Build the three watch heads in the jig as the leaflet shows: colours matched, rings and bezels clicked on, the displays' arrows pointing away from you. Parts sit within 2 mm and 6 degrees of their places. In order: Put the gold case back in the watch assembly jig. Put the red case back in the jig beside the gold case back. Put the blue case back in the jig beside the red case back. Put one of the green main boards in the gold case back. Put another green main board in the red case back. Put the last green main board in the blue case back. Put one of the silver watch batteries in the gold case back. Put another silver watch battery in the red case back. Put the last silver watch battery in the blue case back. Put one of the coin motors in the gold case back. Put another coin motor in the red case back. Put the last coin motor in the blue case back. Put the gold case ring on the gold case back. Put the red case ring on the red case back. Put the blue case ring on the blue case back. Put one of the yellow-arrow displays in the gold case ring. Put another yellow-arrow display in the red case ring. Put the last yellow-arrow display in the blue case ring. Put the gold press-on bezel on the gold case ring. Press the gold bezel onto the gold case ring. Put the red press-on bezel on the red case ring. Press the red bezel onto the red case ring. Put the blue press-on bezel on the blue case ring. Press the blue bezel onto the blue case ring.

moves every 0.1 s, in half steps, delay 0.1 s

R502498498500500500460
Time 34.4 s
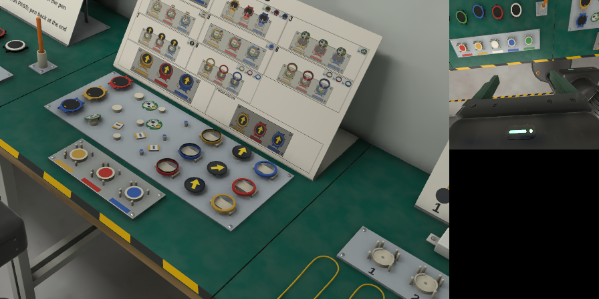C539 R359632548500600500576500435110e379552460

R508504497500500500460
R519512497500500500460
R541524494500500500462
R564536493
R582544492
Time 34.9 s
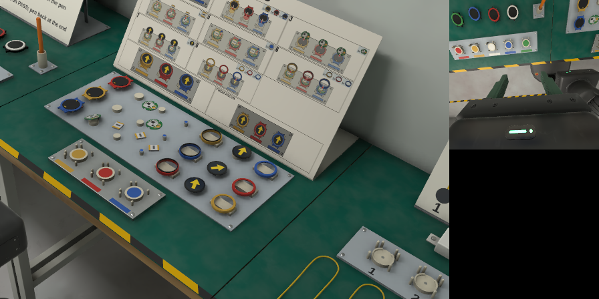C539 R368638547500600500576500435070e380552460

R593550489
R597552488
R598552490
R598552490500498500500
R596554490
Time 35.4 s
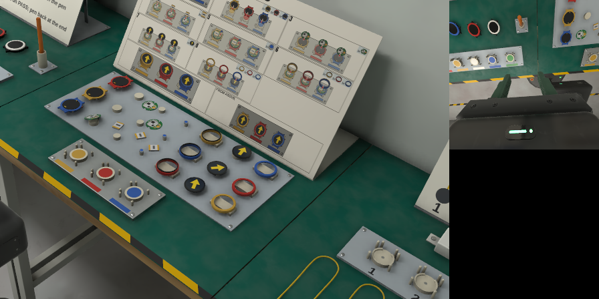C539 R391650545499600500576500436057e384552461

R596554490
R596556490
R594558489
R591562489
R588566490
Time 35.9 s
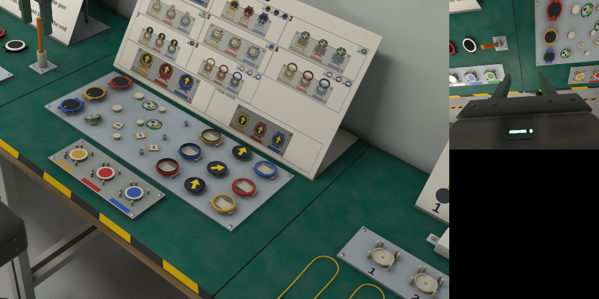C539 R417666542499600500577501436057e391554470

R586570490500498498500
R580574491
R572578492
R559574494
R543564496
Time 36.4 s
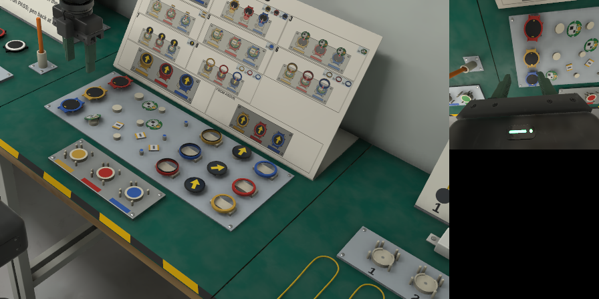C539 R438686540499600500577501437057e402561484

R527548498
R515532496
R507516497
hold
R500500498
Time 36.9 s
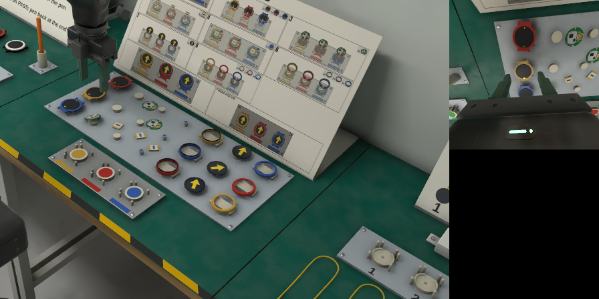C539 R444696539499600500577500437057e408566493

hold
hold
hold
hold
R498498498
hold
R498498498
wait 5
R500508498
R500520500
R500526502
R500524502
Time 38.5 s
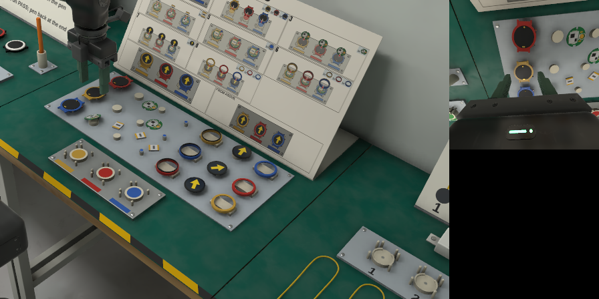C539 R444699539500600500577500437057e409567494

R500518498
R500510498
R500504498
hold
hold
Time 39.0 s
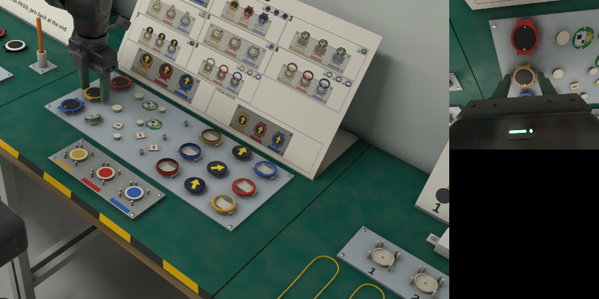C539 R444703540500600500577500437057e410570497

R498500498500500498484
hold
R500498498
hold
hold
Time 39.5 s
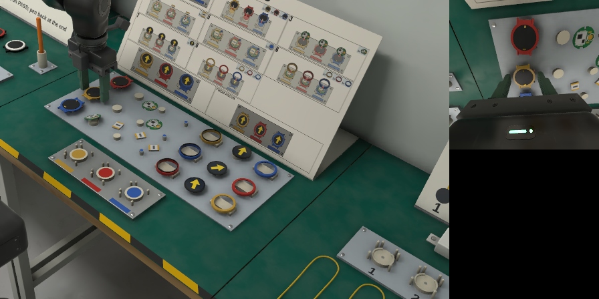C539 R444703540500600500577499437054e410570497

hold
hold
R498498498502500500495
hold
hold
hold
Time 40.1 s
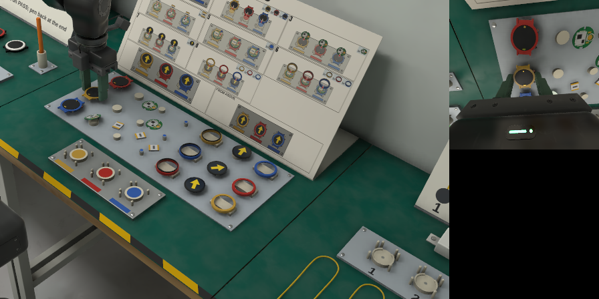C539 R444703540500600500577500437046e410569497

R500488498
R501474494
R502462472
R506460444
R511466421
R514478405
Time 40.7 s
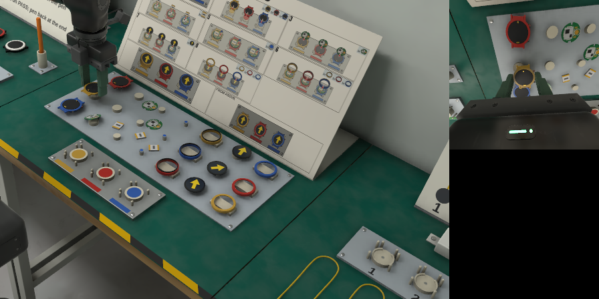C539 R445696534500600501577500437046e408565489

R515490399
R515496397
R515500399
R514504405
R511506421
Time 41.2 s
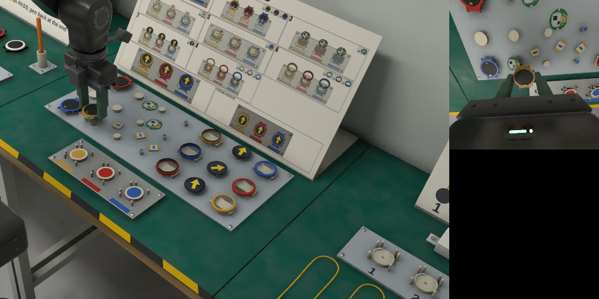C539 R449694507500600501577501437046e409558474

R509508439
R504508458
R502506474
R502502488
hold
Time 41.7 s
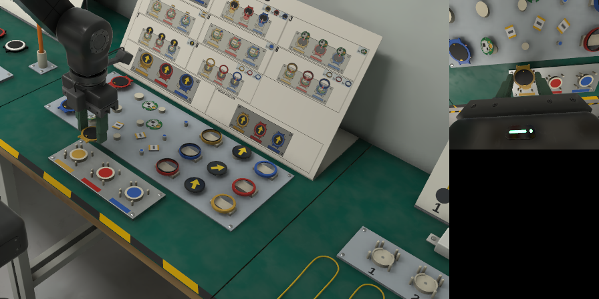C539 R451696492500600501577500437046e411557469

hold
hold
hold
R500500500
R500500502
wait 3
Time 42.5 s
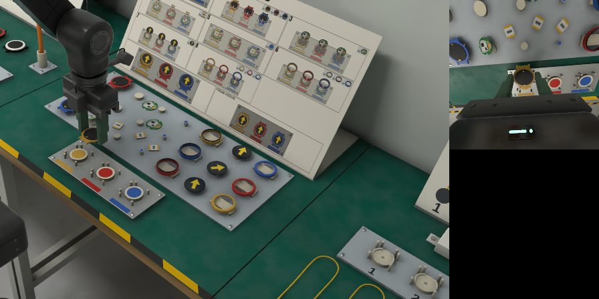C539 R451696492500600501577500437046e411557469

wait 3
R491500491
R485502480
R474508468
R469514463
R476520472498500502500
R488522486
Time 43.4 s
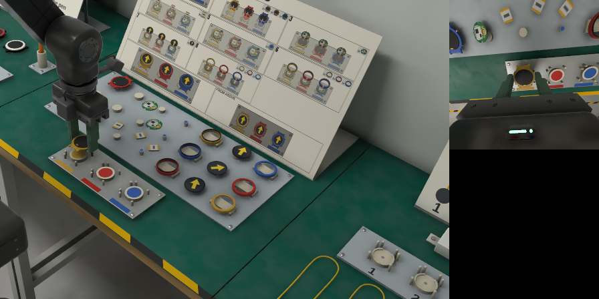C539 R446698486500600501577500437046e410556467

R495518495
R498510498
R500506500
R500506500
hold
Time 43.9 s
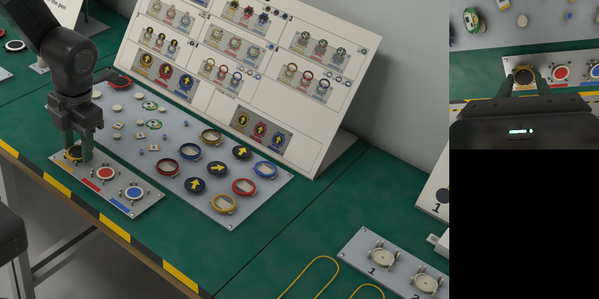C539 R444702484500600500577500437046e412558471

hold
R500500500500500500510
R500500500500500500507
hold
hold
hold
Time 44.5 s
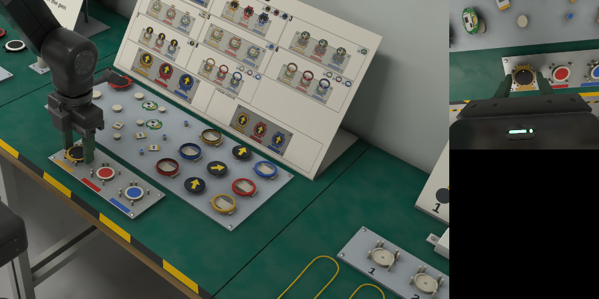C539 R444702485500600500577500437055e413558471

hold
R498498498
hold
hold
hold
R500488500
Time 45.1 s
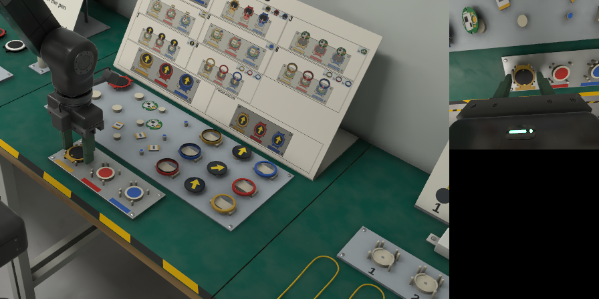C539 R444702484500600500577500437053e413558471

R501476504500500498504
R504470527
R508470556500502500500
R513476579500504500500
R517484591500506500500
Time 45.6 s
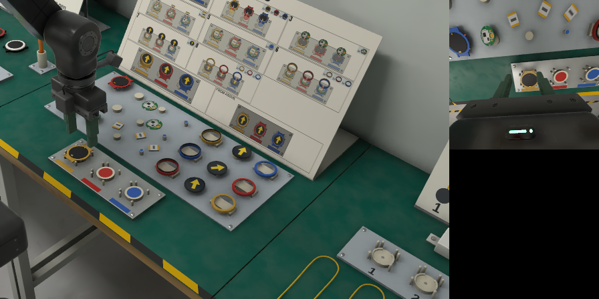C539 R446696493500600500577500436057e408556468

R518490598500506500500
R518494600502506500500
R516496599502504500500
R516498597502504500500
R518502598500506500500
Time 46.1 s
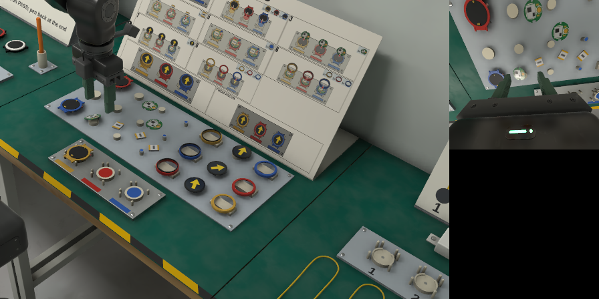C539 R451694523500600500573500432057e411562483

R518502598500506500500
R517504595502504500500
R514506587502504500500
R512506572502504500500
R510506556
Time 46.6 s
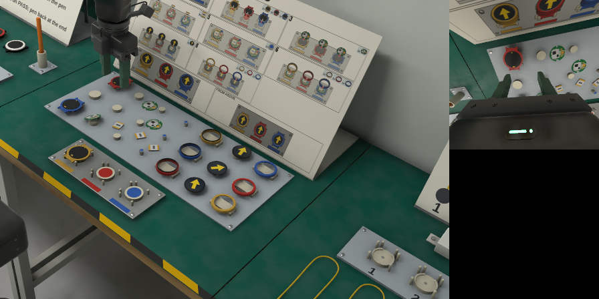C539 R456695547500600500570500428057e414571497

R507504537
R505504523
R501502508500502500500
hold
hold
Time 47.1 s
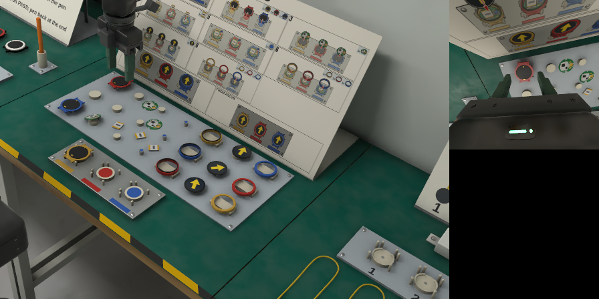C539 R457696553500600500569500428057e415574501

R500498498
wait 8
R499498496
hold
R500498498
hold
hold
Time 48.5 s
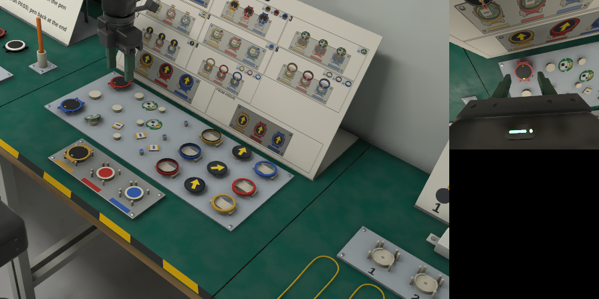C539 R457696553500600500569500428057e415574501

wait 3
R498508498
R498520498
R498526500
R500526500
R500518498502500498500
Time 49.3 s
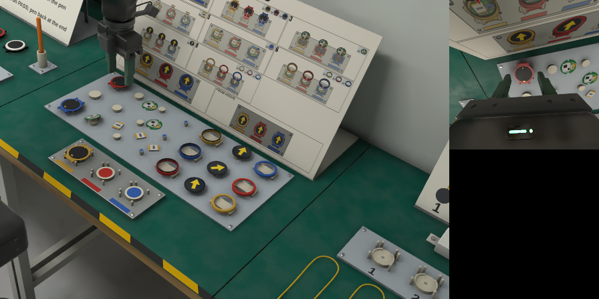C539 R457700553500600500569500428057e416575503

R500510498
hold
hold
R498500500500500500484
hold
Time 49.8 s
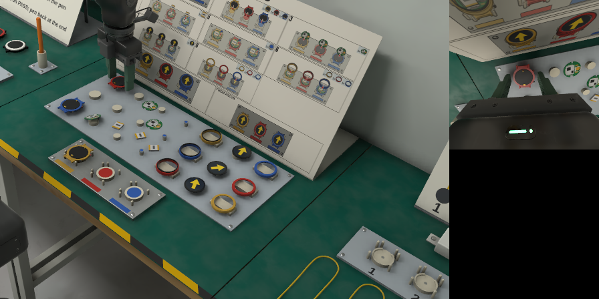C539 R457703553500600500569500428057e417576504

R500500498
hold
R500498498
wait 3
R498486498
R499474494
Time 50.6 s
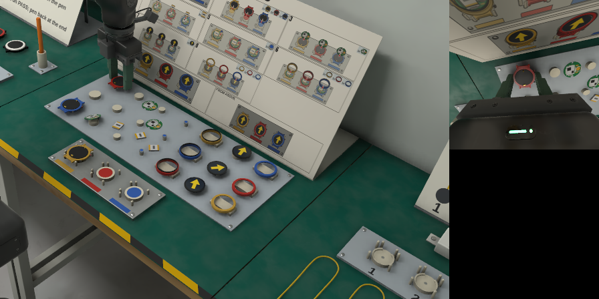C539 R457703553500600500569500428046e417577504

R503464468500498500500
R509462439500496500500
R513470413500496500500
R513480399500496500500
R513488395500496500500
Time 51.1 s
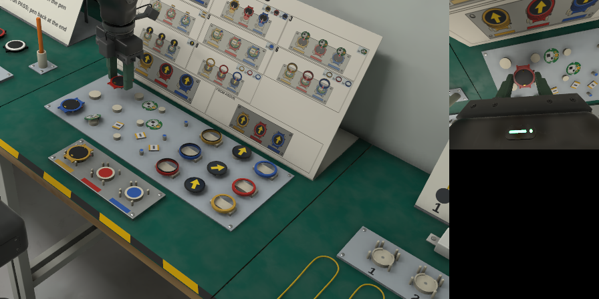C539 R459695539500600501571500430046e416569494

R513492395498496500500
R513496395498496500500
R513498393500494500500
R513500393500494500500
R513500395498496500500
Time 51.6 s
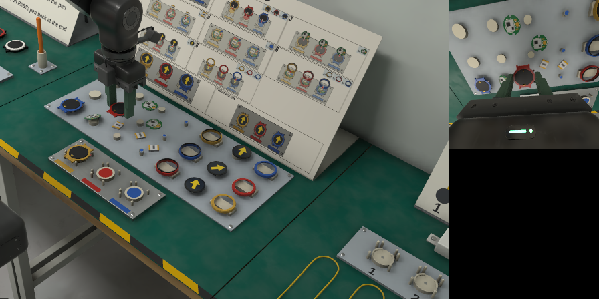C539 R463694510500600501574501433046e417562478

R513502397498496500500
R514506403500496500500
R512506419500496498500
R507506436498496498500
R504506456
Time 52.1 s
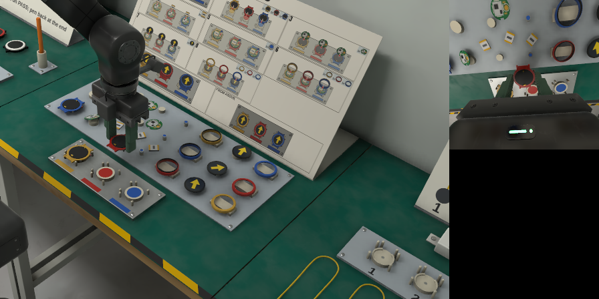C539 R466695483501600501577500436046e419558466

R504506472
hold
hold
R498498500
hold
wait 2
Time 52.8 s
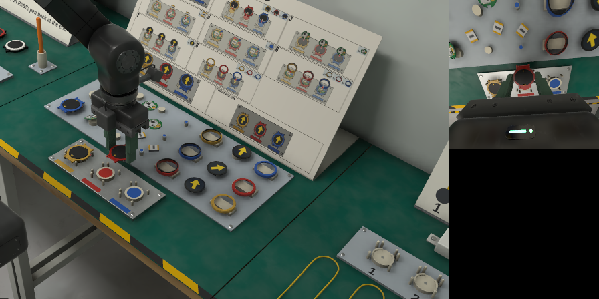C539 R467696480501600501577500436046e420558465

hold
hold
hold
hold
R500500502
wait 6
R491500491
R481502479
R472506468
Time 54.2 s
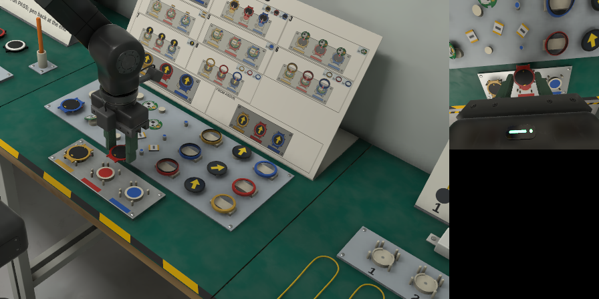C539 R466696479501600501577500436046e420558465

R467512461
R474518470
R486522484
R495518495
R498512500
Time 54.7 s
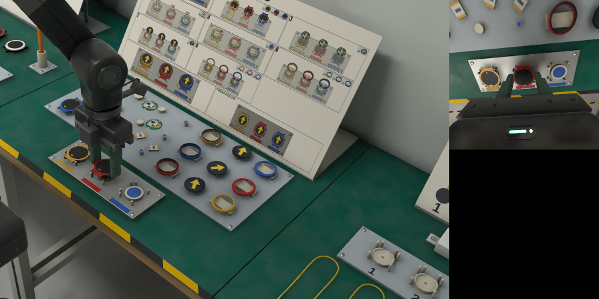C539 R460700472501600501577500436046e420558463

R498508500
R498506500
hold
hold
R500500500500498500510
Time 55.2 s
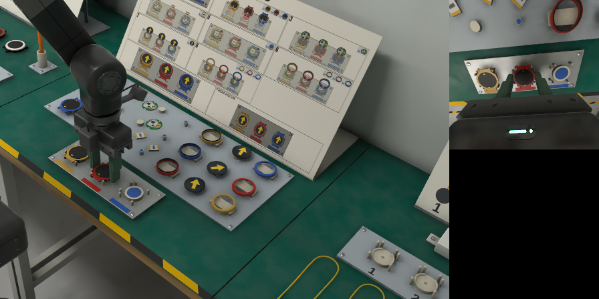C539 R460702472501600501577500436046e422559465

R500500500500498500507
hold
hold
hold
R498498500
hold
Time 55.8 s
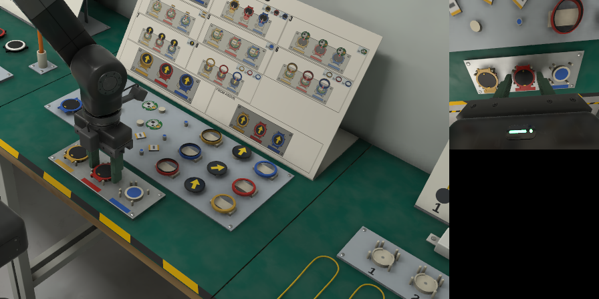C539 R460702472501600501578500437053e423559465

hold
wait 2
R498488500
R497476504500500500504
R486468526
R472466553
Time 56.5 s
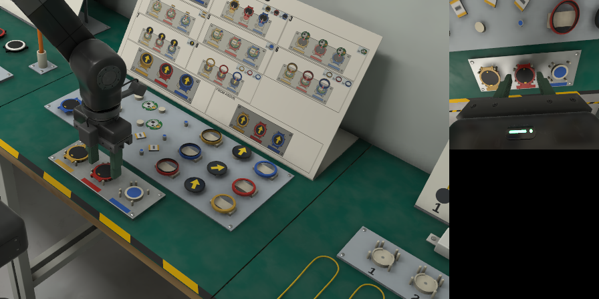C539 R459699473501600501578500437053e420558463

R459474573
R455484586
R454492592
R452496592
R452500592502502502500
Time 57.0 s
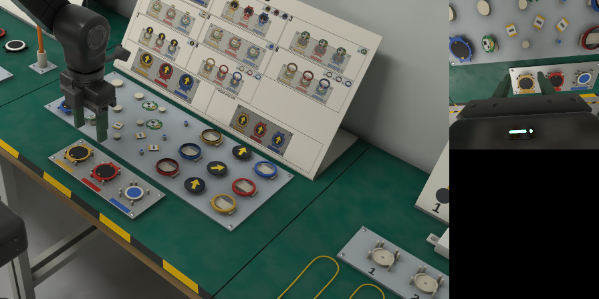C539 R449694495501600500578499437057e409556467

R452502592
R455504590
R457506585
R463508572
R472508557
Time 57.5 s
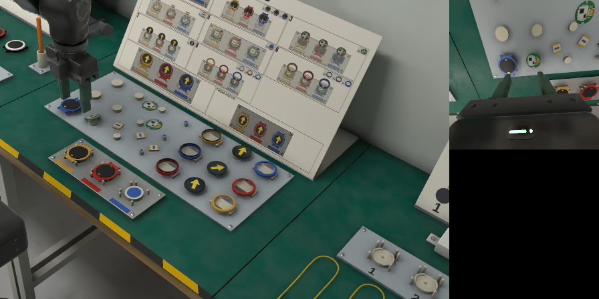C539 R437695519501600500577500436057e404559478

R480508538
R489506521
R495502509
R498500502500500500500
hold
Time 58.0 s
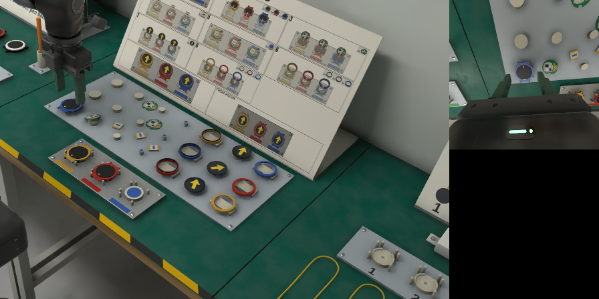C539 R433696527500600500577500436057e402561485

hold
hold
hold
R501498496
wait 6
R500510498
R500520498
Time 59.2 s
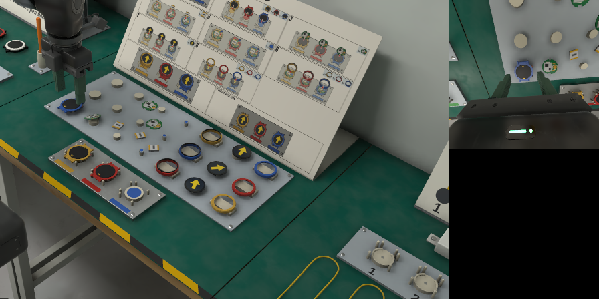C539 R433696526500600500577500436057e402561484

R500526500
R500526500
R500520500
R498510498
R498504498
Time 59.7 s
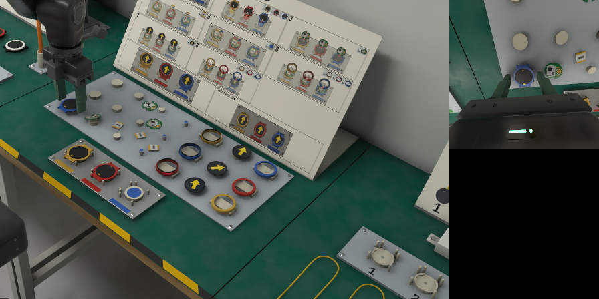C539 R433703526500600500577500436057e404564490

hold
R500500498
R500500498500500500484
hold
hold
hold
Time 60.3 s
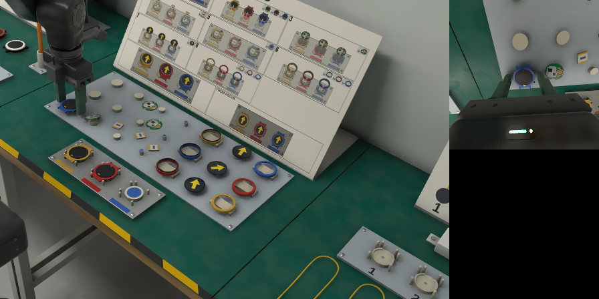C539 R433703526500600500577500436057e404564491

hold
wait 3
R500486498
R503472494
R522464473
R542464449
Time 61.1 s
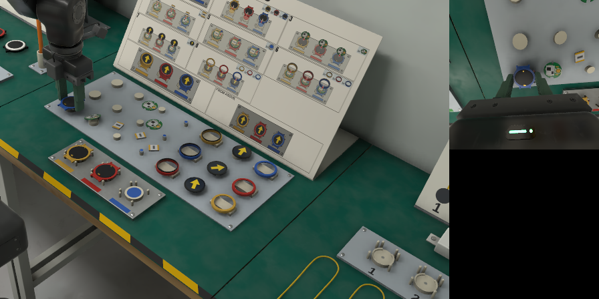C539 R433701526500600500577500436046e403563488

R557472429
R566482419
R571490415
R569492415
R569496415
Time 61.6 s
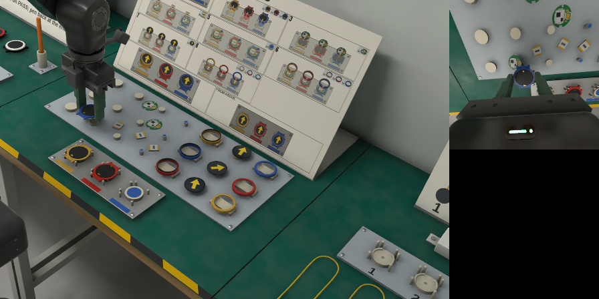C539 R449694508500600501577501436046e409558475

R571498415
R571500415
R571502417
R568504419
R566506421
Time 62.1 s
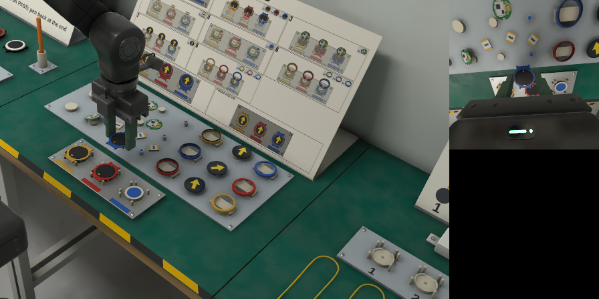C539 R468694485500600501577501436046e420558466

R556508431
R544508446
R529506464
R517504480
R507502491
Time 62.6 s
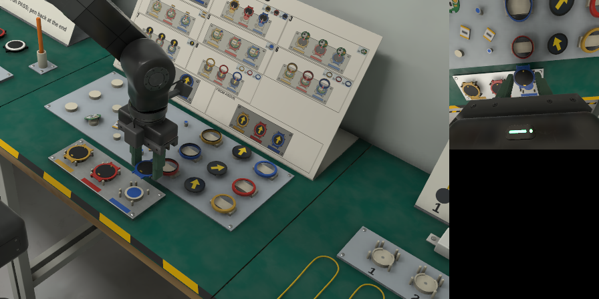C539 R481696468500600501577500436046e429561460

hold
hold
hold
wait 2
R496500501
hold
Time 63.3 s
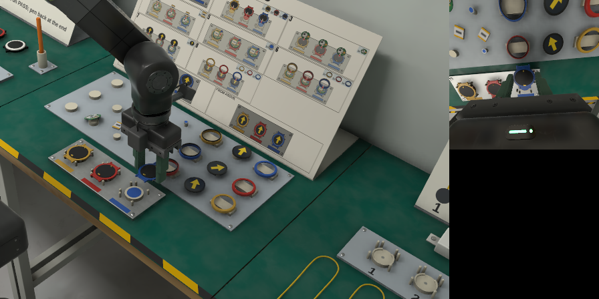C539 R482696467500600500577500436046e430561460

hold
hold
R498498500
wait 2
R491500493
R482500481
R472506468
R467512461
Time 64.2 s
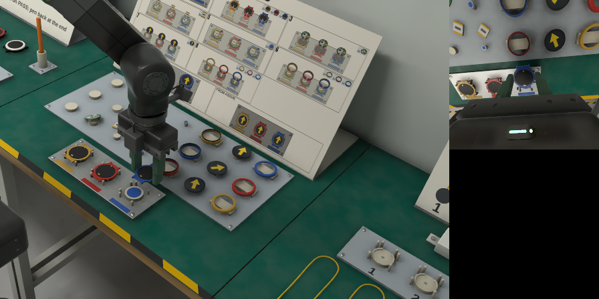C539 R480697465500600500577500436046e429561459

R476518470500500502500
R486522486
R495518495
R498510500
R498506500
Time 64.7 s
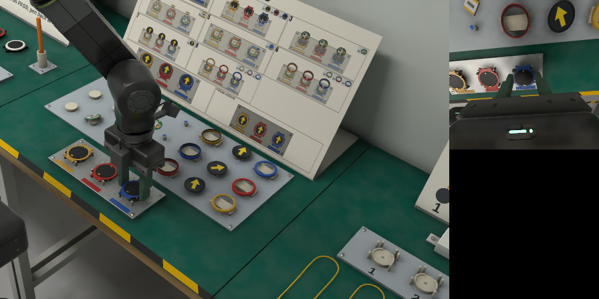C539 R475701459499600500577501436046e431561458

R498506500
hold
hold
R498500500500500500510
R498500500500500500507
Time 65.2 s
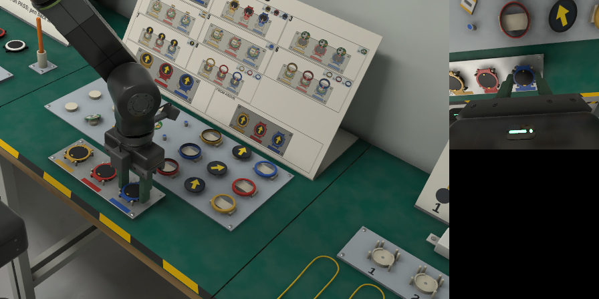C539 R475703459499600500577501436046e433562459

hold
R498498500
hold
hold
hold
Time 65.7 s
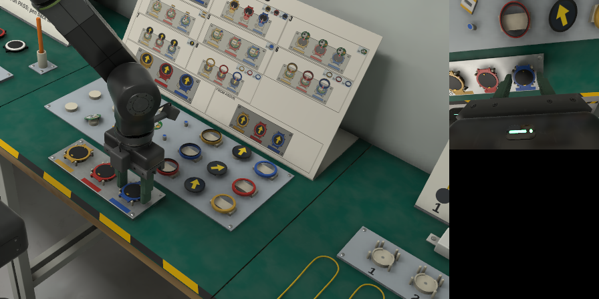C539 R475702459499600500577501436053e433562459

hold
R500488500
R497476504500498498500
R486470524497484495500
R473470549491470495495
R461476571487460494500
R456484583485454494500
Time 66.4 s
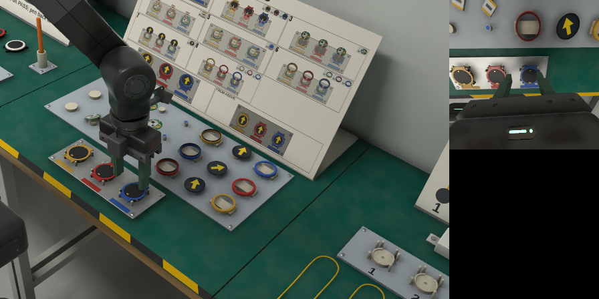C539 R472696467503600496586496449053e422558462

R455492586483454493500
R455496586484454496500
R453498586484454498500
R453500588482454499500
R455502588480454499500
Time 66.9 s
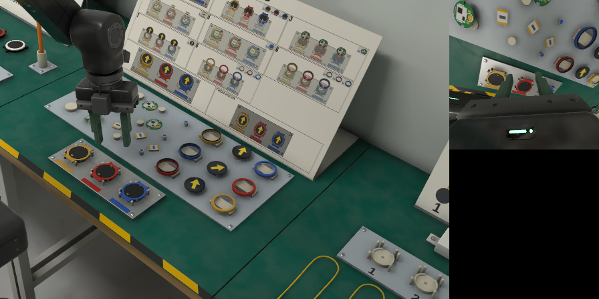C539 R461694488511598484598487487048e414558472

R455504586480456501500
R456506583479458503500
R459506577481460503500
R466506566483466504500
R474506551487474504500
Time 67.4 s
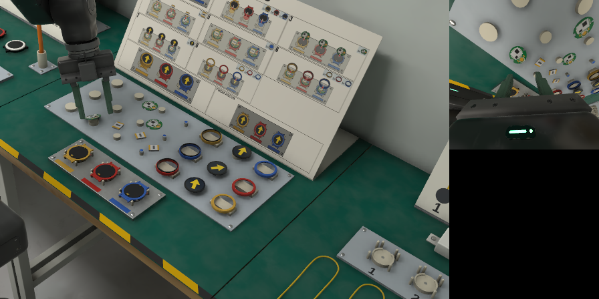C539 R449695511520594471595489530048e406564489

R483506532492482503500
R489506519496490501500
R495504507498496502500
hold
R500498498
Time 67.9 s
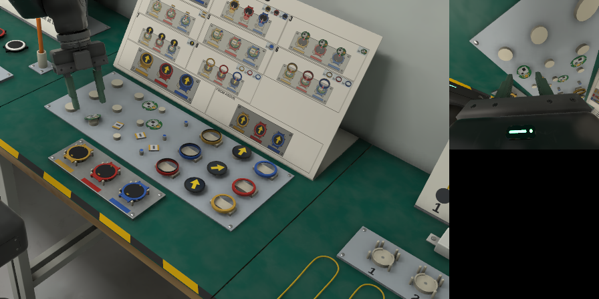C539 R445697520522592467589495545048e403568496

hold
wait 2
R501498496
hold
R501498496
hold
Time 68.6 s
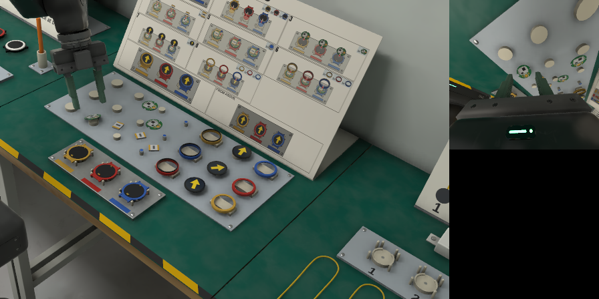C539 R445697520522592467589495545048e403567496

hold
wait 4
R501510494
R503522490
R506526489500500502500
R506524489
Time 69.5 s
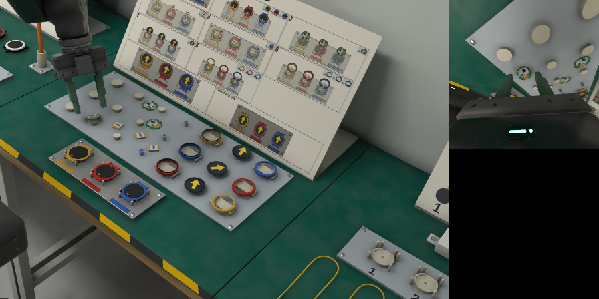C539 R445700519522592466589495545048e404568497

R505516493
R503508494
R501504496
hold
hold
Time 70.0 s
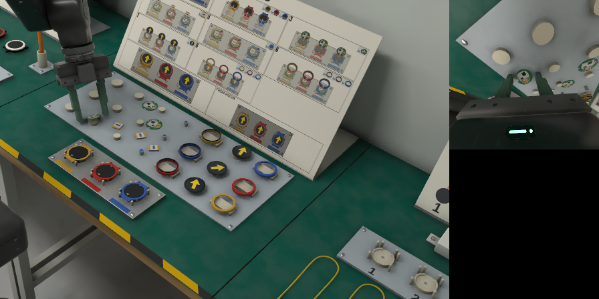C539 R446704517521592466589496545048e406571500

R498498498502500500497
R498498498502500500496
hold
hold
R500498498500500500497
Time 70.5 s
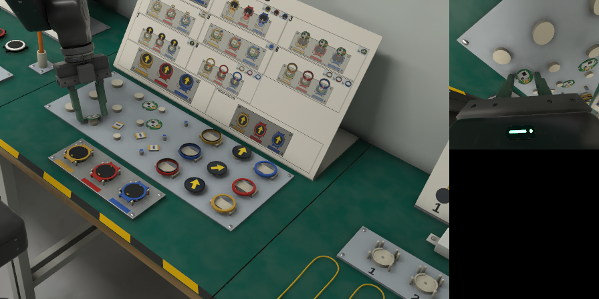C539 R446704517521592467589495545044e406570500

hold
R500500498500500500497
hold
R500498500500500500497
hold
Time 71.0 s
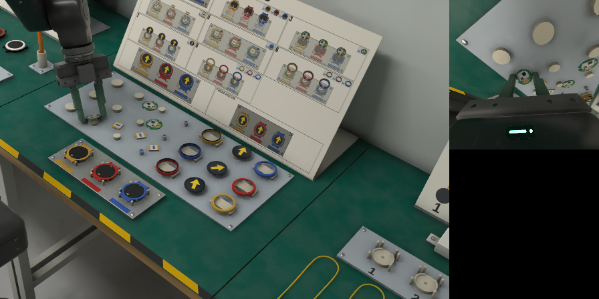C539 R446704517521592467589496545037e406570500

R498500498
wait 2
R500498498
hold
R500496498500500500496
R498490502
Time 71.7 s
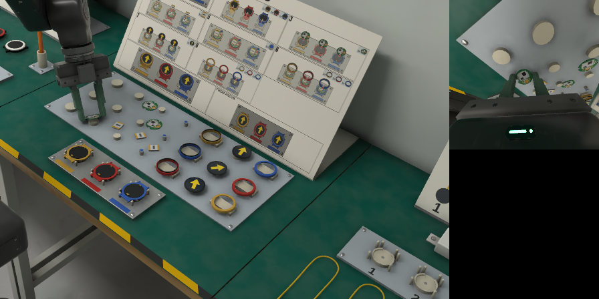C539 R446703517521592467589496545036e406570499

R493480503502500502500
R491464493507500505500
R490454474517500509500
R488460446522502513500
R488474426526502516500
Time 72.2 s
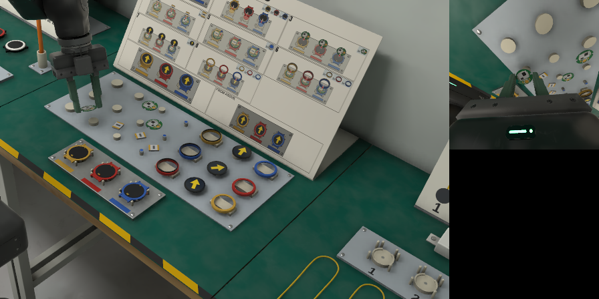C539 R444696514517595475589496545036e404564491

R489488420526500516500
R489496424524500516500
R491502438520502513500
R493506452515500510500
R497508467509500507500
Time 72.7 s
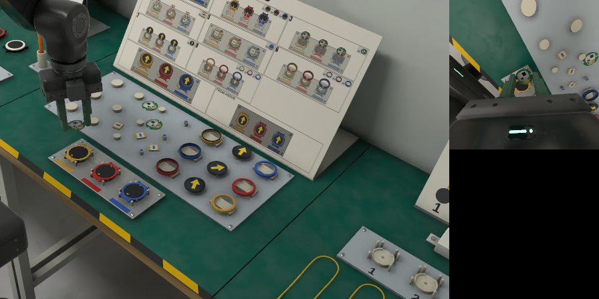C539 R442694495503600497590499543036e404555469

R497506481506500503500
R497502492
R499500496500500500500
hold
R500500500
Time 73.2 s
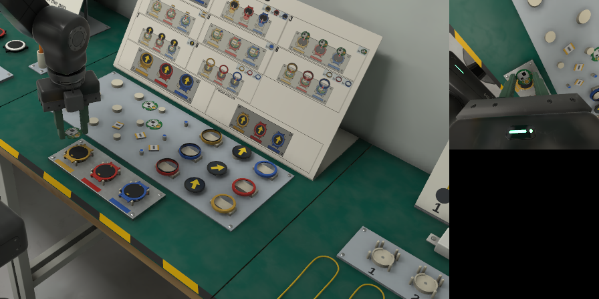C539 R441695491501600500590499543036e405555466

hold
hold
R500500500
R500500502
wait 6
R503500490
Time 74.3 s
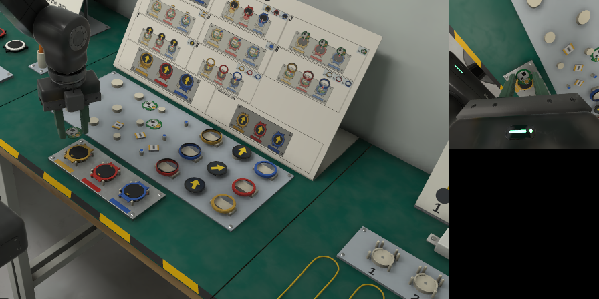C539 R441695492501600500590499543036e405555466

R509502481
R512508469498500500500
R515514464
R512518473498498500500
R506520487
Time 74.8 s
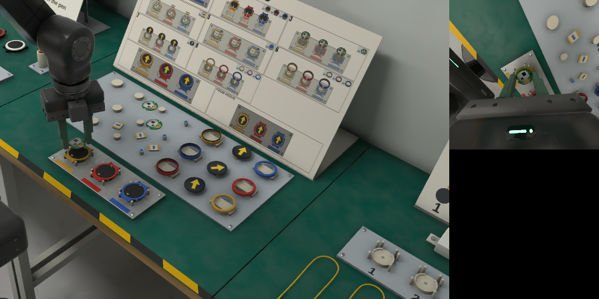C539 R444697485501600500590500543036e407555466

R503516496
R500510498
R500506498
R500506500
R498504500
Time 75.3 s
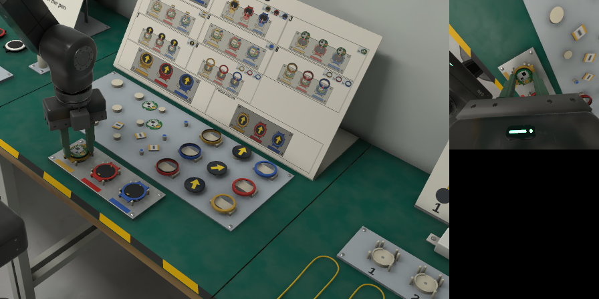C539 R445701484501600499590500544036e411557469

hold
hold
R498500500500500500510
R498500500500500500506
hold
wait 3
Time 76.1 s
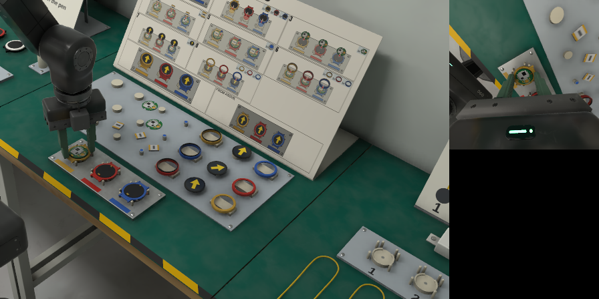C539 R445701484501600499590500544042e411557470

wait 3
R502488500500504500500
R507478505500510500495
R525476524500526500500
R544480543502544500500
R562486557502556500500
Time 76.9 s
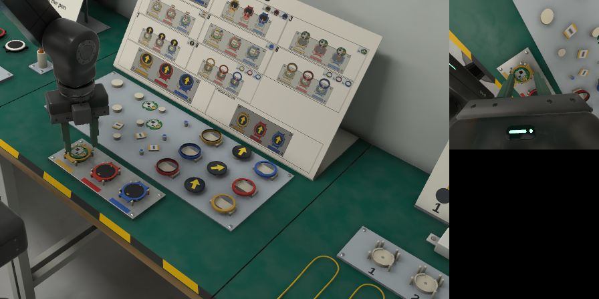C539 R447697487501600499594500535042e410556468

R572490563500562500500
R573496567500564500500
R573500567502564498500
R571504565502562498500
R566506560502558500500
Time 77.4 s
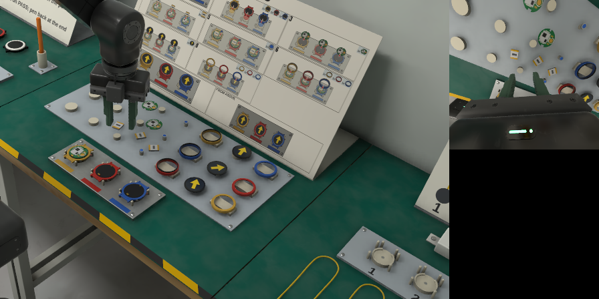C539 R466695504500600500598500478037e419562476

R554508548500550500500
R541508538500540498500
R527506526502526498500
R516504514502514498500
R507504505500506500500
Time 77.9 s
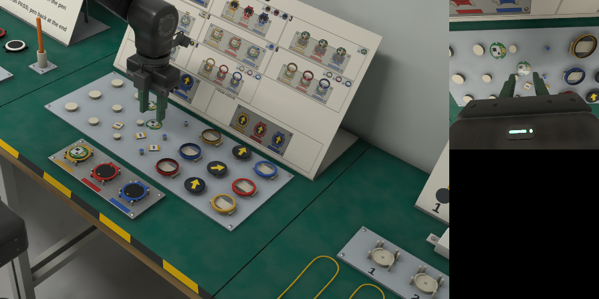C539 R480698516500600500580500440037e428569484

R502500502500502500500
hold
hold
hold
hold
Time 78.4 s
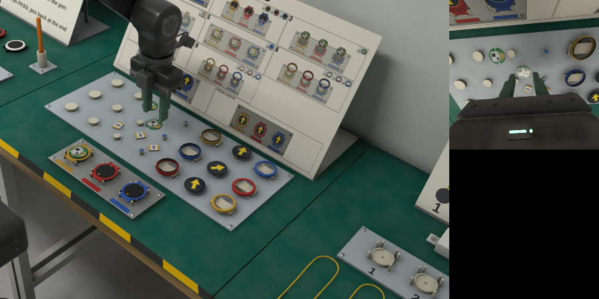C539 R481698517500600500578500437037e429569485

R498498498
hold
R498498498
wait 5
R498510500
R498522500
R498528500
R498526500
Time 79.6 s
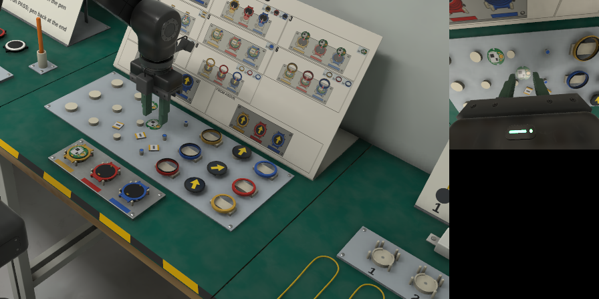C539 R481701517500600500578500437037e430570486

R498518500
R498510498
hold
hold
R498500500500500500497
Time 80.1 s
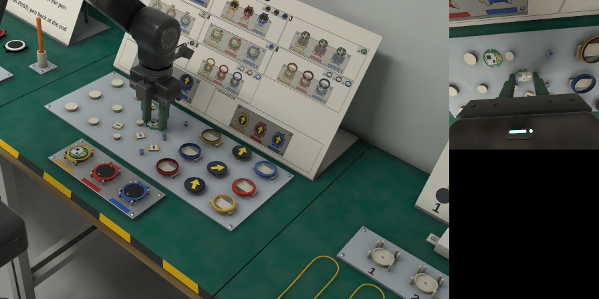C539 R481705517500600500578500438037e432573488

hold
R498500500500500500496
hold
R500500498500500500497
hold
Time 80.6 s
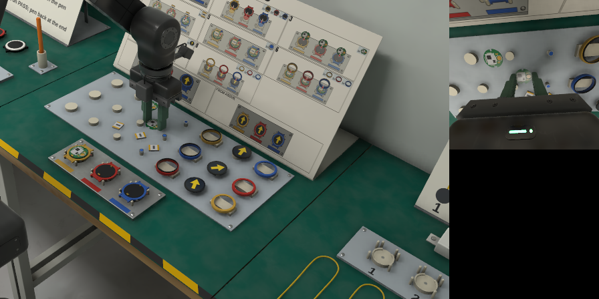C539 R481705517500600500578500438033e432573488

hold
R498500498500502500496
R498500500500500500509
hold
hold
R498500498
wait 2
R498490498500502500506
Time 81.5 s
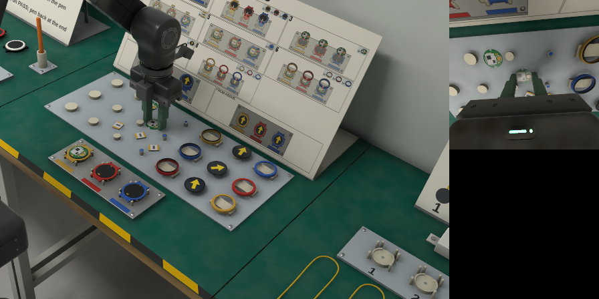C539 R481705517500600500578500438033e432573488

R497476495
R492460483
R487450466
R478454442
R471466421
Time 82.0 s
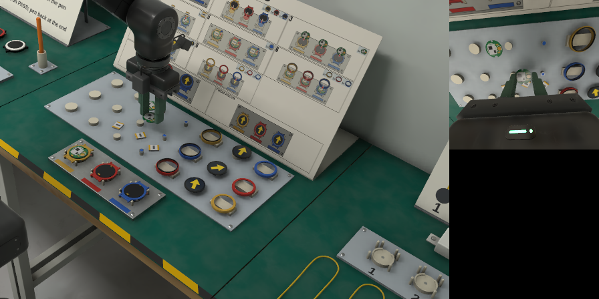C539 R479696512500600500578500437032e428568483

R466480412
R464490410
R466498414
R467502418
R474504432
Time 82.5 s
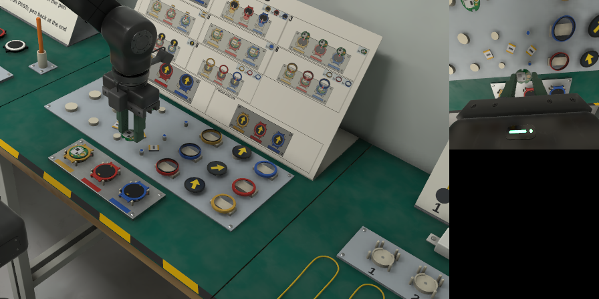C539 R469693486500600500578501437032e419558466

R479506447
R485508465
R491506480
R495502491
hold
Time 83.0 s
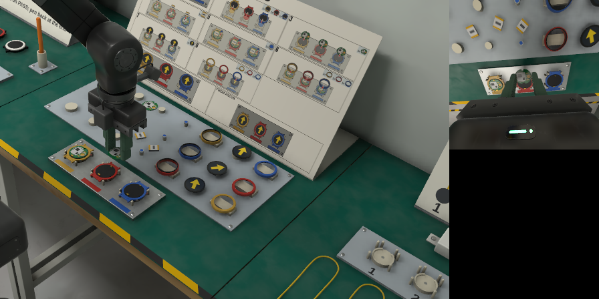C539 R465694478500600500578500437032e418557463

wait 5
R493502493
R486504484
R479508475
R476514470
R481518477
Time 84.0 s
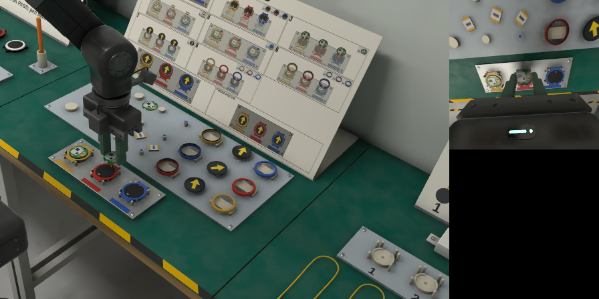C539 R463695475500600500578500437032e418557462

R490520488
R497516495
R498510498
R498506500
R498506500
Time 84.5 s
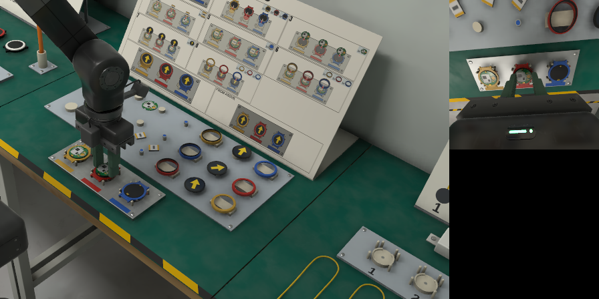C539 R460700472500600500578500437032e421558463

hold
hold
R498500500502500500510
R498500500502500500506
hold
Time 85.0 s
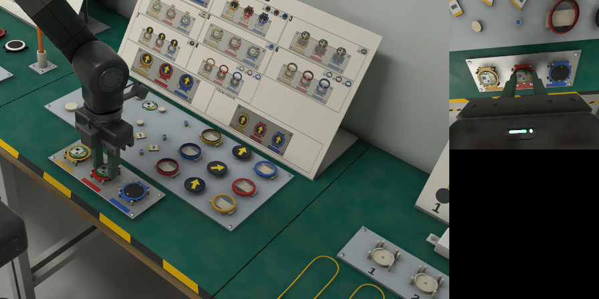C539 R460701472500600501578501437032e421558463

R500498500
R500498500
hold
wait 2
R499488506500506500500
R502480514500514500492
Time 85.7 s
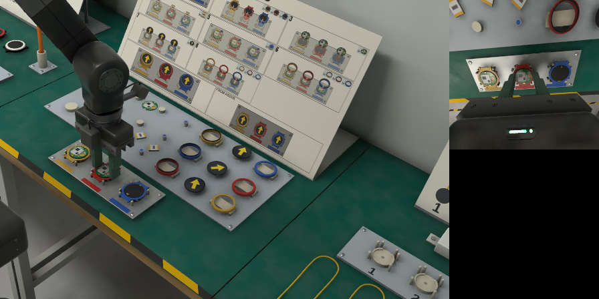C539 R460701472500600501578501437038e421558463

R508478542500532500500
R514480571500550500500
R517486593498560500500
R520492602500566500500
R521496606502570500500
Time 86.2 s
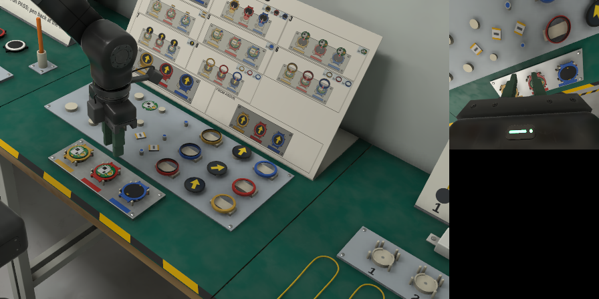C539 R464695489500600500545500411030e419559470

R519498604502570500500
R519500604500570500500
R519502604500570500500
R520506602502570500500
R518506598502566498500
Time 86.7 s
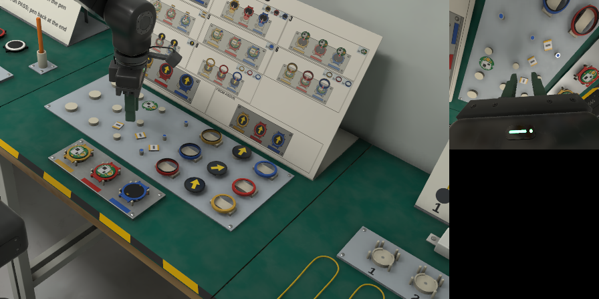C539 R469695515500600499487499401030e421565482

R517506581502556498500
R511506564502544500500
R508506542502530500500
R504504525500518500500
R503502510
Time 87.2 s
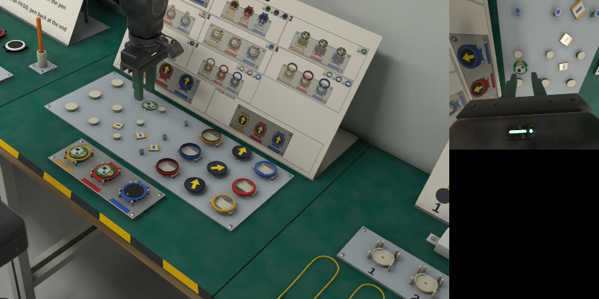C539 R473698536500600500442500418030e425573494

hold
hold
hold
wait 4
R498510500
R498522500500502500500
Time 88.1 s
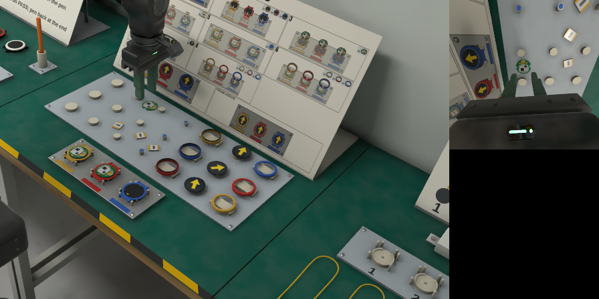C539 R474698537500600500441500419030e425573494

R498528500
R498526498
R498518498
R500508498
hold
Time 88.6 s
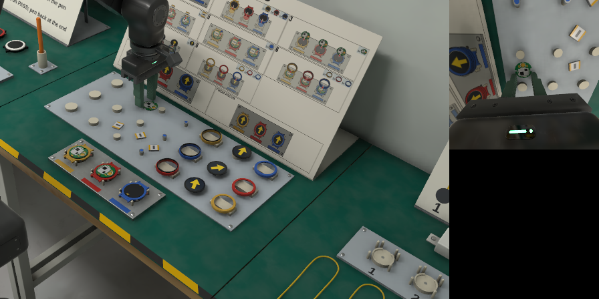C539 R474704537500600500440500420030e427576498

hold
R498500500502500498497
R498500500502500498496
R498500498500500500500
hold
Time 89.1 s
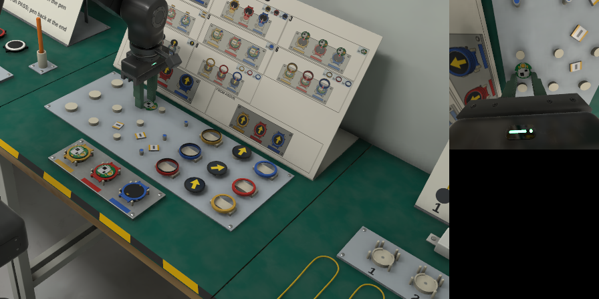C539 R474705537500600501440501420030e427576497

hold
R500500500500500500497
hold
hold
hold
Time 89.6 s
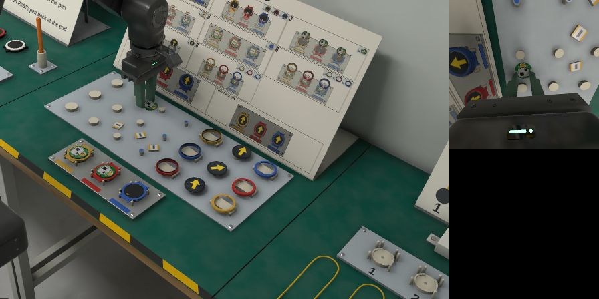C539 R474705537500600500440500420025e427576498

hold
R498488498500500500496
R499476494
R500462474
R503454450500502500500
R505460424
R505472406
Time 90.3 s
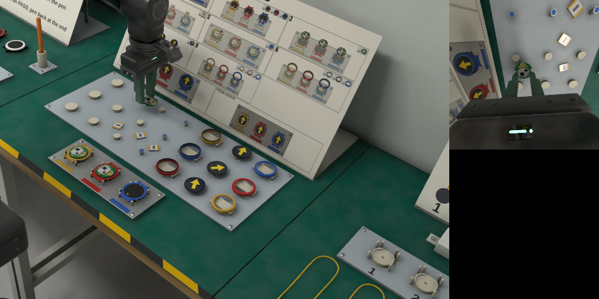C539 R474698531500600500440500420024e425571491

R506482400500502500500
R507486398
R507490398
R507494398
R505496398498502500500
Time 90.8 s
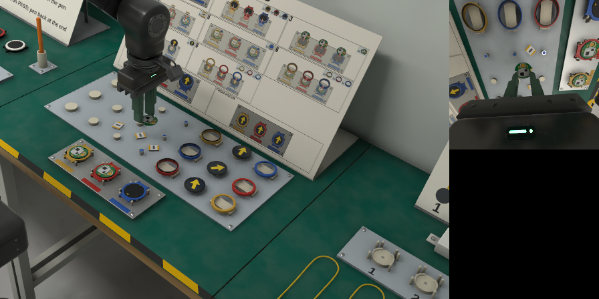C539 R476693505500600501439501421024e424563476

R505496398
R507498396
R507500398500502500500
R506504402
R505504408498502500500
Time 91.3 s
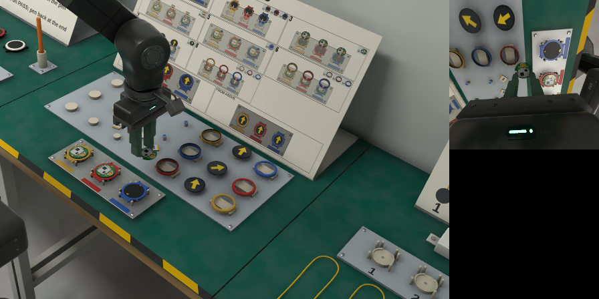C539 R478692474500600501437501422024e425559460

R505506422
R503506438
R502506460
R501504478
R499502490
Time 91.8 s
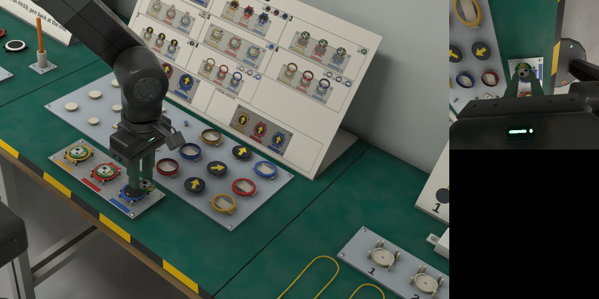C539 R479694458500600501437500422024e427559455

hold
hold
hold
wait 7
R491500507
R484502514
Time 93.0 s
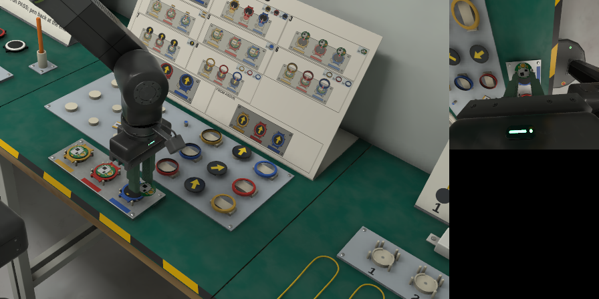C539 R478694457500600500437500422024e427559455

R475508521500502500500
R468514524
R475518519
R487520508
R495516503
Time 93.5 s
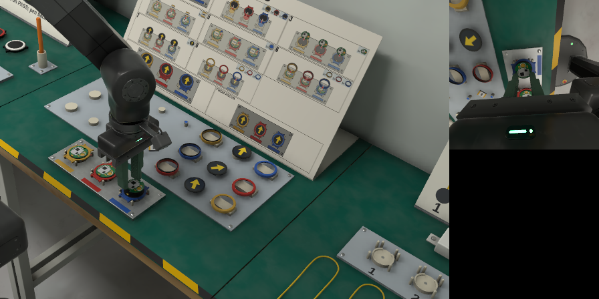C539 R473698462500600500436500423024e426559458

R498510500
R498506500500502500500
R500506500
hold
hold
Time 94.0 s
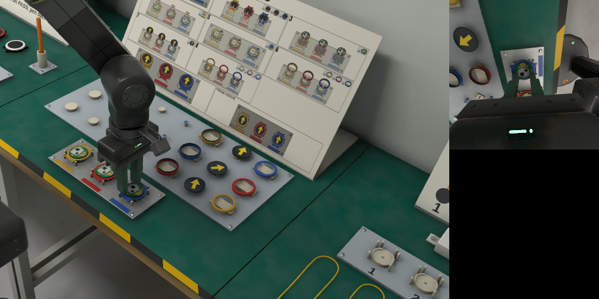C539 R473701462500600500435500424024e429560459

R498500500500500500510
R498500500500500500506
hold
R498498500
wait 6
R498490502500494500500
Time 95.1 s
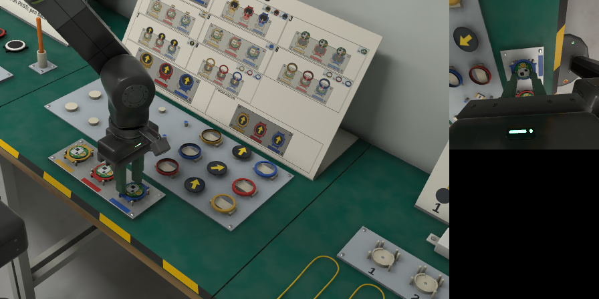C539 R473700462500600500435500424030e429560459

R497482508500484500500
R492478527500468500500
R487480547500450500500
R485486562500436500500
R482490568500430500500
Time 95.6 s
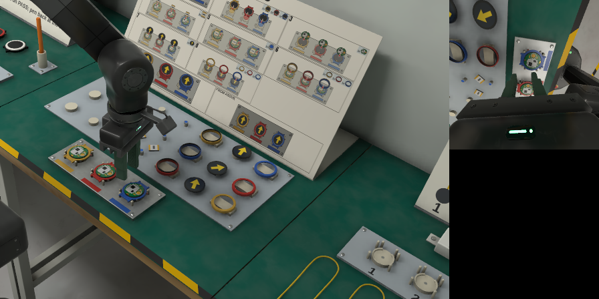C539 R471696471500600500467500405030e423558461

R482494572502430500500
R482496572502430500500
R482498570500428500500
R482500570500428500500
R482502570502428500500
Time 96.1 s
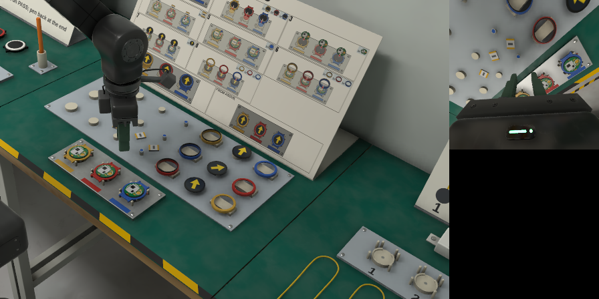C539 R466695489500600499528500404030e420559468

R484502570502430500500
R484504568500432500500
R482506566500434500500
R484506556502442500500
R490506543502454500500
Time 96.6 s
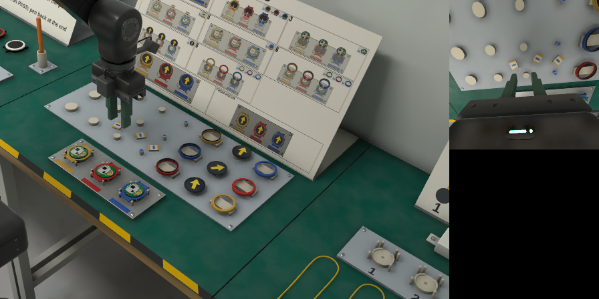C539 R462697509500600500583500444030e418562479

R494506527500470500500
R495504518500482500500
hold
R498500500502498500500
hold
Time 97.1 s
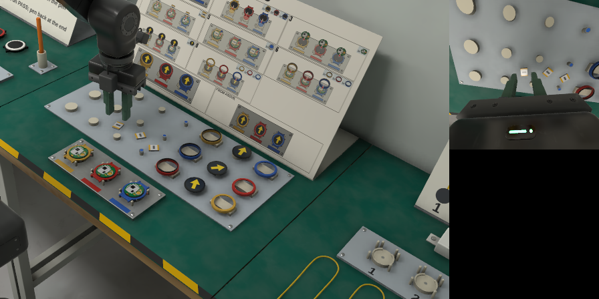C539 R461698514500600500591500459030e418563482

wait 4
R499498496
hold
hold
R500500500
hold
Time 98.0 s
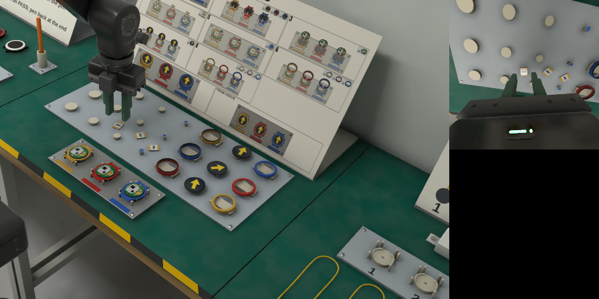C539 R461698513500600500591500459030e418563481

hold
hold
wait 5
R498510498
R498522498
R498528500500502500500
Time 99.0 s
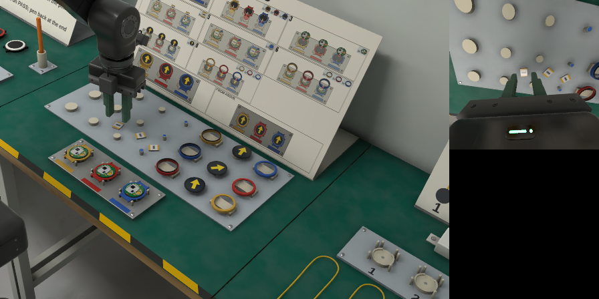C539 R461699513500600500591500459030e418564482

R498526500
R498518500
R500508500
R500504498
hold
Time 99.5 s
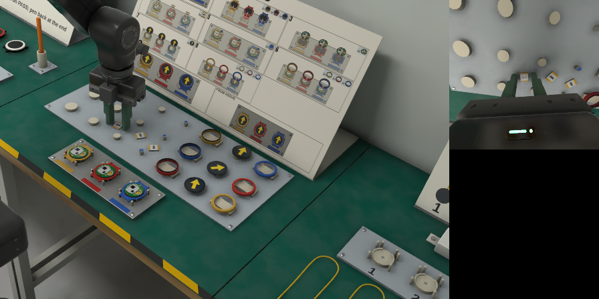C539 R461705513500600500591500458030e421567486

hold
R498498500500500500497
R498498500500500500496
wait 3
R498498498500500500497
hold
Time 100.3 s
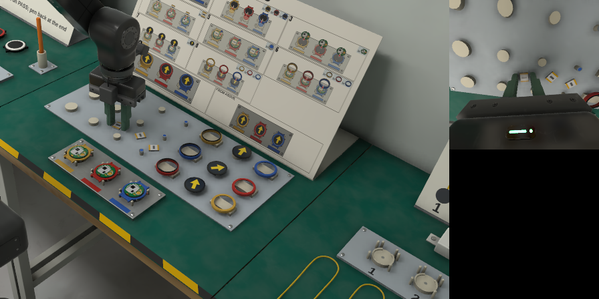C539 R461705513500600500591500458023e421567486

R500498498500500500497
hold
R498500500500500500497
R498500500
R498500498500500498497
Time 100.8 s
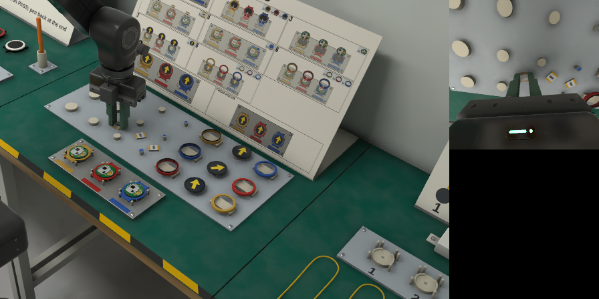C539 R461705513500600500591500458018e421567486

hold
R498500498500500500500
R500500500500500500496
R500500500500500500509
hold
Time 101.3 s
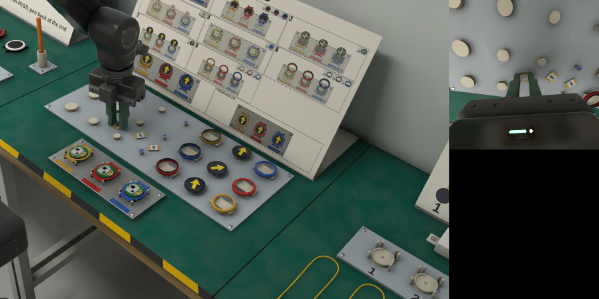C539 R461705513500600500591500458017e421567486

hold
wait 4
R498486498500500500506
R497470495500502500500
R489452478500510500500
R478444458500518500500
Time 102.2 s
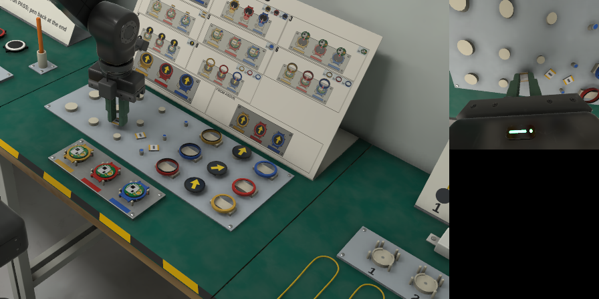C539 R460699512500600500589500455018e418563481

R463454434500522500500
R455474421500522500500
R458492425500520500500
R466502439500516500500
R476508458500510500500
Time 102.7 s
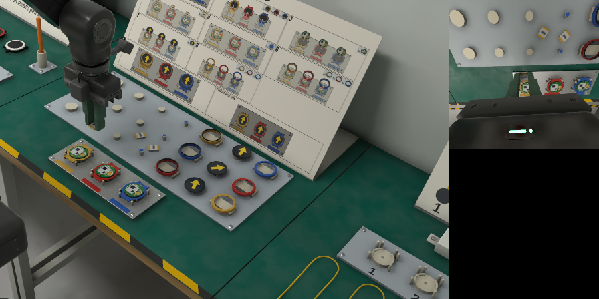C539 R451693495500600500580500440017e409556468

R485508476500506500500
hold
R498500498
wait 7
R500500500
hold
R500500500
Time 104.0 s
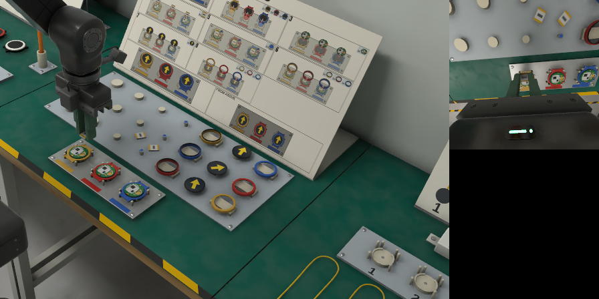C539 R448694490500600500578500437017e408555466

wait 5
R495502493
R488504486
R483512477
R480520473
R485522480
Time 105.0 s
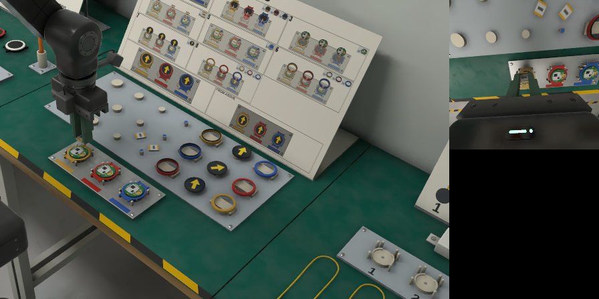C539 R446695488500600501578500437017e408555466

R493520491
R498514498
R500508498
R500502498500498500500
R500502498
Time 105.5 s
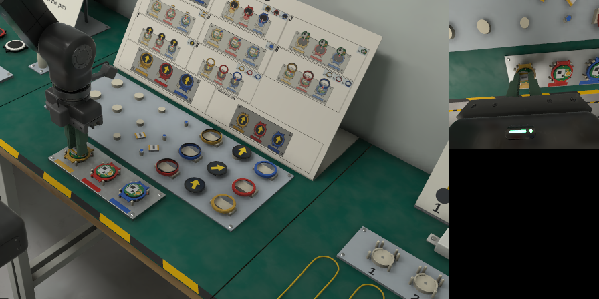C539 R444700485500600500578500437017e410557469

R500504500
R500502502
R497502504
hold
hold
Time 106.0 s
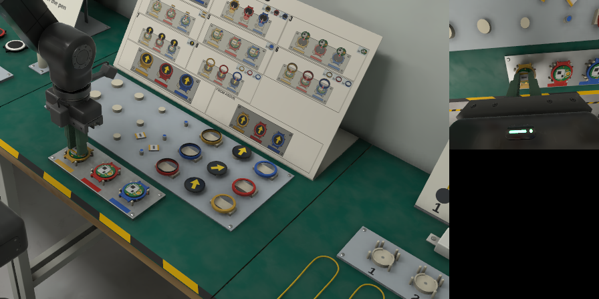C539 R444700485500600500578500437017e410557469

R496502497
R499500496
hold
R502500498
hold
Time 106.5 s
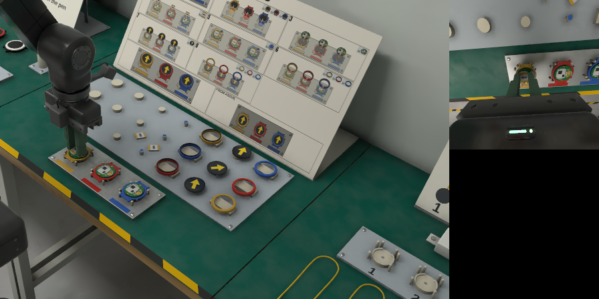C539 R444700485500600500578500437017e410557469

hold
R500500502
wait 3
R498500500500500500510
R498500500500500500506
hold
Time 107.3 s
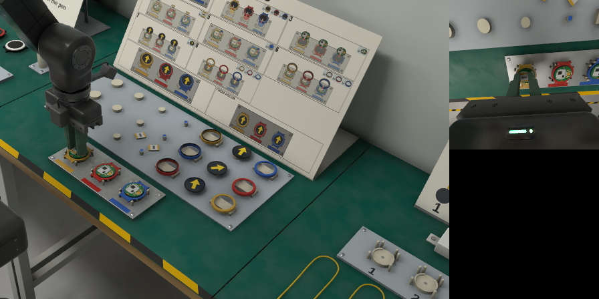C539 R444700485500600500578500438017e410557469

hold
hold
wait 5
R504488501500504500500
R512478502500510500505
R535476509500524500500
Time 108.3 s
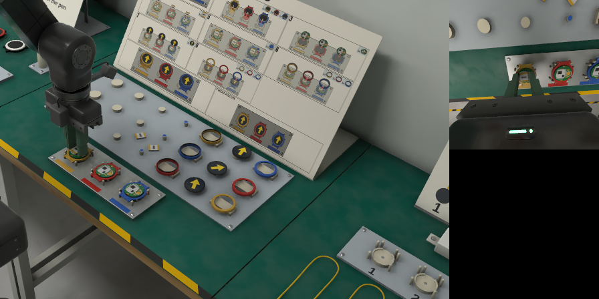C539 R444699485500600500577500437023e410556468

R562480519500538500500
R585488524500550500500
R595496528500554500500
R595502528500554500500
R589506527500552500500
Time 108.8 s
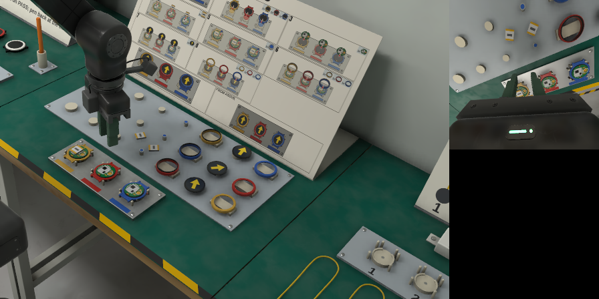C539 R465695491500600500545500411028e420560470

R576508521500544498500
R560508517500534498500
R539508512500522498500
R521506507500514498500
R508502501
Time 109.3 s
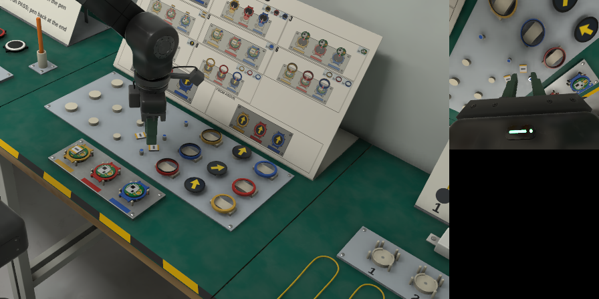C539 R481697496500600500514500401028e429565474

hold
hold
hold
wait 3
R496498499
hold
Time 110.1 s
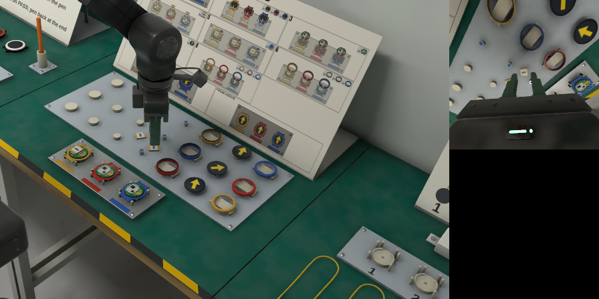C539 R482698496500600500512500401028e430565475

hold
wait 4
R500510500
R498522500
R498528500
R498526500500502500500
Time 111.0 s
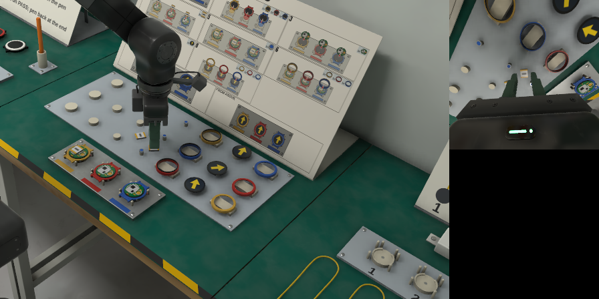C539 R482701496500600500512500401028e431566476

R498518500
R498510498
R498504498
hold
R498498500500500500497
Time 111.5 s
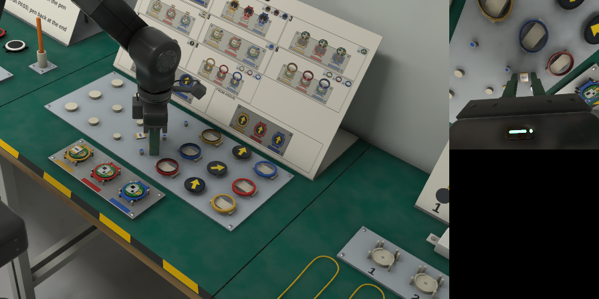C539 R482705496500600500511500401028e434569478

R498498500500500500496
hold
hold
R498498498500500500497
hold
R498498500500500500497
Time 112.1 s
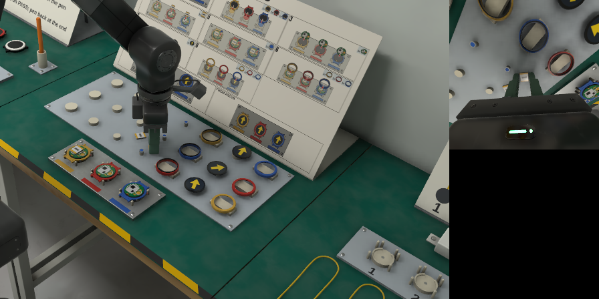C539 R482705496500600500511500401021e434569478

hold
R498500500500500500497
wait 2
R500500498500500500496
R500500498500500500509
hold
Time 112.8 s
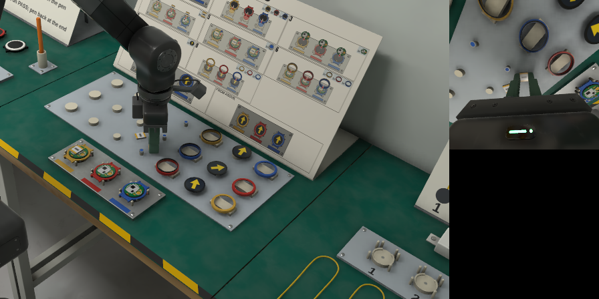C539 R482705496500600500511500401017e434569478

R498500500
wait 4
R498490500500500500506
R496478497500496500500
R491460491500482500500
R482450481500464500500
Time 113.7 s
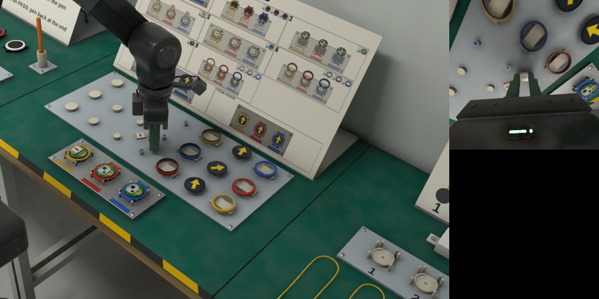C539 R481700496500600500517500401018e431566476

R465452465500450500500
R449464450500442500500
R443480445500442500500
R447492448500446500500
R456502455500456500500
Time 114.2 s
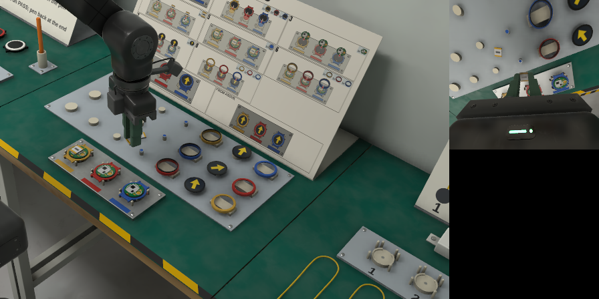C539 R470692485500600500559500419017e421559466

R465506465500466500500
R477506476498476502500
R488506488498486502500
R493504495500494500500
hold
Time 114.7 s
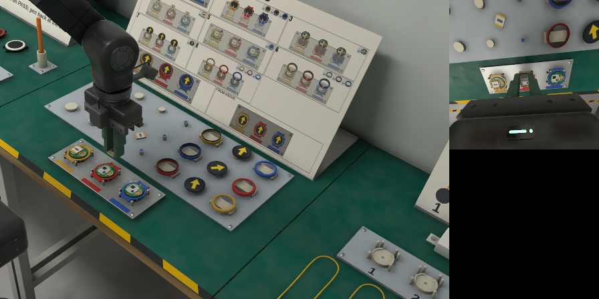C539 R463694478499600500577500436017e417557463

hold
hold
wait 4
R495502493
R490504484500498500500
R483512475
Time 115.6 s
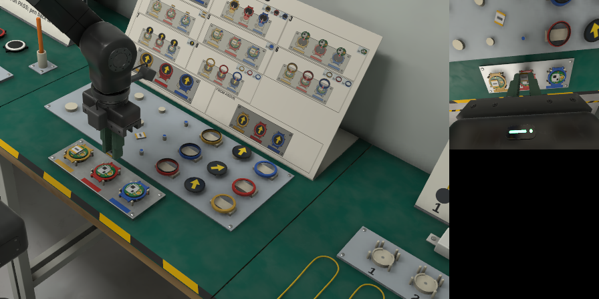C539 R463694477500600500577500436017e417557462

R478518473
R484522482
R493520491
R497514495
R498508498
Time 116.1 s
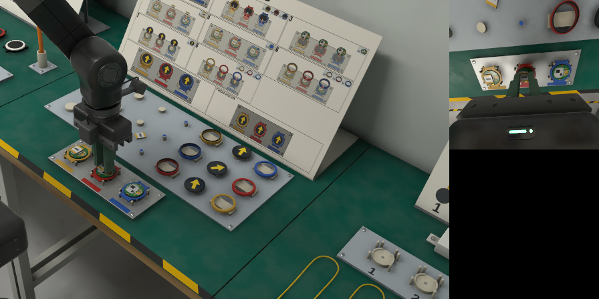C539 R459699472500600500577500437017e419557463

R500504498
hold
R500500500
R500500502
hold
R498500502
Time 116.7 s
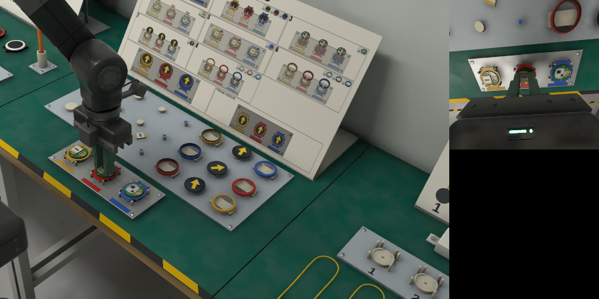C539 R459700472500600500577500437017e420558464

R496500499
hold
R496500497
R499500496
R502500498
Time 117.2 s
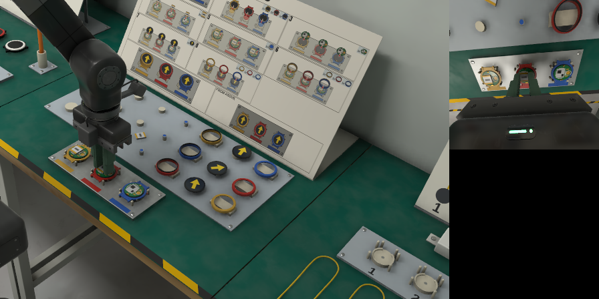C539 R459700472500600500577500437017e420558464

hold
hold
hold
R498500502
hold
hold
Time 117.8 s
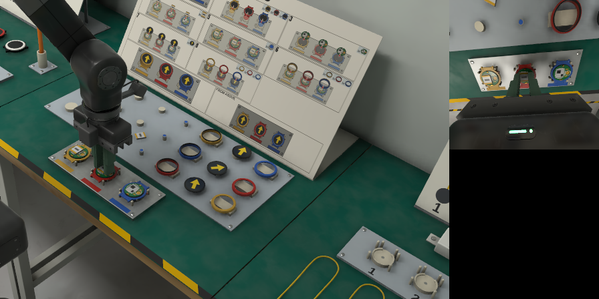C539 R459700472500600500577500437017e420558464

hold
hold
hold
R500502500
hold
hold
R500500500500500500510
R500500500500500500506
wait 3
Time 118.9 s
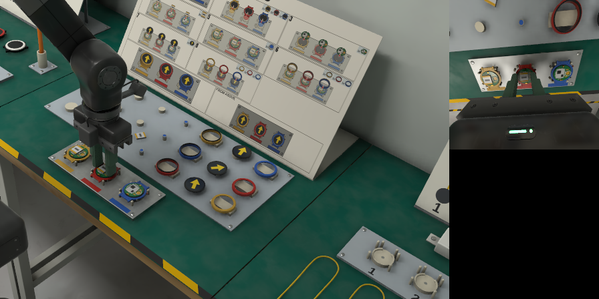C539 R459700472500600500577500437027e420558464

hold
hold
hold
R500488502500502500500
R503478508500506500505
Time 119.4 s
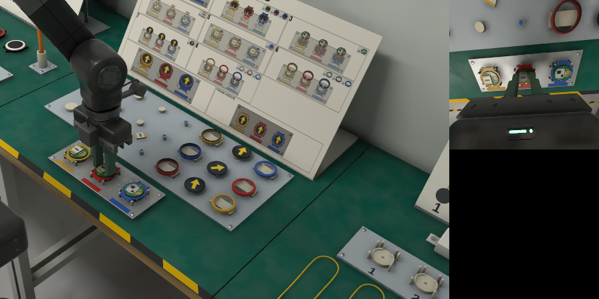C539 R460699473500600500577500436023e419558463

R512476532500516500500
R522480556500526500500
R532488575500532500500
R535496582500536500500
R535502582500536500500
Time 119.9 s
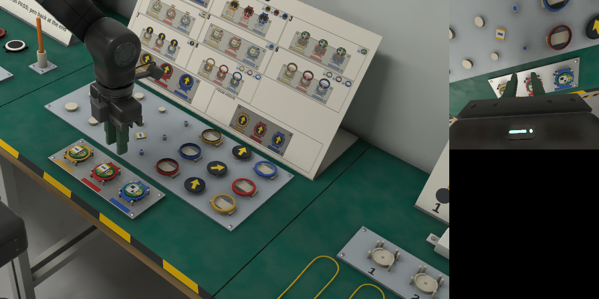C539 R465695486500600500562500422028e418558466

R533506578500534500500
R529508567502530498500
R523508554502524498500
R513508534502516500500
R507506519500510500500
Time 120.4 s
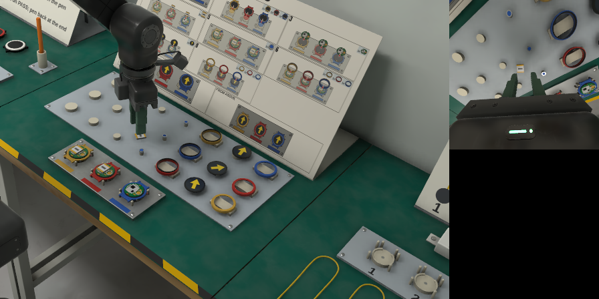C539 R473697505500600500537500407028e425564478

R503502508
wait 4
R498498498
hold
R498498498
hold
hold
hold
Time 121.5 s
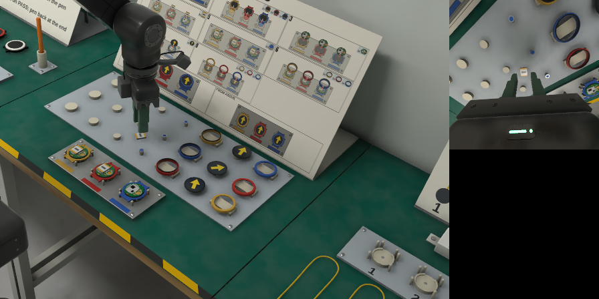C539 R474698506500600500535500406028e425565479

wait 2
R498510498
R498522500
R498528500500498500500
R500526500
R498518498
R498508500
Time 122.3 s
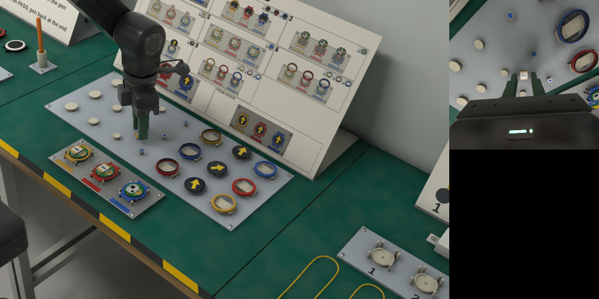C539 R474703506500600500536500407028e428568482

R498502500
hold
R500500498502500500497
R498500498502500500496
hold
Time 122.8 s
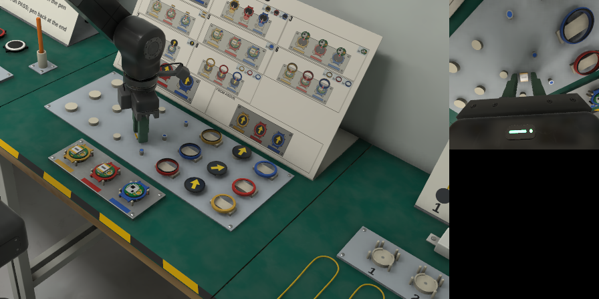C539 R474705506500600500536500407028e429568483

R498498500
R500498500500500500497
hold
R498498498500500500497
hold
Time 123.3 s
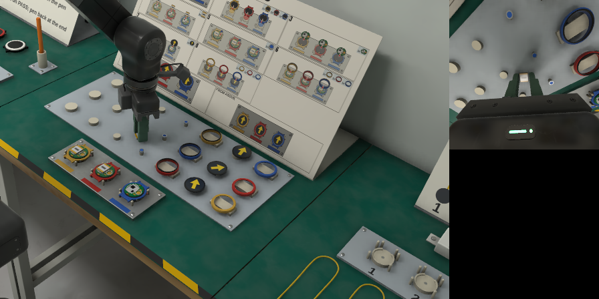C539 R474705506500600500536500407021e429568483

R498498500500500500497
hold
hold
R498500498500500500496
R498500498500500500509
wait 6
R498490498500500500506
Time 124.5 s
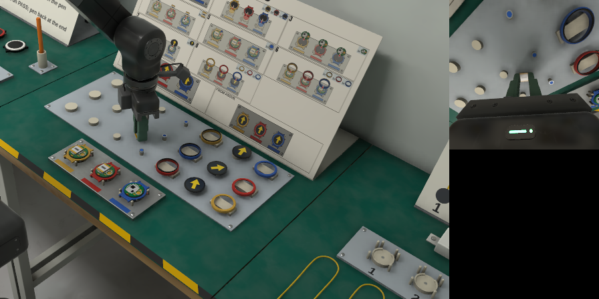C539 R474705506500600500536501407018e429568483

R499476496
R502460484500490498500
R505450466500480498500
R507454440500476500500
R508466418498472500500
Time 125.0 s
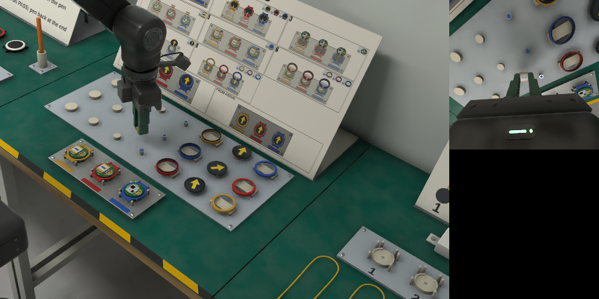C539 R475695498500600501547501412017e424562474

R511480407498468500500
R512488405500468500500
R511496411500470500500
R508502416498474500500
R508504430498478500500
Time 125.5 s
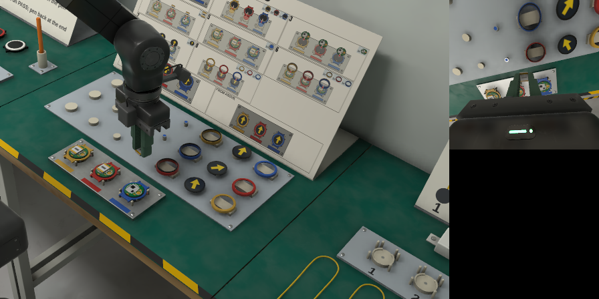C539 R478692476500600501568501427017e424559463

R506506446498482500500
R503508464498488500500
R501506480498492500500
R499504492
R498500498
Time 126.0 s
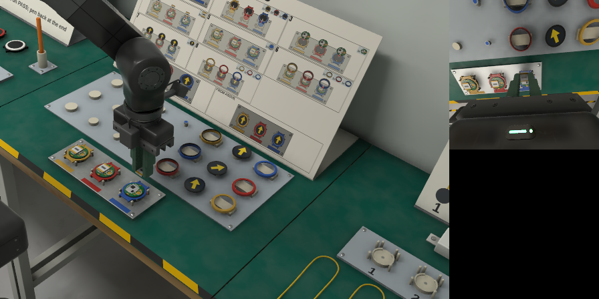C539 R479694465500600500577500437017e426559458

hold
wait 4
R500500502
hold
R498500500
hold
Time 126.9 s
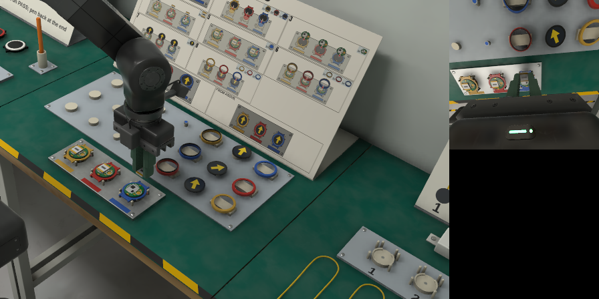C539 R479694465500600500577500437017e427559459

hold
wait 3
R493500495
R488504488
R483512479
R479518475
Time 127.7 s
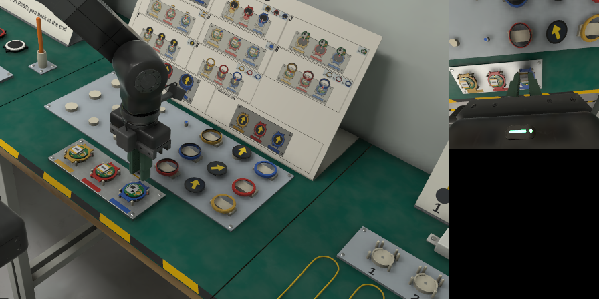C539 R477695464500600500577500437017e427559458

R482522481
R491520493
R496514497
R500506498
R500502498
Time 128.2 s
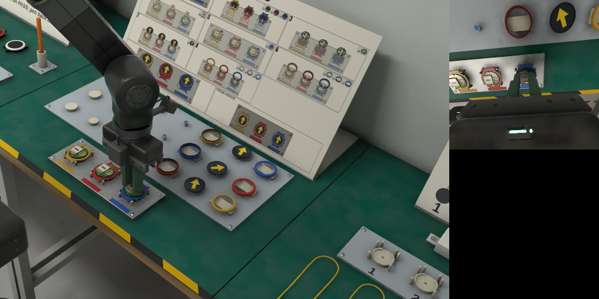C539 R475700460500600500577500436017e429560458

R500502500
hold
R500500502
R497500504
hold
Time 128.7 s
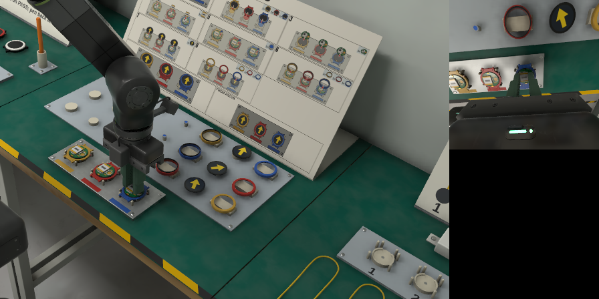C539 R475700460500600500577500436017e430561458

R496500499
hold
R496500497
R498500498
R500500498
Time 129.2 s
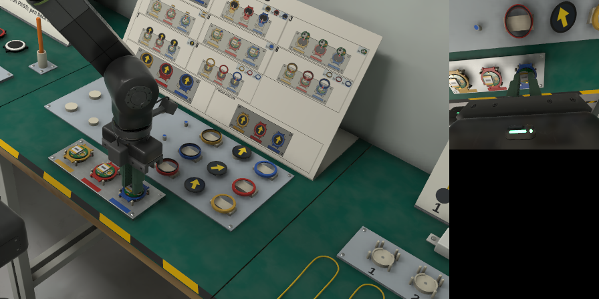C539 R474700460500600500577500436017e430560458

R502500500
hold
hold
R498500502
hold
hold
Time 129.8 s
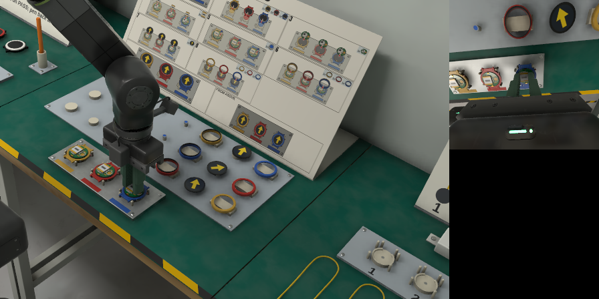C539 R475700460500600500577500436017e430561458

R498500500
hold
R498500500500500500510
R498500500500500500506
hold
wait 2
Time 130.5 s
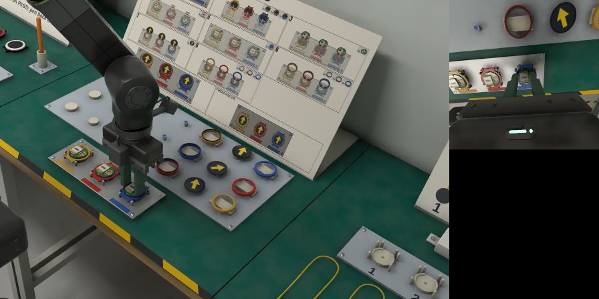C539 R475700460500600500577500436023e430561458

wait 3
R498490500500494500500
R500480502500486500497
R500474514500468500500
R500474528500450500500
R500480540500436500500
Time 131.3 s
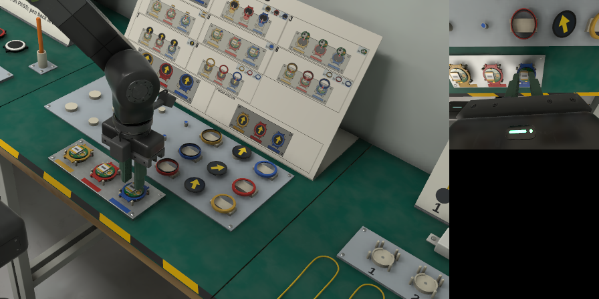C539 R475697462500600500585500447020e427559458

R501486547502430500500
R503492551502428500500
R503496551500430500500
R503498551500430500500
R503500551500428500500
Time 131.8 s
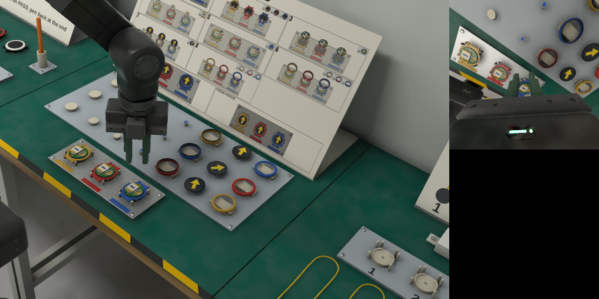C539 R476693474500600500600500508020e424559462

R503504551500430500500
R501506547502434500500
R501506538502442500500
R500506530500454500500
R499506522500470500500
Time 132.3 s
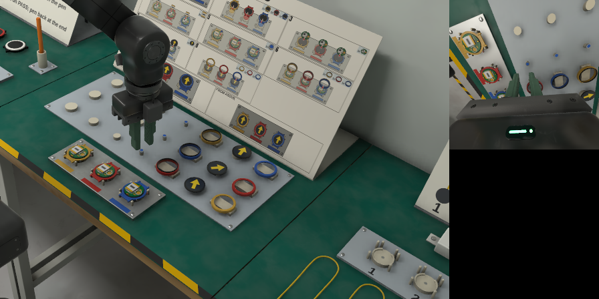C539 R477695487500600500575500566020e425561468

R500506512502482498500
R499502504502492498500
R498500500500498500500
hold
hold
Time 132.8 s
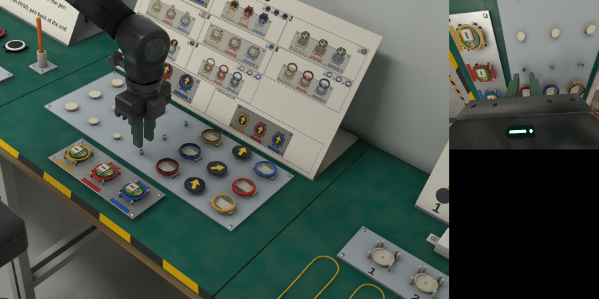C539 R477696490500600500563500577020e426562471

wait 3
R500510500
R500522500
R498528500
R498526500
R498518500
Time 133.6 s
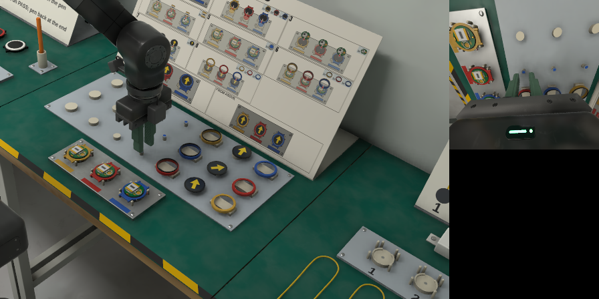C539 R477700490500600500564500577020e429564473

R498510500
hold
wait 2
R498498498
R498498498500500500497
R498498498500500500496
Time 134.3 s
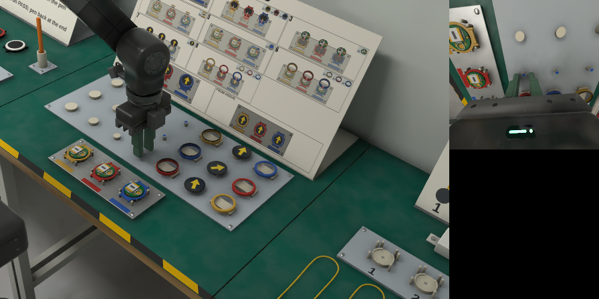C539 R477703490500600500564500577020e431565474

hold
hold
hold
R498500500500500500497
hold
R500498500500500500497
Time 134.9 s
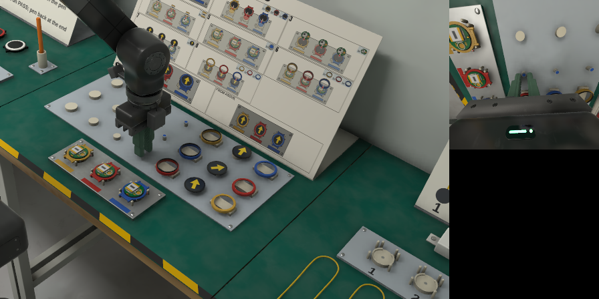C539 R477703490500600500564500577013e431565474

hold
R498498500500500500497
hold
hold
hold
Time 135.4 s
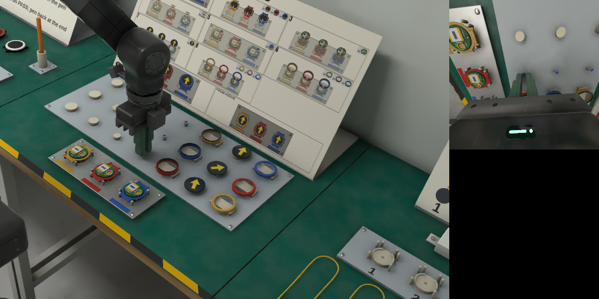C539 R477703491500600500564500577009e431565474

hold
R498488498
R496476497
R480462495
R459452492
R433458486
R413474483
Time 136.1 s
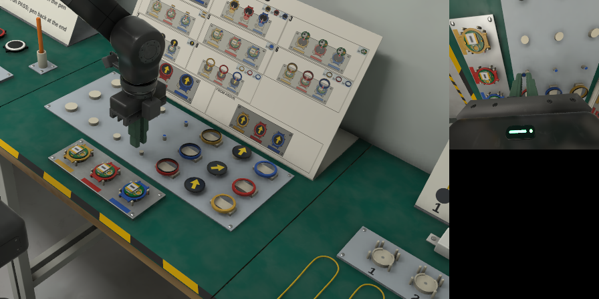C539 R473695490500600500564500577009e423561470

R408490483
R411498483
R427504485
R443508488
R463510493
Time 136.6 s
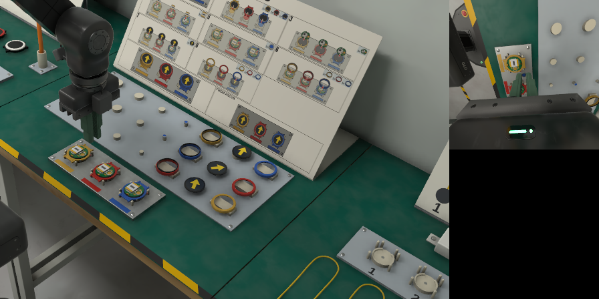C539 R450692486500600500564500577009e408555463

R478508497
hold
hold
hold
hold
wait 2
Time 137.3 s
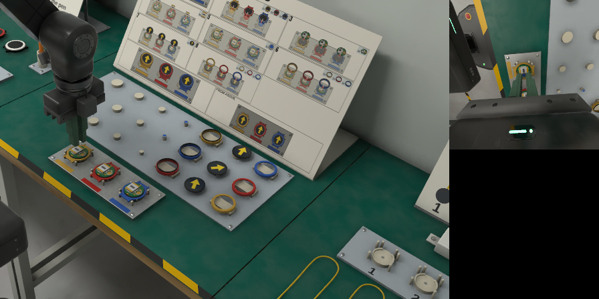C539 R445694485500600500564500577009e406554463

hold
R507506491
R514516486
R516524486
R509526491
R505520495
hold
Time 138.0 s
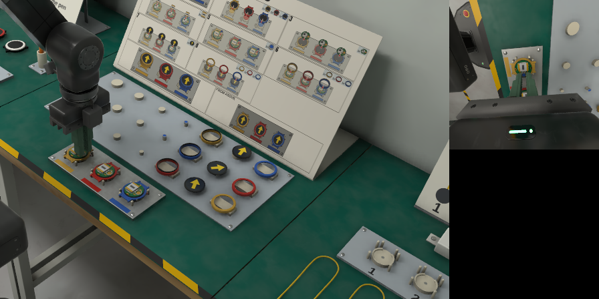C539 R448699482499600500564501577009e413557467

R500502498
R500502498
R500502500
R500500502
R497500504
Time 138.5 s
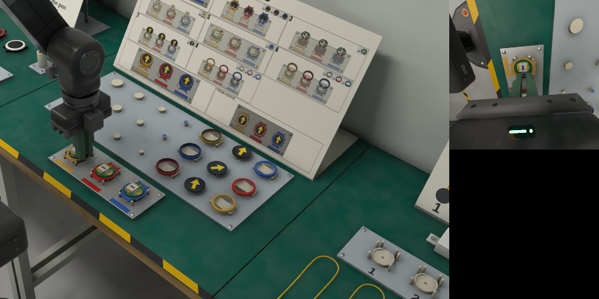C539 R448700482500600500564500577009e413557468

hold
R496500499
R496500497
R499500496
hold
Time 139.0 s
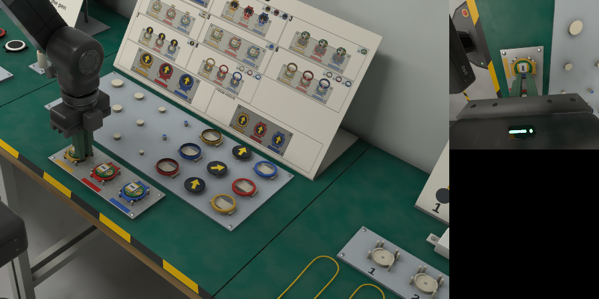C539 R448700482500600500564500577009e413557468

R502500498
hold
hold
R498500500
hold
hold
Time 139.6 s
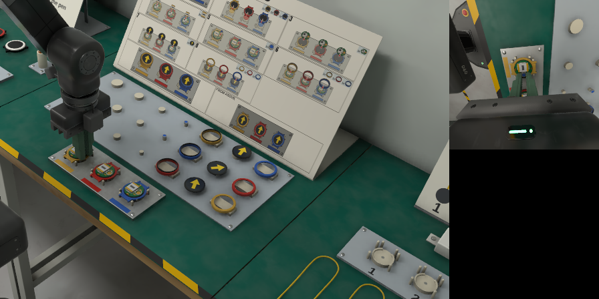C539 R448700482500600500564500577009e413557468

hold
R500500500500500500506
hold
hold
R498498500
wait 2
R500500500
hold
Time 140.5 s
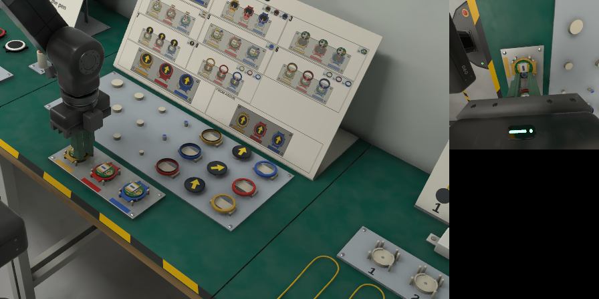C539 R448700482500600500564500577015e413557468

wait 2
R500490500
R506480503500500500505
R526472514
R549472527
R567480538
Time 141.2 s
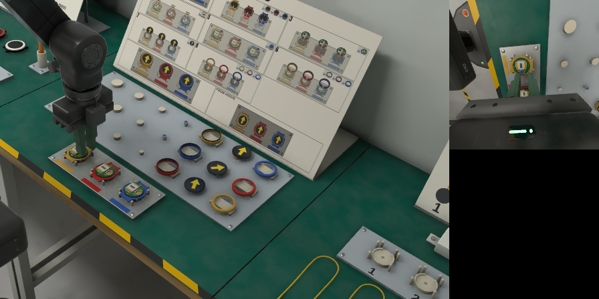C539 R450696483500600500564500577015e411556465

R579488544
R584494546
R584498546
R581504544
R575506541
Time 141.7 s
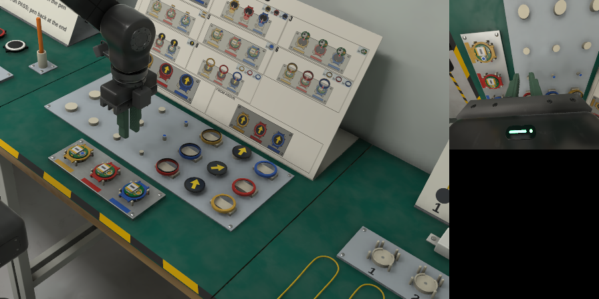C539 R472693495499600500564501577020e422561471

R562506535
R547508525
R530508516
R515504508502500498500
R505500505
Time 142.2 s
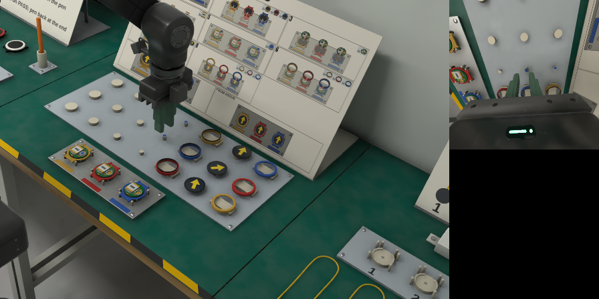C539 R487696503499600500564501577020e432567478

hold
hold
hold
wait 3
R498510498
R498522500
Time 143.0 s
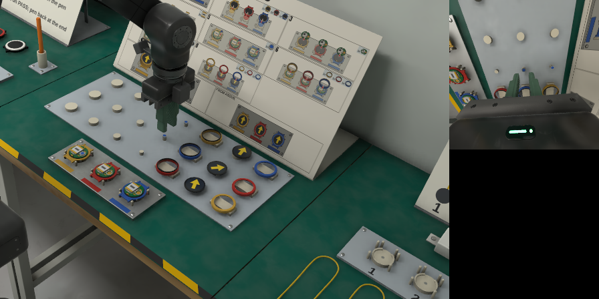C539 R488696504500600501564500577020e432568478

R498528500
R498526500
R498518498
R498510498
hold
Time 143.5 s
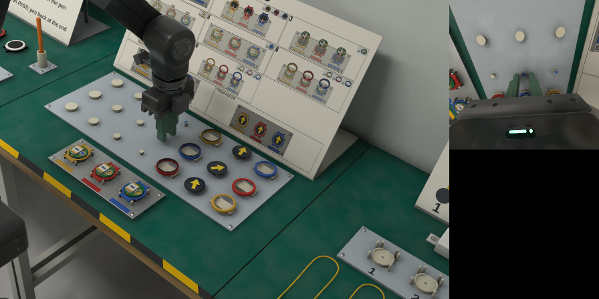C539 R488703504500600500564500577020e436571481

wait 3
R500498500500500500497
R498498500500500500496
R498500500
hold
R498498500500500500497
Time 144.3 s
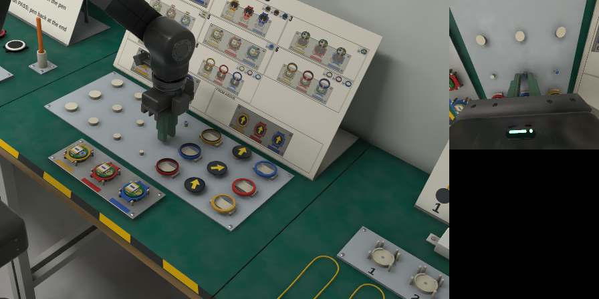C539 R488703504500600500564500577016e436571481

hold
R498498500500500500497
hold
R500500500500500498497
hold
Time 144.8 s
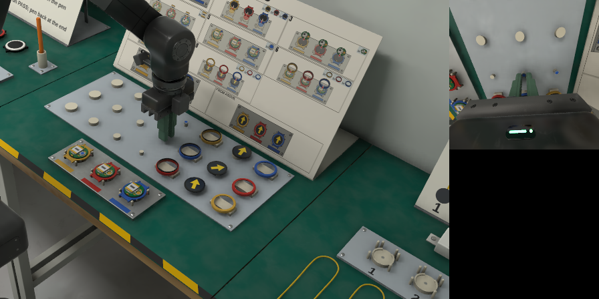C539 R488703504500600500564500577010e436571481

R498498498500500500500
hold
hold
hold
R498490500
R496478497
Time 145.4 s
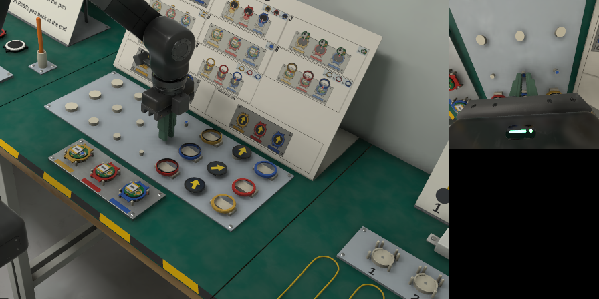C539 R488703504500600500564500577009e435571481

R486462486
R472454468
R457460449
R443474433
R438486426
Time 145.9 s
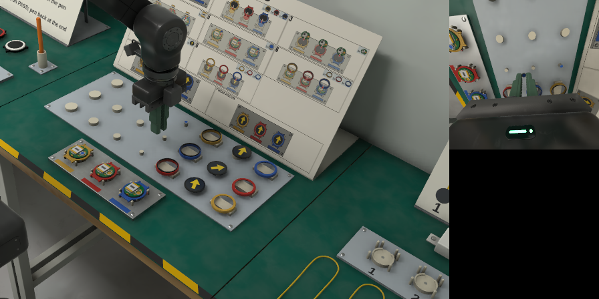C539 R481693496500600501564499577009e425562471

R438492426
R439498431
R443502433
R453506445
R464508458
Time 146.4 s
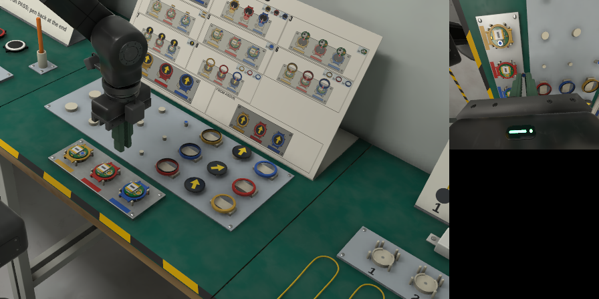C539 R465692477500600501564499577009e416556461

R476508472
R486506484
R493504493
hold
hold
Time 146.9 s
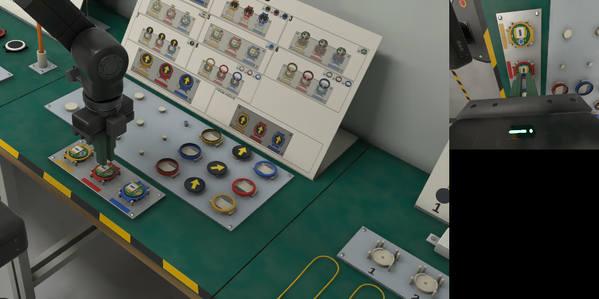C539 R460694472500600500564500577009e415556459

hold
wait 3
R507506493
R514516488
R514524488
R507526491
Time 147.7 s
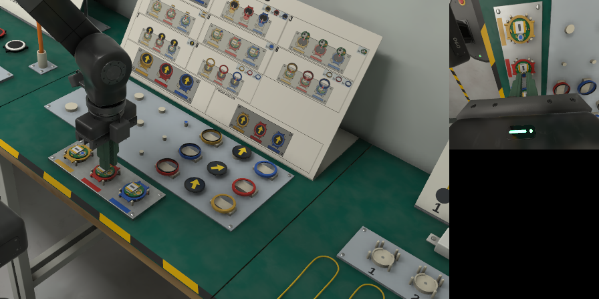C539 R462697470500600500564500577009e418556460

R503518496
R500508498
R500502498
R500502498
R500502502
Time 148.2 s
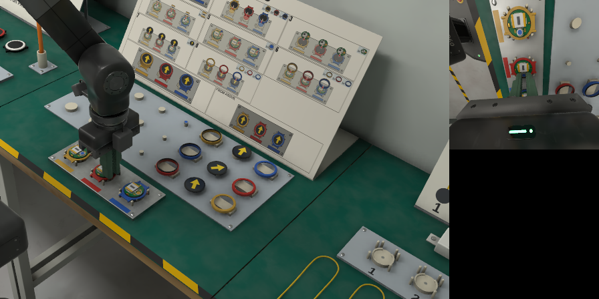C539 R463700469500600500564500577009e423558462

hold
R498500502
R496500501
hold
R496500499
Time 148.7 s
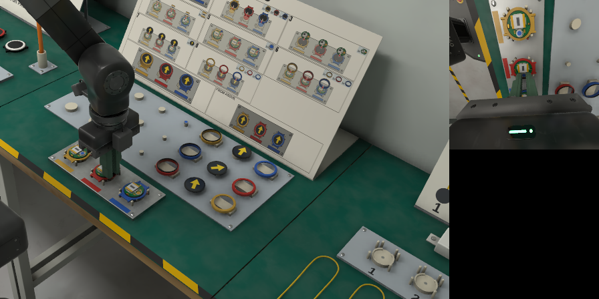C539 R463700470500600500564500577009e423559463

R496500497
R499500496
R500500498
R502500500
hold
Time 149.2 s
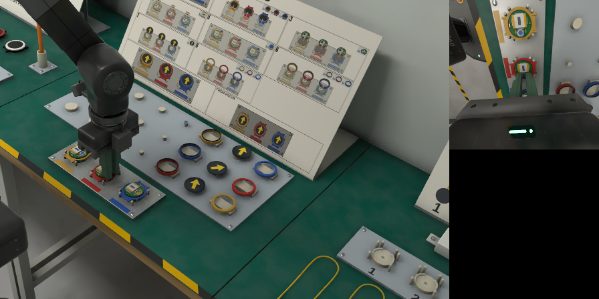C539 R463700469500600500564500577009e423558462

hold
R498500502
hold
hold
hold
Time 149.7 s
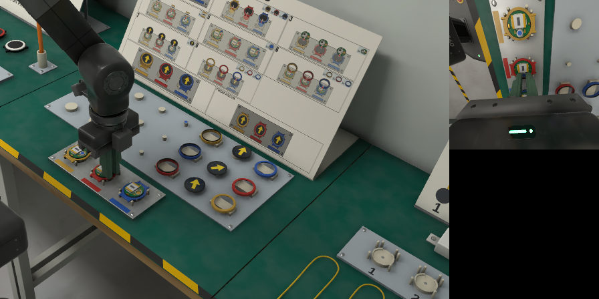C539 R463700469500600500564500577009e423559462

R500500500500500500506
hold
R498498500
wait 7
R502490502
R505478507500500500506
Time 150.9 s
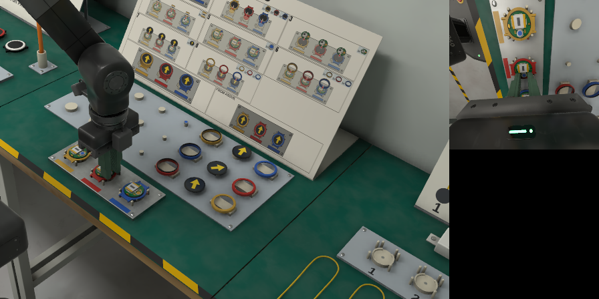C539 R463700469500600500564500577015e422558462

R518474527
R535474550
R549482568
R556488577
R559492581
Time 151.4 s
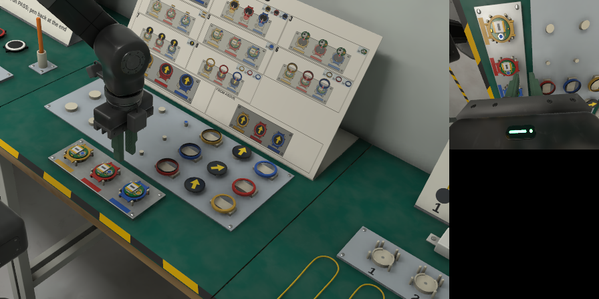C539 R472694481500600500564500577021e423560466

R561496582
R559500579
R559502579
R556502577
R552504572
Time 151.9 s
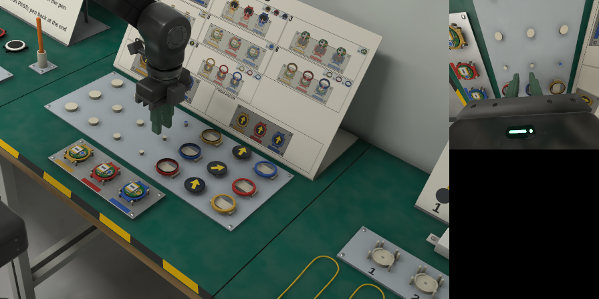C539 R487694501500600500564500577021e431566476

R544506561
R534508547
R522506529
R512504516
R505500507
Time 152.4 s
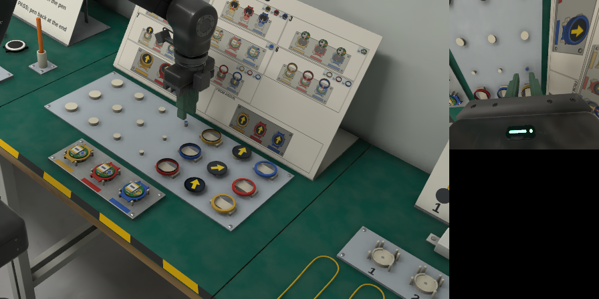C539 R498696516499600500564500577021e438574485

hold
hold
R498498500
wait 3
R498510500
R498522500
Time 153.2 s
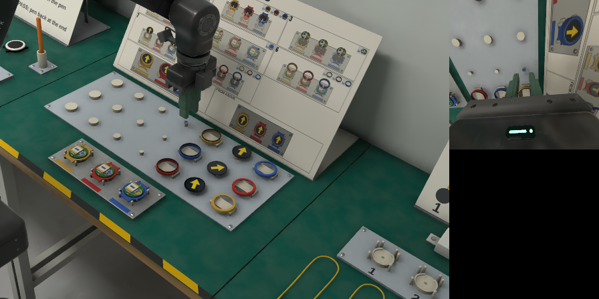C539 R499697517500600500564500577021e439575486

R498528502
R498526500
R498518500
R498510500
hold
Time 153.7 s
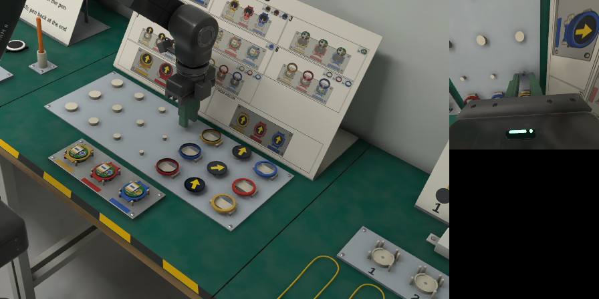C539 R499703518500600500564500577021e441578488

hold
hold
R498498498
R498498498500500500497
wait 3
R500498498500500500497
hold
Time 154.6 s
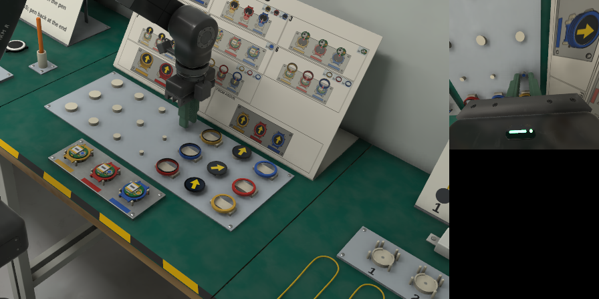C539 R499703518500600500564500577018e441578488

R498498500500500498497
hold
R498498500500500500497
hold
hold
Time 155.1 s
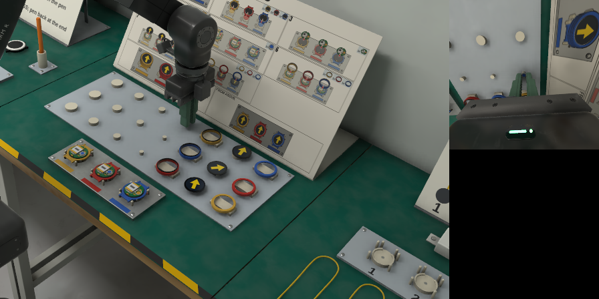C539 R499703518500600500564500577009e441578488

hold
R498486498500500500497
R497472493
R488462472
R475458446
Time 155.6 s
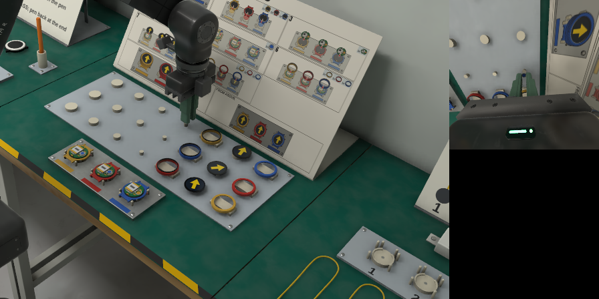C539 R498698515500600500564500577009e439575485

R469464423
R463476408
R460486401
R458492399
R458496399
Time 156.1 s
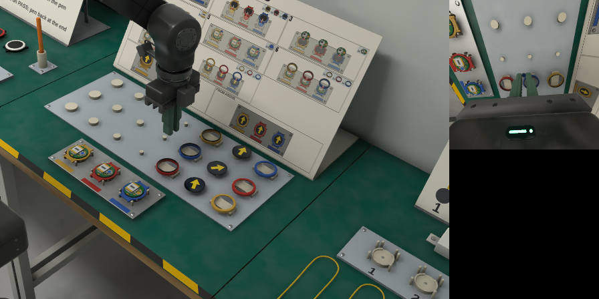C539 R488692491500600501564499577009e430564470

R460498401
R459502403
R461504407
R467506420
R475506438
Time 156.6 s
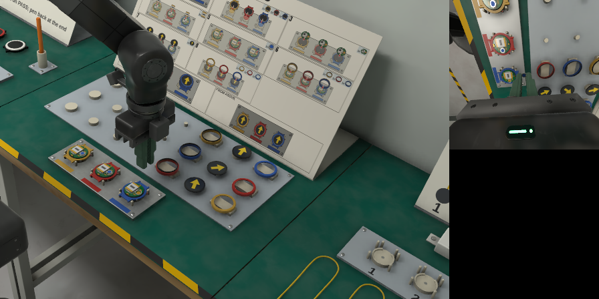C539 R479693468500600501564499577009e426559460

R482506459
R489504476
R495502489
hold
R498500500
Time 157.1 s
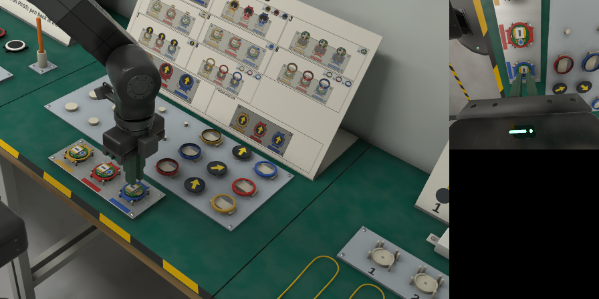C539 R476694459500600500564500577009e425558455

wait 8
R507506493
R514516488
R514524488
R509526491
R505518497
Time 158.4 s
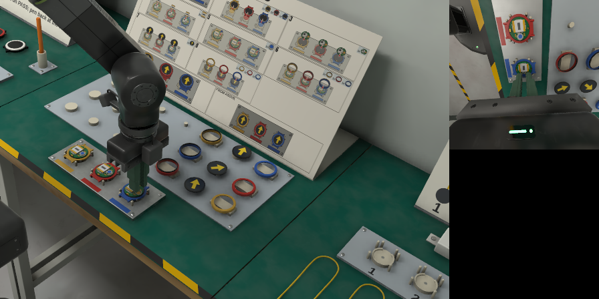C539 R478697457500600500564500577009e429560456

R500508498
R500502500
R500502500
hold
R498500502
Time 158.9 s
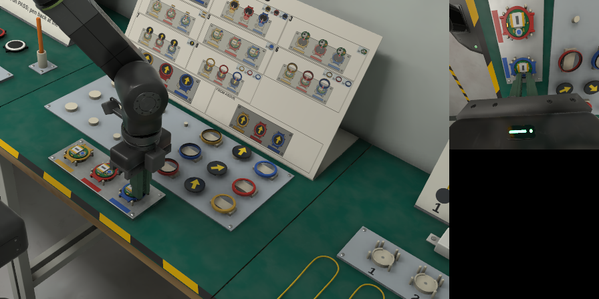C539 R479700457500600500564500577009e432561457

hold
R496500501
R494500501
R494500499
R496500497
R498500498
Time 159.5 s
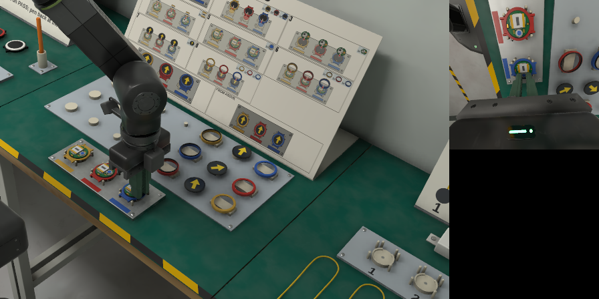C539 R478700457500600500564500577009e432561457

R500500498
R502500500
hold
R498500502
hold
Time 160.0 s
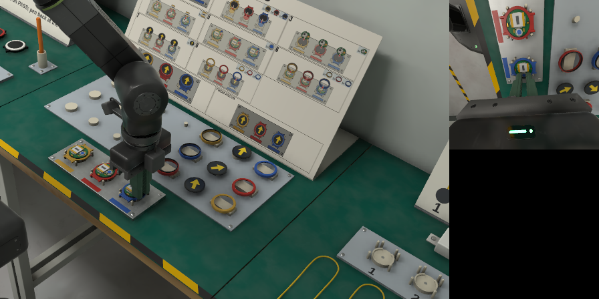C539 R479700457500600500564500577009e432561457

hold
hold
R498500500500500500506
hold
R498498500
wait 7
R500488502500504500500
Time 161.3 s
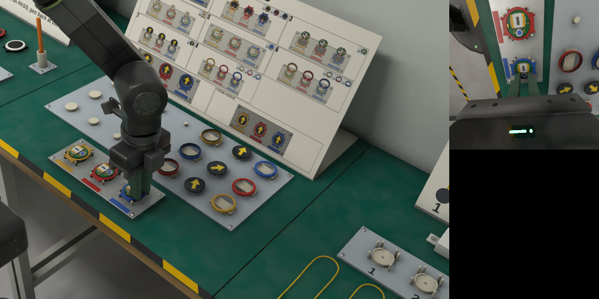C539 R479700457500600500564500577015e432561457

R505476509500514500530
R518470531500532500500
R533472553500550500500
R545478569500564500500
R552484576500570500500
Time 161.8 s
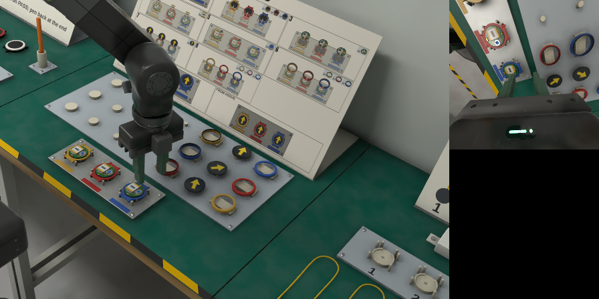C539 R484694465500600500583500555045e430560458

R555490581500572500500
R553496582500572498500
R553498582500572498500
R553500580502572500500
R553502578502570500500
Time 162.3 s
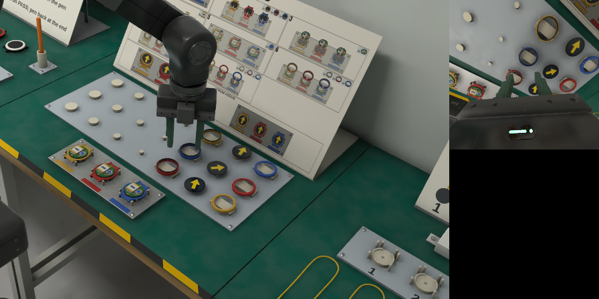C539 R501692490500600500599500484045e438568471

R550504576500566498500
R541506565500558498500
R531506551502546500500
R521506533502532500500
R512504518500520498500
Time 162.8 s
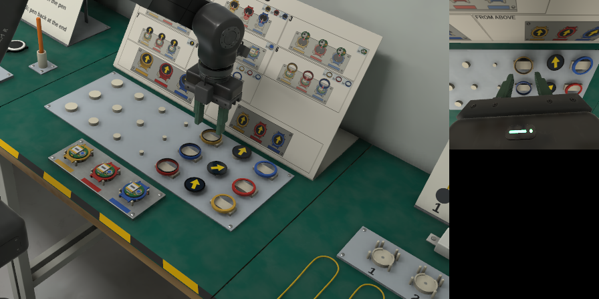C539 R512694505499600500580500440045e445576480

R503500507
R500500502
hold
hold
hold
hold
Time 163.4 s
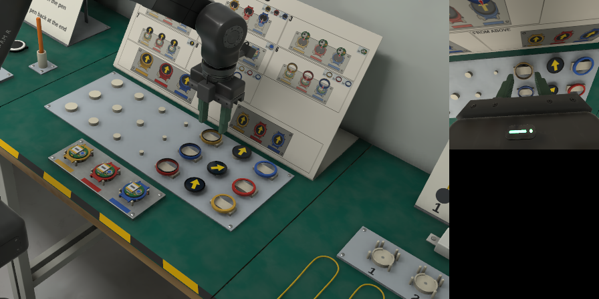C539 R512695506500600500577500437045e446577480

hold
R498508500
R498518500
R498526500
R498524500
R498518500
R498510500
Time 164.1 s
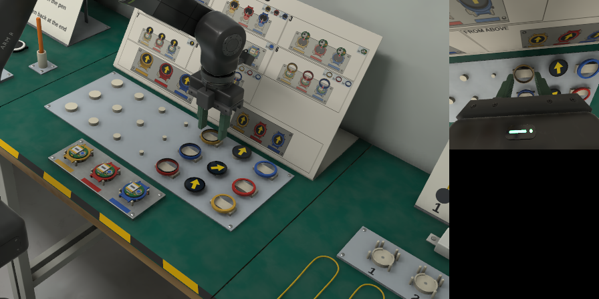C539 R512700506500600500577500437045e448579482

R498504500
hold
R498500500500500500491
hold
hold
hold
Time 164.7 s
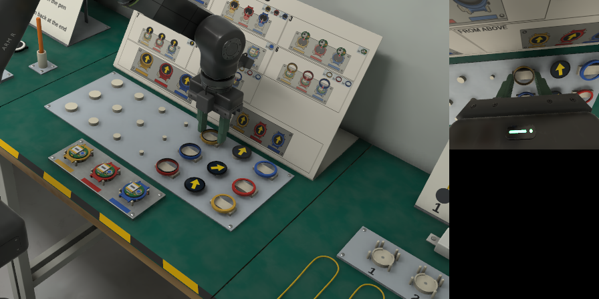C539 R512701507500600500577500437042e449580482

hold
R498500500500500500493
R498500500500500500504
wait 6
R498488500
R494474497
R469460491
R439458485
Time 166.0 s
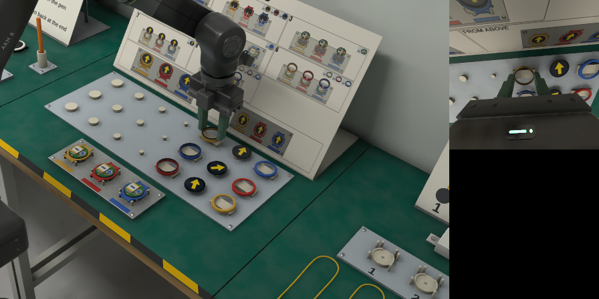C539 R511698506500600500577500437042e445576480

R414464480
R400478476
R395486475
R395492475
R395496473
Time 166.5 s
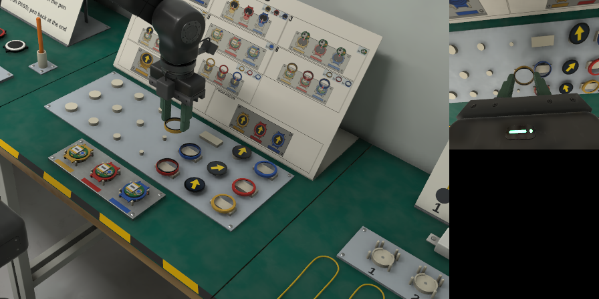C539 R487691501500600500577500437042e427564474

R395498473
R395500473
R400504476
R416506480
R434508484
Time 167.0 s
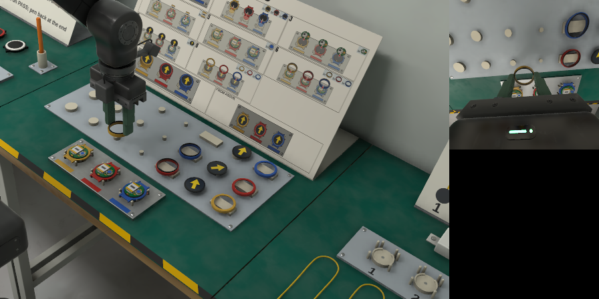C539 R461692494500600500577499437042e414557468

R455506487
R473504492
R488504496
hold
hold
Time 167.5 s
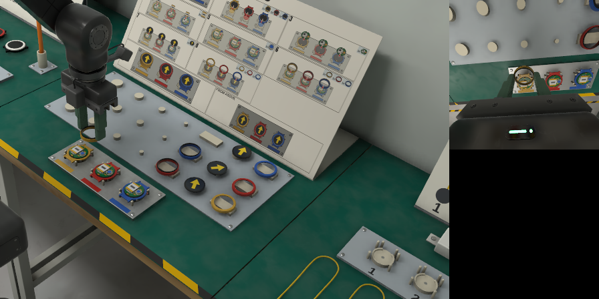C539 R450693492500600500577500437042e409556467

hold
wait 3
R493498491
R484500482
R476506470502500500500
R471514465
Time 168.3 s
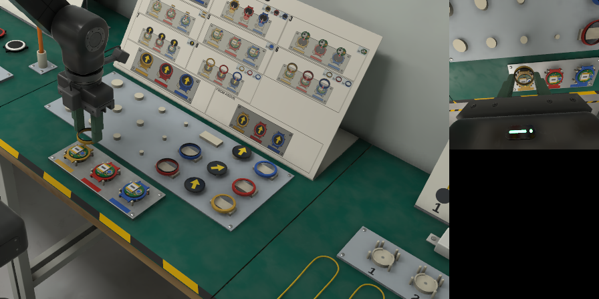C539 R448694489500600500577500437042e408555466

R477520475
R488520486
R497516495
R498510498
R500508500
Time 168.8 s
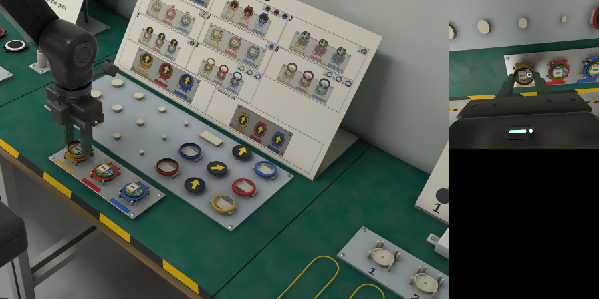C539 R444698485500600501577501437042e410556467

R500506500
R500508500
R500512500
R498516500
R498518500
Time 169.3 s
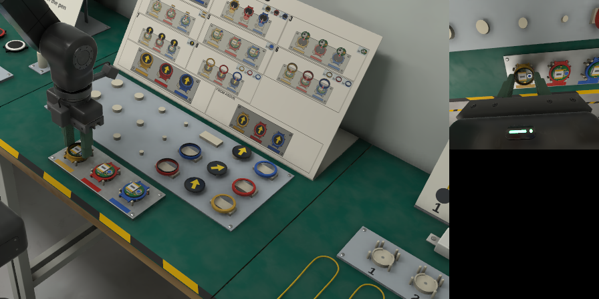C539 R444700485500600501577500437042e411556468

R498518500
R498520500
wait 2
R498512500
R498506500
R498500500
R500496500
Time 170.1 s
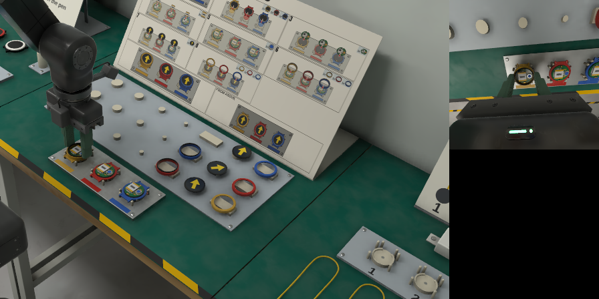C539 R444700485500600501577500437042e410557468

R500494500
R500492500
R498494500
hold
hold
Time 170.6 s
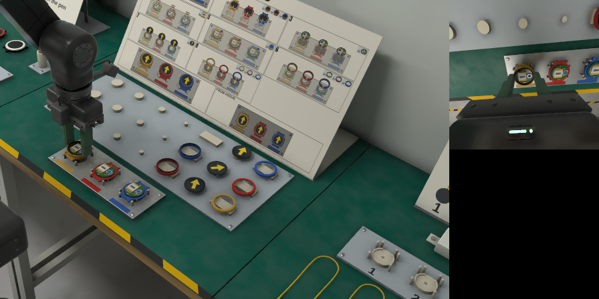C539 R444698485500600501577501437042e409556467

hold
R500502498
R500504498
R500504500
R500504500
hold
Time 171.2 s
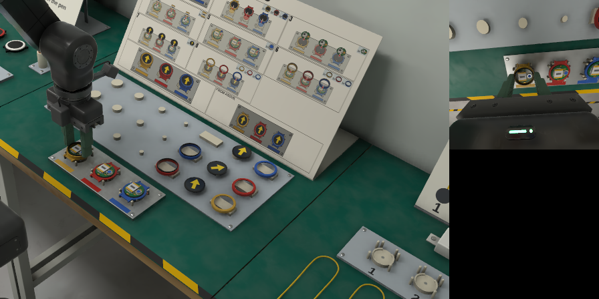C539 R444699485500600501577501437042e410556467

R498502498500500500510
R498500498500500500507
hold
R500500500
hold
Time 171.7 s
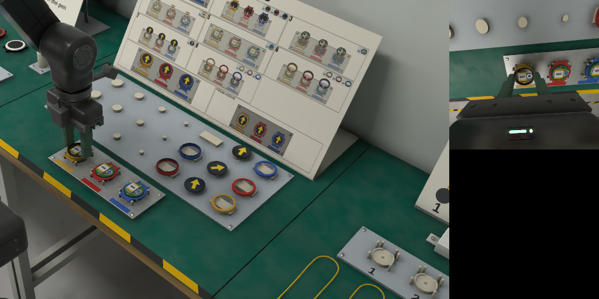C539 R444699484500600500577501437042e410556468

hold
hold
hold
R500490500
R506478499500500500496
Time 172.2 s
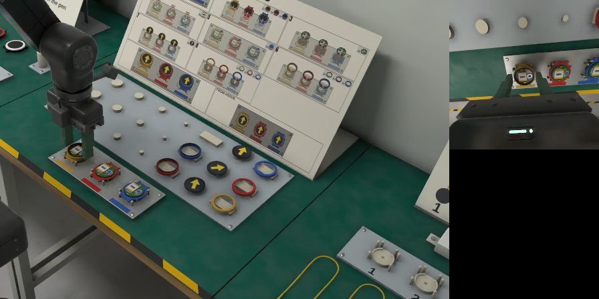C539 R444699485500600500577501437049e410556468

R529472496
R554472492
R578478491
R590486491
R596494490
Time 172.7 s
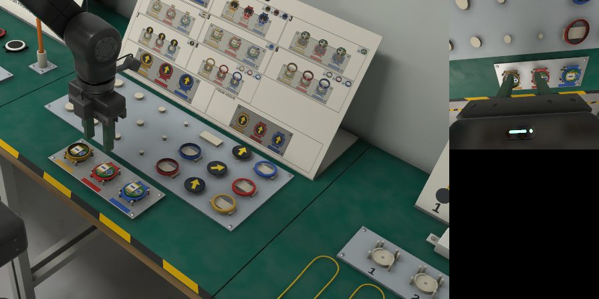C539 R458693483499600501577501437045e412555463

R597498488
R593502489
R584504490
R570506492
R553508494
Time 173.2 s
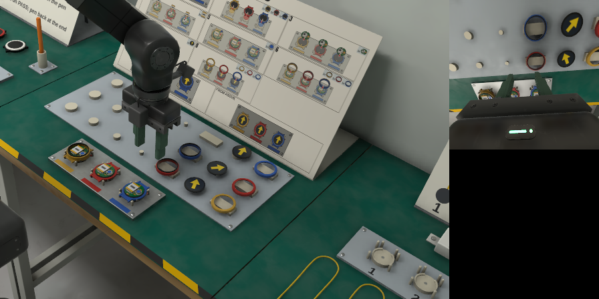C539 R483693480499600501577501437045e427561465

R535508497
R521504497
R508502499
hold
hold
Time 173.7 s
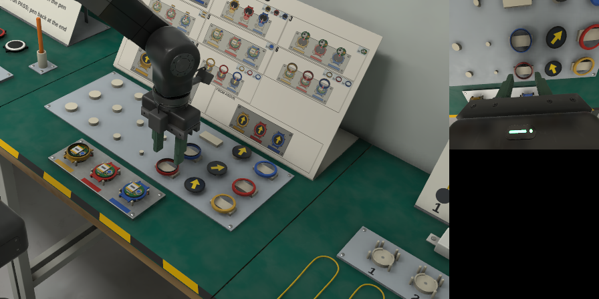C539 R490695479499600501577501437045e434564466

hold
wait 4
R498508500
R498520500
R498526500
R498526500
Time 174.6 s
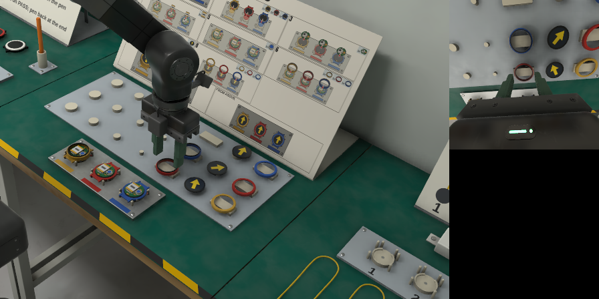C539 R490698479500600500577501437045e435565467

R498518500
R498510500
R498504500
hold
R498500500500500498491
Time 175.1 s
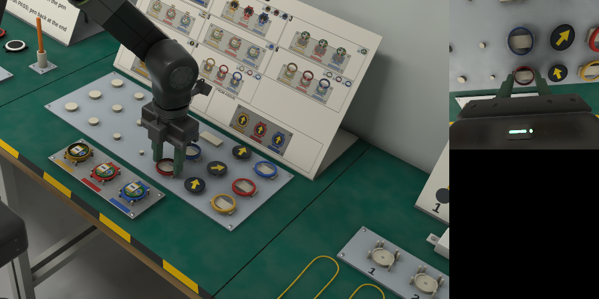C539 R490701480500600500577501437045e438567468

hold
hold
hold
hold
hold
R498500500498500500493
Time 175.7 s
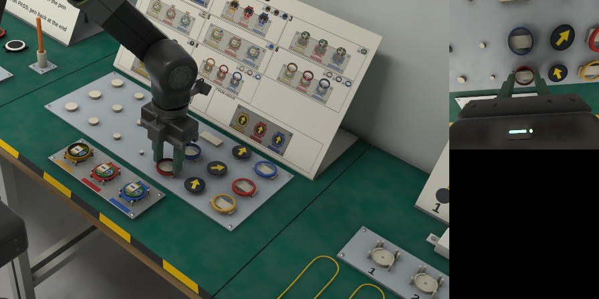C539 R490701480500600501577500437042e438567468

R498500500498500500504
R498500500500500500500
hold
hold
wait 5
R498488500
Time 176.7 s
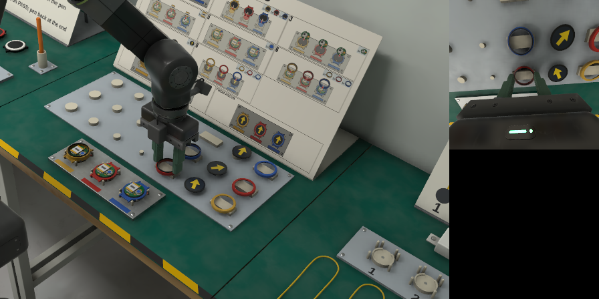C539 R490701480500600500577500437042e438567468

R494476499
R476460499
R452452497
R428462498
R415480498
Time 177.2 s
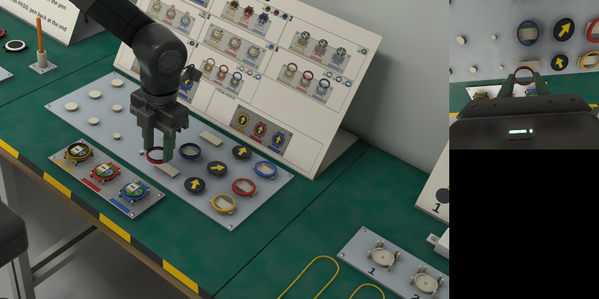C539 R483693479500600500577500437042e430562465

R421496499
R436504499
R458508498
R476506499
R488504500
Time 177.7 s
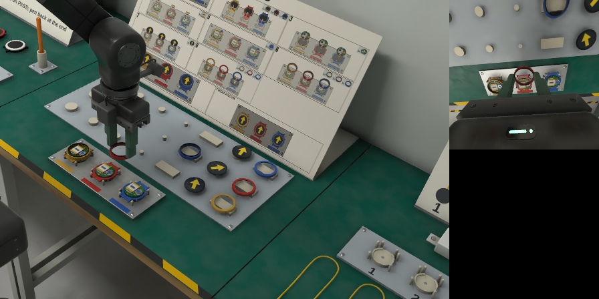C539 R467693479500600500577500437042e418557463

hold
hold
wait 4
R493500491
R484502482
R476506470
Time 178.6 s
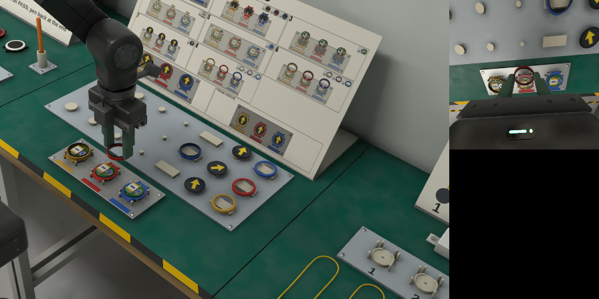C539 R465693479500600500577500437042e417557463

R471512465
R477518475
R488522486
R497518495
R498510498
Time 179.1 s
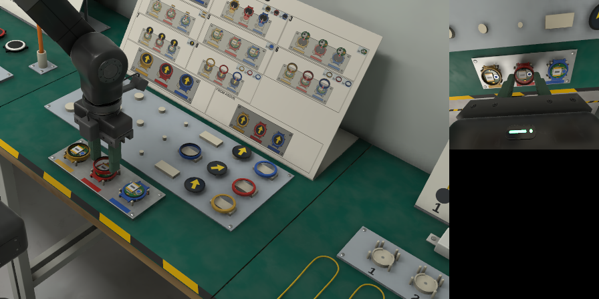C539 R460697472500600500577500437042e418557462

R498506500
R498506500
R500508500
R500510500
R500516500
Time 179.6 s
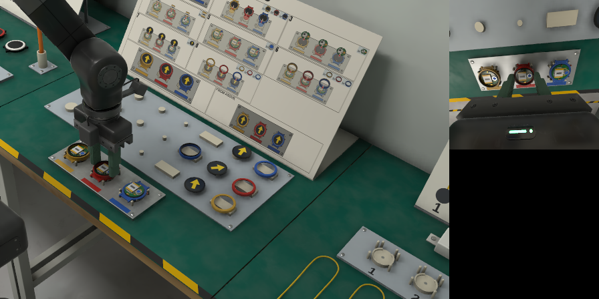C539 R460699472500600500577500437042e420558463

R500520500
hold
R498520500
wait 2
R498512500
R498506500
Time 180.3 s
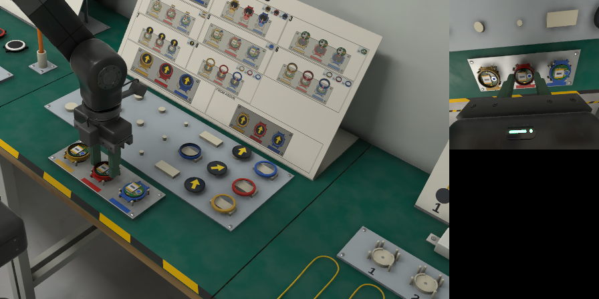C539 R460700472501600500577500437042e420558463

R498500500
R498496500
R498494500
R500492500
R500494500
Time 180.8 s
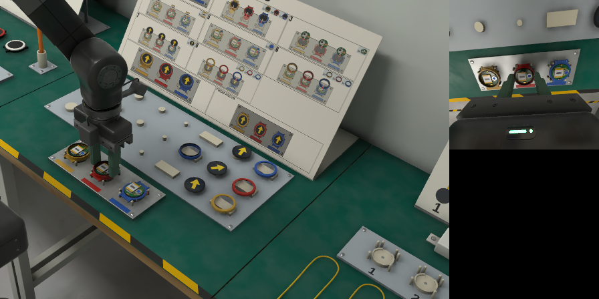C539 R460699472500600500577500437042e419558463

hold
R498498500
hold
hold
hold
R500502500
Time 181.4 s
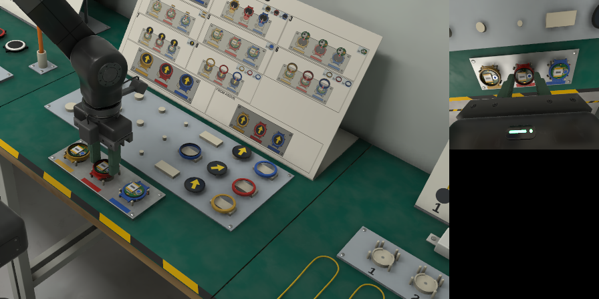C539 R460698472500600500577500437042e419557462

R500506500
R500506500
R500504500
hold
R500500500502500500510
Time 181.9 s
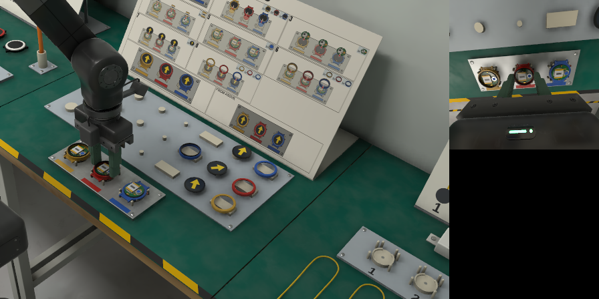C539 R460699472500600500577500437042e420558463

R498500500502500500507
hold
hold
hold
hold
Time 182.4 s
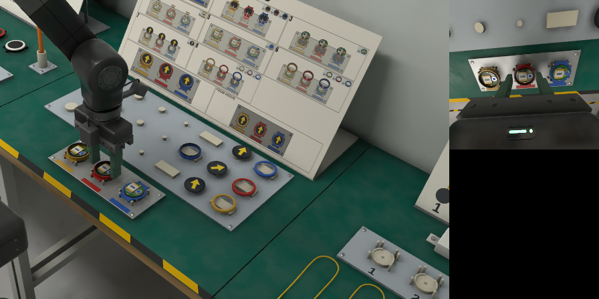C539 R460700472500600501577501437049e420558463

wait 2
R500488500
R506478503500500500496
R527472512
R549472525
R570478536
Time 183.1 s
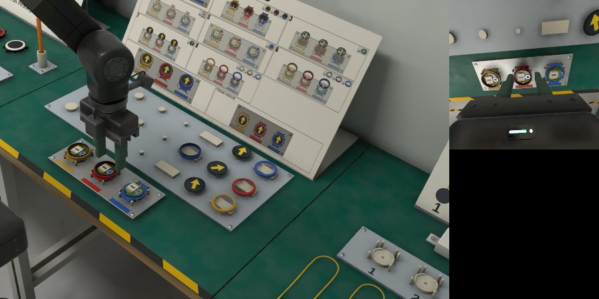C539 R464695474500600501577501437045e418557461

R581486542498500500500
R586494545
R586498545
R583502542
R575504539
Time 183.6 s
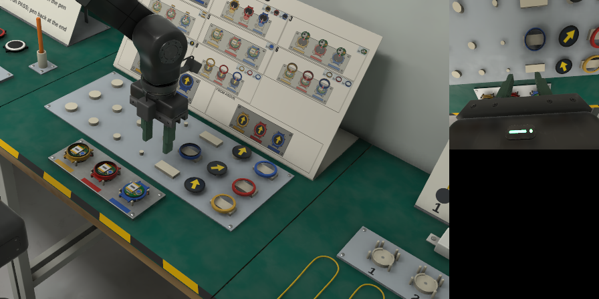C539 R487692486500600500577500437045e429562467

R562506533
R547508525
R530506516
R519504509
R508502503
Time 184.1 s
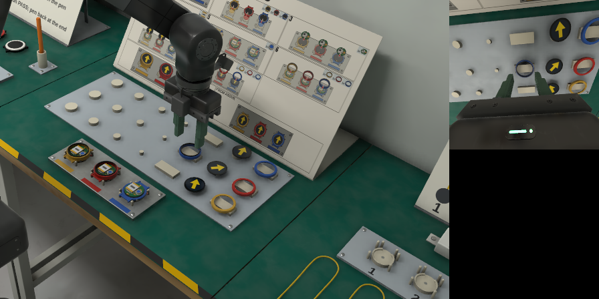C539 R501694493500600500577500437045e439569473

hold
hold
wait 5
R498508500
R498520500
R498526500
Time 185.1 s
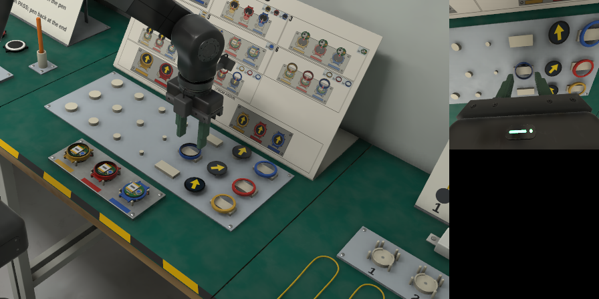C539 R501696493500600500577500437045e441571474

R498526500
R498518500
R498510500
R498504500
hold
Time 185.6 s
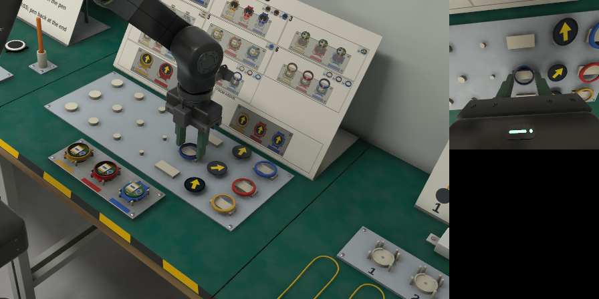C539 R501701493500600500577500437045e443573475

R498500500500500500491
hold
hold
hold
hold
hold
R498500500500500500493
R498500500500500500504
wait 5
R498488500
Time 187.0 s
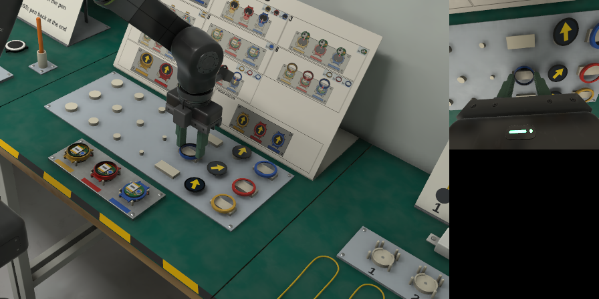C539 R501702493500600500577500437042e443573475

R496476497
R486460484
R473454466
R457460445
R446476430
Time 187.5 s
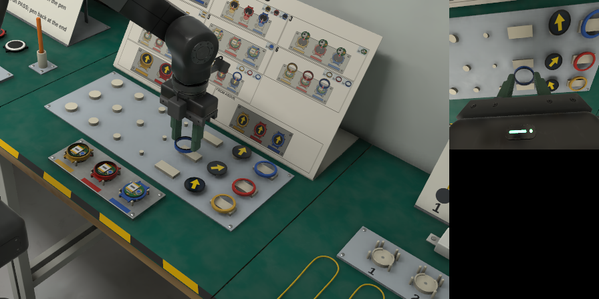C539 R496692486500600500577500437042e435566469

R442490425
R446498430
R454504441
R464508454
R476508470
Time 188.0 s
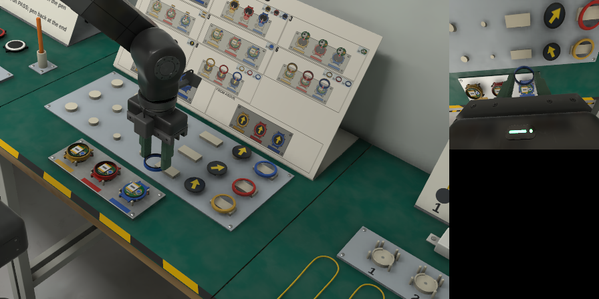C539 R484692470500600500577500437042e428560461

R486506482
R493504493
hold
hold
R498498500
hold
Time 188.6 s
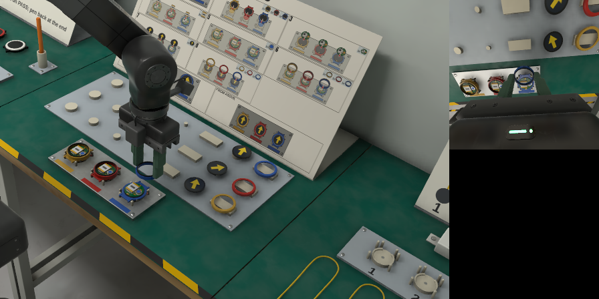C539 R481693467500600500577500437042e428560459

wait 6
R493500491
R484502482
R476506470
R473512466
R477518475
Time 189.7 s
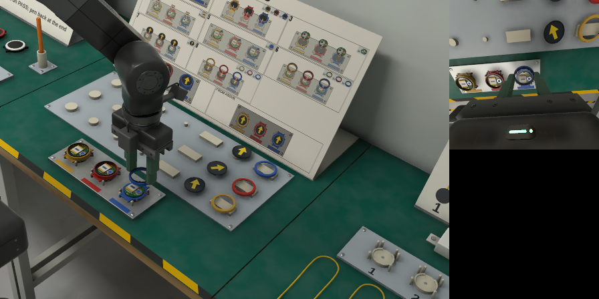C539 R478695462500600500577500437042e427559457

R488520486
R495516495
R498510500
R498506500
R498506500
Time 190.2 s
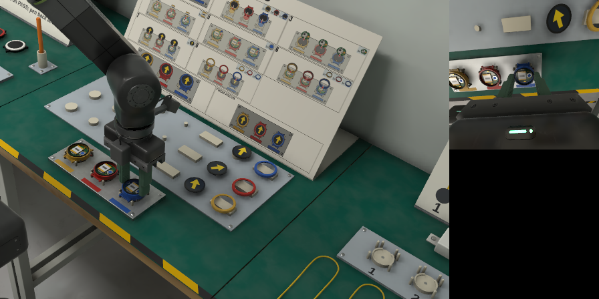C539 R475699460500600500577500437042e429560457

R498508500
R500510500
R500516500
R498520500
hold
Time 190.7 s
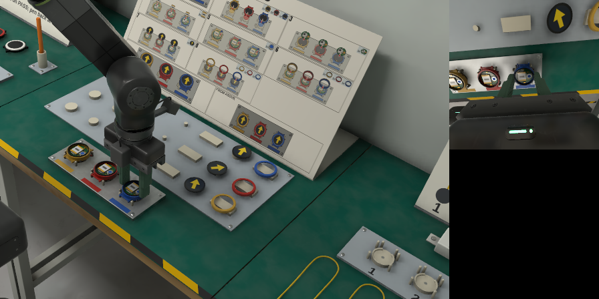C539 R476700459500600500577500437042e430560458

R498520500
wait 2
R498512500
R498506500
R498500500
R498496500
R498494500
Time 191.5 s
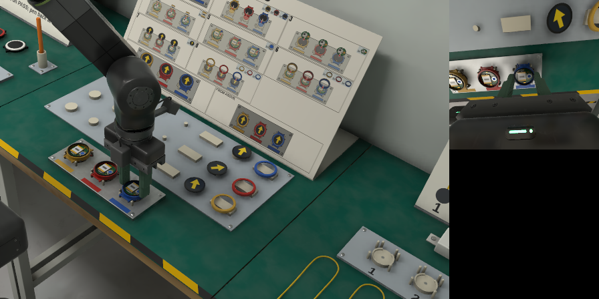C539 R476700459500600500577500437042e430560458

R498492500
R498494500
hold
R500498500
hold
hold
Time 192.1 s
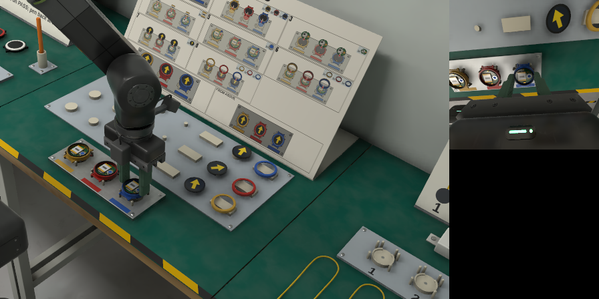C539 R476698459500600500577500437042e429560457

hold
R498502500
R498504500
R498504500
R498504500
hold
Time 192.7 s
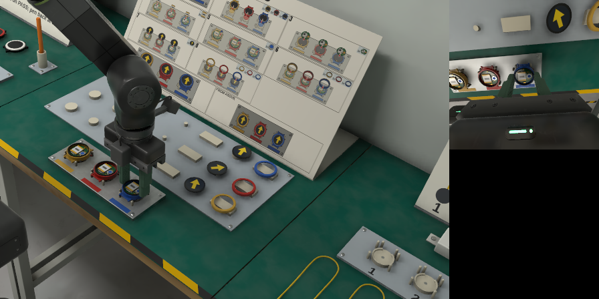C539 R476699459500600500577500437042e430560458

R498500500500500500510
R498500500500500500507
hold
hold
hold
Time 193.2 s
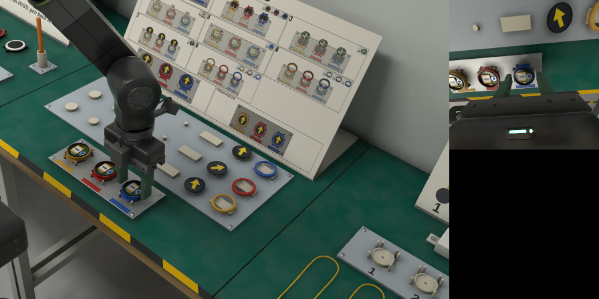C539 R475700459500600500577500437052e430560458

hold
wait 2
R500490500
R504480503500496500503
R521472507500488500500
R543472512500478500500
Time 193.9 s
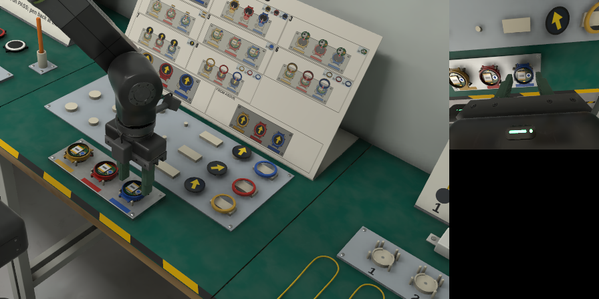C539 R476697460499600500579500439049e428560457

R564480517500472500500
R574490523500470500500
R575498523500470498500
R570504520500470498500
R558508516500476500500
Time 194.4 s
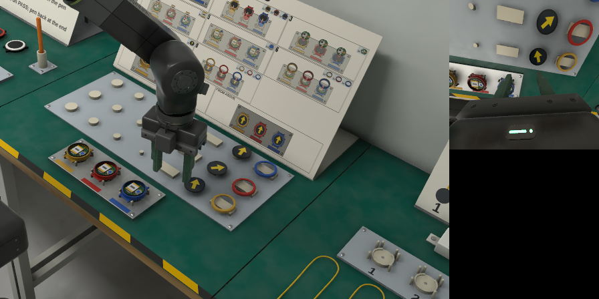C539 R497694465500600500593500464052e437564459

R544508514500482500500
R529508510500488498500
R516506504500492498500
R506502501
hold
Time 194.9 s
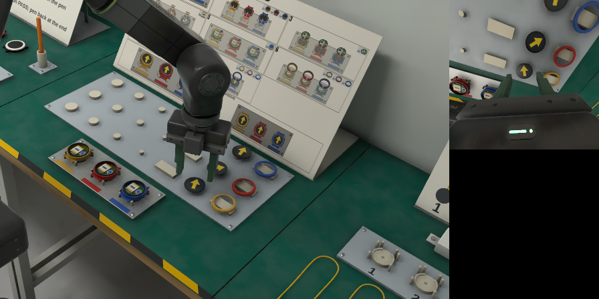C539 R504696468500600500597500475052e443568461

hold
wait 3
R498510502
R498522502
R498528500
R498526500
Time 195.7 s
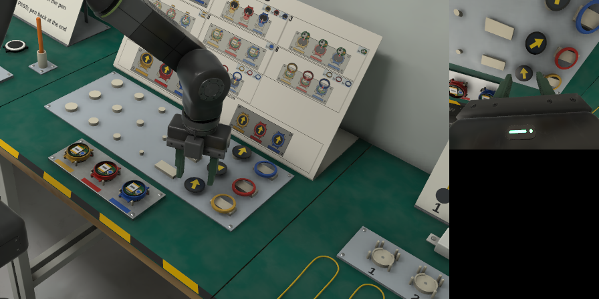C539 R505700468500600500597500474052e446570462

R498518500
R498508500
R498502500
hold
hold
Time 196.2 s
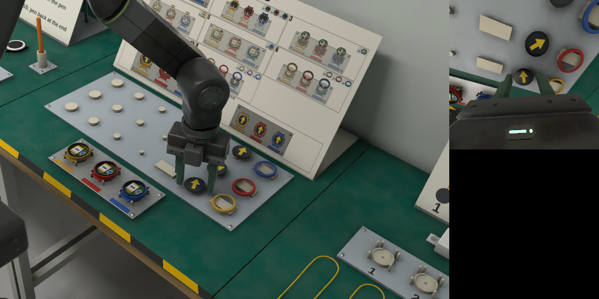C539 R505703468500600500597500474052e447571463

R496498499500500500497
hold
hold
R498498500500500500497
hold
R498498500500500500497
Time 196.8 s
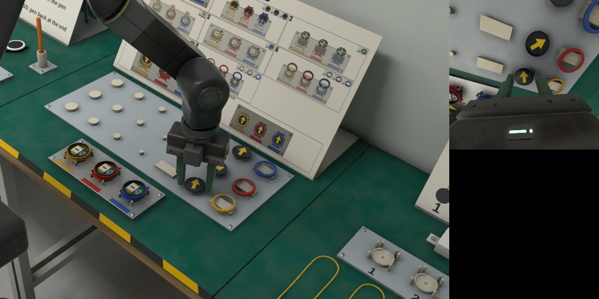C539 R505703468500600500597500474046e447571463

hold
R498498500500500500497
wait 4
R498486500500500498496
R494474501
R475460508500506500500
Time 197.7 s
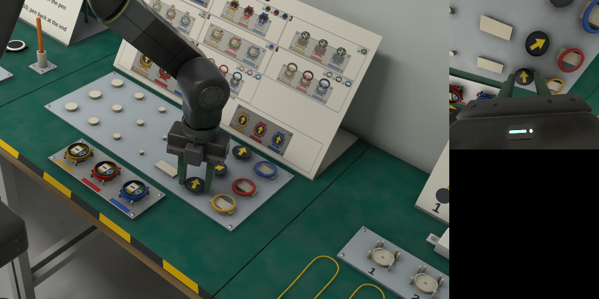C539 R505702468500600500597500474041e447571463

R453454519500514500500
R429460530500518500500
R412472538500520502500
R403482541500520502500
R403488541502520500500
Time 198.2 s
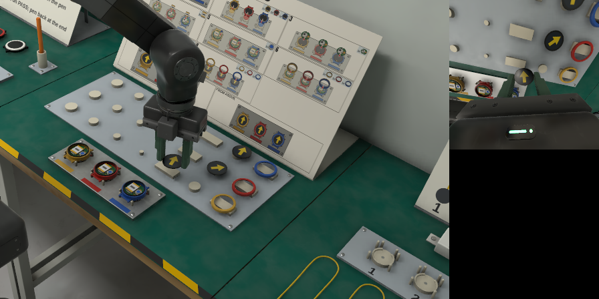C539 R488692475500600500592500461041e428561463

R403494541502522500500
R403498541500522502500
R405502539500520502500
R412504538502518500500
R427506532502516500500
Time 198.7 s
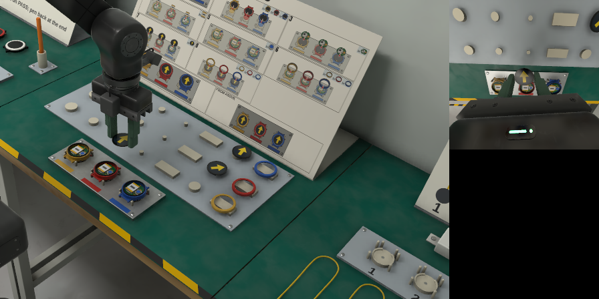C539 R465691485500600499583500445041e416557464

R442506524502512502500
R461506517502508502500
R476506511500506500500
R489502505
hold
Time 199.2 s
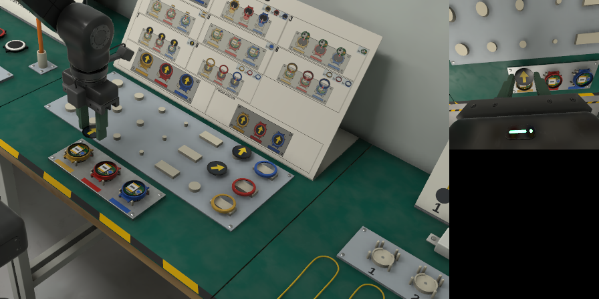C539 R451693492500600500577500436041e409556466

hold
R500500500
hold
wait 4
R493500491
R484502482
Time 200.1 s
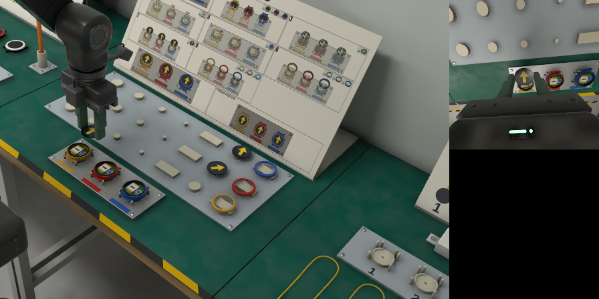C539 R450693492500600500577500436041e409556466

R476506470
R471512465
R478518473
R488522486
R497518495
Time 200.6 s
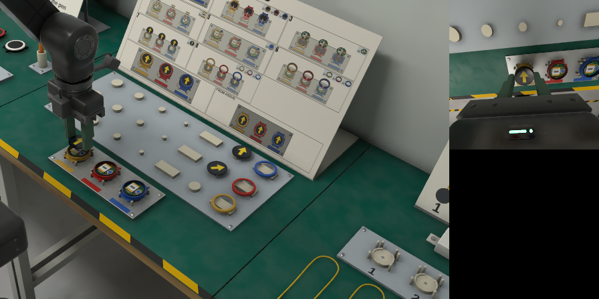C539 R445695485500600500577500436041e407555464

R498510498
R500506500
R500506500
hold
hold
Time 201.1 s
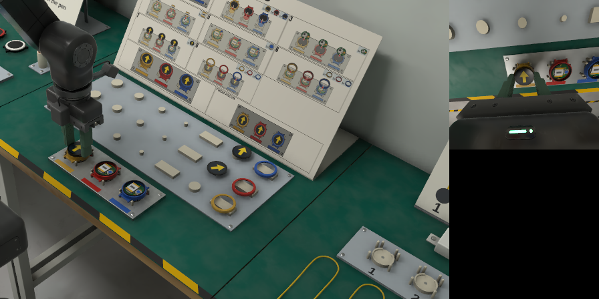C539 R444699485500600500577500436041e410556467

hold
R500500500502500500510
R500498500502500500506
hold
hold
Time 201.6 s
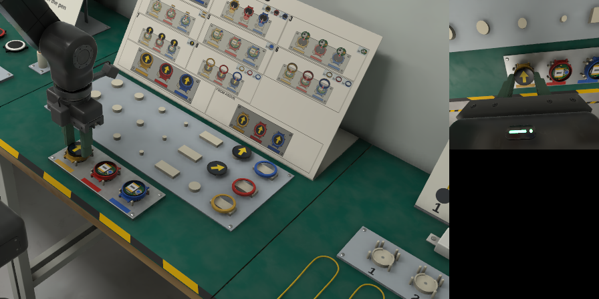C539 R445699485500600501577501436041e410556467

hold
hold
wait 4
R502490498
R510480497500504500505
R537478497500512500500
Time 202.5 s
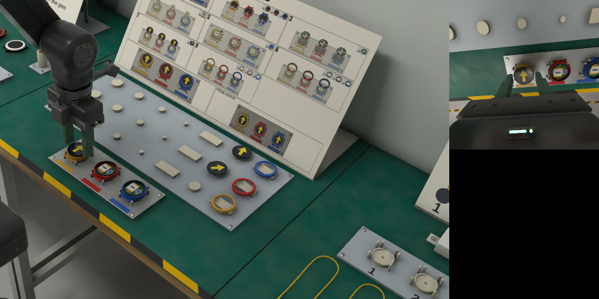C539 R445697484500600501577501436047e409556466

R563480497498520500500
R583486496498524500500
R594490495500526500500
R600494496500528500500
R602496496500528500500
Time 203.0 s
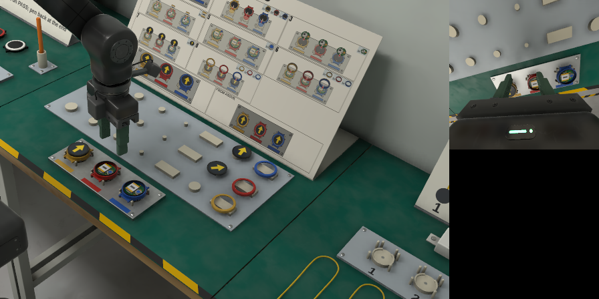C539 R468693483499600501560501420052e419558465

R600498496498528498500
R598500494498528498500
R598502496500528498500
R600504496500528500500
R596504496500526500500
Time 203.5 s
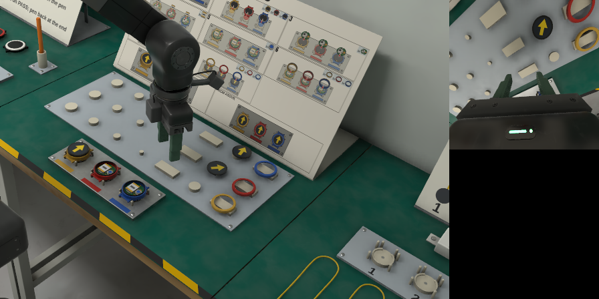C539 R493693482500600500539501408052e433564467

R587506496500524498500
R571506496498522498500
R555506496498518498500
R536504499500512498500
R520502499
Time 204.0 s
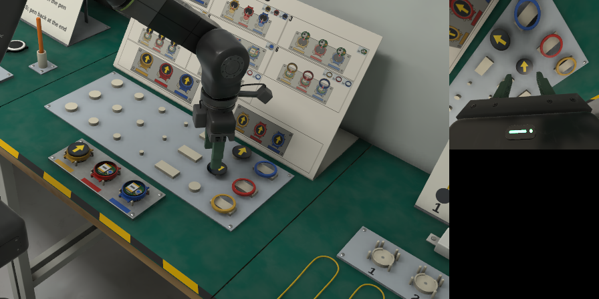C539 R514695481500600500519500402052e447572468

R508500499500502500500
hold
hold
hold
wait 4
R498510500
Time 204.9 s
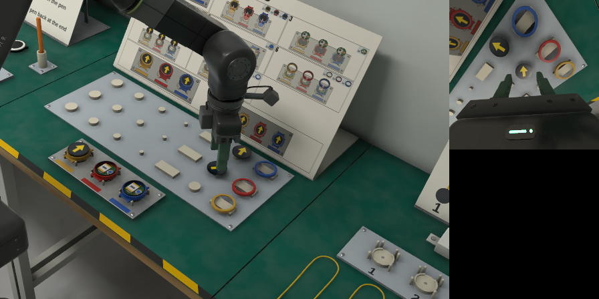C539 R516696481500600500518500402052e449574468

R498522500
R498528502
R498524502
R498516500
R498510500
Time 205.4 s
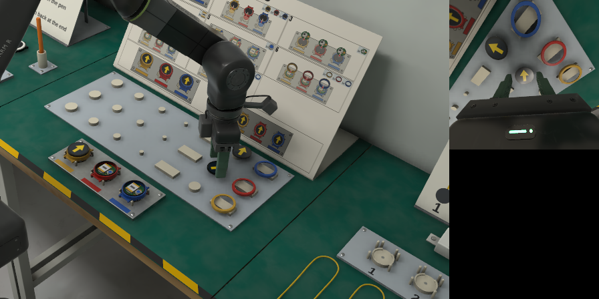C539 R516702481500600500518500402052e452577470

hold
hold
R498498500500498498497
hold
R498498500500500500500
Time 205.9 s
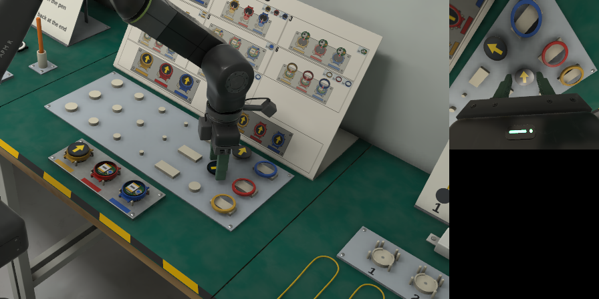C539 R516703482500600500519500402052e452577470

R498498500500500500497
hold
R498498500500500500497
hold
R498498500500500500497
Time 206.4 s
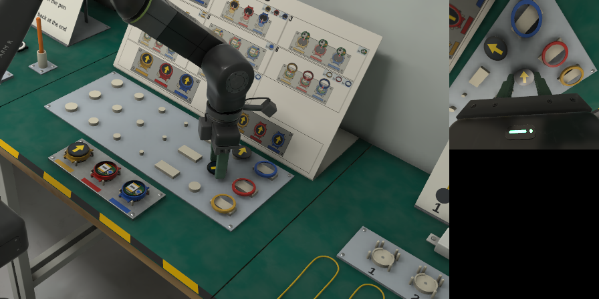C539 R516703482500600500519500402043e452577470

hold
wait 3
R496486499500500500496
R494474499
R480462497500490500500
R460456496500478500500
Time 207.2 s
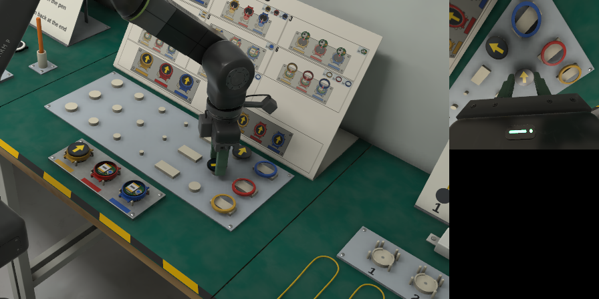C539 R515700481500600500519500402041e451576469

R436460497500472500500
R420470497500468500500
R411480497500466500500
R410488495500466500500
R408494495500466502500
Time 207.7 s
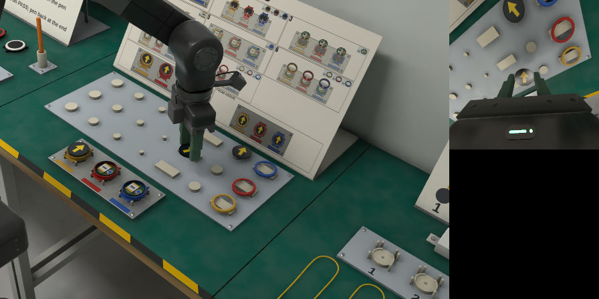C539 R498692481500600500544500410041e436565466

R410496495500466502500
R412500495500468500500
R418504496500470500500
R432506496500474500500
R446506496500480502500
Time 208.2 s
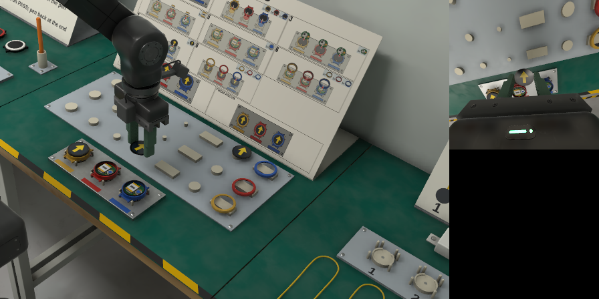C539 R473692480501600500571500430041e420558463

R464506499500486502500
R478506499500492500500
R490504499500496500500
hold
hold
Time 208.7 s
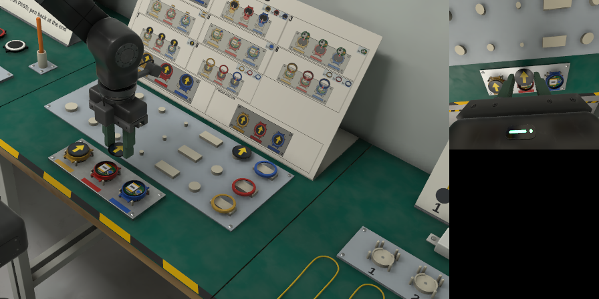C539 R466693479500600500578500437041e418557463

R500498500
hold
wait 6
R493500491
R484502482
R476506472
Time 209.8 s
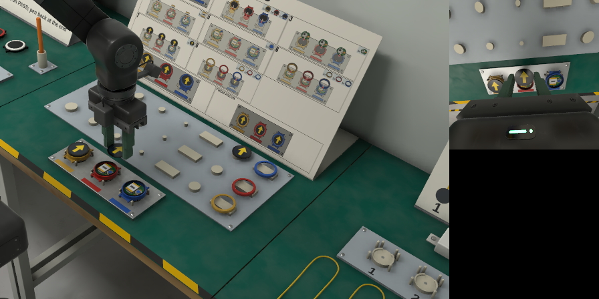C539 R465693478500600500577500437041e418557463

R471512465
R479518475
R490520486500498500500
R495516495
R498510498
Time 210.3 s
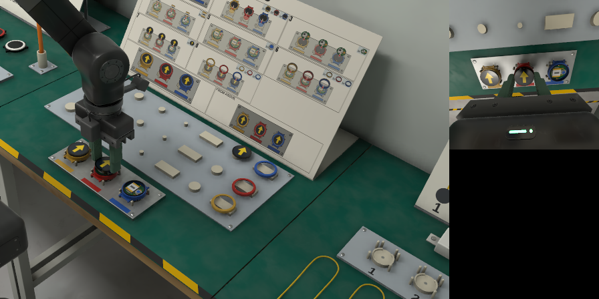C539 R460697472500600500578500437041e418557462

R498508500
R500506500
hold
hold
R498500500500500498510
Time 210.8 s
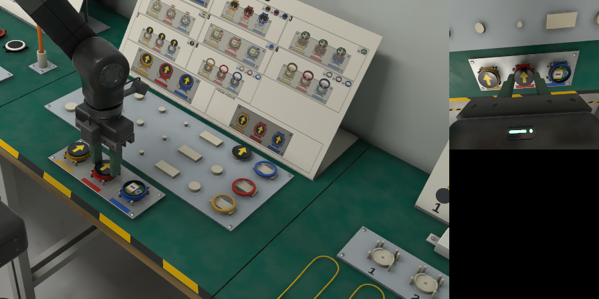C539 R460699472500600500578500437041e420558463

R498500500500500498507
R498498500
hold
hold
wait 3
R502490500
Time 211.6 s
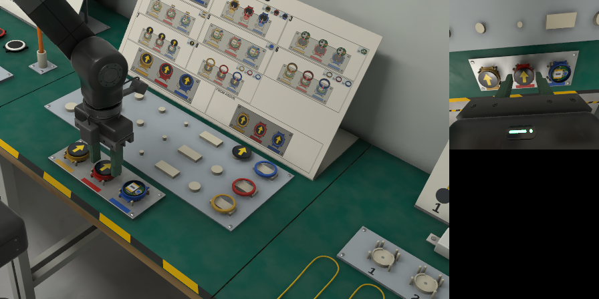C539 R460699472501600500578499437048e419557463

R510480503500500500504
R535478511500496500500
R562480521500494500500
R581486528500494500500
R590490533500492500500
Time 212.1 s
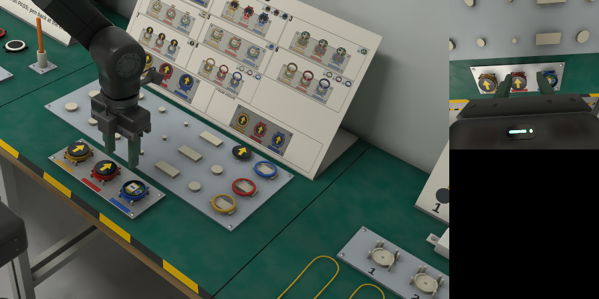C539 R470694475501600500580500440052e420558462

R596494534500492500500
R596496534500492500500
R594498532500492500500
R594500532500492500500
R594500532500494498500
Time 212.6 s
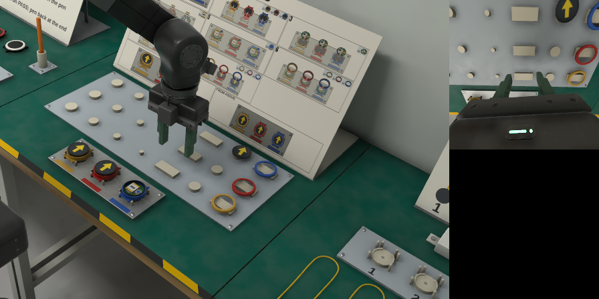C539 R499693485499600500585500447052e438567469

R594502534500494498500
R590504533500492498500
R585506530500492500500
R569506524500494500500
R554506518500496498500
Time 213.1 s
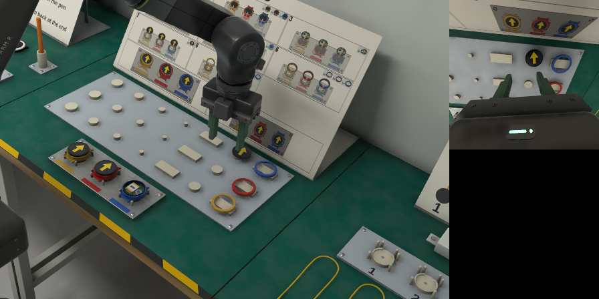C539 R522695493499600500588500452052e450577474

R536504513
R521502507502498498500
R508500503
hold
hold
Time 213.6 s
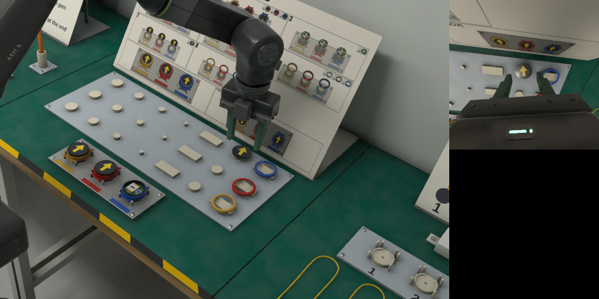C539 R529696495500600501589500454052e456583476

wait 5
R498510500
R498522502
R498528502
R498526502
R498516500
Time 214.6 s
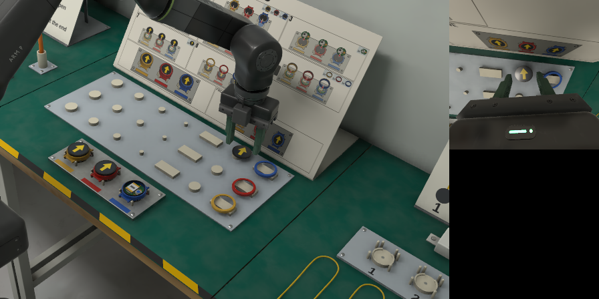C539 R529700496500600500589500453052e458585477

R498508500
hold
hold
R498498500500500500497
hold
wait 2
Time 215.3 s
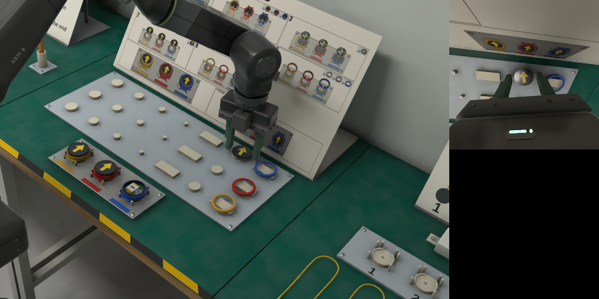C539 R529703496500600501589500453052e459586477

R496498499500500500496
hold
R498498500500500500497
hold
R498498500500500500497
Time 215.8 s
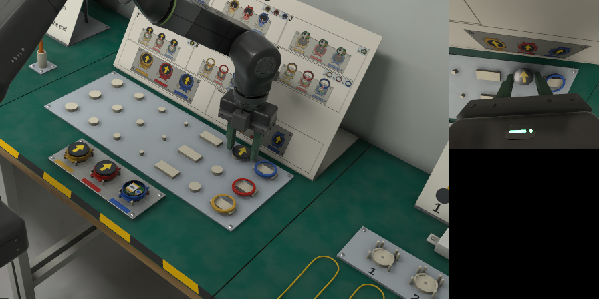C539 R529703496500600500589500453045e459586477

hold
R498498500500500500497
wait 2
R498498500500500498496
R498498500500500498509
hold
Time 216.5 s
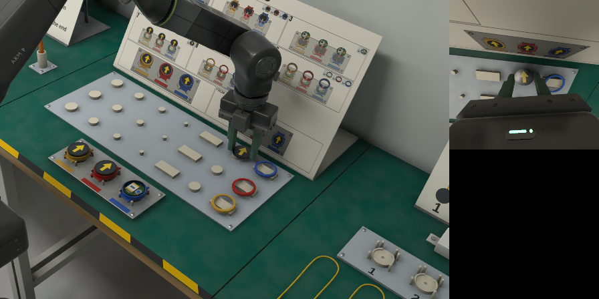C539 R529703496500600501589500453041e459586477

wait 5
R496488499500500500506
R494474497
R479460489500502500500
R461452476500506500500
R439458463500508500500
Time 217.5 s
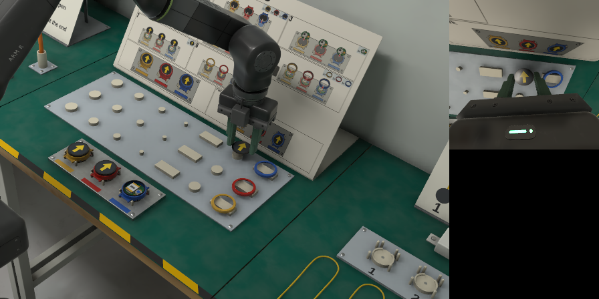C539 R527698495500600501588500453042e456583476

R422470452500510500500
R415482447498510500500
R415488447498510502500
R415494447500510502500
R415496447500510500500
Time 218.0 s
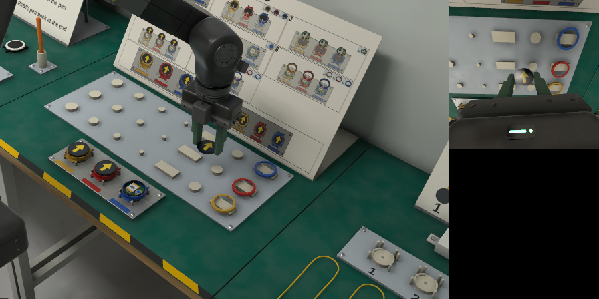C539 R508691483501600500584500445041e441569467

R416500450500510500500
R422502452500510500500
R433506460500508500500
R448506468500506500500
R467506479500504502500
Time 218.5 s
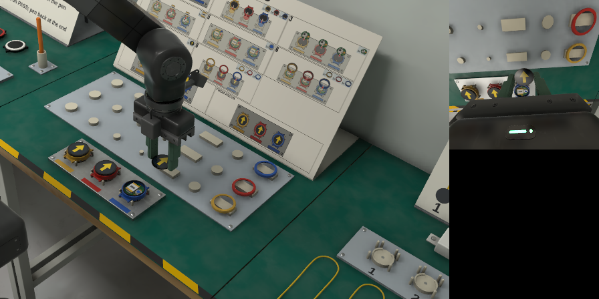C539 R486692470501600501578500438041e429560460

R480504487
R491502495
hold
R498500500
hold
hold
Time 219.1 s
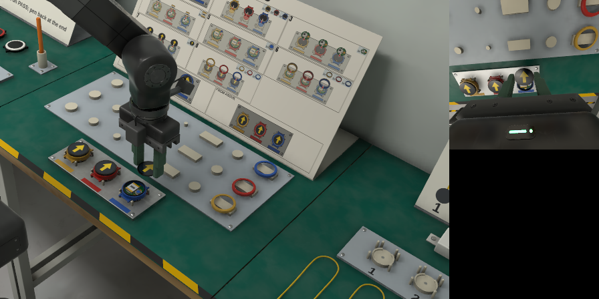C539 R481693467500600501577500437041e427559458

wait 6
R491498493
R484500484
R476506472
R471514465
R477520475
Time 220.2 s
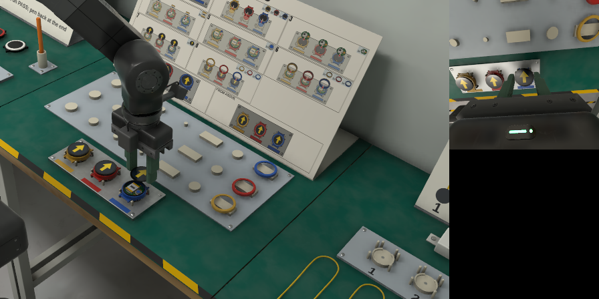C539 R478694462500600501577500437041e426559457

R488520486
R495516495
R498510500
R500508500
R500506500
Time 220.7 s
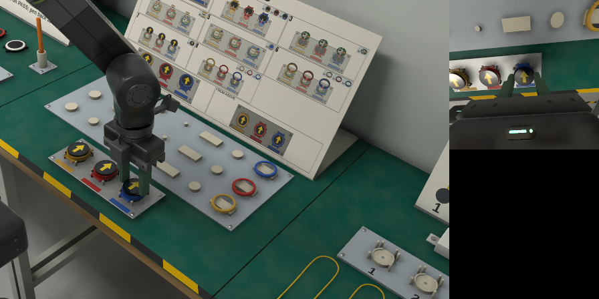C539 R476698459500600501577500437041e428560457

hold
hold
R498500500500500498510
R498500500500500500507
R498498500
hold
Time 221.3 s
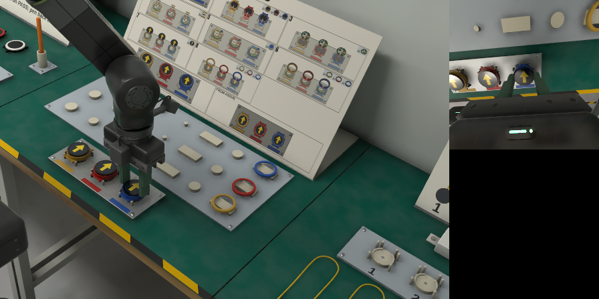C539 R476699459500600501577500437041e429560457

hold
hold
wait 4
R502488500
R512476500500500498510
R541474496
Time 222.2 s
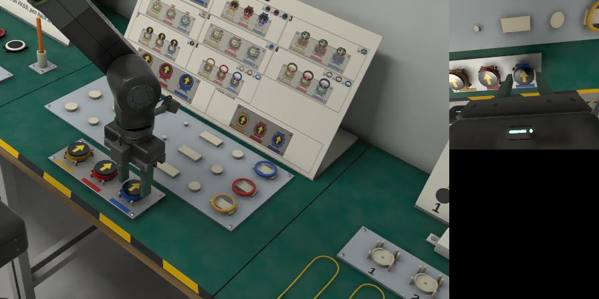C539 R476698459500600500577500437048e429560457

R572478494500500500500
R594486493
R604492493
R604500491
R600504492
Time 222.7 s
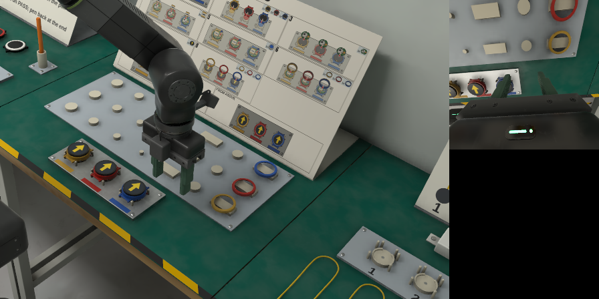C539 R496693458500600501577500437058e437563455

R586506494498500500500
R565508495
R543508496
R525506497
R510502499
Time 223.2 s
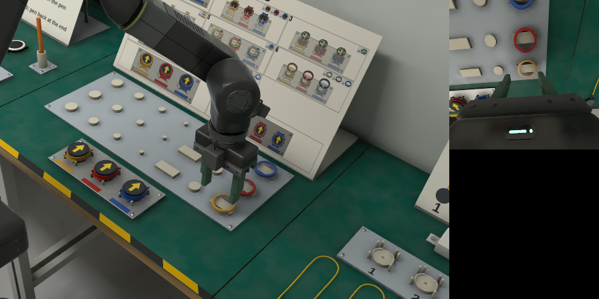C539 R517695456500600500577500437058e451572456

hold
R498498500
hold
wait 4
R498508500
R498520500
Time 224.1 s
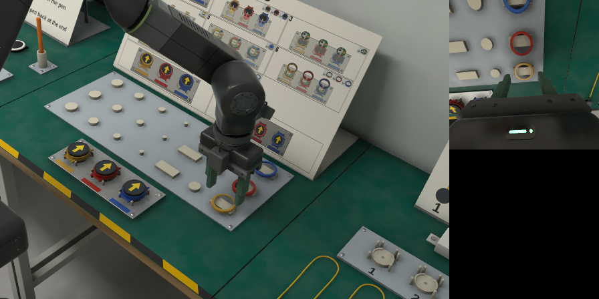C539 R519696456500600500577500437058e452573456

R498526502
R498524502
R498518502
R498510500
hold
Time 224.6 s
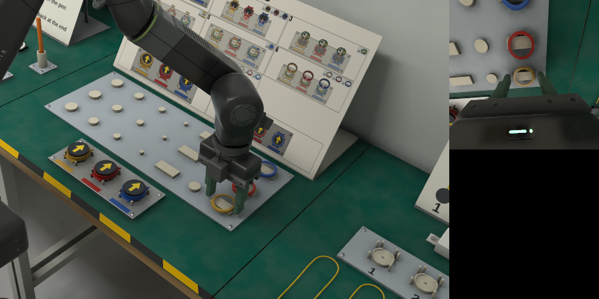C539 R519702456500600500577500437058e455576457

R496500499
R498500500500500500460
R498500500500500500460
R498498500500500500460
hold
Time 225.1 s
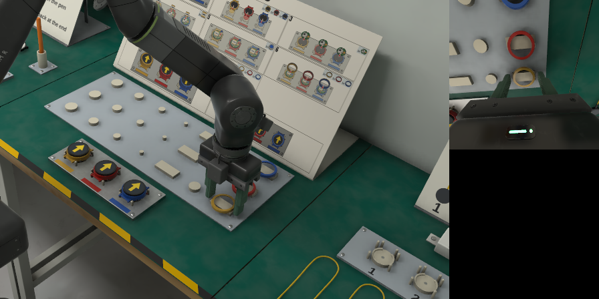C539 R519703456500600500577500437050e456576457

R498498500500500500490
R498498500500500500490
R498498500500500500490
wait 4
R496486499
R492472503
R470460514
R443454528
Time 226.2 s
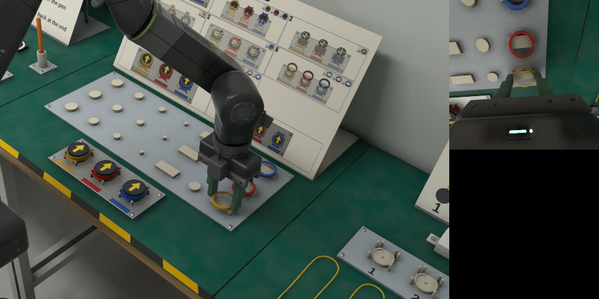C539 R518700456500600500577500437047e454575457

R420462539
R409474545
R402484549
R400488550
R400492550
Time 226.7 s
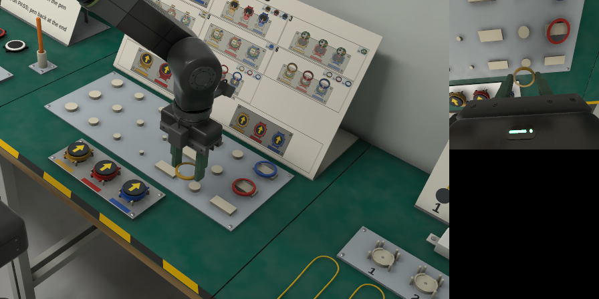C539 R498692467500600500577500437047e436564460

R402494551
R402498551
R400500550
R402502549
R409504545
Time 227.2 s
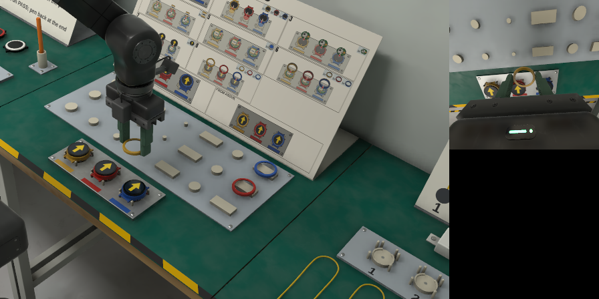C539 R471691481500600499577499436047e419558463

R422506539
R437506533
R456506522
R474506512
R489502506
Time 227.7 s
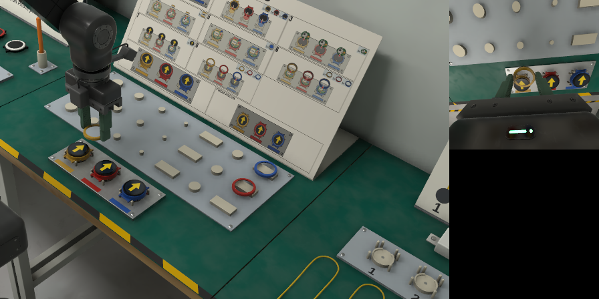C539 R451693491500600499577500437047e409556466

hold
hold
hold
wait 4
R493500491
R484502482
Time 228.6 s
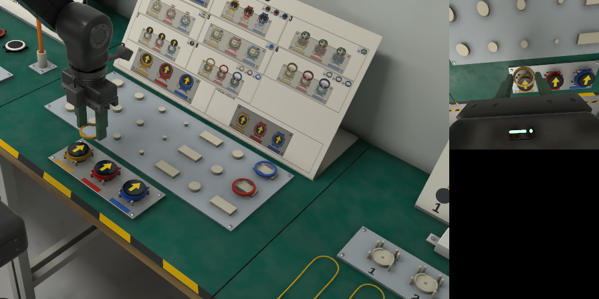C539 R450693491500600500577500437047e409555466

R476506470
R471514465
R477520475
R488520486
R497516495
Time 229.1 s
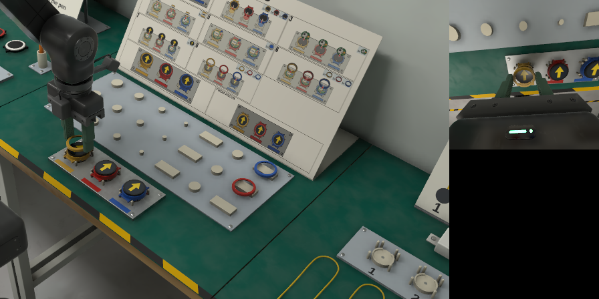C539 R445696485500600500577500437047e408555465

R498512498
R498508498
R500504500502500500510
R500502500500500500506
R500500500500500500500
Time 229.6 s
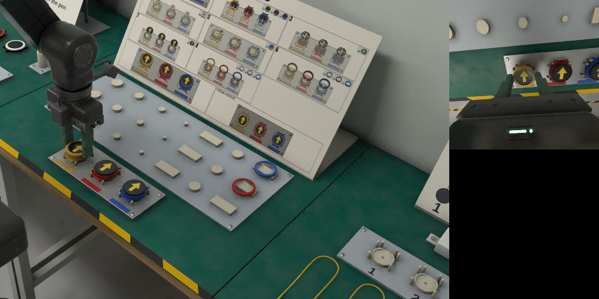C539 R445699485500600500577500436057e410556468

hold
hold
hold
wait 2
R500492500
R498488500
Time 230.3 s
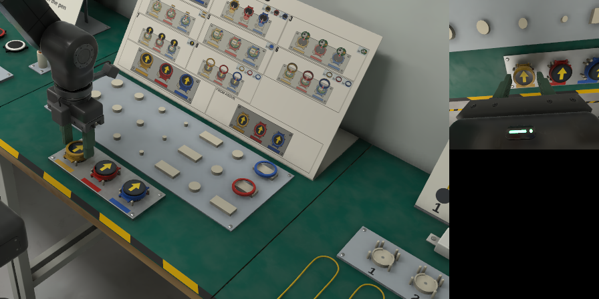C539 R444699485499600500577500437053e410556468

R498490498500500498500
hold
R500498500
hold
R500500500500500500485
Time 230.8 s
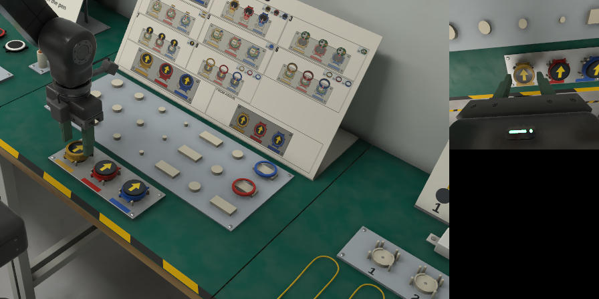C539 R444697485500600500577500437053e408555466

hold
hold
hold
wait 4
R498502500
R498506500
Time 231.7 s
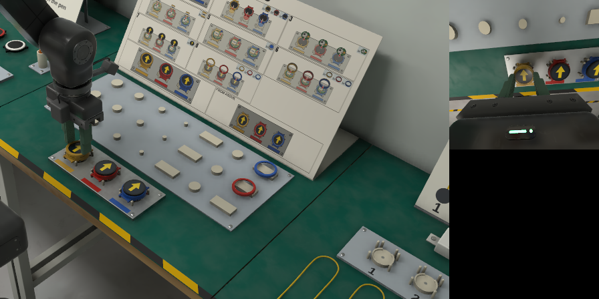C539 R444697485500600500577500437038e408555466

R500510500
R500512500
R500516500
R500520500
hold
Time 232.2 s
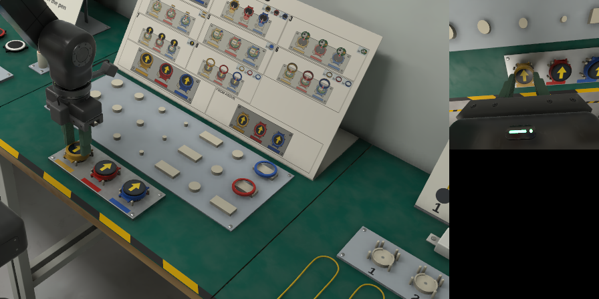C539 R444698485500600500577500437038e409556467

R500520500
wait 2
R500510500
R500502500
R500498500
R500496500500500500515
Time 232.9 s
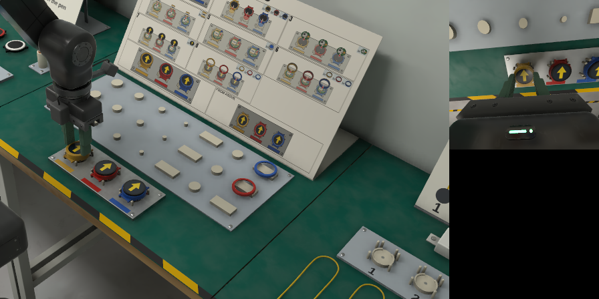C539 R444698485500600500577500437038e409556467

hold
hold
R500498498
hold
hold
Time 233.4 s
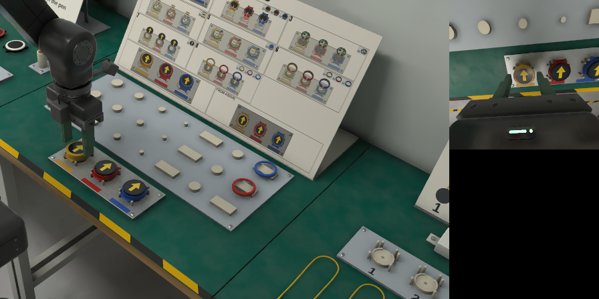C539 R444698485500600500577500437053e409556466

hold
R500506500
R500510500
hold
R498504500
R498502500500500500460
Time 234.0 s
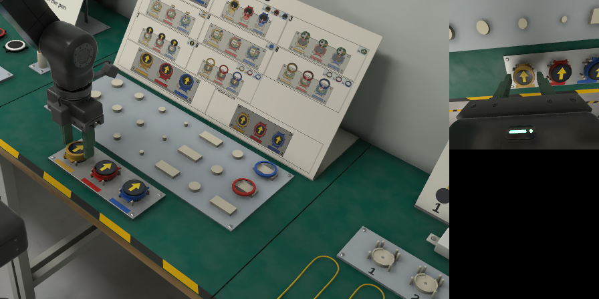C539 R445699485500600500577500437053e410556467

R500500500500500500460
R500498500500500500460
hold
R498500500500500500490
R498500498500500500490
R500500498500500500490
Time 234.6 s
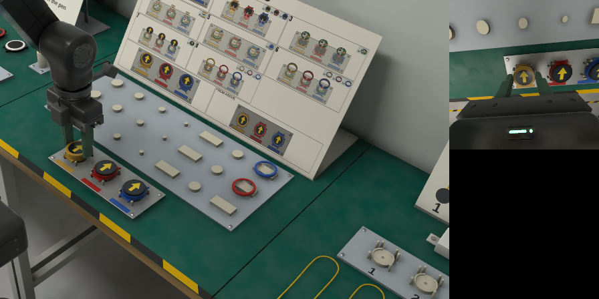C539 R444699485500600500577500437047e410556468

hold
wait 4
R498498500
R500496500
R500494500
R500492500
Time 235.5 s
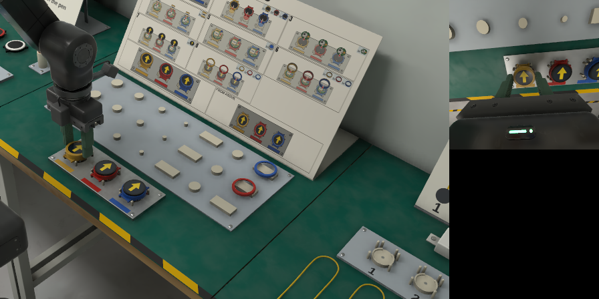C539 R445699485500600500577500437047e410556467

hold
hold
hold
R500502500
R500504500
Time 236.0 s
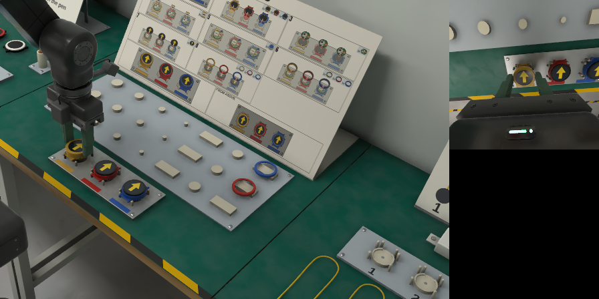C539 R445698485500600500577500437047e409556467

R500504500
R498504498
hold
R498502500500500500510
R500500500500500500507
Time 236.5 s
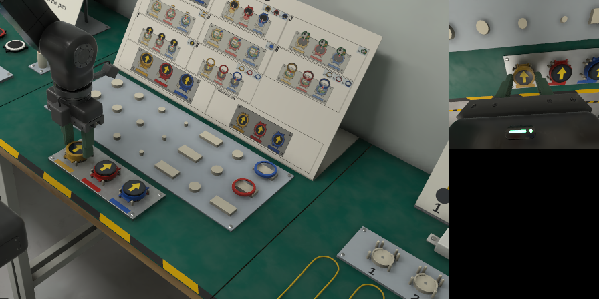C539 R445699485500600500577500437047e410556468

hold
hold
hold
hold
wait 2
R502488498
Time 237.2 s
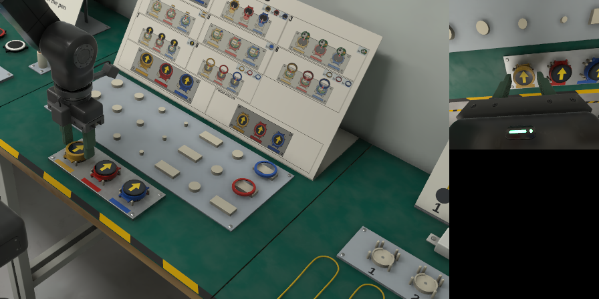C539 R445699485500600500577500437054e410556468

R508478497500500500504
R535476493
R566480487
R587486482
R598490480
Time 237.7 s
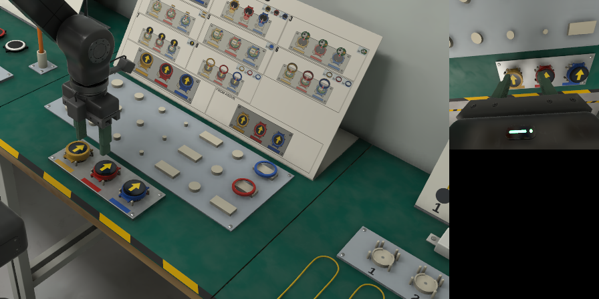C539 R455694483500600500577500437058e411555464

R602494480
R602496480
R602498480
R602500480
R602500480
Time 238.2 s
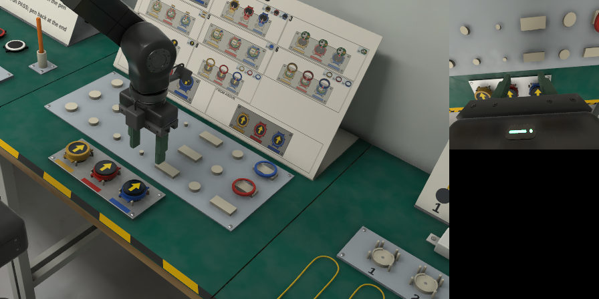C539 R483693477500600500577501437058e426560464

R602502480
R600502480
R600502480
R598504480
R592506481
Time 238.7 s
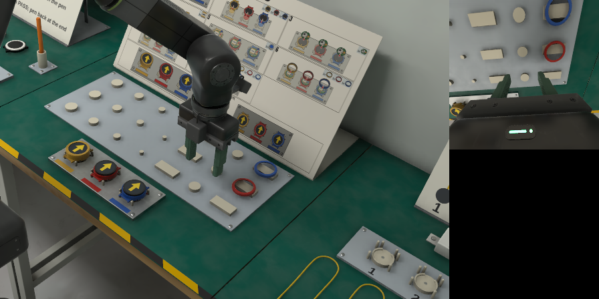C539 R511694472500600500577500437058e444569463

R575506485
R558506488
R540504492
R523502495
R508500497
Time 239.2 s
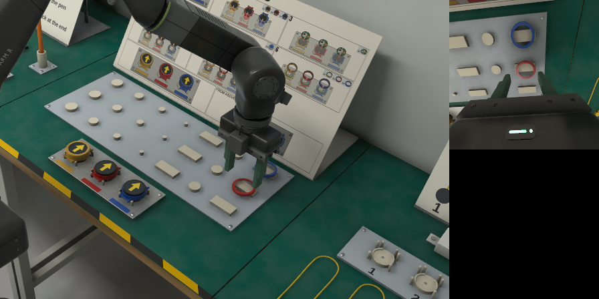C539 R529696468500600500577500437058e457578462

hold
hold
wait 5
R498508502
R498520502
R498526502
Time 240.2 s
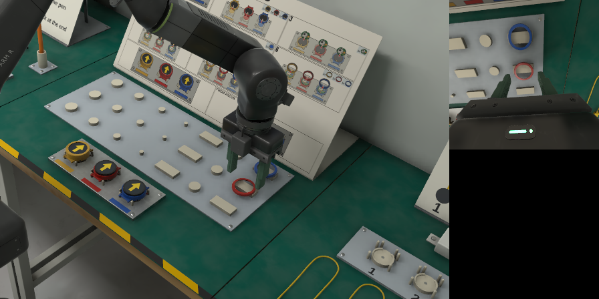C539 R529697468500600500577500437058e457579462

R498524500
R498516500
R498510500
hold
R498500500
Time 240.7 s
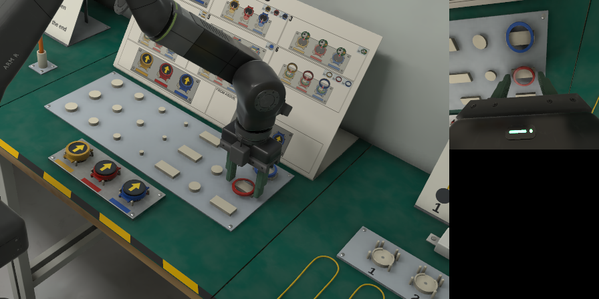C539 R529703468500600500577500437058e460582463

R498498500500500500460
R498498500500500500460
R498498500500500500460
R498498500500500500460
R498498500500500500490
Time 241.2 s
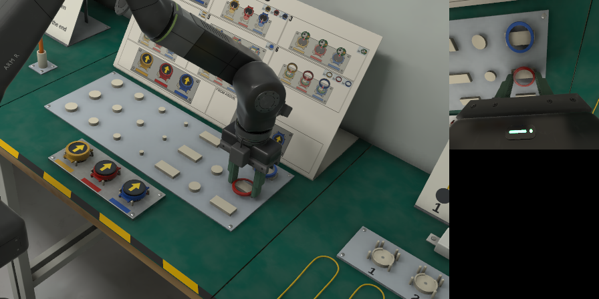C539 R529703468500600500577500437047e460582463

R498498500500500500490
R498498500500500498490
hold
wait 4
R498484500
R492470501
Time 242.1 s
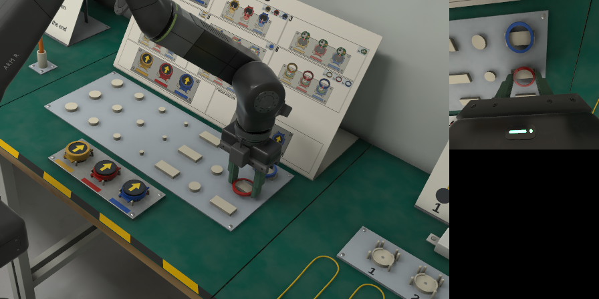C539 R529703468500600500577500437047e460582463

R467458505
R440454510
R415462514
R399474516
R392484517
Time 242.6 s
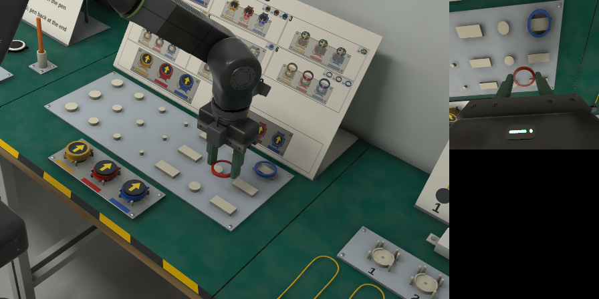C539 R512692471501600500577499437047e445570462

R391488517
R390494519
R390496519
R392500517
R397504515
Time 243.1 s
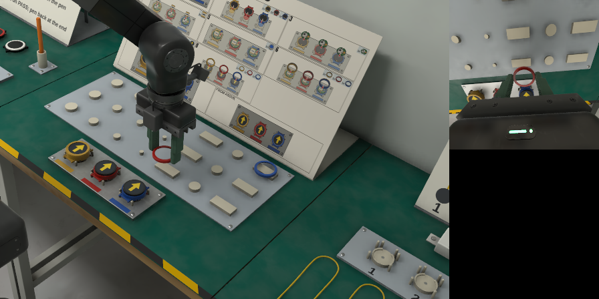C539 R486691476501600500577499437047e430561462

R413506514
R432506510
R453506505
R471506504
R488502502
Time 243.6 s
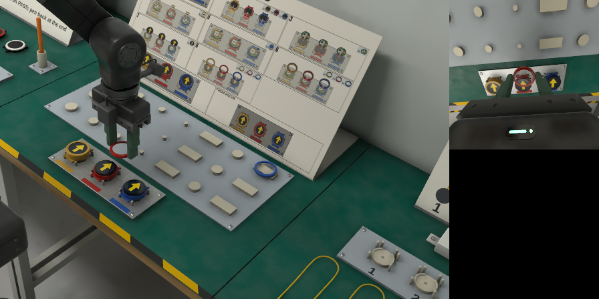C539 R467693479501600500577499437047e418557462

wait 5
R498500500
hold
hold
hold
R493500491
R484502482
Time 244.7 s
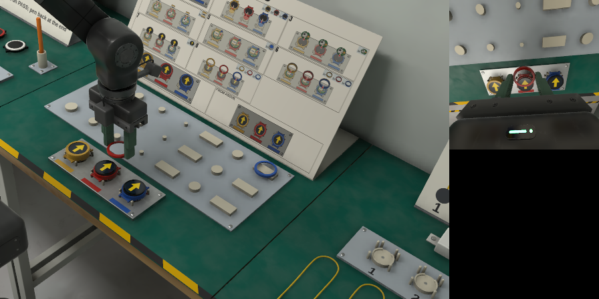C539 R466693479500600500577500437047e417557463

R476506472
R470512467
R477518475
R488522486
R495518495
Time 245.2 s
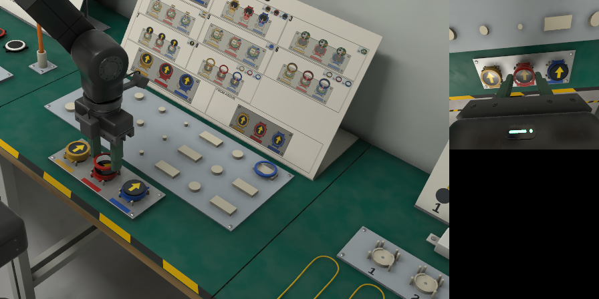C539 R460696472501600500577500437047e416556461

R498512498
R500506500
R500504500500500500510
R498502500500500500506
R498500500
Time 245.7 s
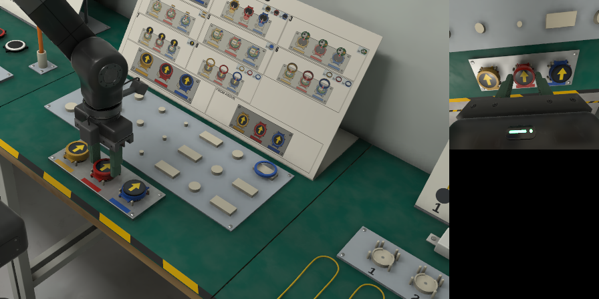C539 R460699472500600500577500437047e419558463

hold
hold
hold
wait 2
R500492500
R500486500
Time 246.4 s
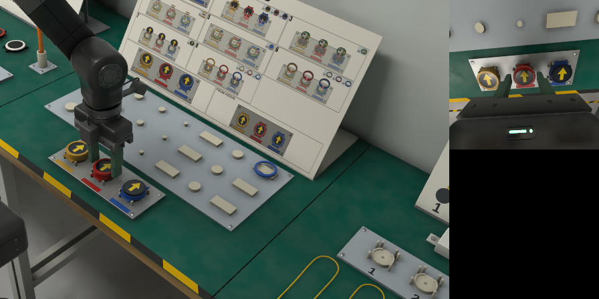C539 R460698472500600500577500437053e419557463

R498490500
R498496500
hold
R500498500500500500485
hold
hold
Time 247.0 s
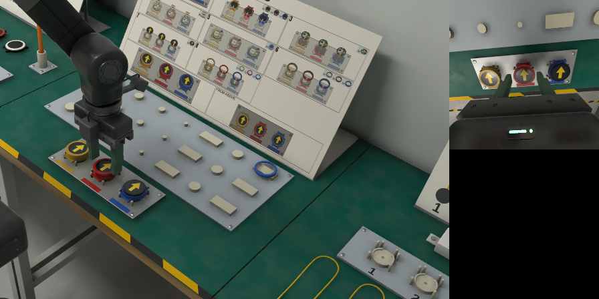C539 R460697472500600500577500437053e418557462

hold
hold
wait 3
R498504500
R498508500
R498510500
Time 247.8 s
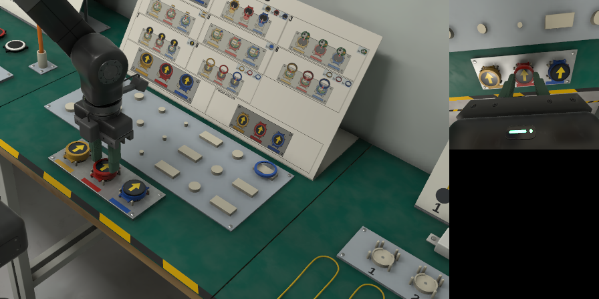C539 R460697472500600500577500437038e418557462

R500512500
R500516500
R500520500
R500520500
hold
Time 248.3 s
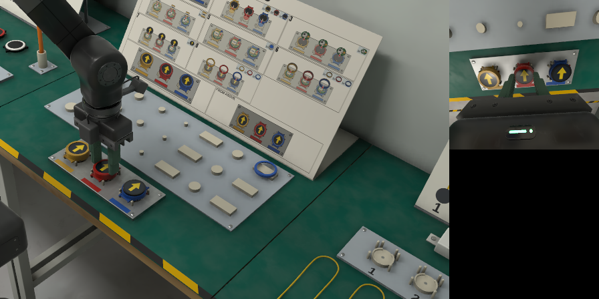C539 R460698472500600500577500437038e419557463

hold
R500510500
R500504500
R500498500
R500496500500500500515
hold
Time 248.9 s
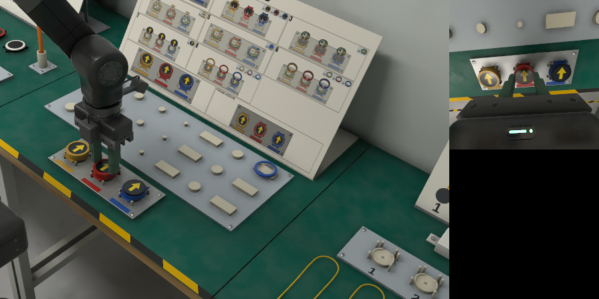C539 R460698472500600500577500437038e418557462

hold
R498498498
hold
hold
hold
R500504500
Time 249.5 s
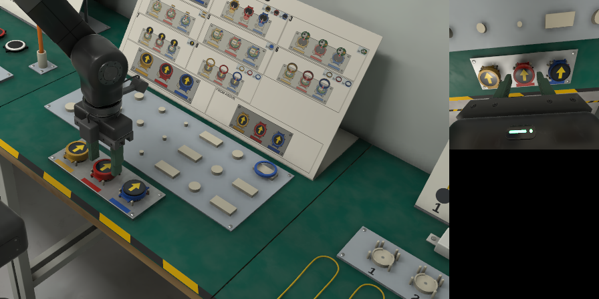C539 R460698472500600500577500437053e418557462

R500508500
R498508500
R498504500
hold
hold
R500500500500500500460
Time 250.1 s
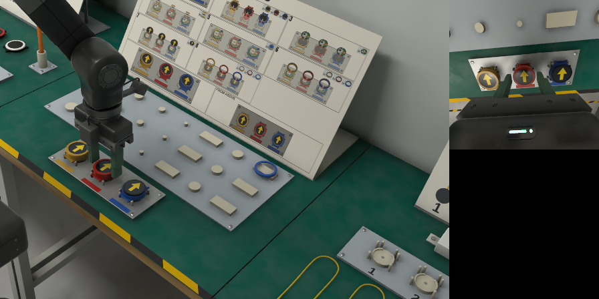C539 R460699472500600500577500437053e419558463

R498500500500500500460
R498500500500500500460
hold
R500500500500500500460
R500500500500500500490
R498500500500500500490
R498500500500500500490
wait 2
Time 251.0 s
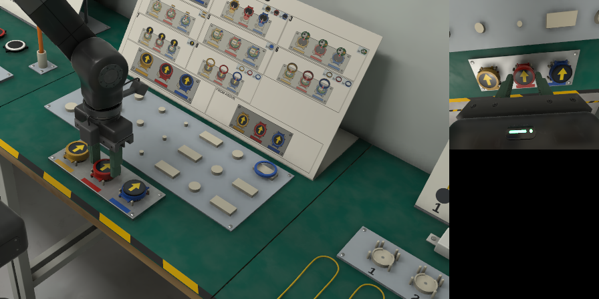C539 R460699472500600500577500437047e420558463

hold
hold
hold
R498498500
R498496500
R498494500
R498492500
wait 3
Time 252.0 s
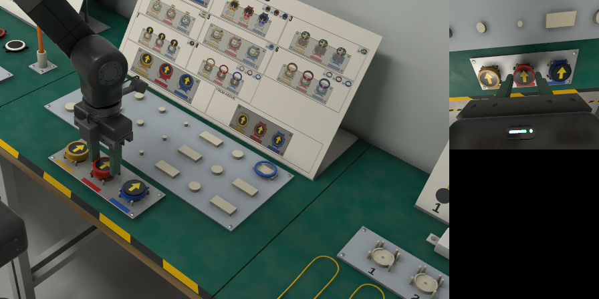C539 R460698472500600500577500437047e418557462

R500502498
R500504498
R500504500
R498504500
hold
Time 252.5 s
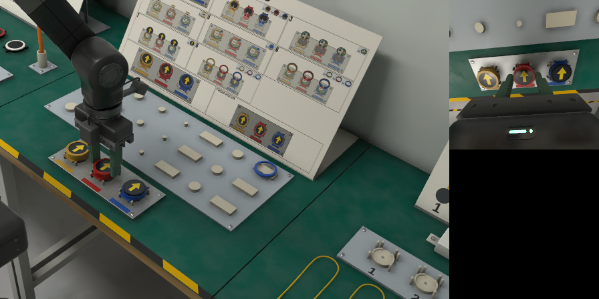C539 R460699472500600500577500437047e419557463

R498500500500500500510
R498500500500500500507
hold
hold
hold
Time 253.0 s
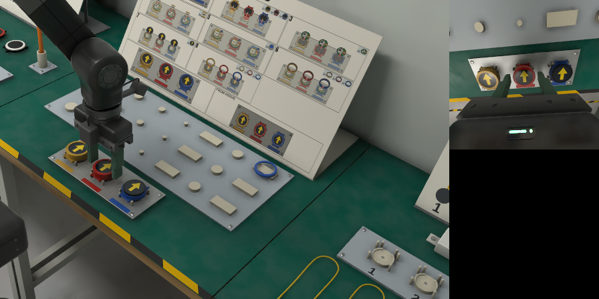C539 R460699472500600500577500437054e420558463

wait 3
R502488500
R508478501500500500504
R532476503
R561480509
R583486512
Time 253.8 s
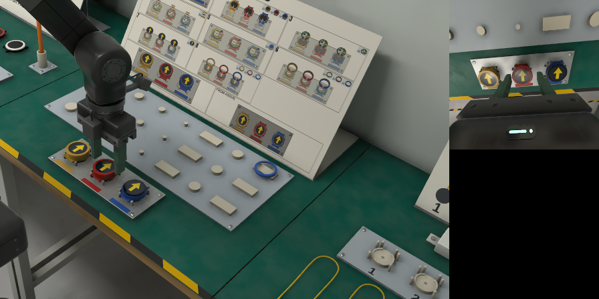C539 R463696472500600500577500437054e418557461

R595490514
R599492514
R599496514
R597498514
R597498514
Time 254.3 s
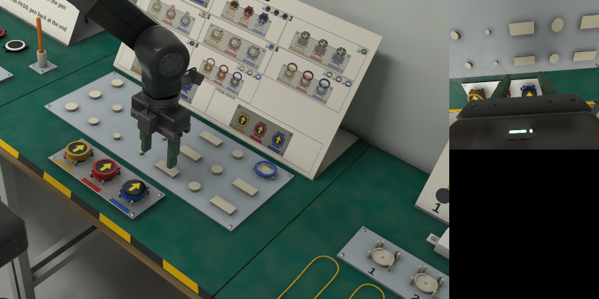C539 R489693476499600500577500437058e432563464

R597498514
R599500512
R597502514
R595504514
R593504513
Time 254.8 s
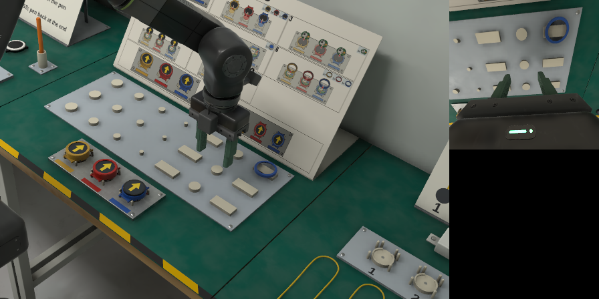C539 R516693480499600500577500437058e448573467

R587504511
R572506508
R555506508
R537504507
R522502503
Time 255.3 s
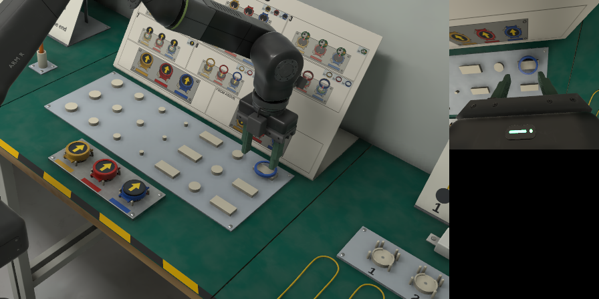C539 R539695483499600500577500437058e463587470

R508500501
hold
hold
hold
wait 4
R498508500
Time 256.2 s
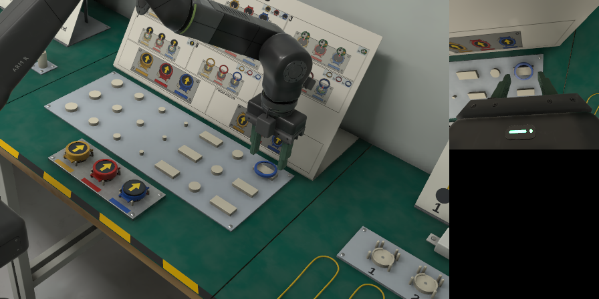C539 R541696483500600500577500437058e464588470

R498518502
R498526502
R496524501
R498518500
R498510500
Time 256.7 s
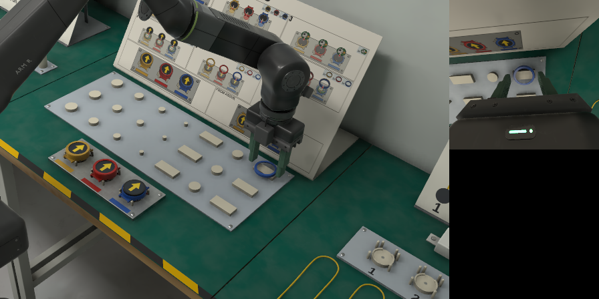C539 R541702483500600500577500437058e466591471

hold
hold
R498498500500500500460
R498498500500500500460
R498500500500500500460
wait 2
R496496499500500498490
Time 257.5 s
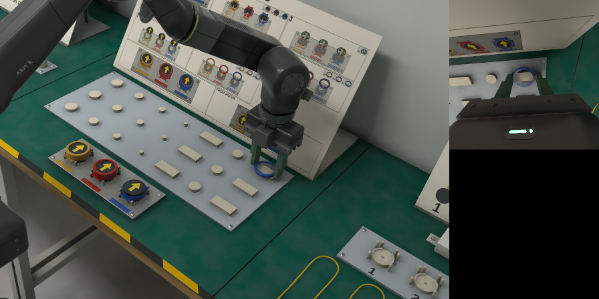C539 R541703483500600500577500437047e466591471

R496496499500500498490
R498498500500500500490
hold
hold
hold
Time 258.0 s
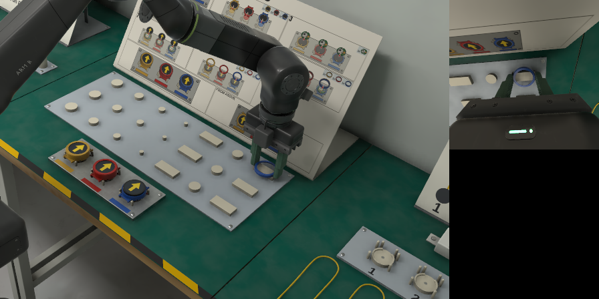C539 R541703483500600500577500437047e466591471

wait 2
R498486500
R492472499
R471458492
R446452484
R420460478
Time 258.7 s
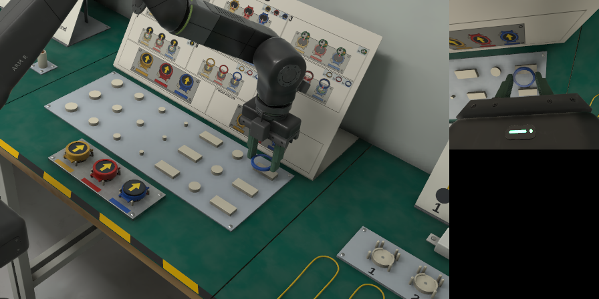C539 R535695481500600500577500437047e460583469

R403472474
R397482471
R395488471
R395494471
R395498471
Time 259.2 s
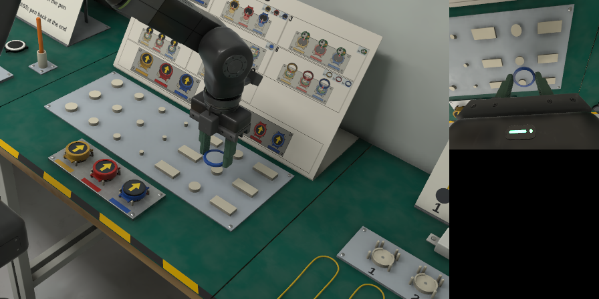C539 R511691475500600500577500437047e445570464

R399500471
R403502472
R419506476
R436508483
R455506487
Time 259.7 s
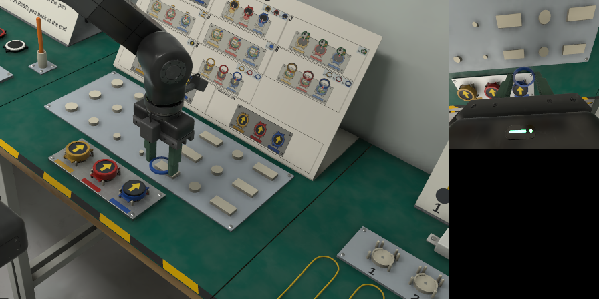C539 R486692468500600500577500437047e430561460

R473504492
R486502496
hold
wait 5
R493500493
R484502484
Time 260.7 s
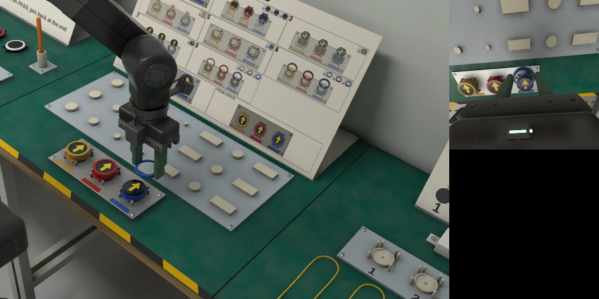C539 R481693466500600500577500437047e427559459

R476506472
R473512466
R478518473
R488522486
R496518497
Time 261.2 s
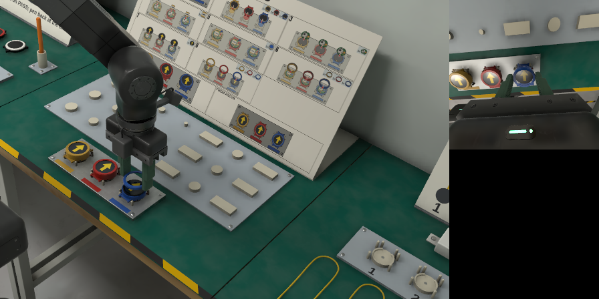C539 R476696460500600500577500437047e427559456

R498510500
R498506500
R498504500500500500510
R498502500500500500506
hold
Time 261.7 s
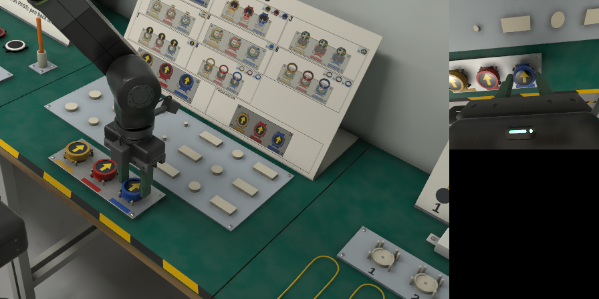C539 R476699459500600500577500437047e429560457

hold
hold
hold
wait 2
R498492500
R498486500
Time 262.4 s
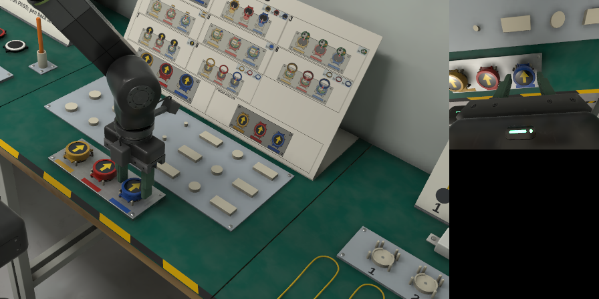C539 R476699459500600500577500437053e429560458

R498488500
hold
R500498500
R500498500500500500485
hold
hold
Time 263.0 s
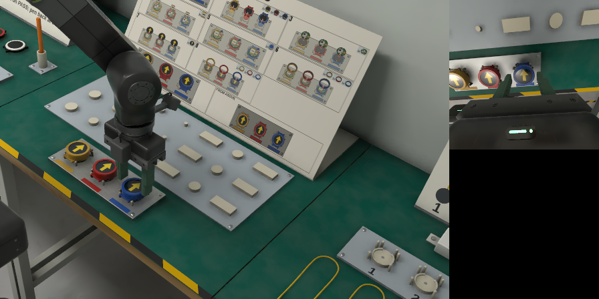C539 R476697459500600500577500437053e428559457

hold
hold
hold
R498502500
R498508500
R498512500
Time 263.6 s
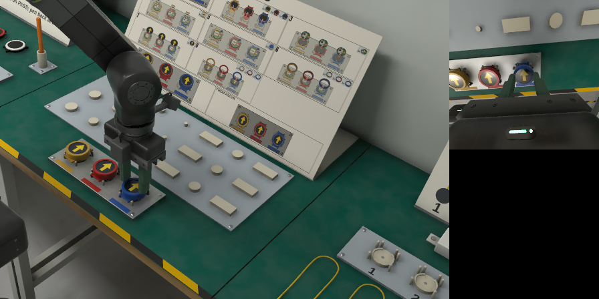C539 R476698459500600500577500437038e428560457

R498512500
R498516500
R498520500
hold
R498520500
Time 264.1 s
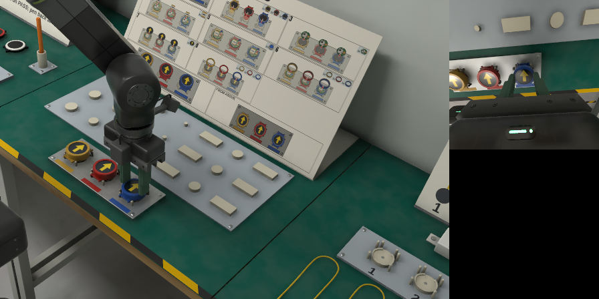C539 R476698459500600500577500437038e429560457

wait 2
R498510500
R498504500
R498498500
R498496500500500500515
R498496500
hold
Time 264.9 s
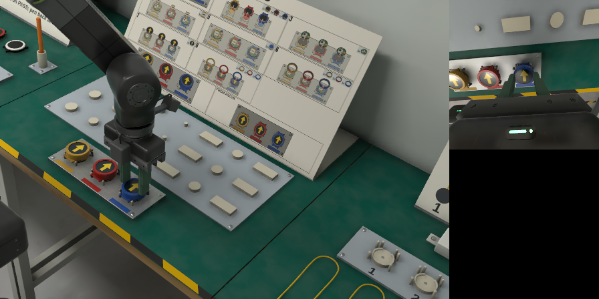C539 R476698459500600500577500437038e428560457

hold
hold
hold
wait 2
R498504500
R498508500
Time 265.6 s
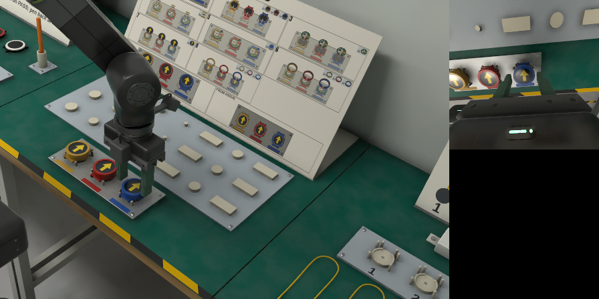C539 R476698459500600500577500437053e428559457

R500508500
hold
hold
R498500500500500500460
R498500500500500500460
R498500500500500500460
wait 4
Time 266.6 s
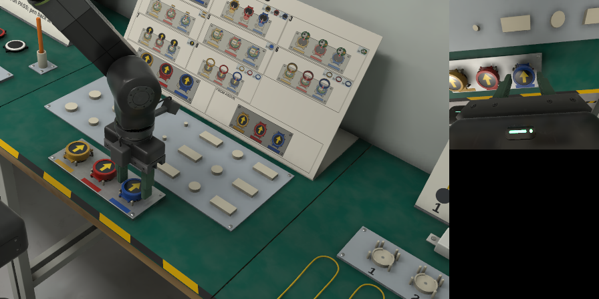C539 R476699459500600500577500437053e430560457

hold
R498498500500500500490
R498498500500500500490
R500498502500500498490
hold
R498500500
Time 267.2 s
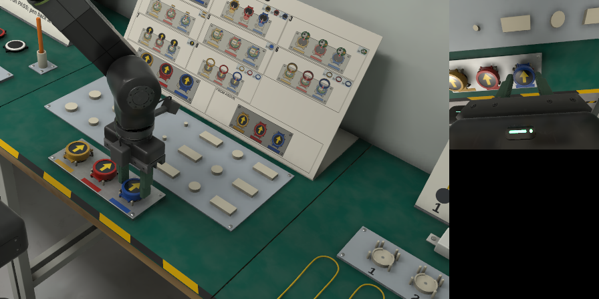C539 R476699459500600500577500437047e429560457

hold
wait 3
R498498500
R498496500
R498494500
R498492500
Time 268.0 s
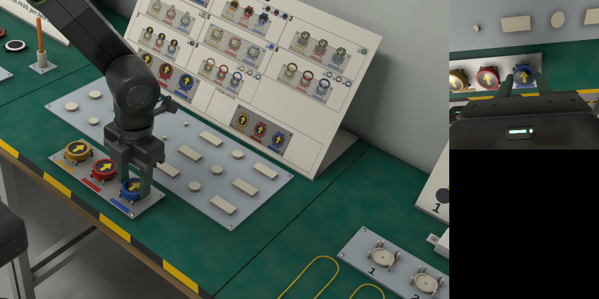C539 R476699459500600500577500437047e429560457

hold
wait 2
R498500500
R498504500
R498504500
R498504500
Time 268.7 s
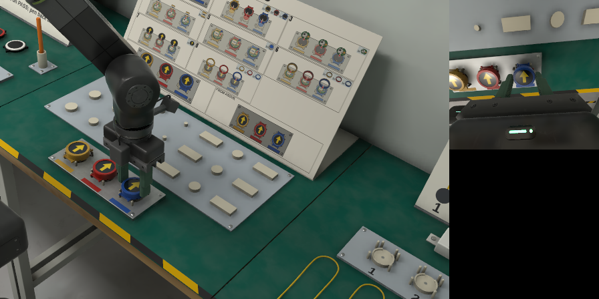C539 R475699459500600500577500437047e429560457

hold
R498500500500500500510
R498500500500500500507
hold
hold
hold
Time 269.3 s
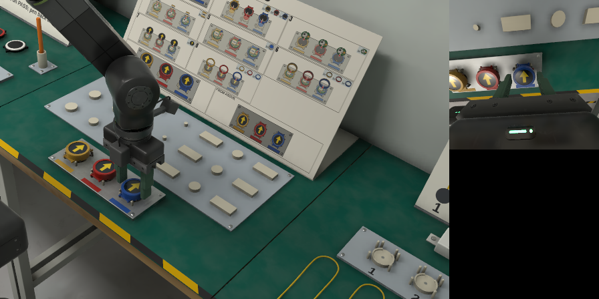C539 R475699459500600500577500437057e429560457

hold
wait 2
R500488500
R500472502
R497450506
R494434513
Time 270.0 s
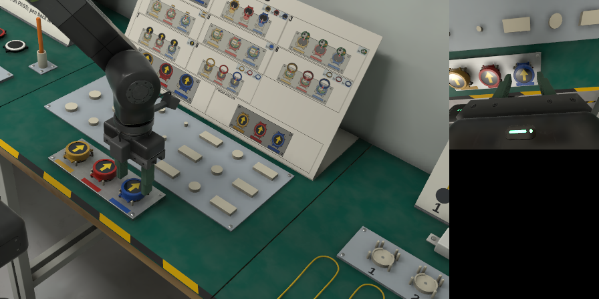C539 R475695460500600500577500437054e427559456

R491428531
R489434549
R488452555
R489472549
R493488535
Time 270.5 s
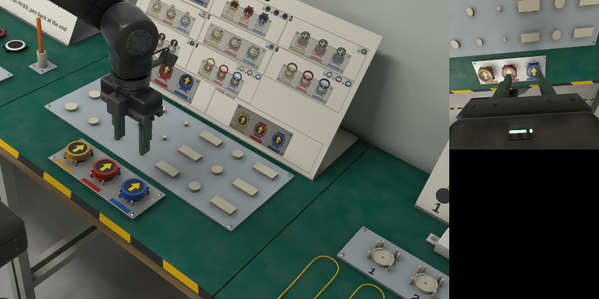C539 R473679470501600500577499437054e412554453

R495496523
R496498512
hold
hold
R500500500
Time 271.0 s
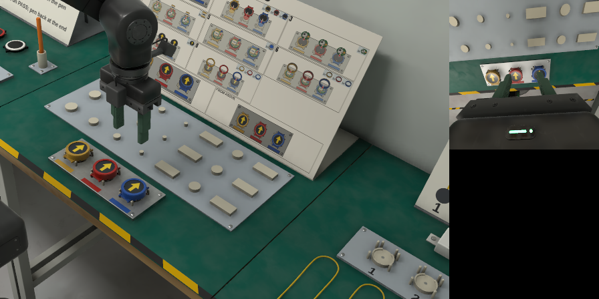C539 R472678475500600500577500437054e410554454

hold
hold
hold
hold
hold
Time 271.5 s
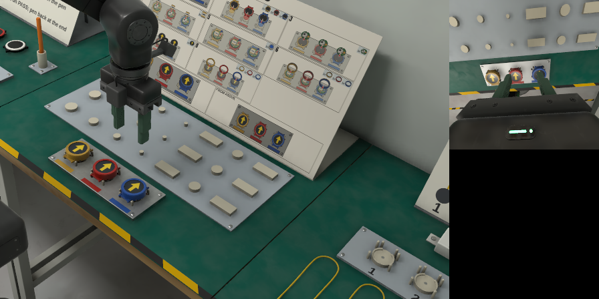C539 R472678475500600500577500437054e411554454

done
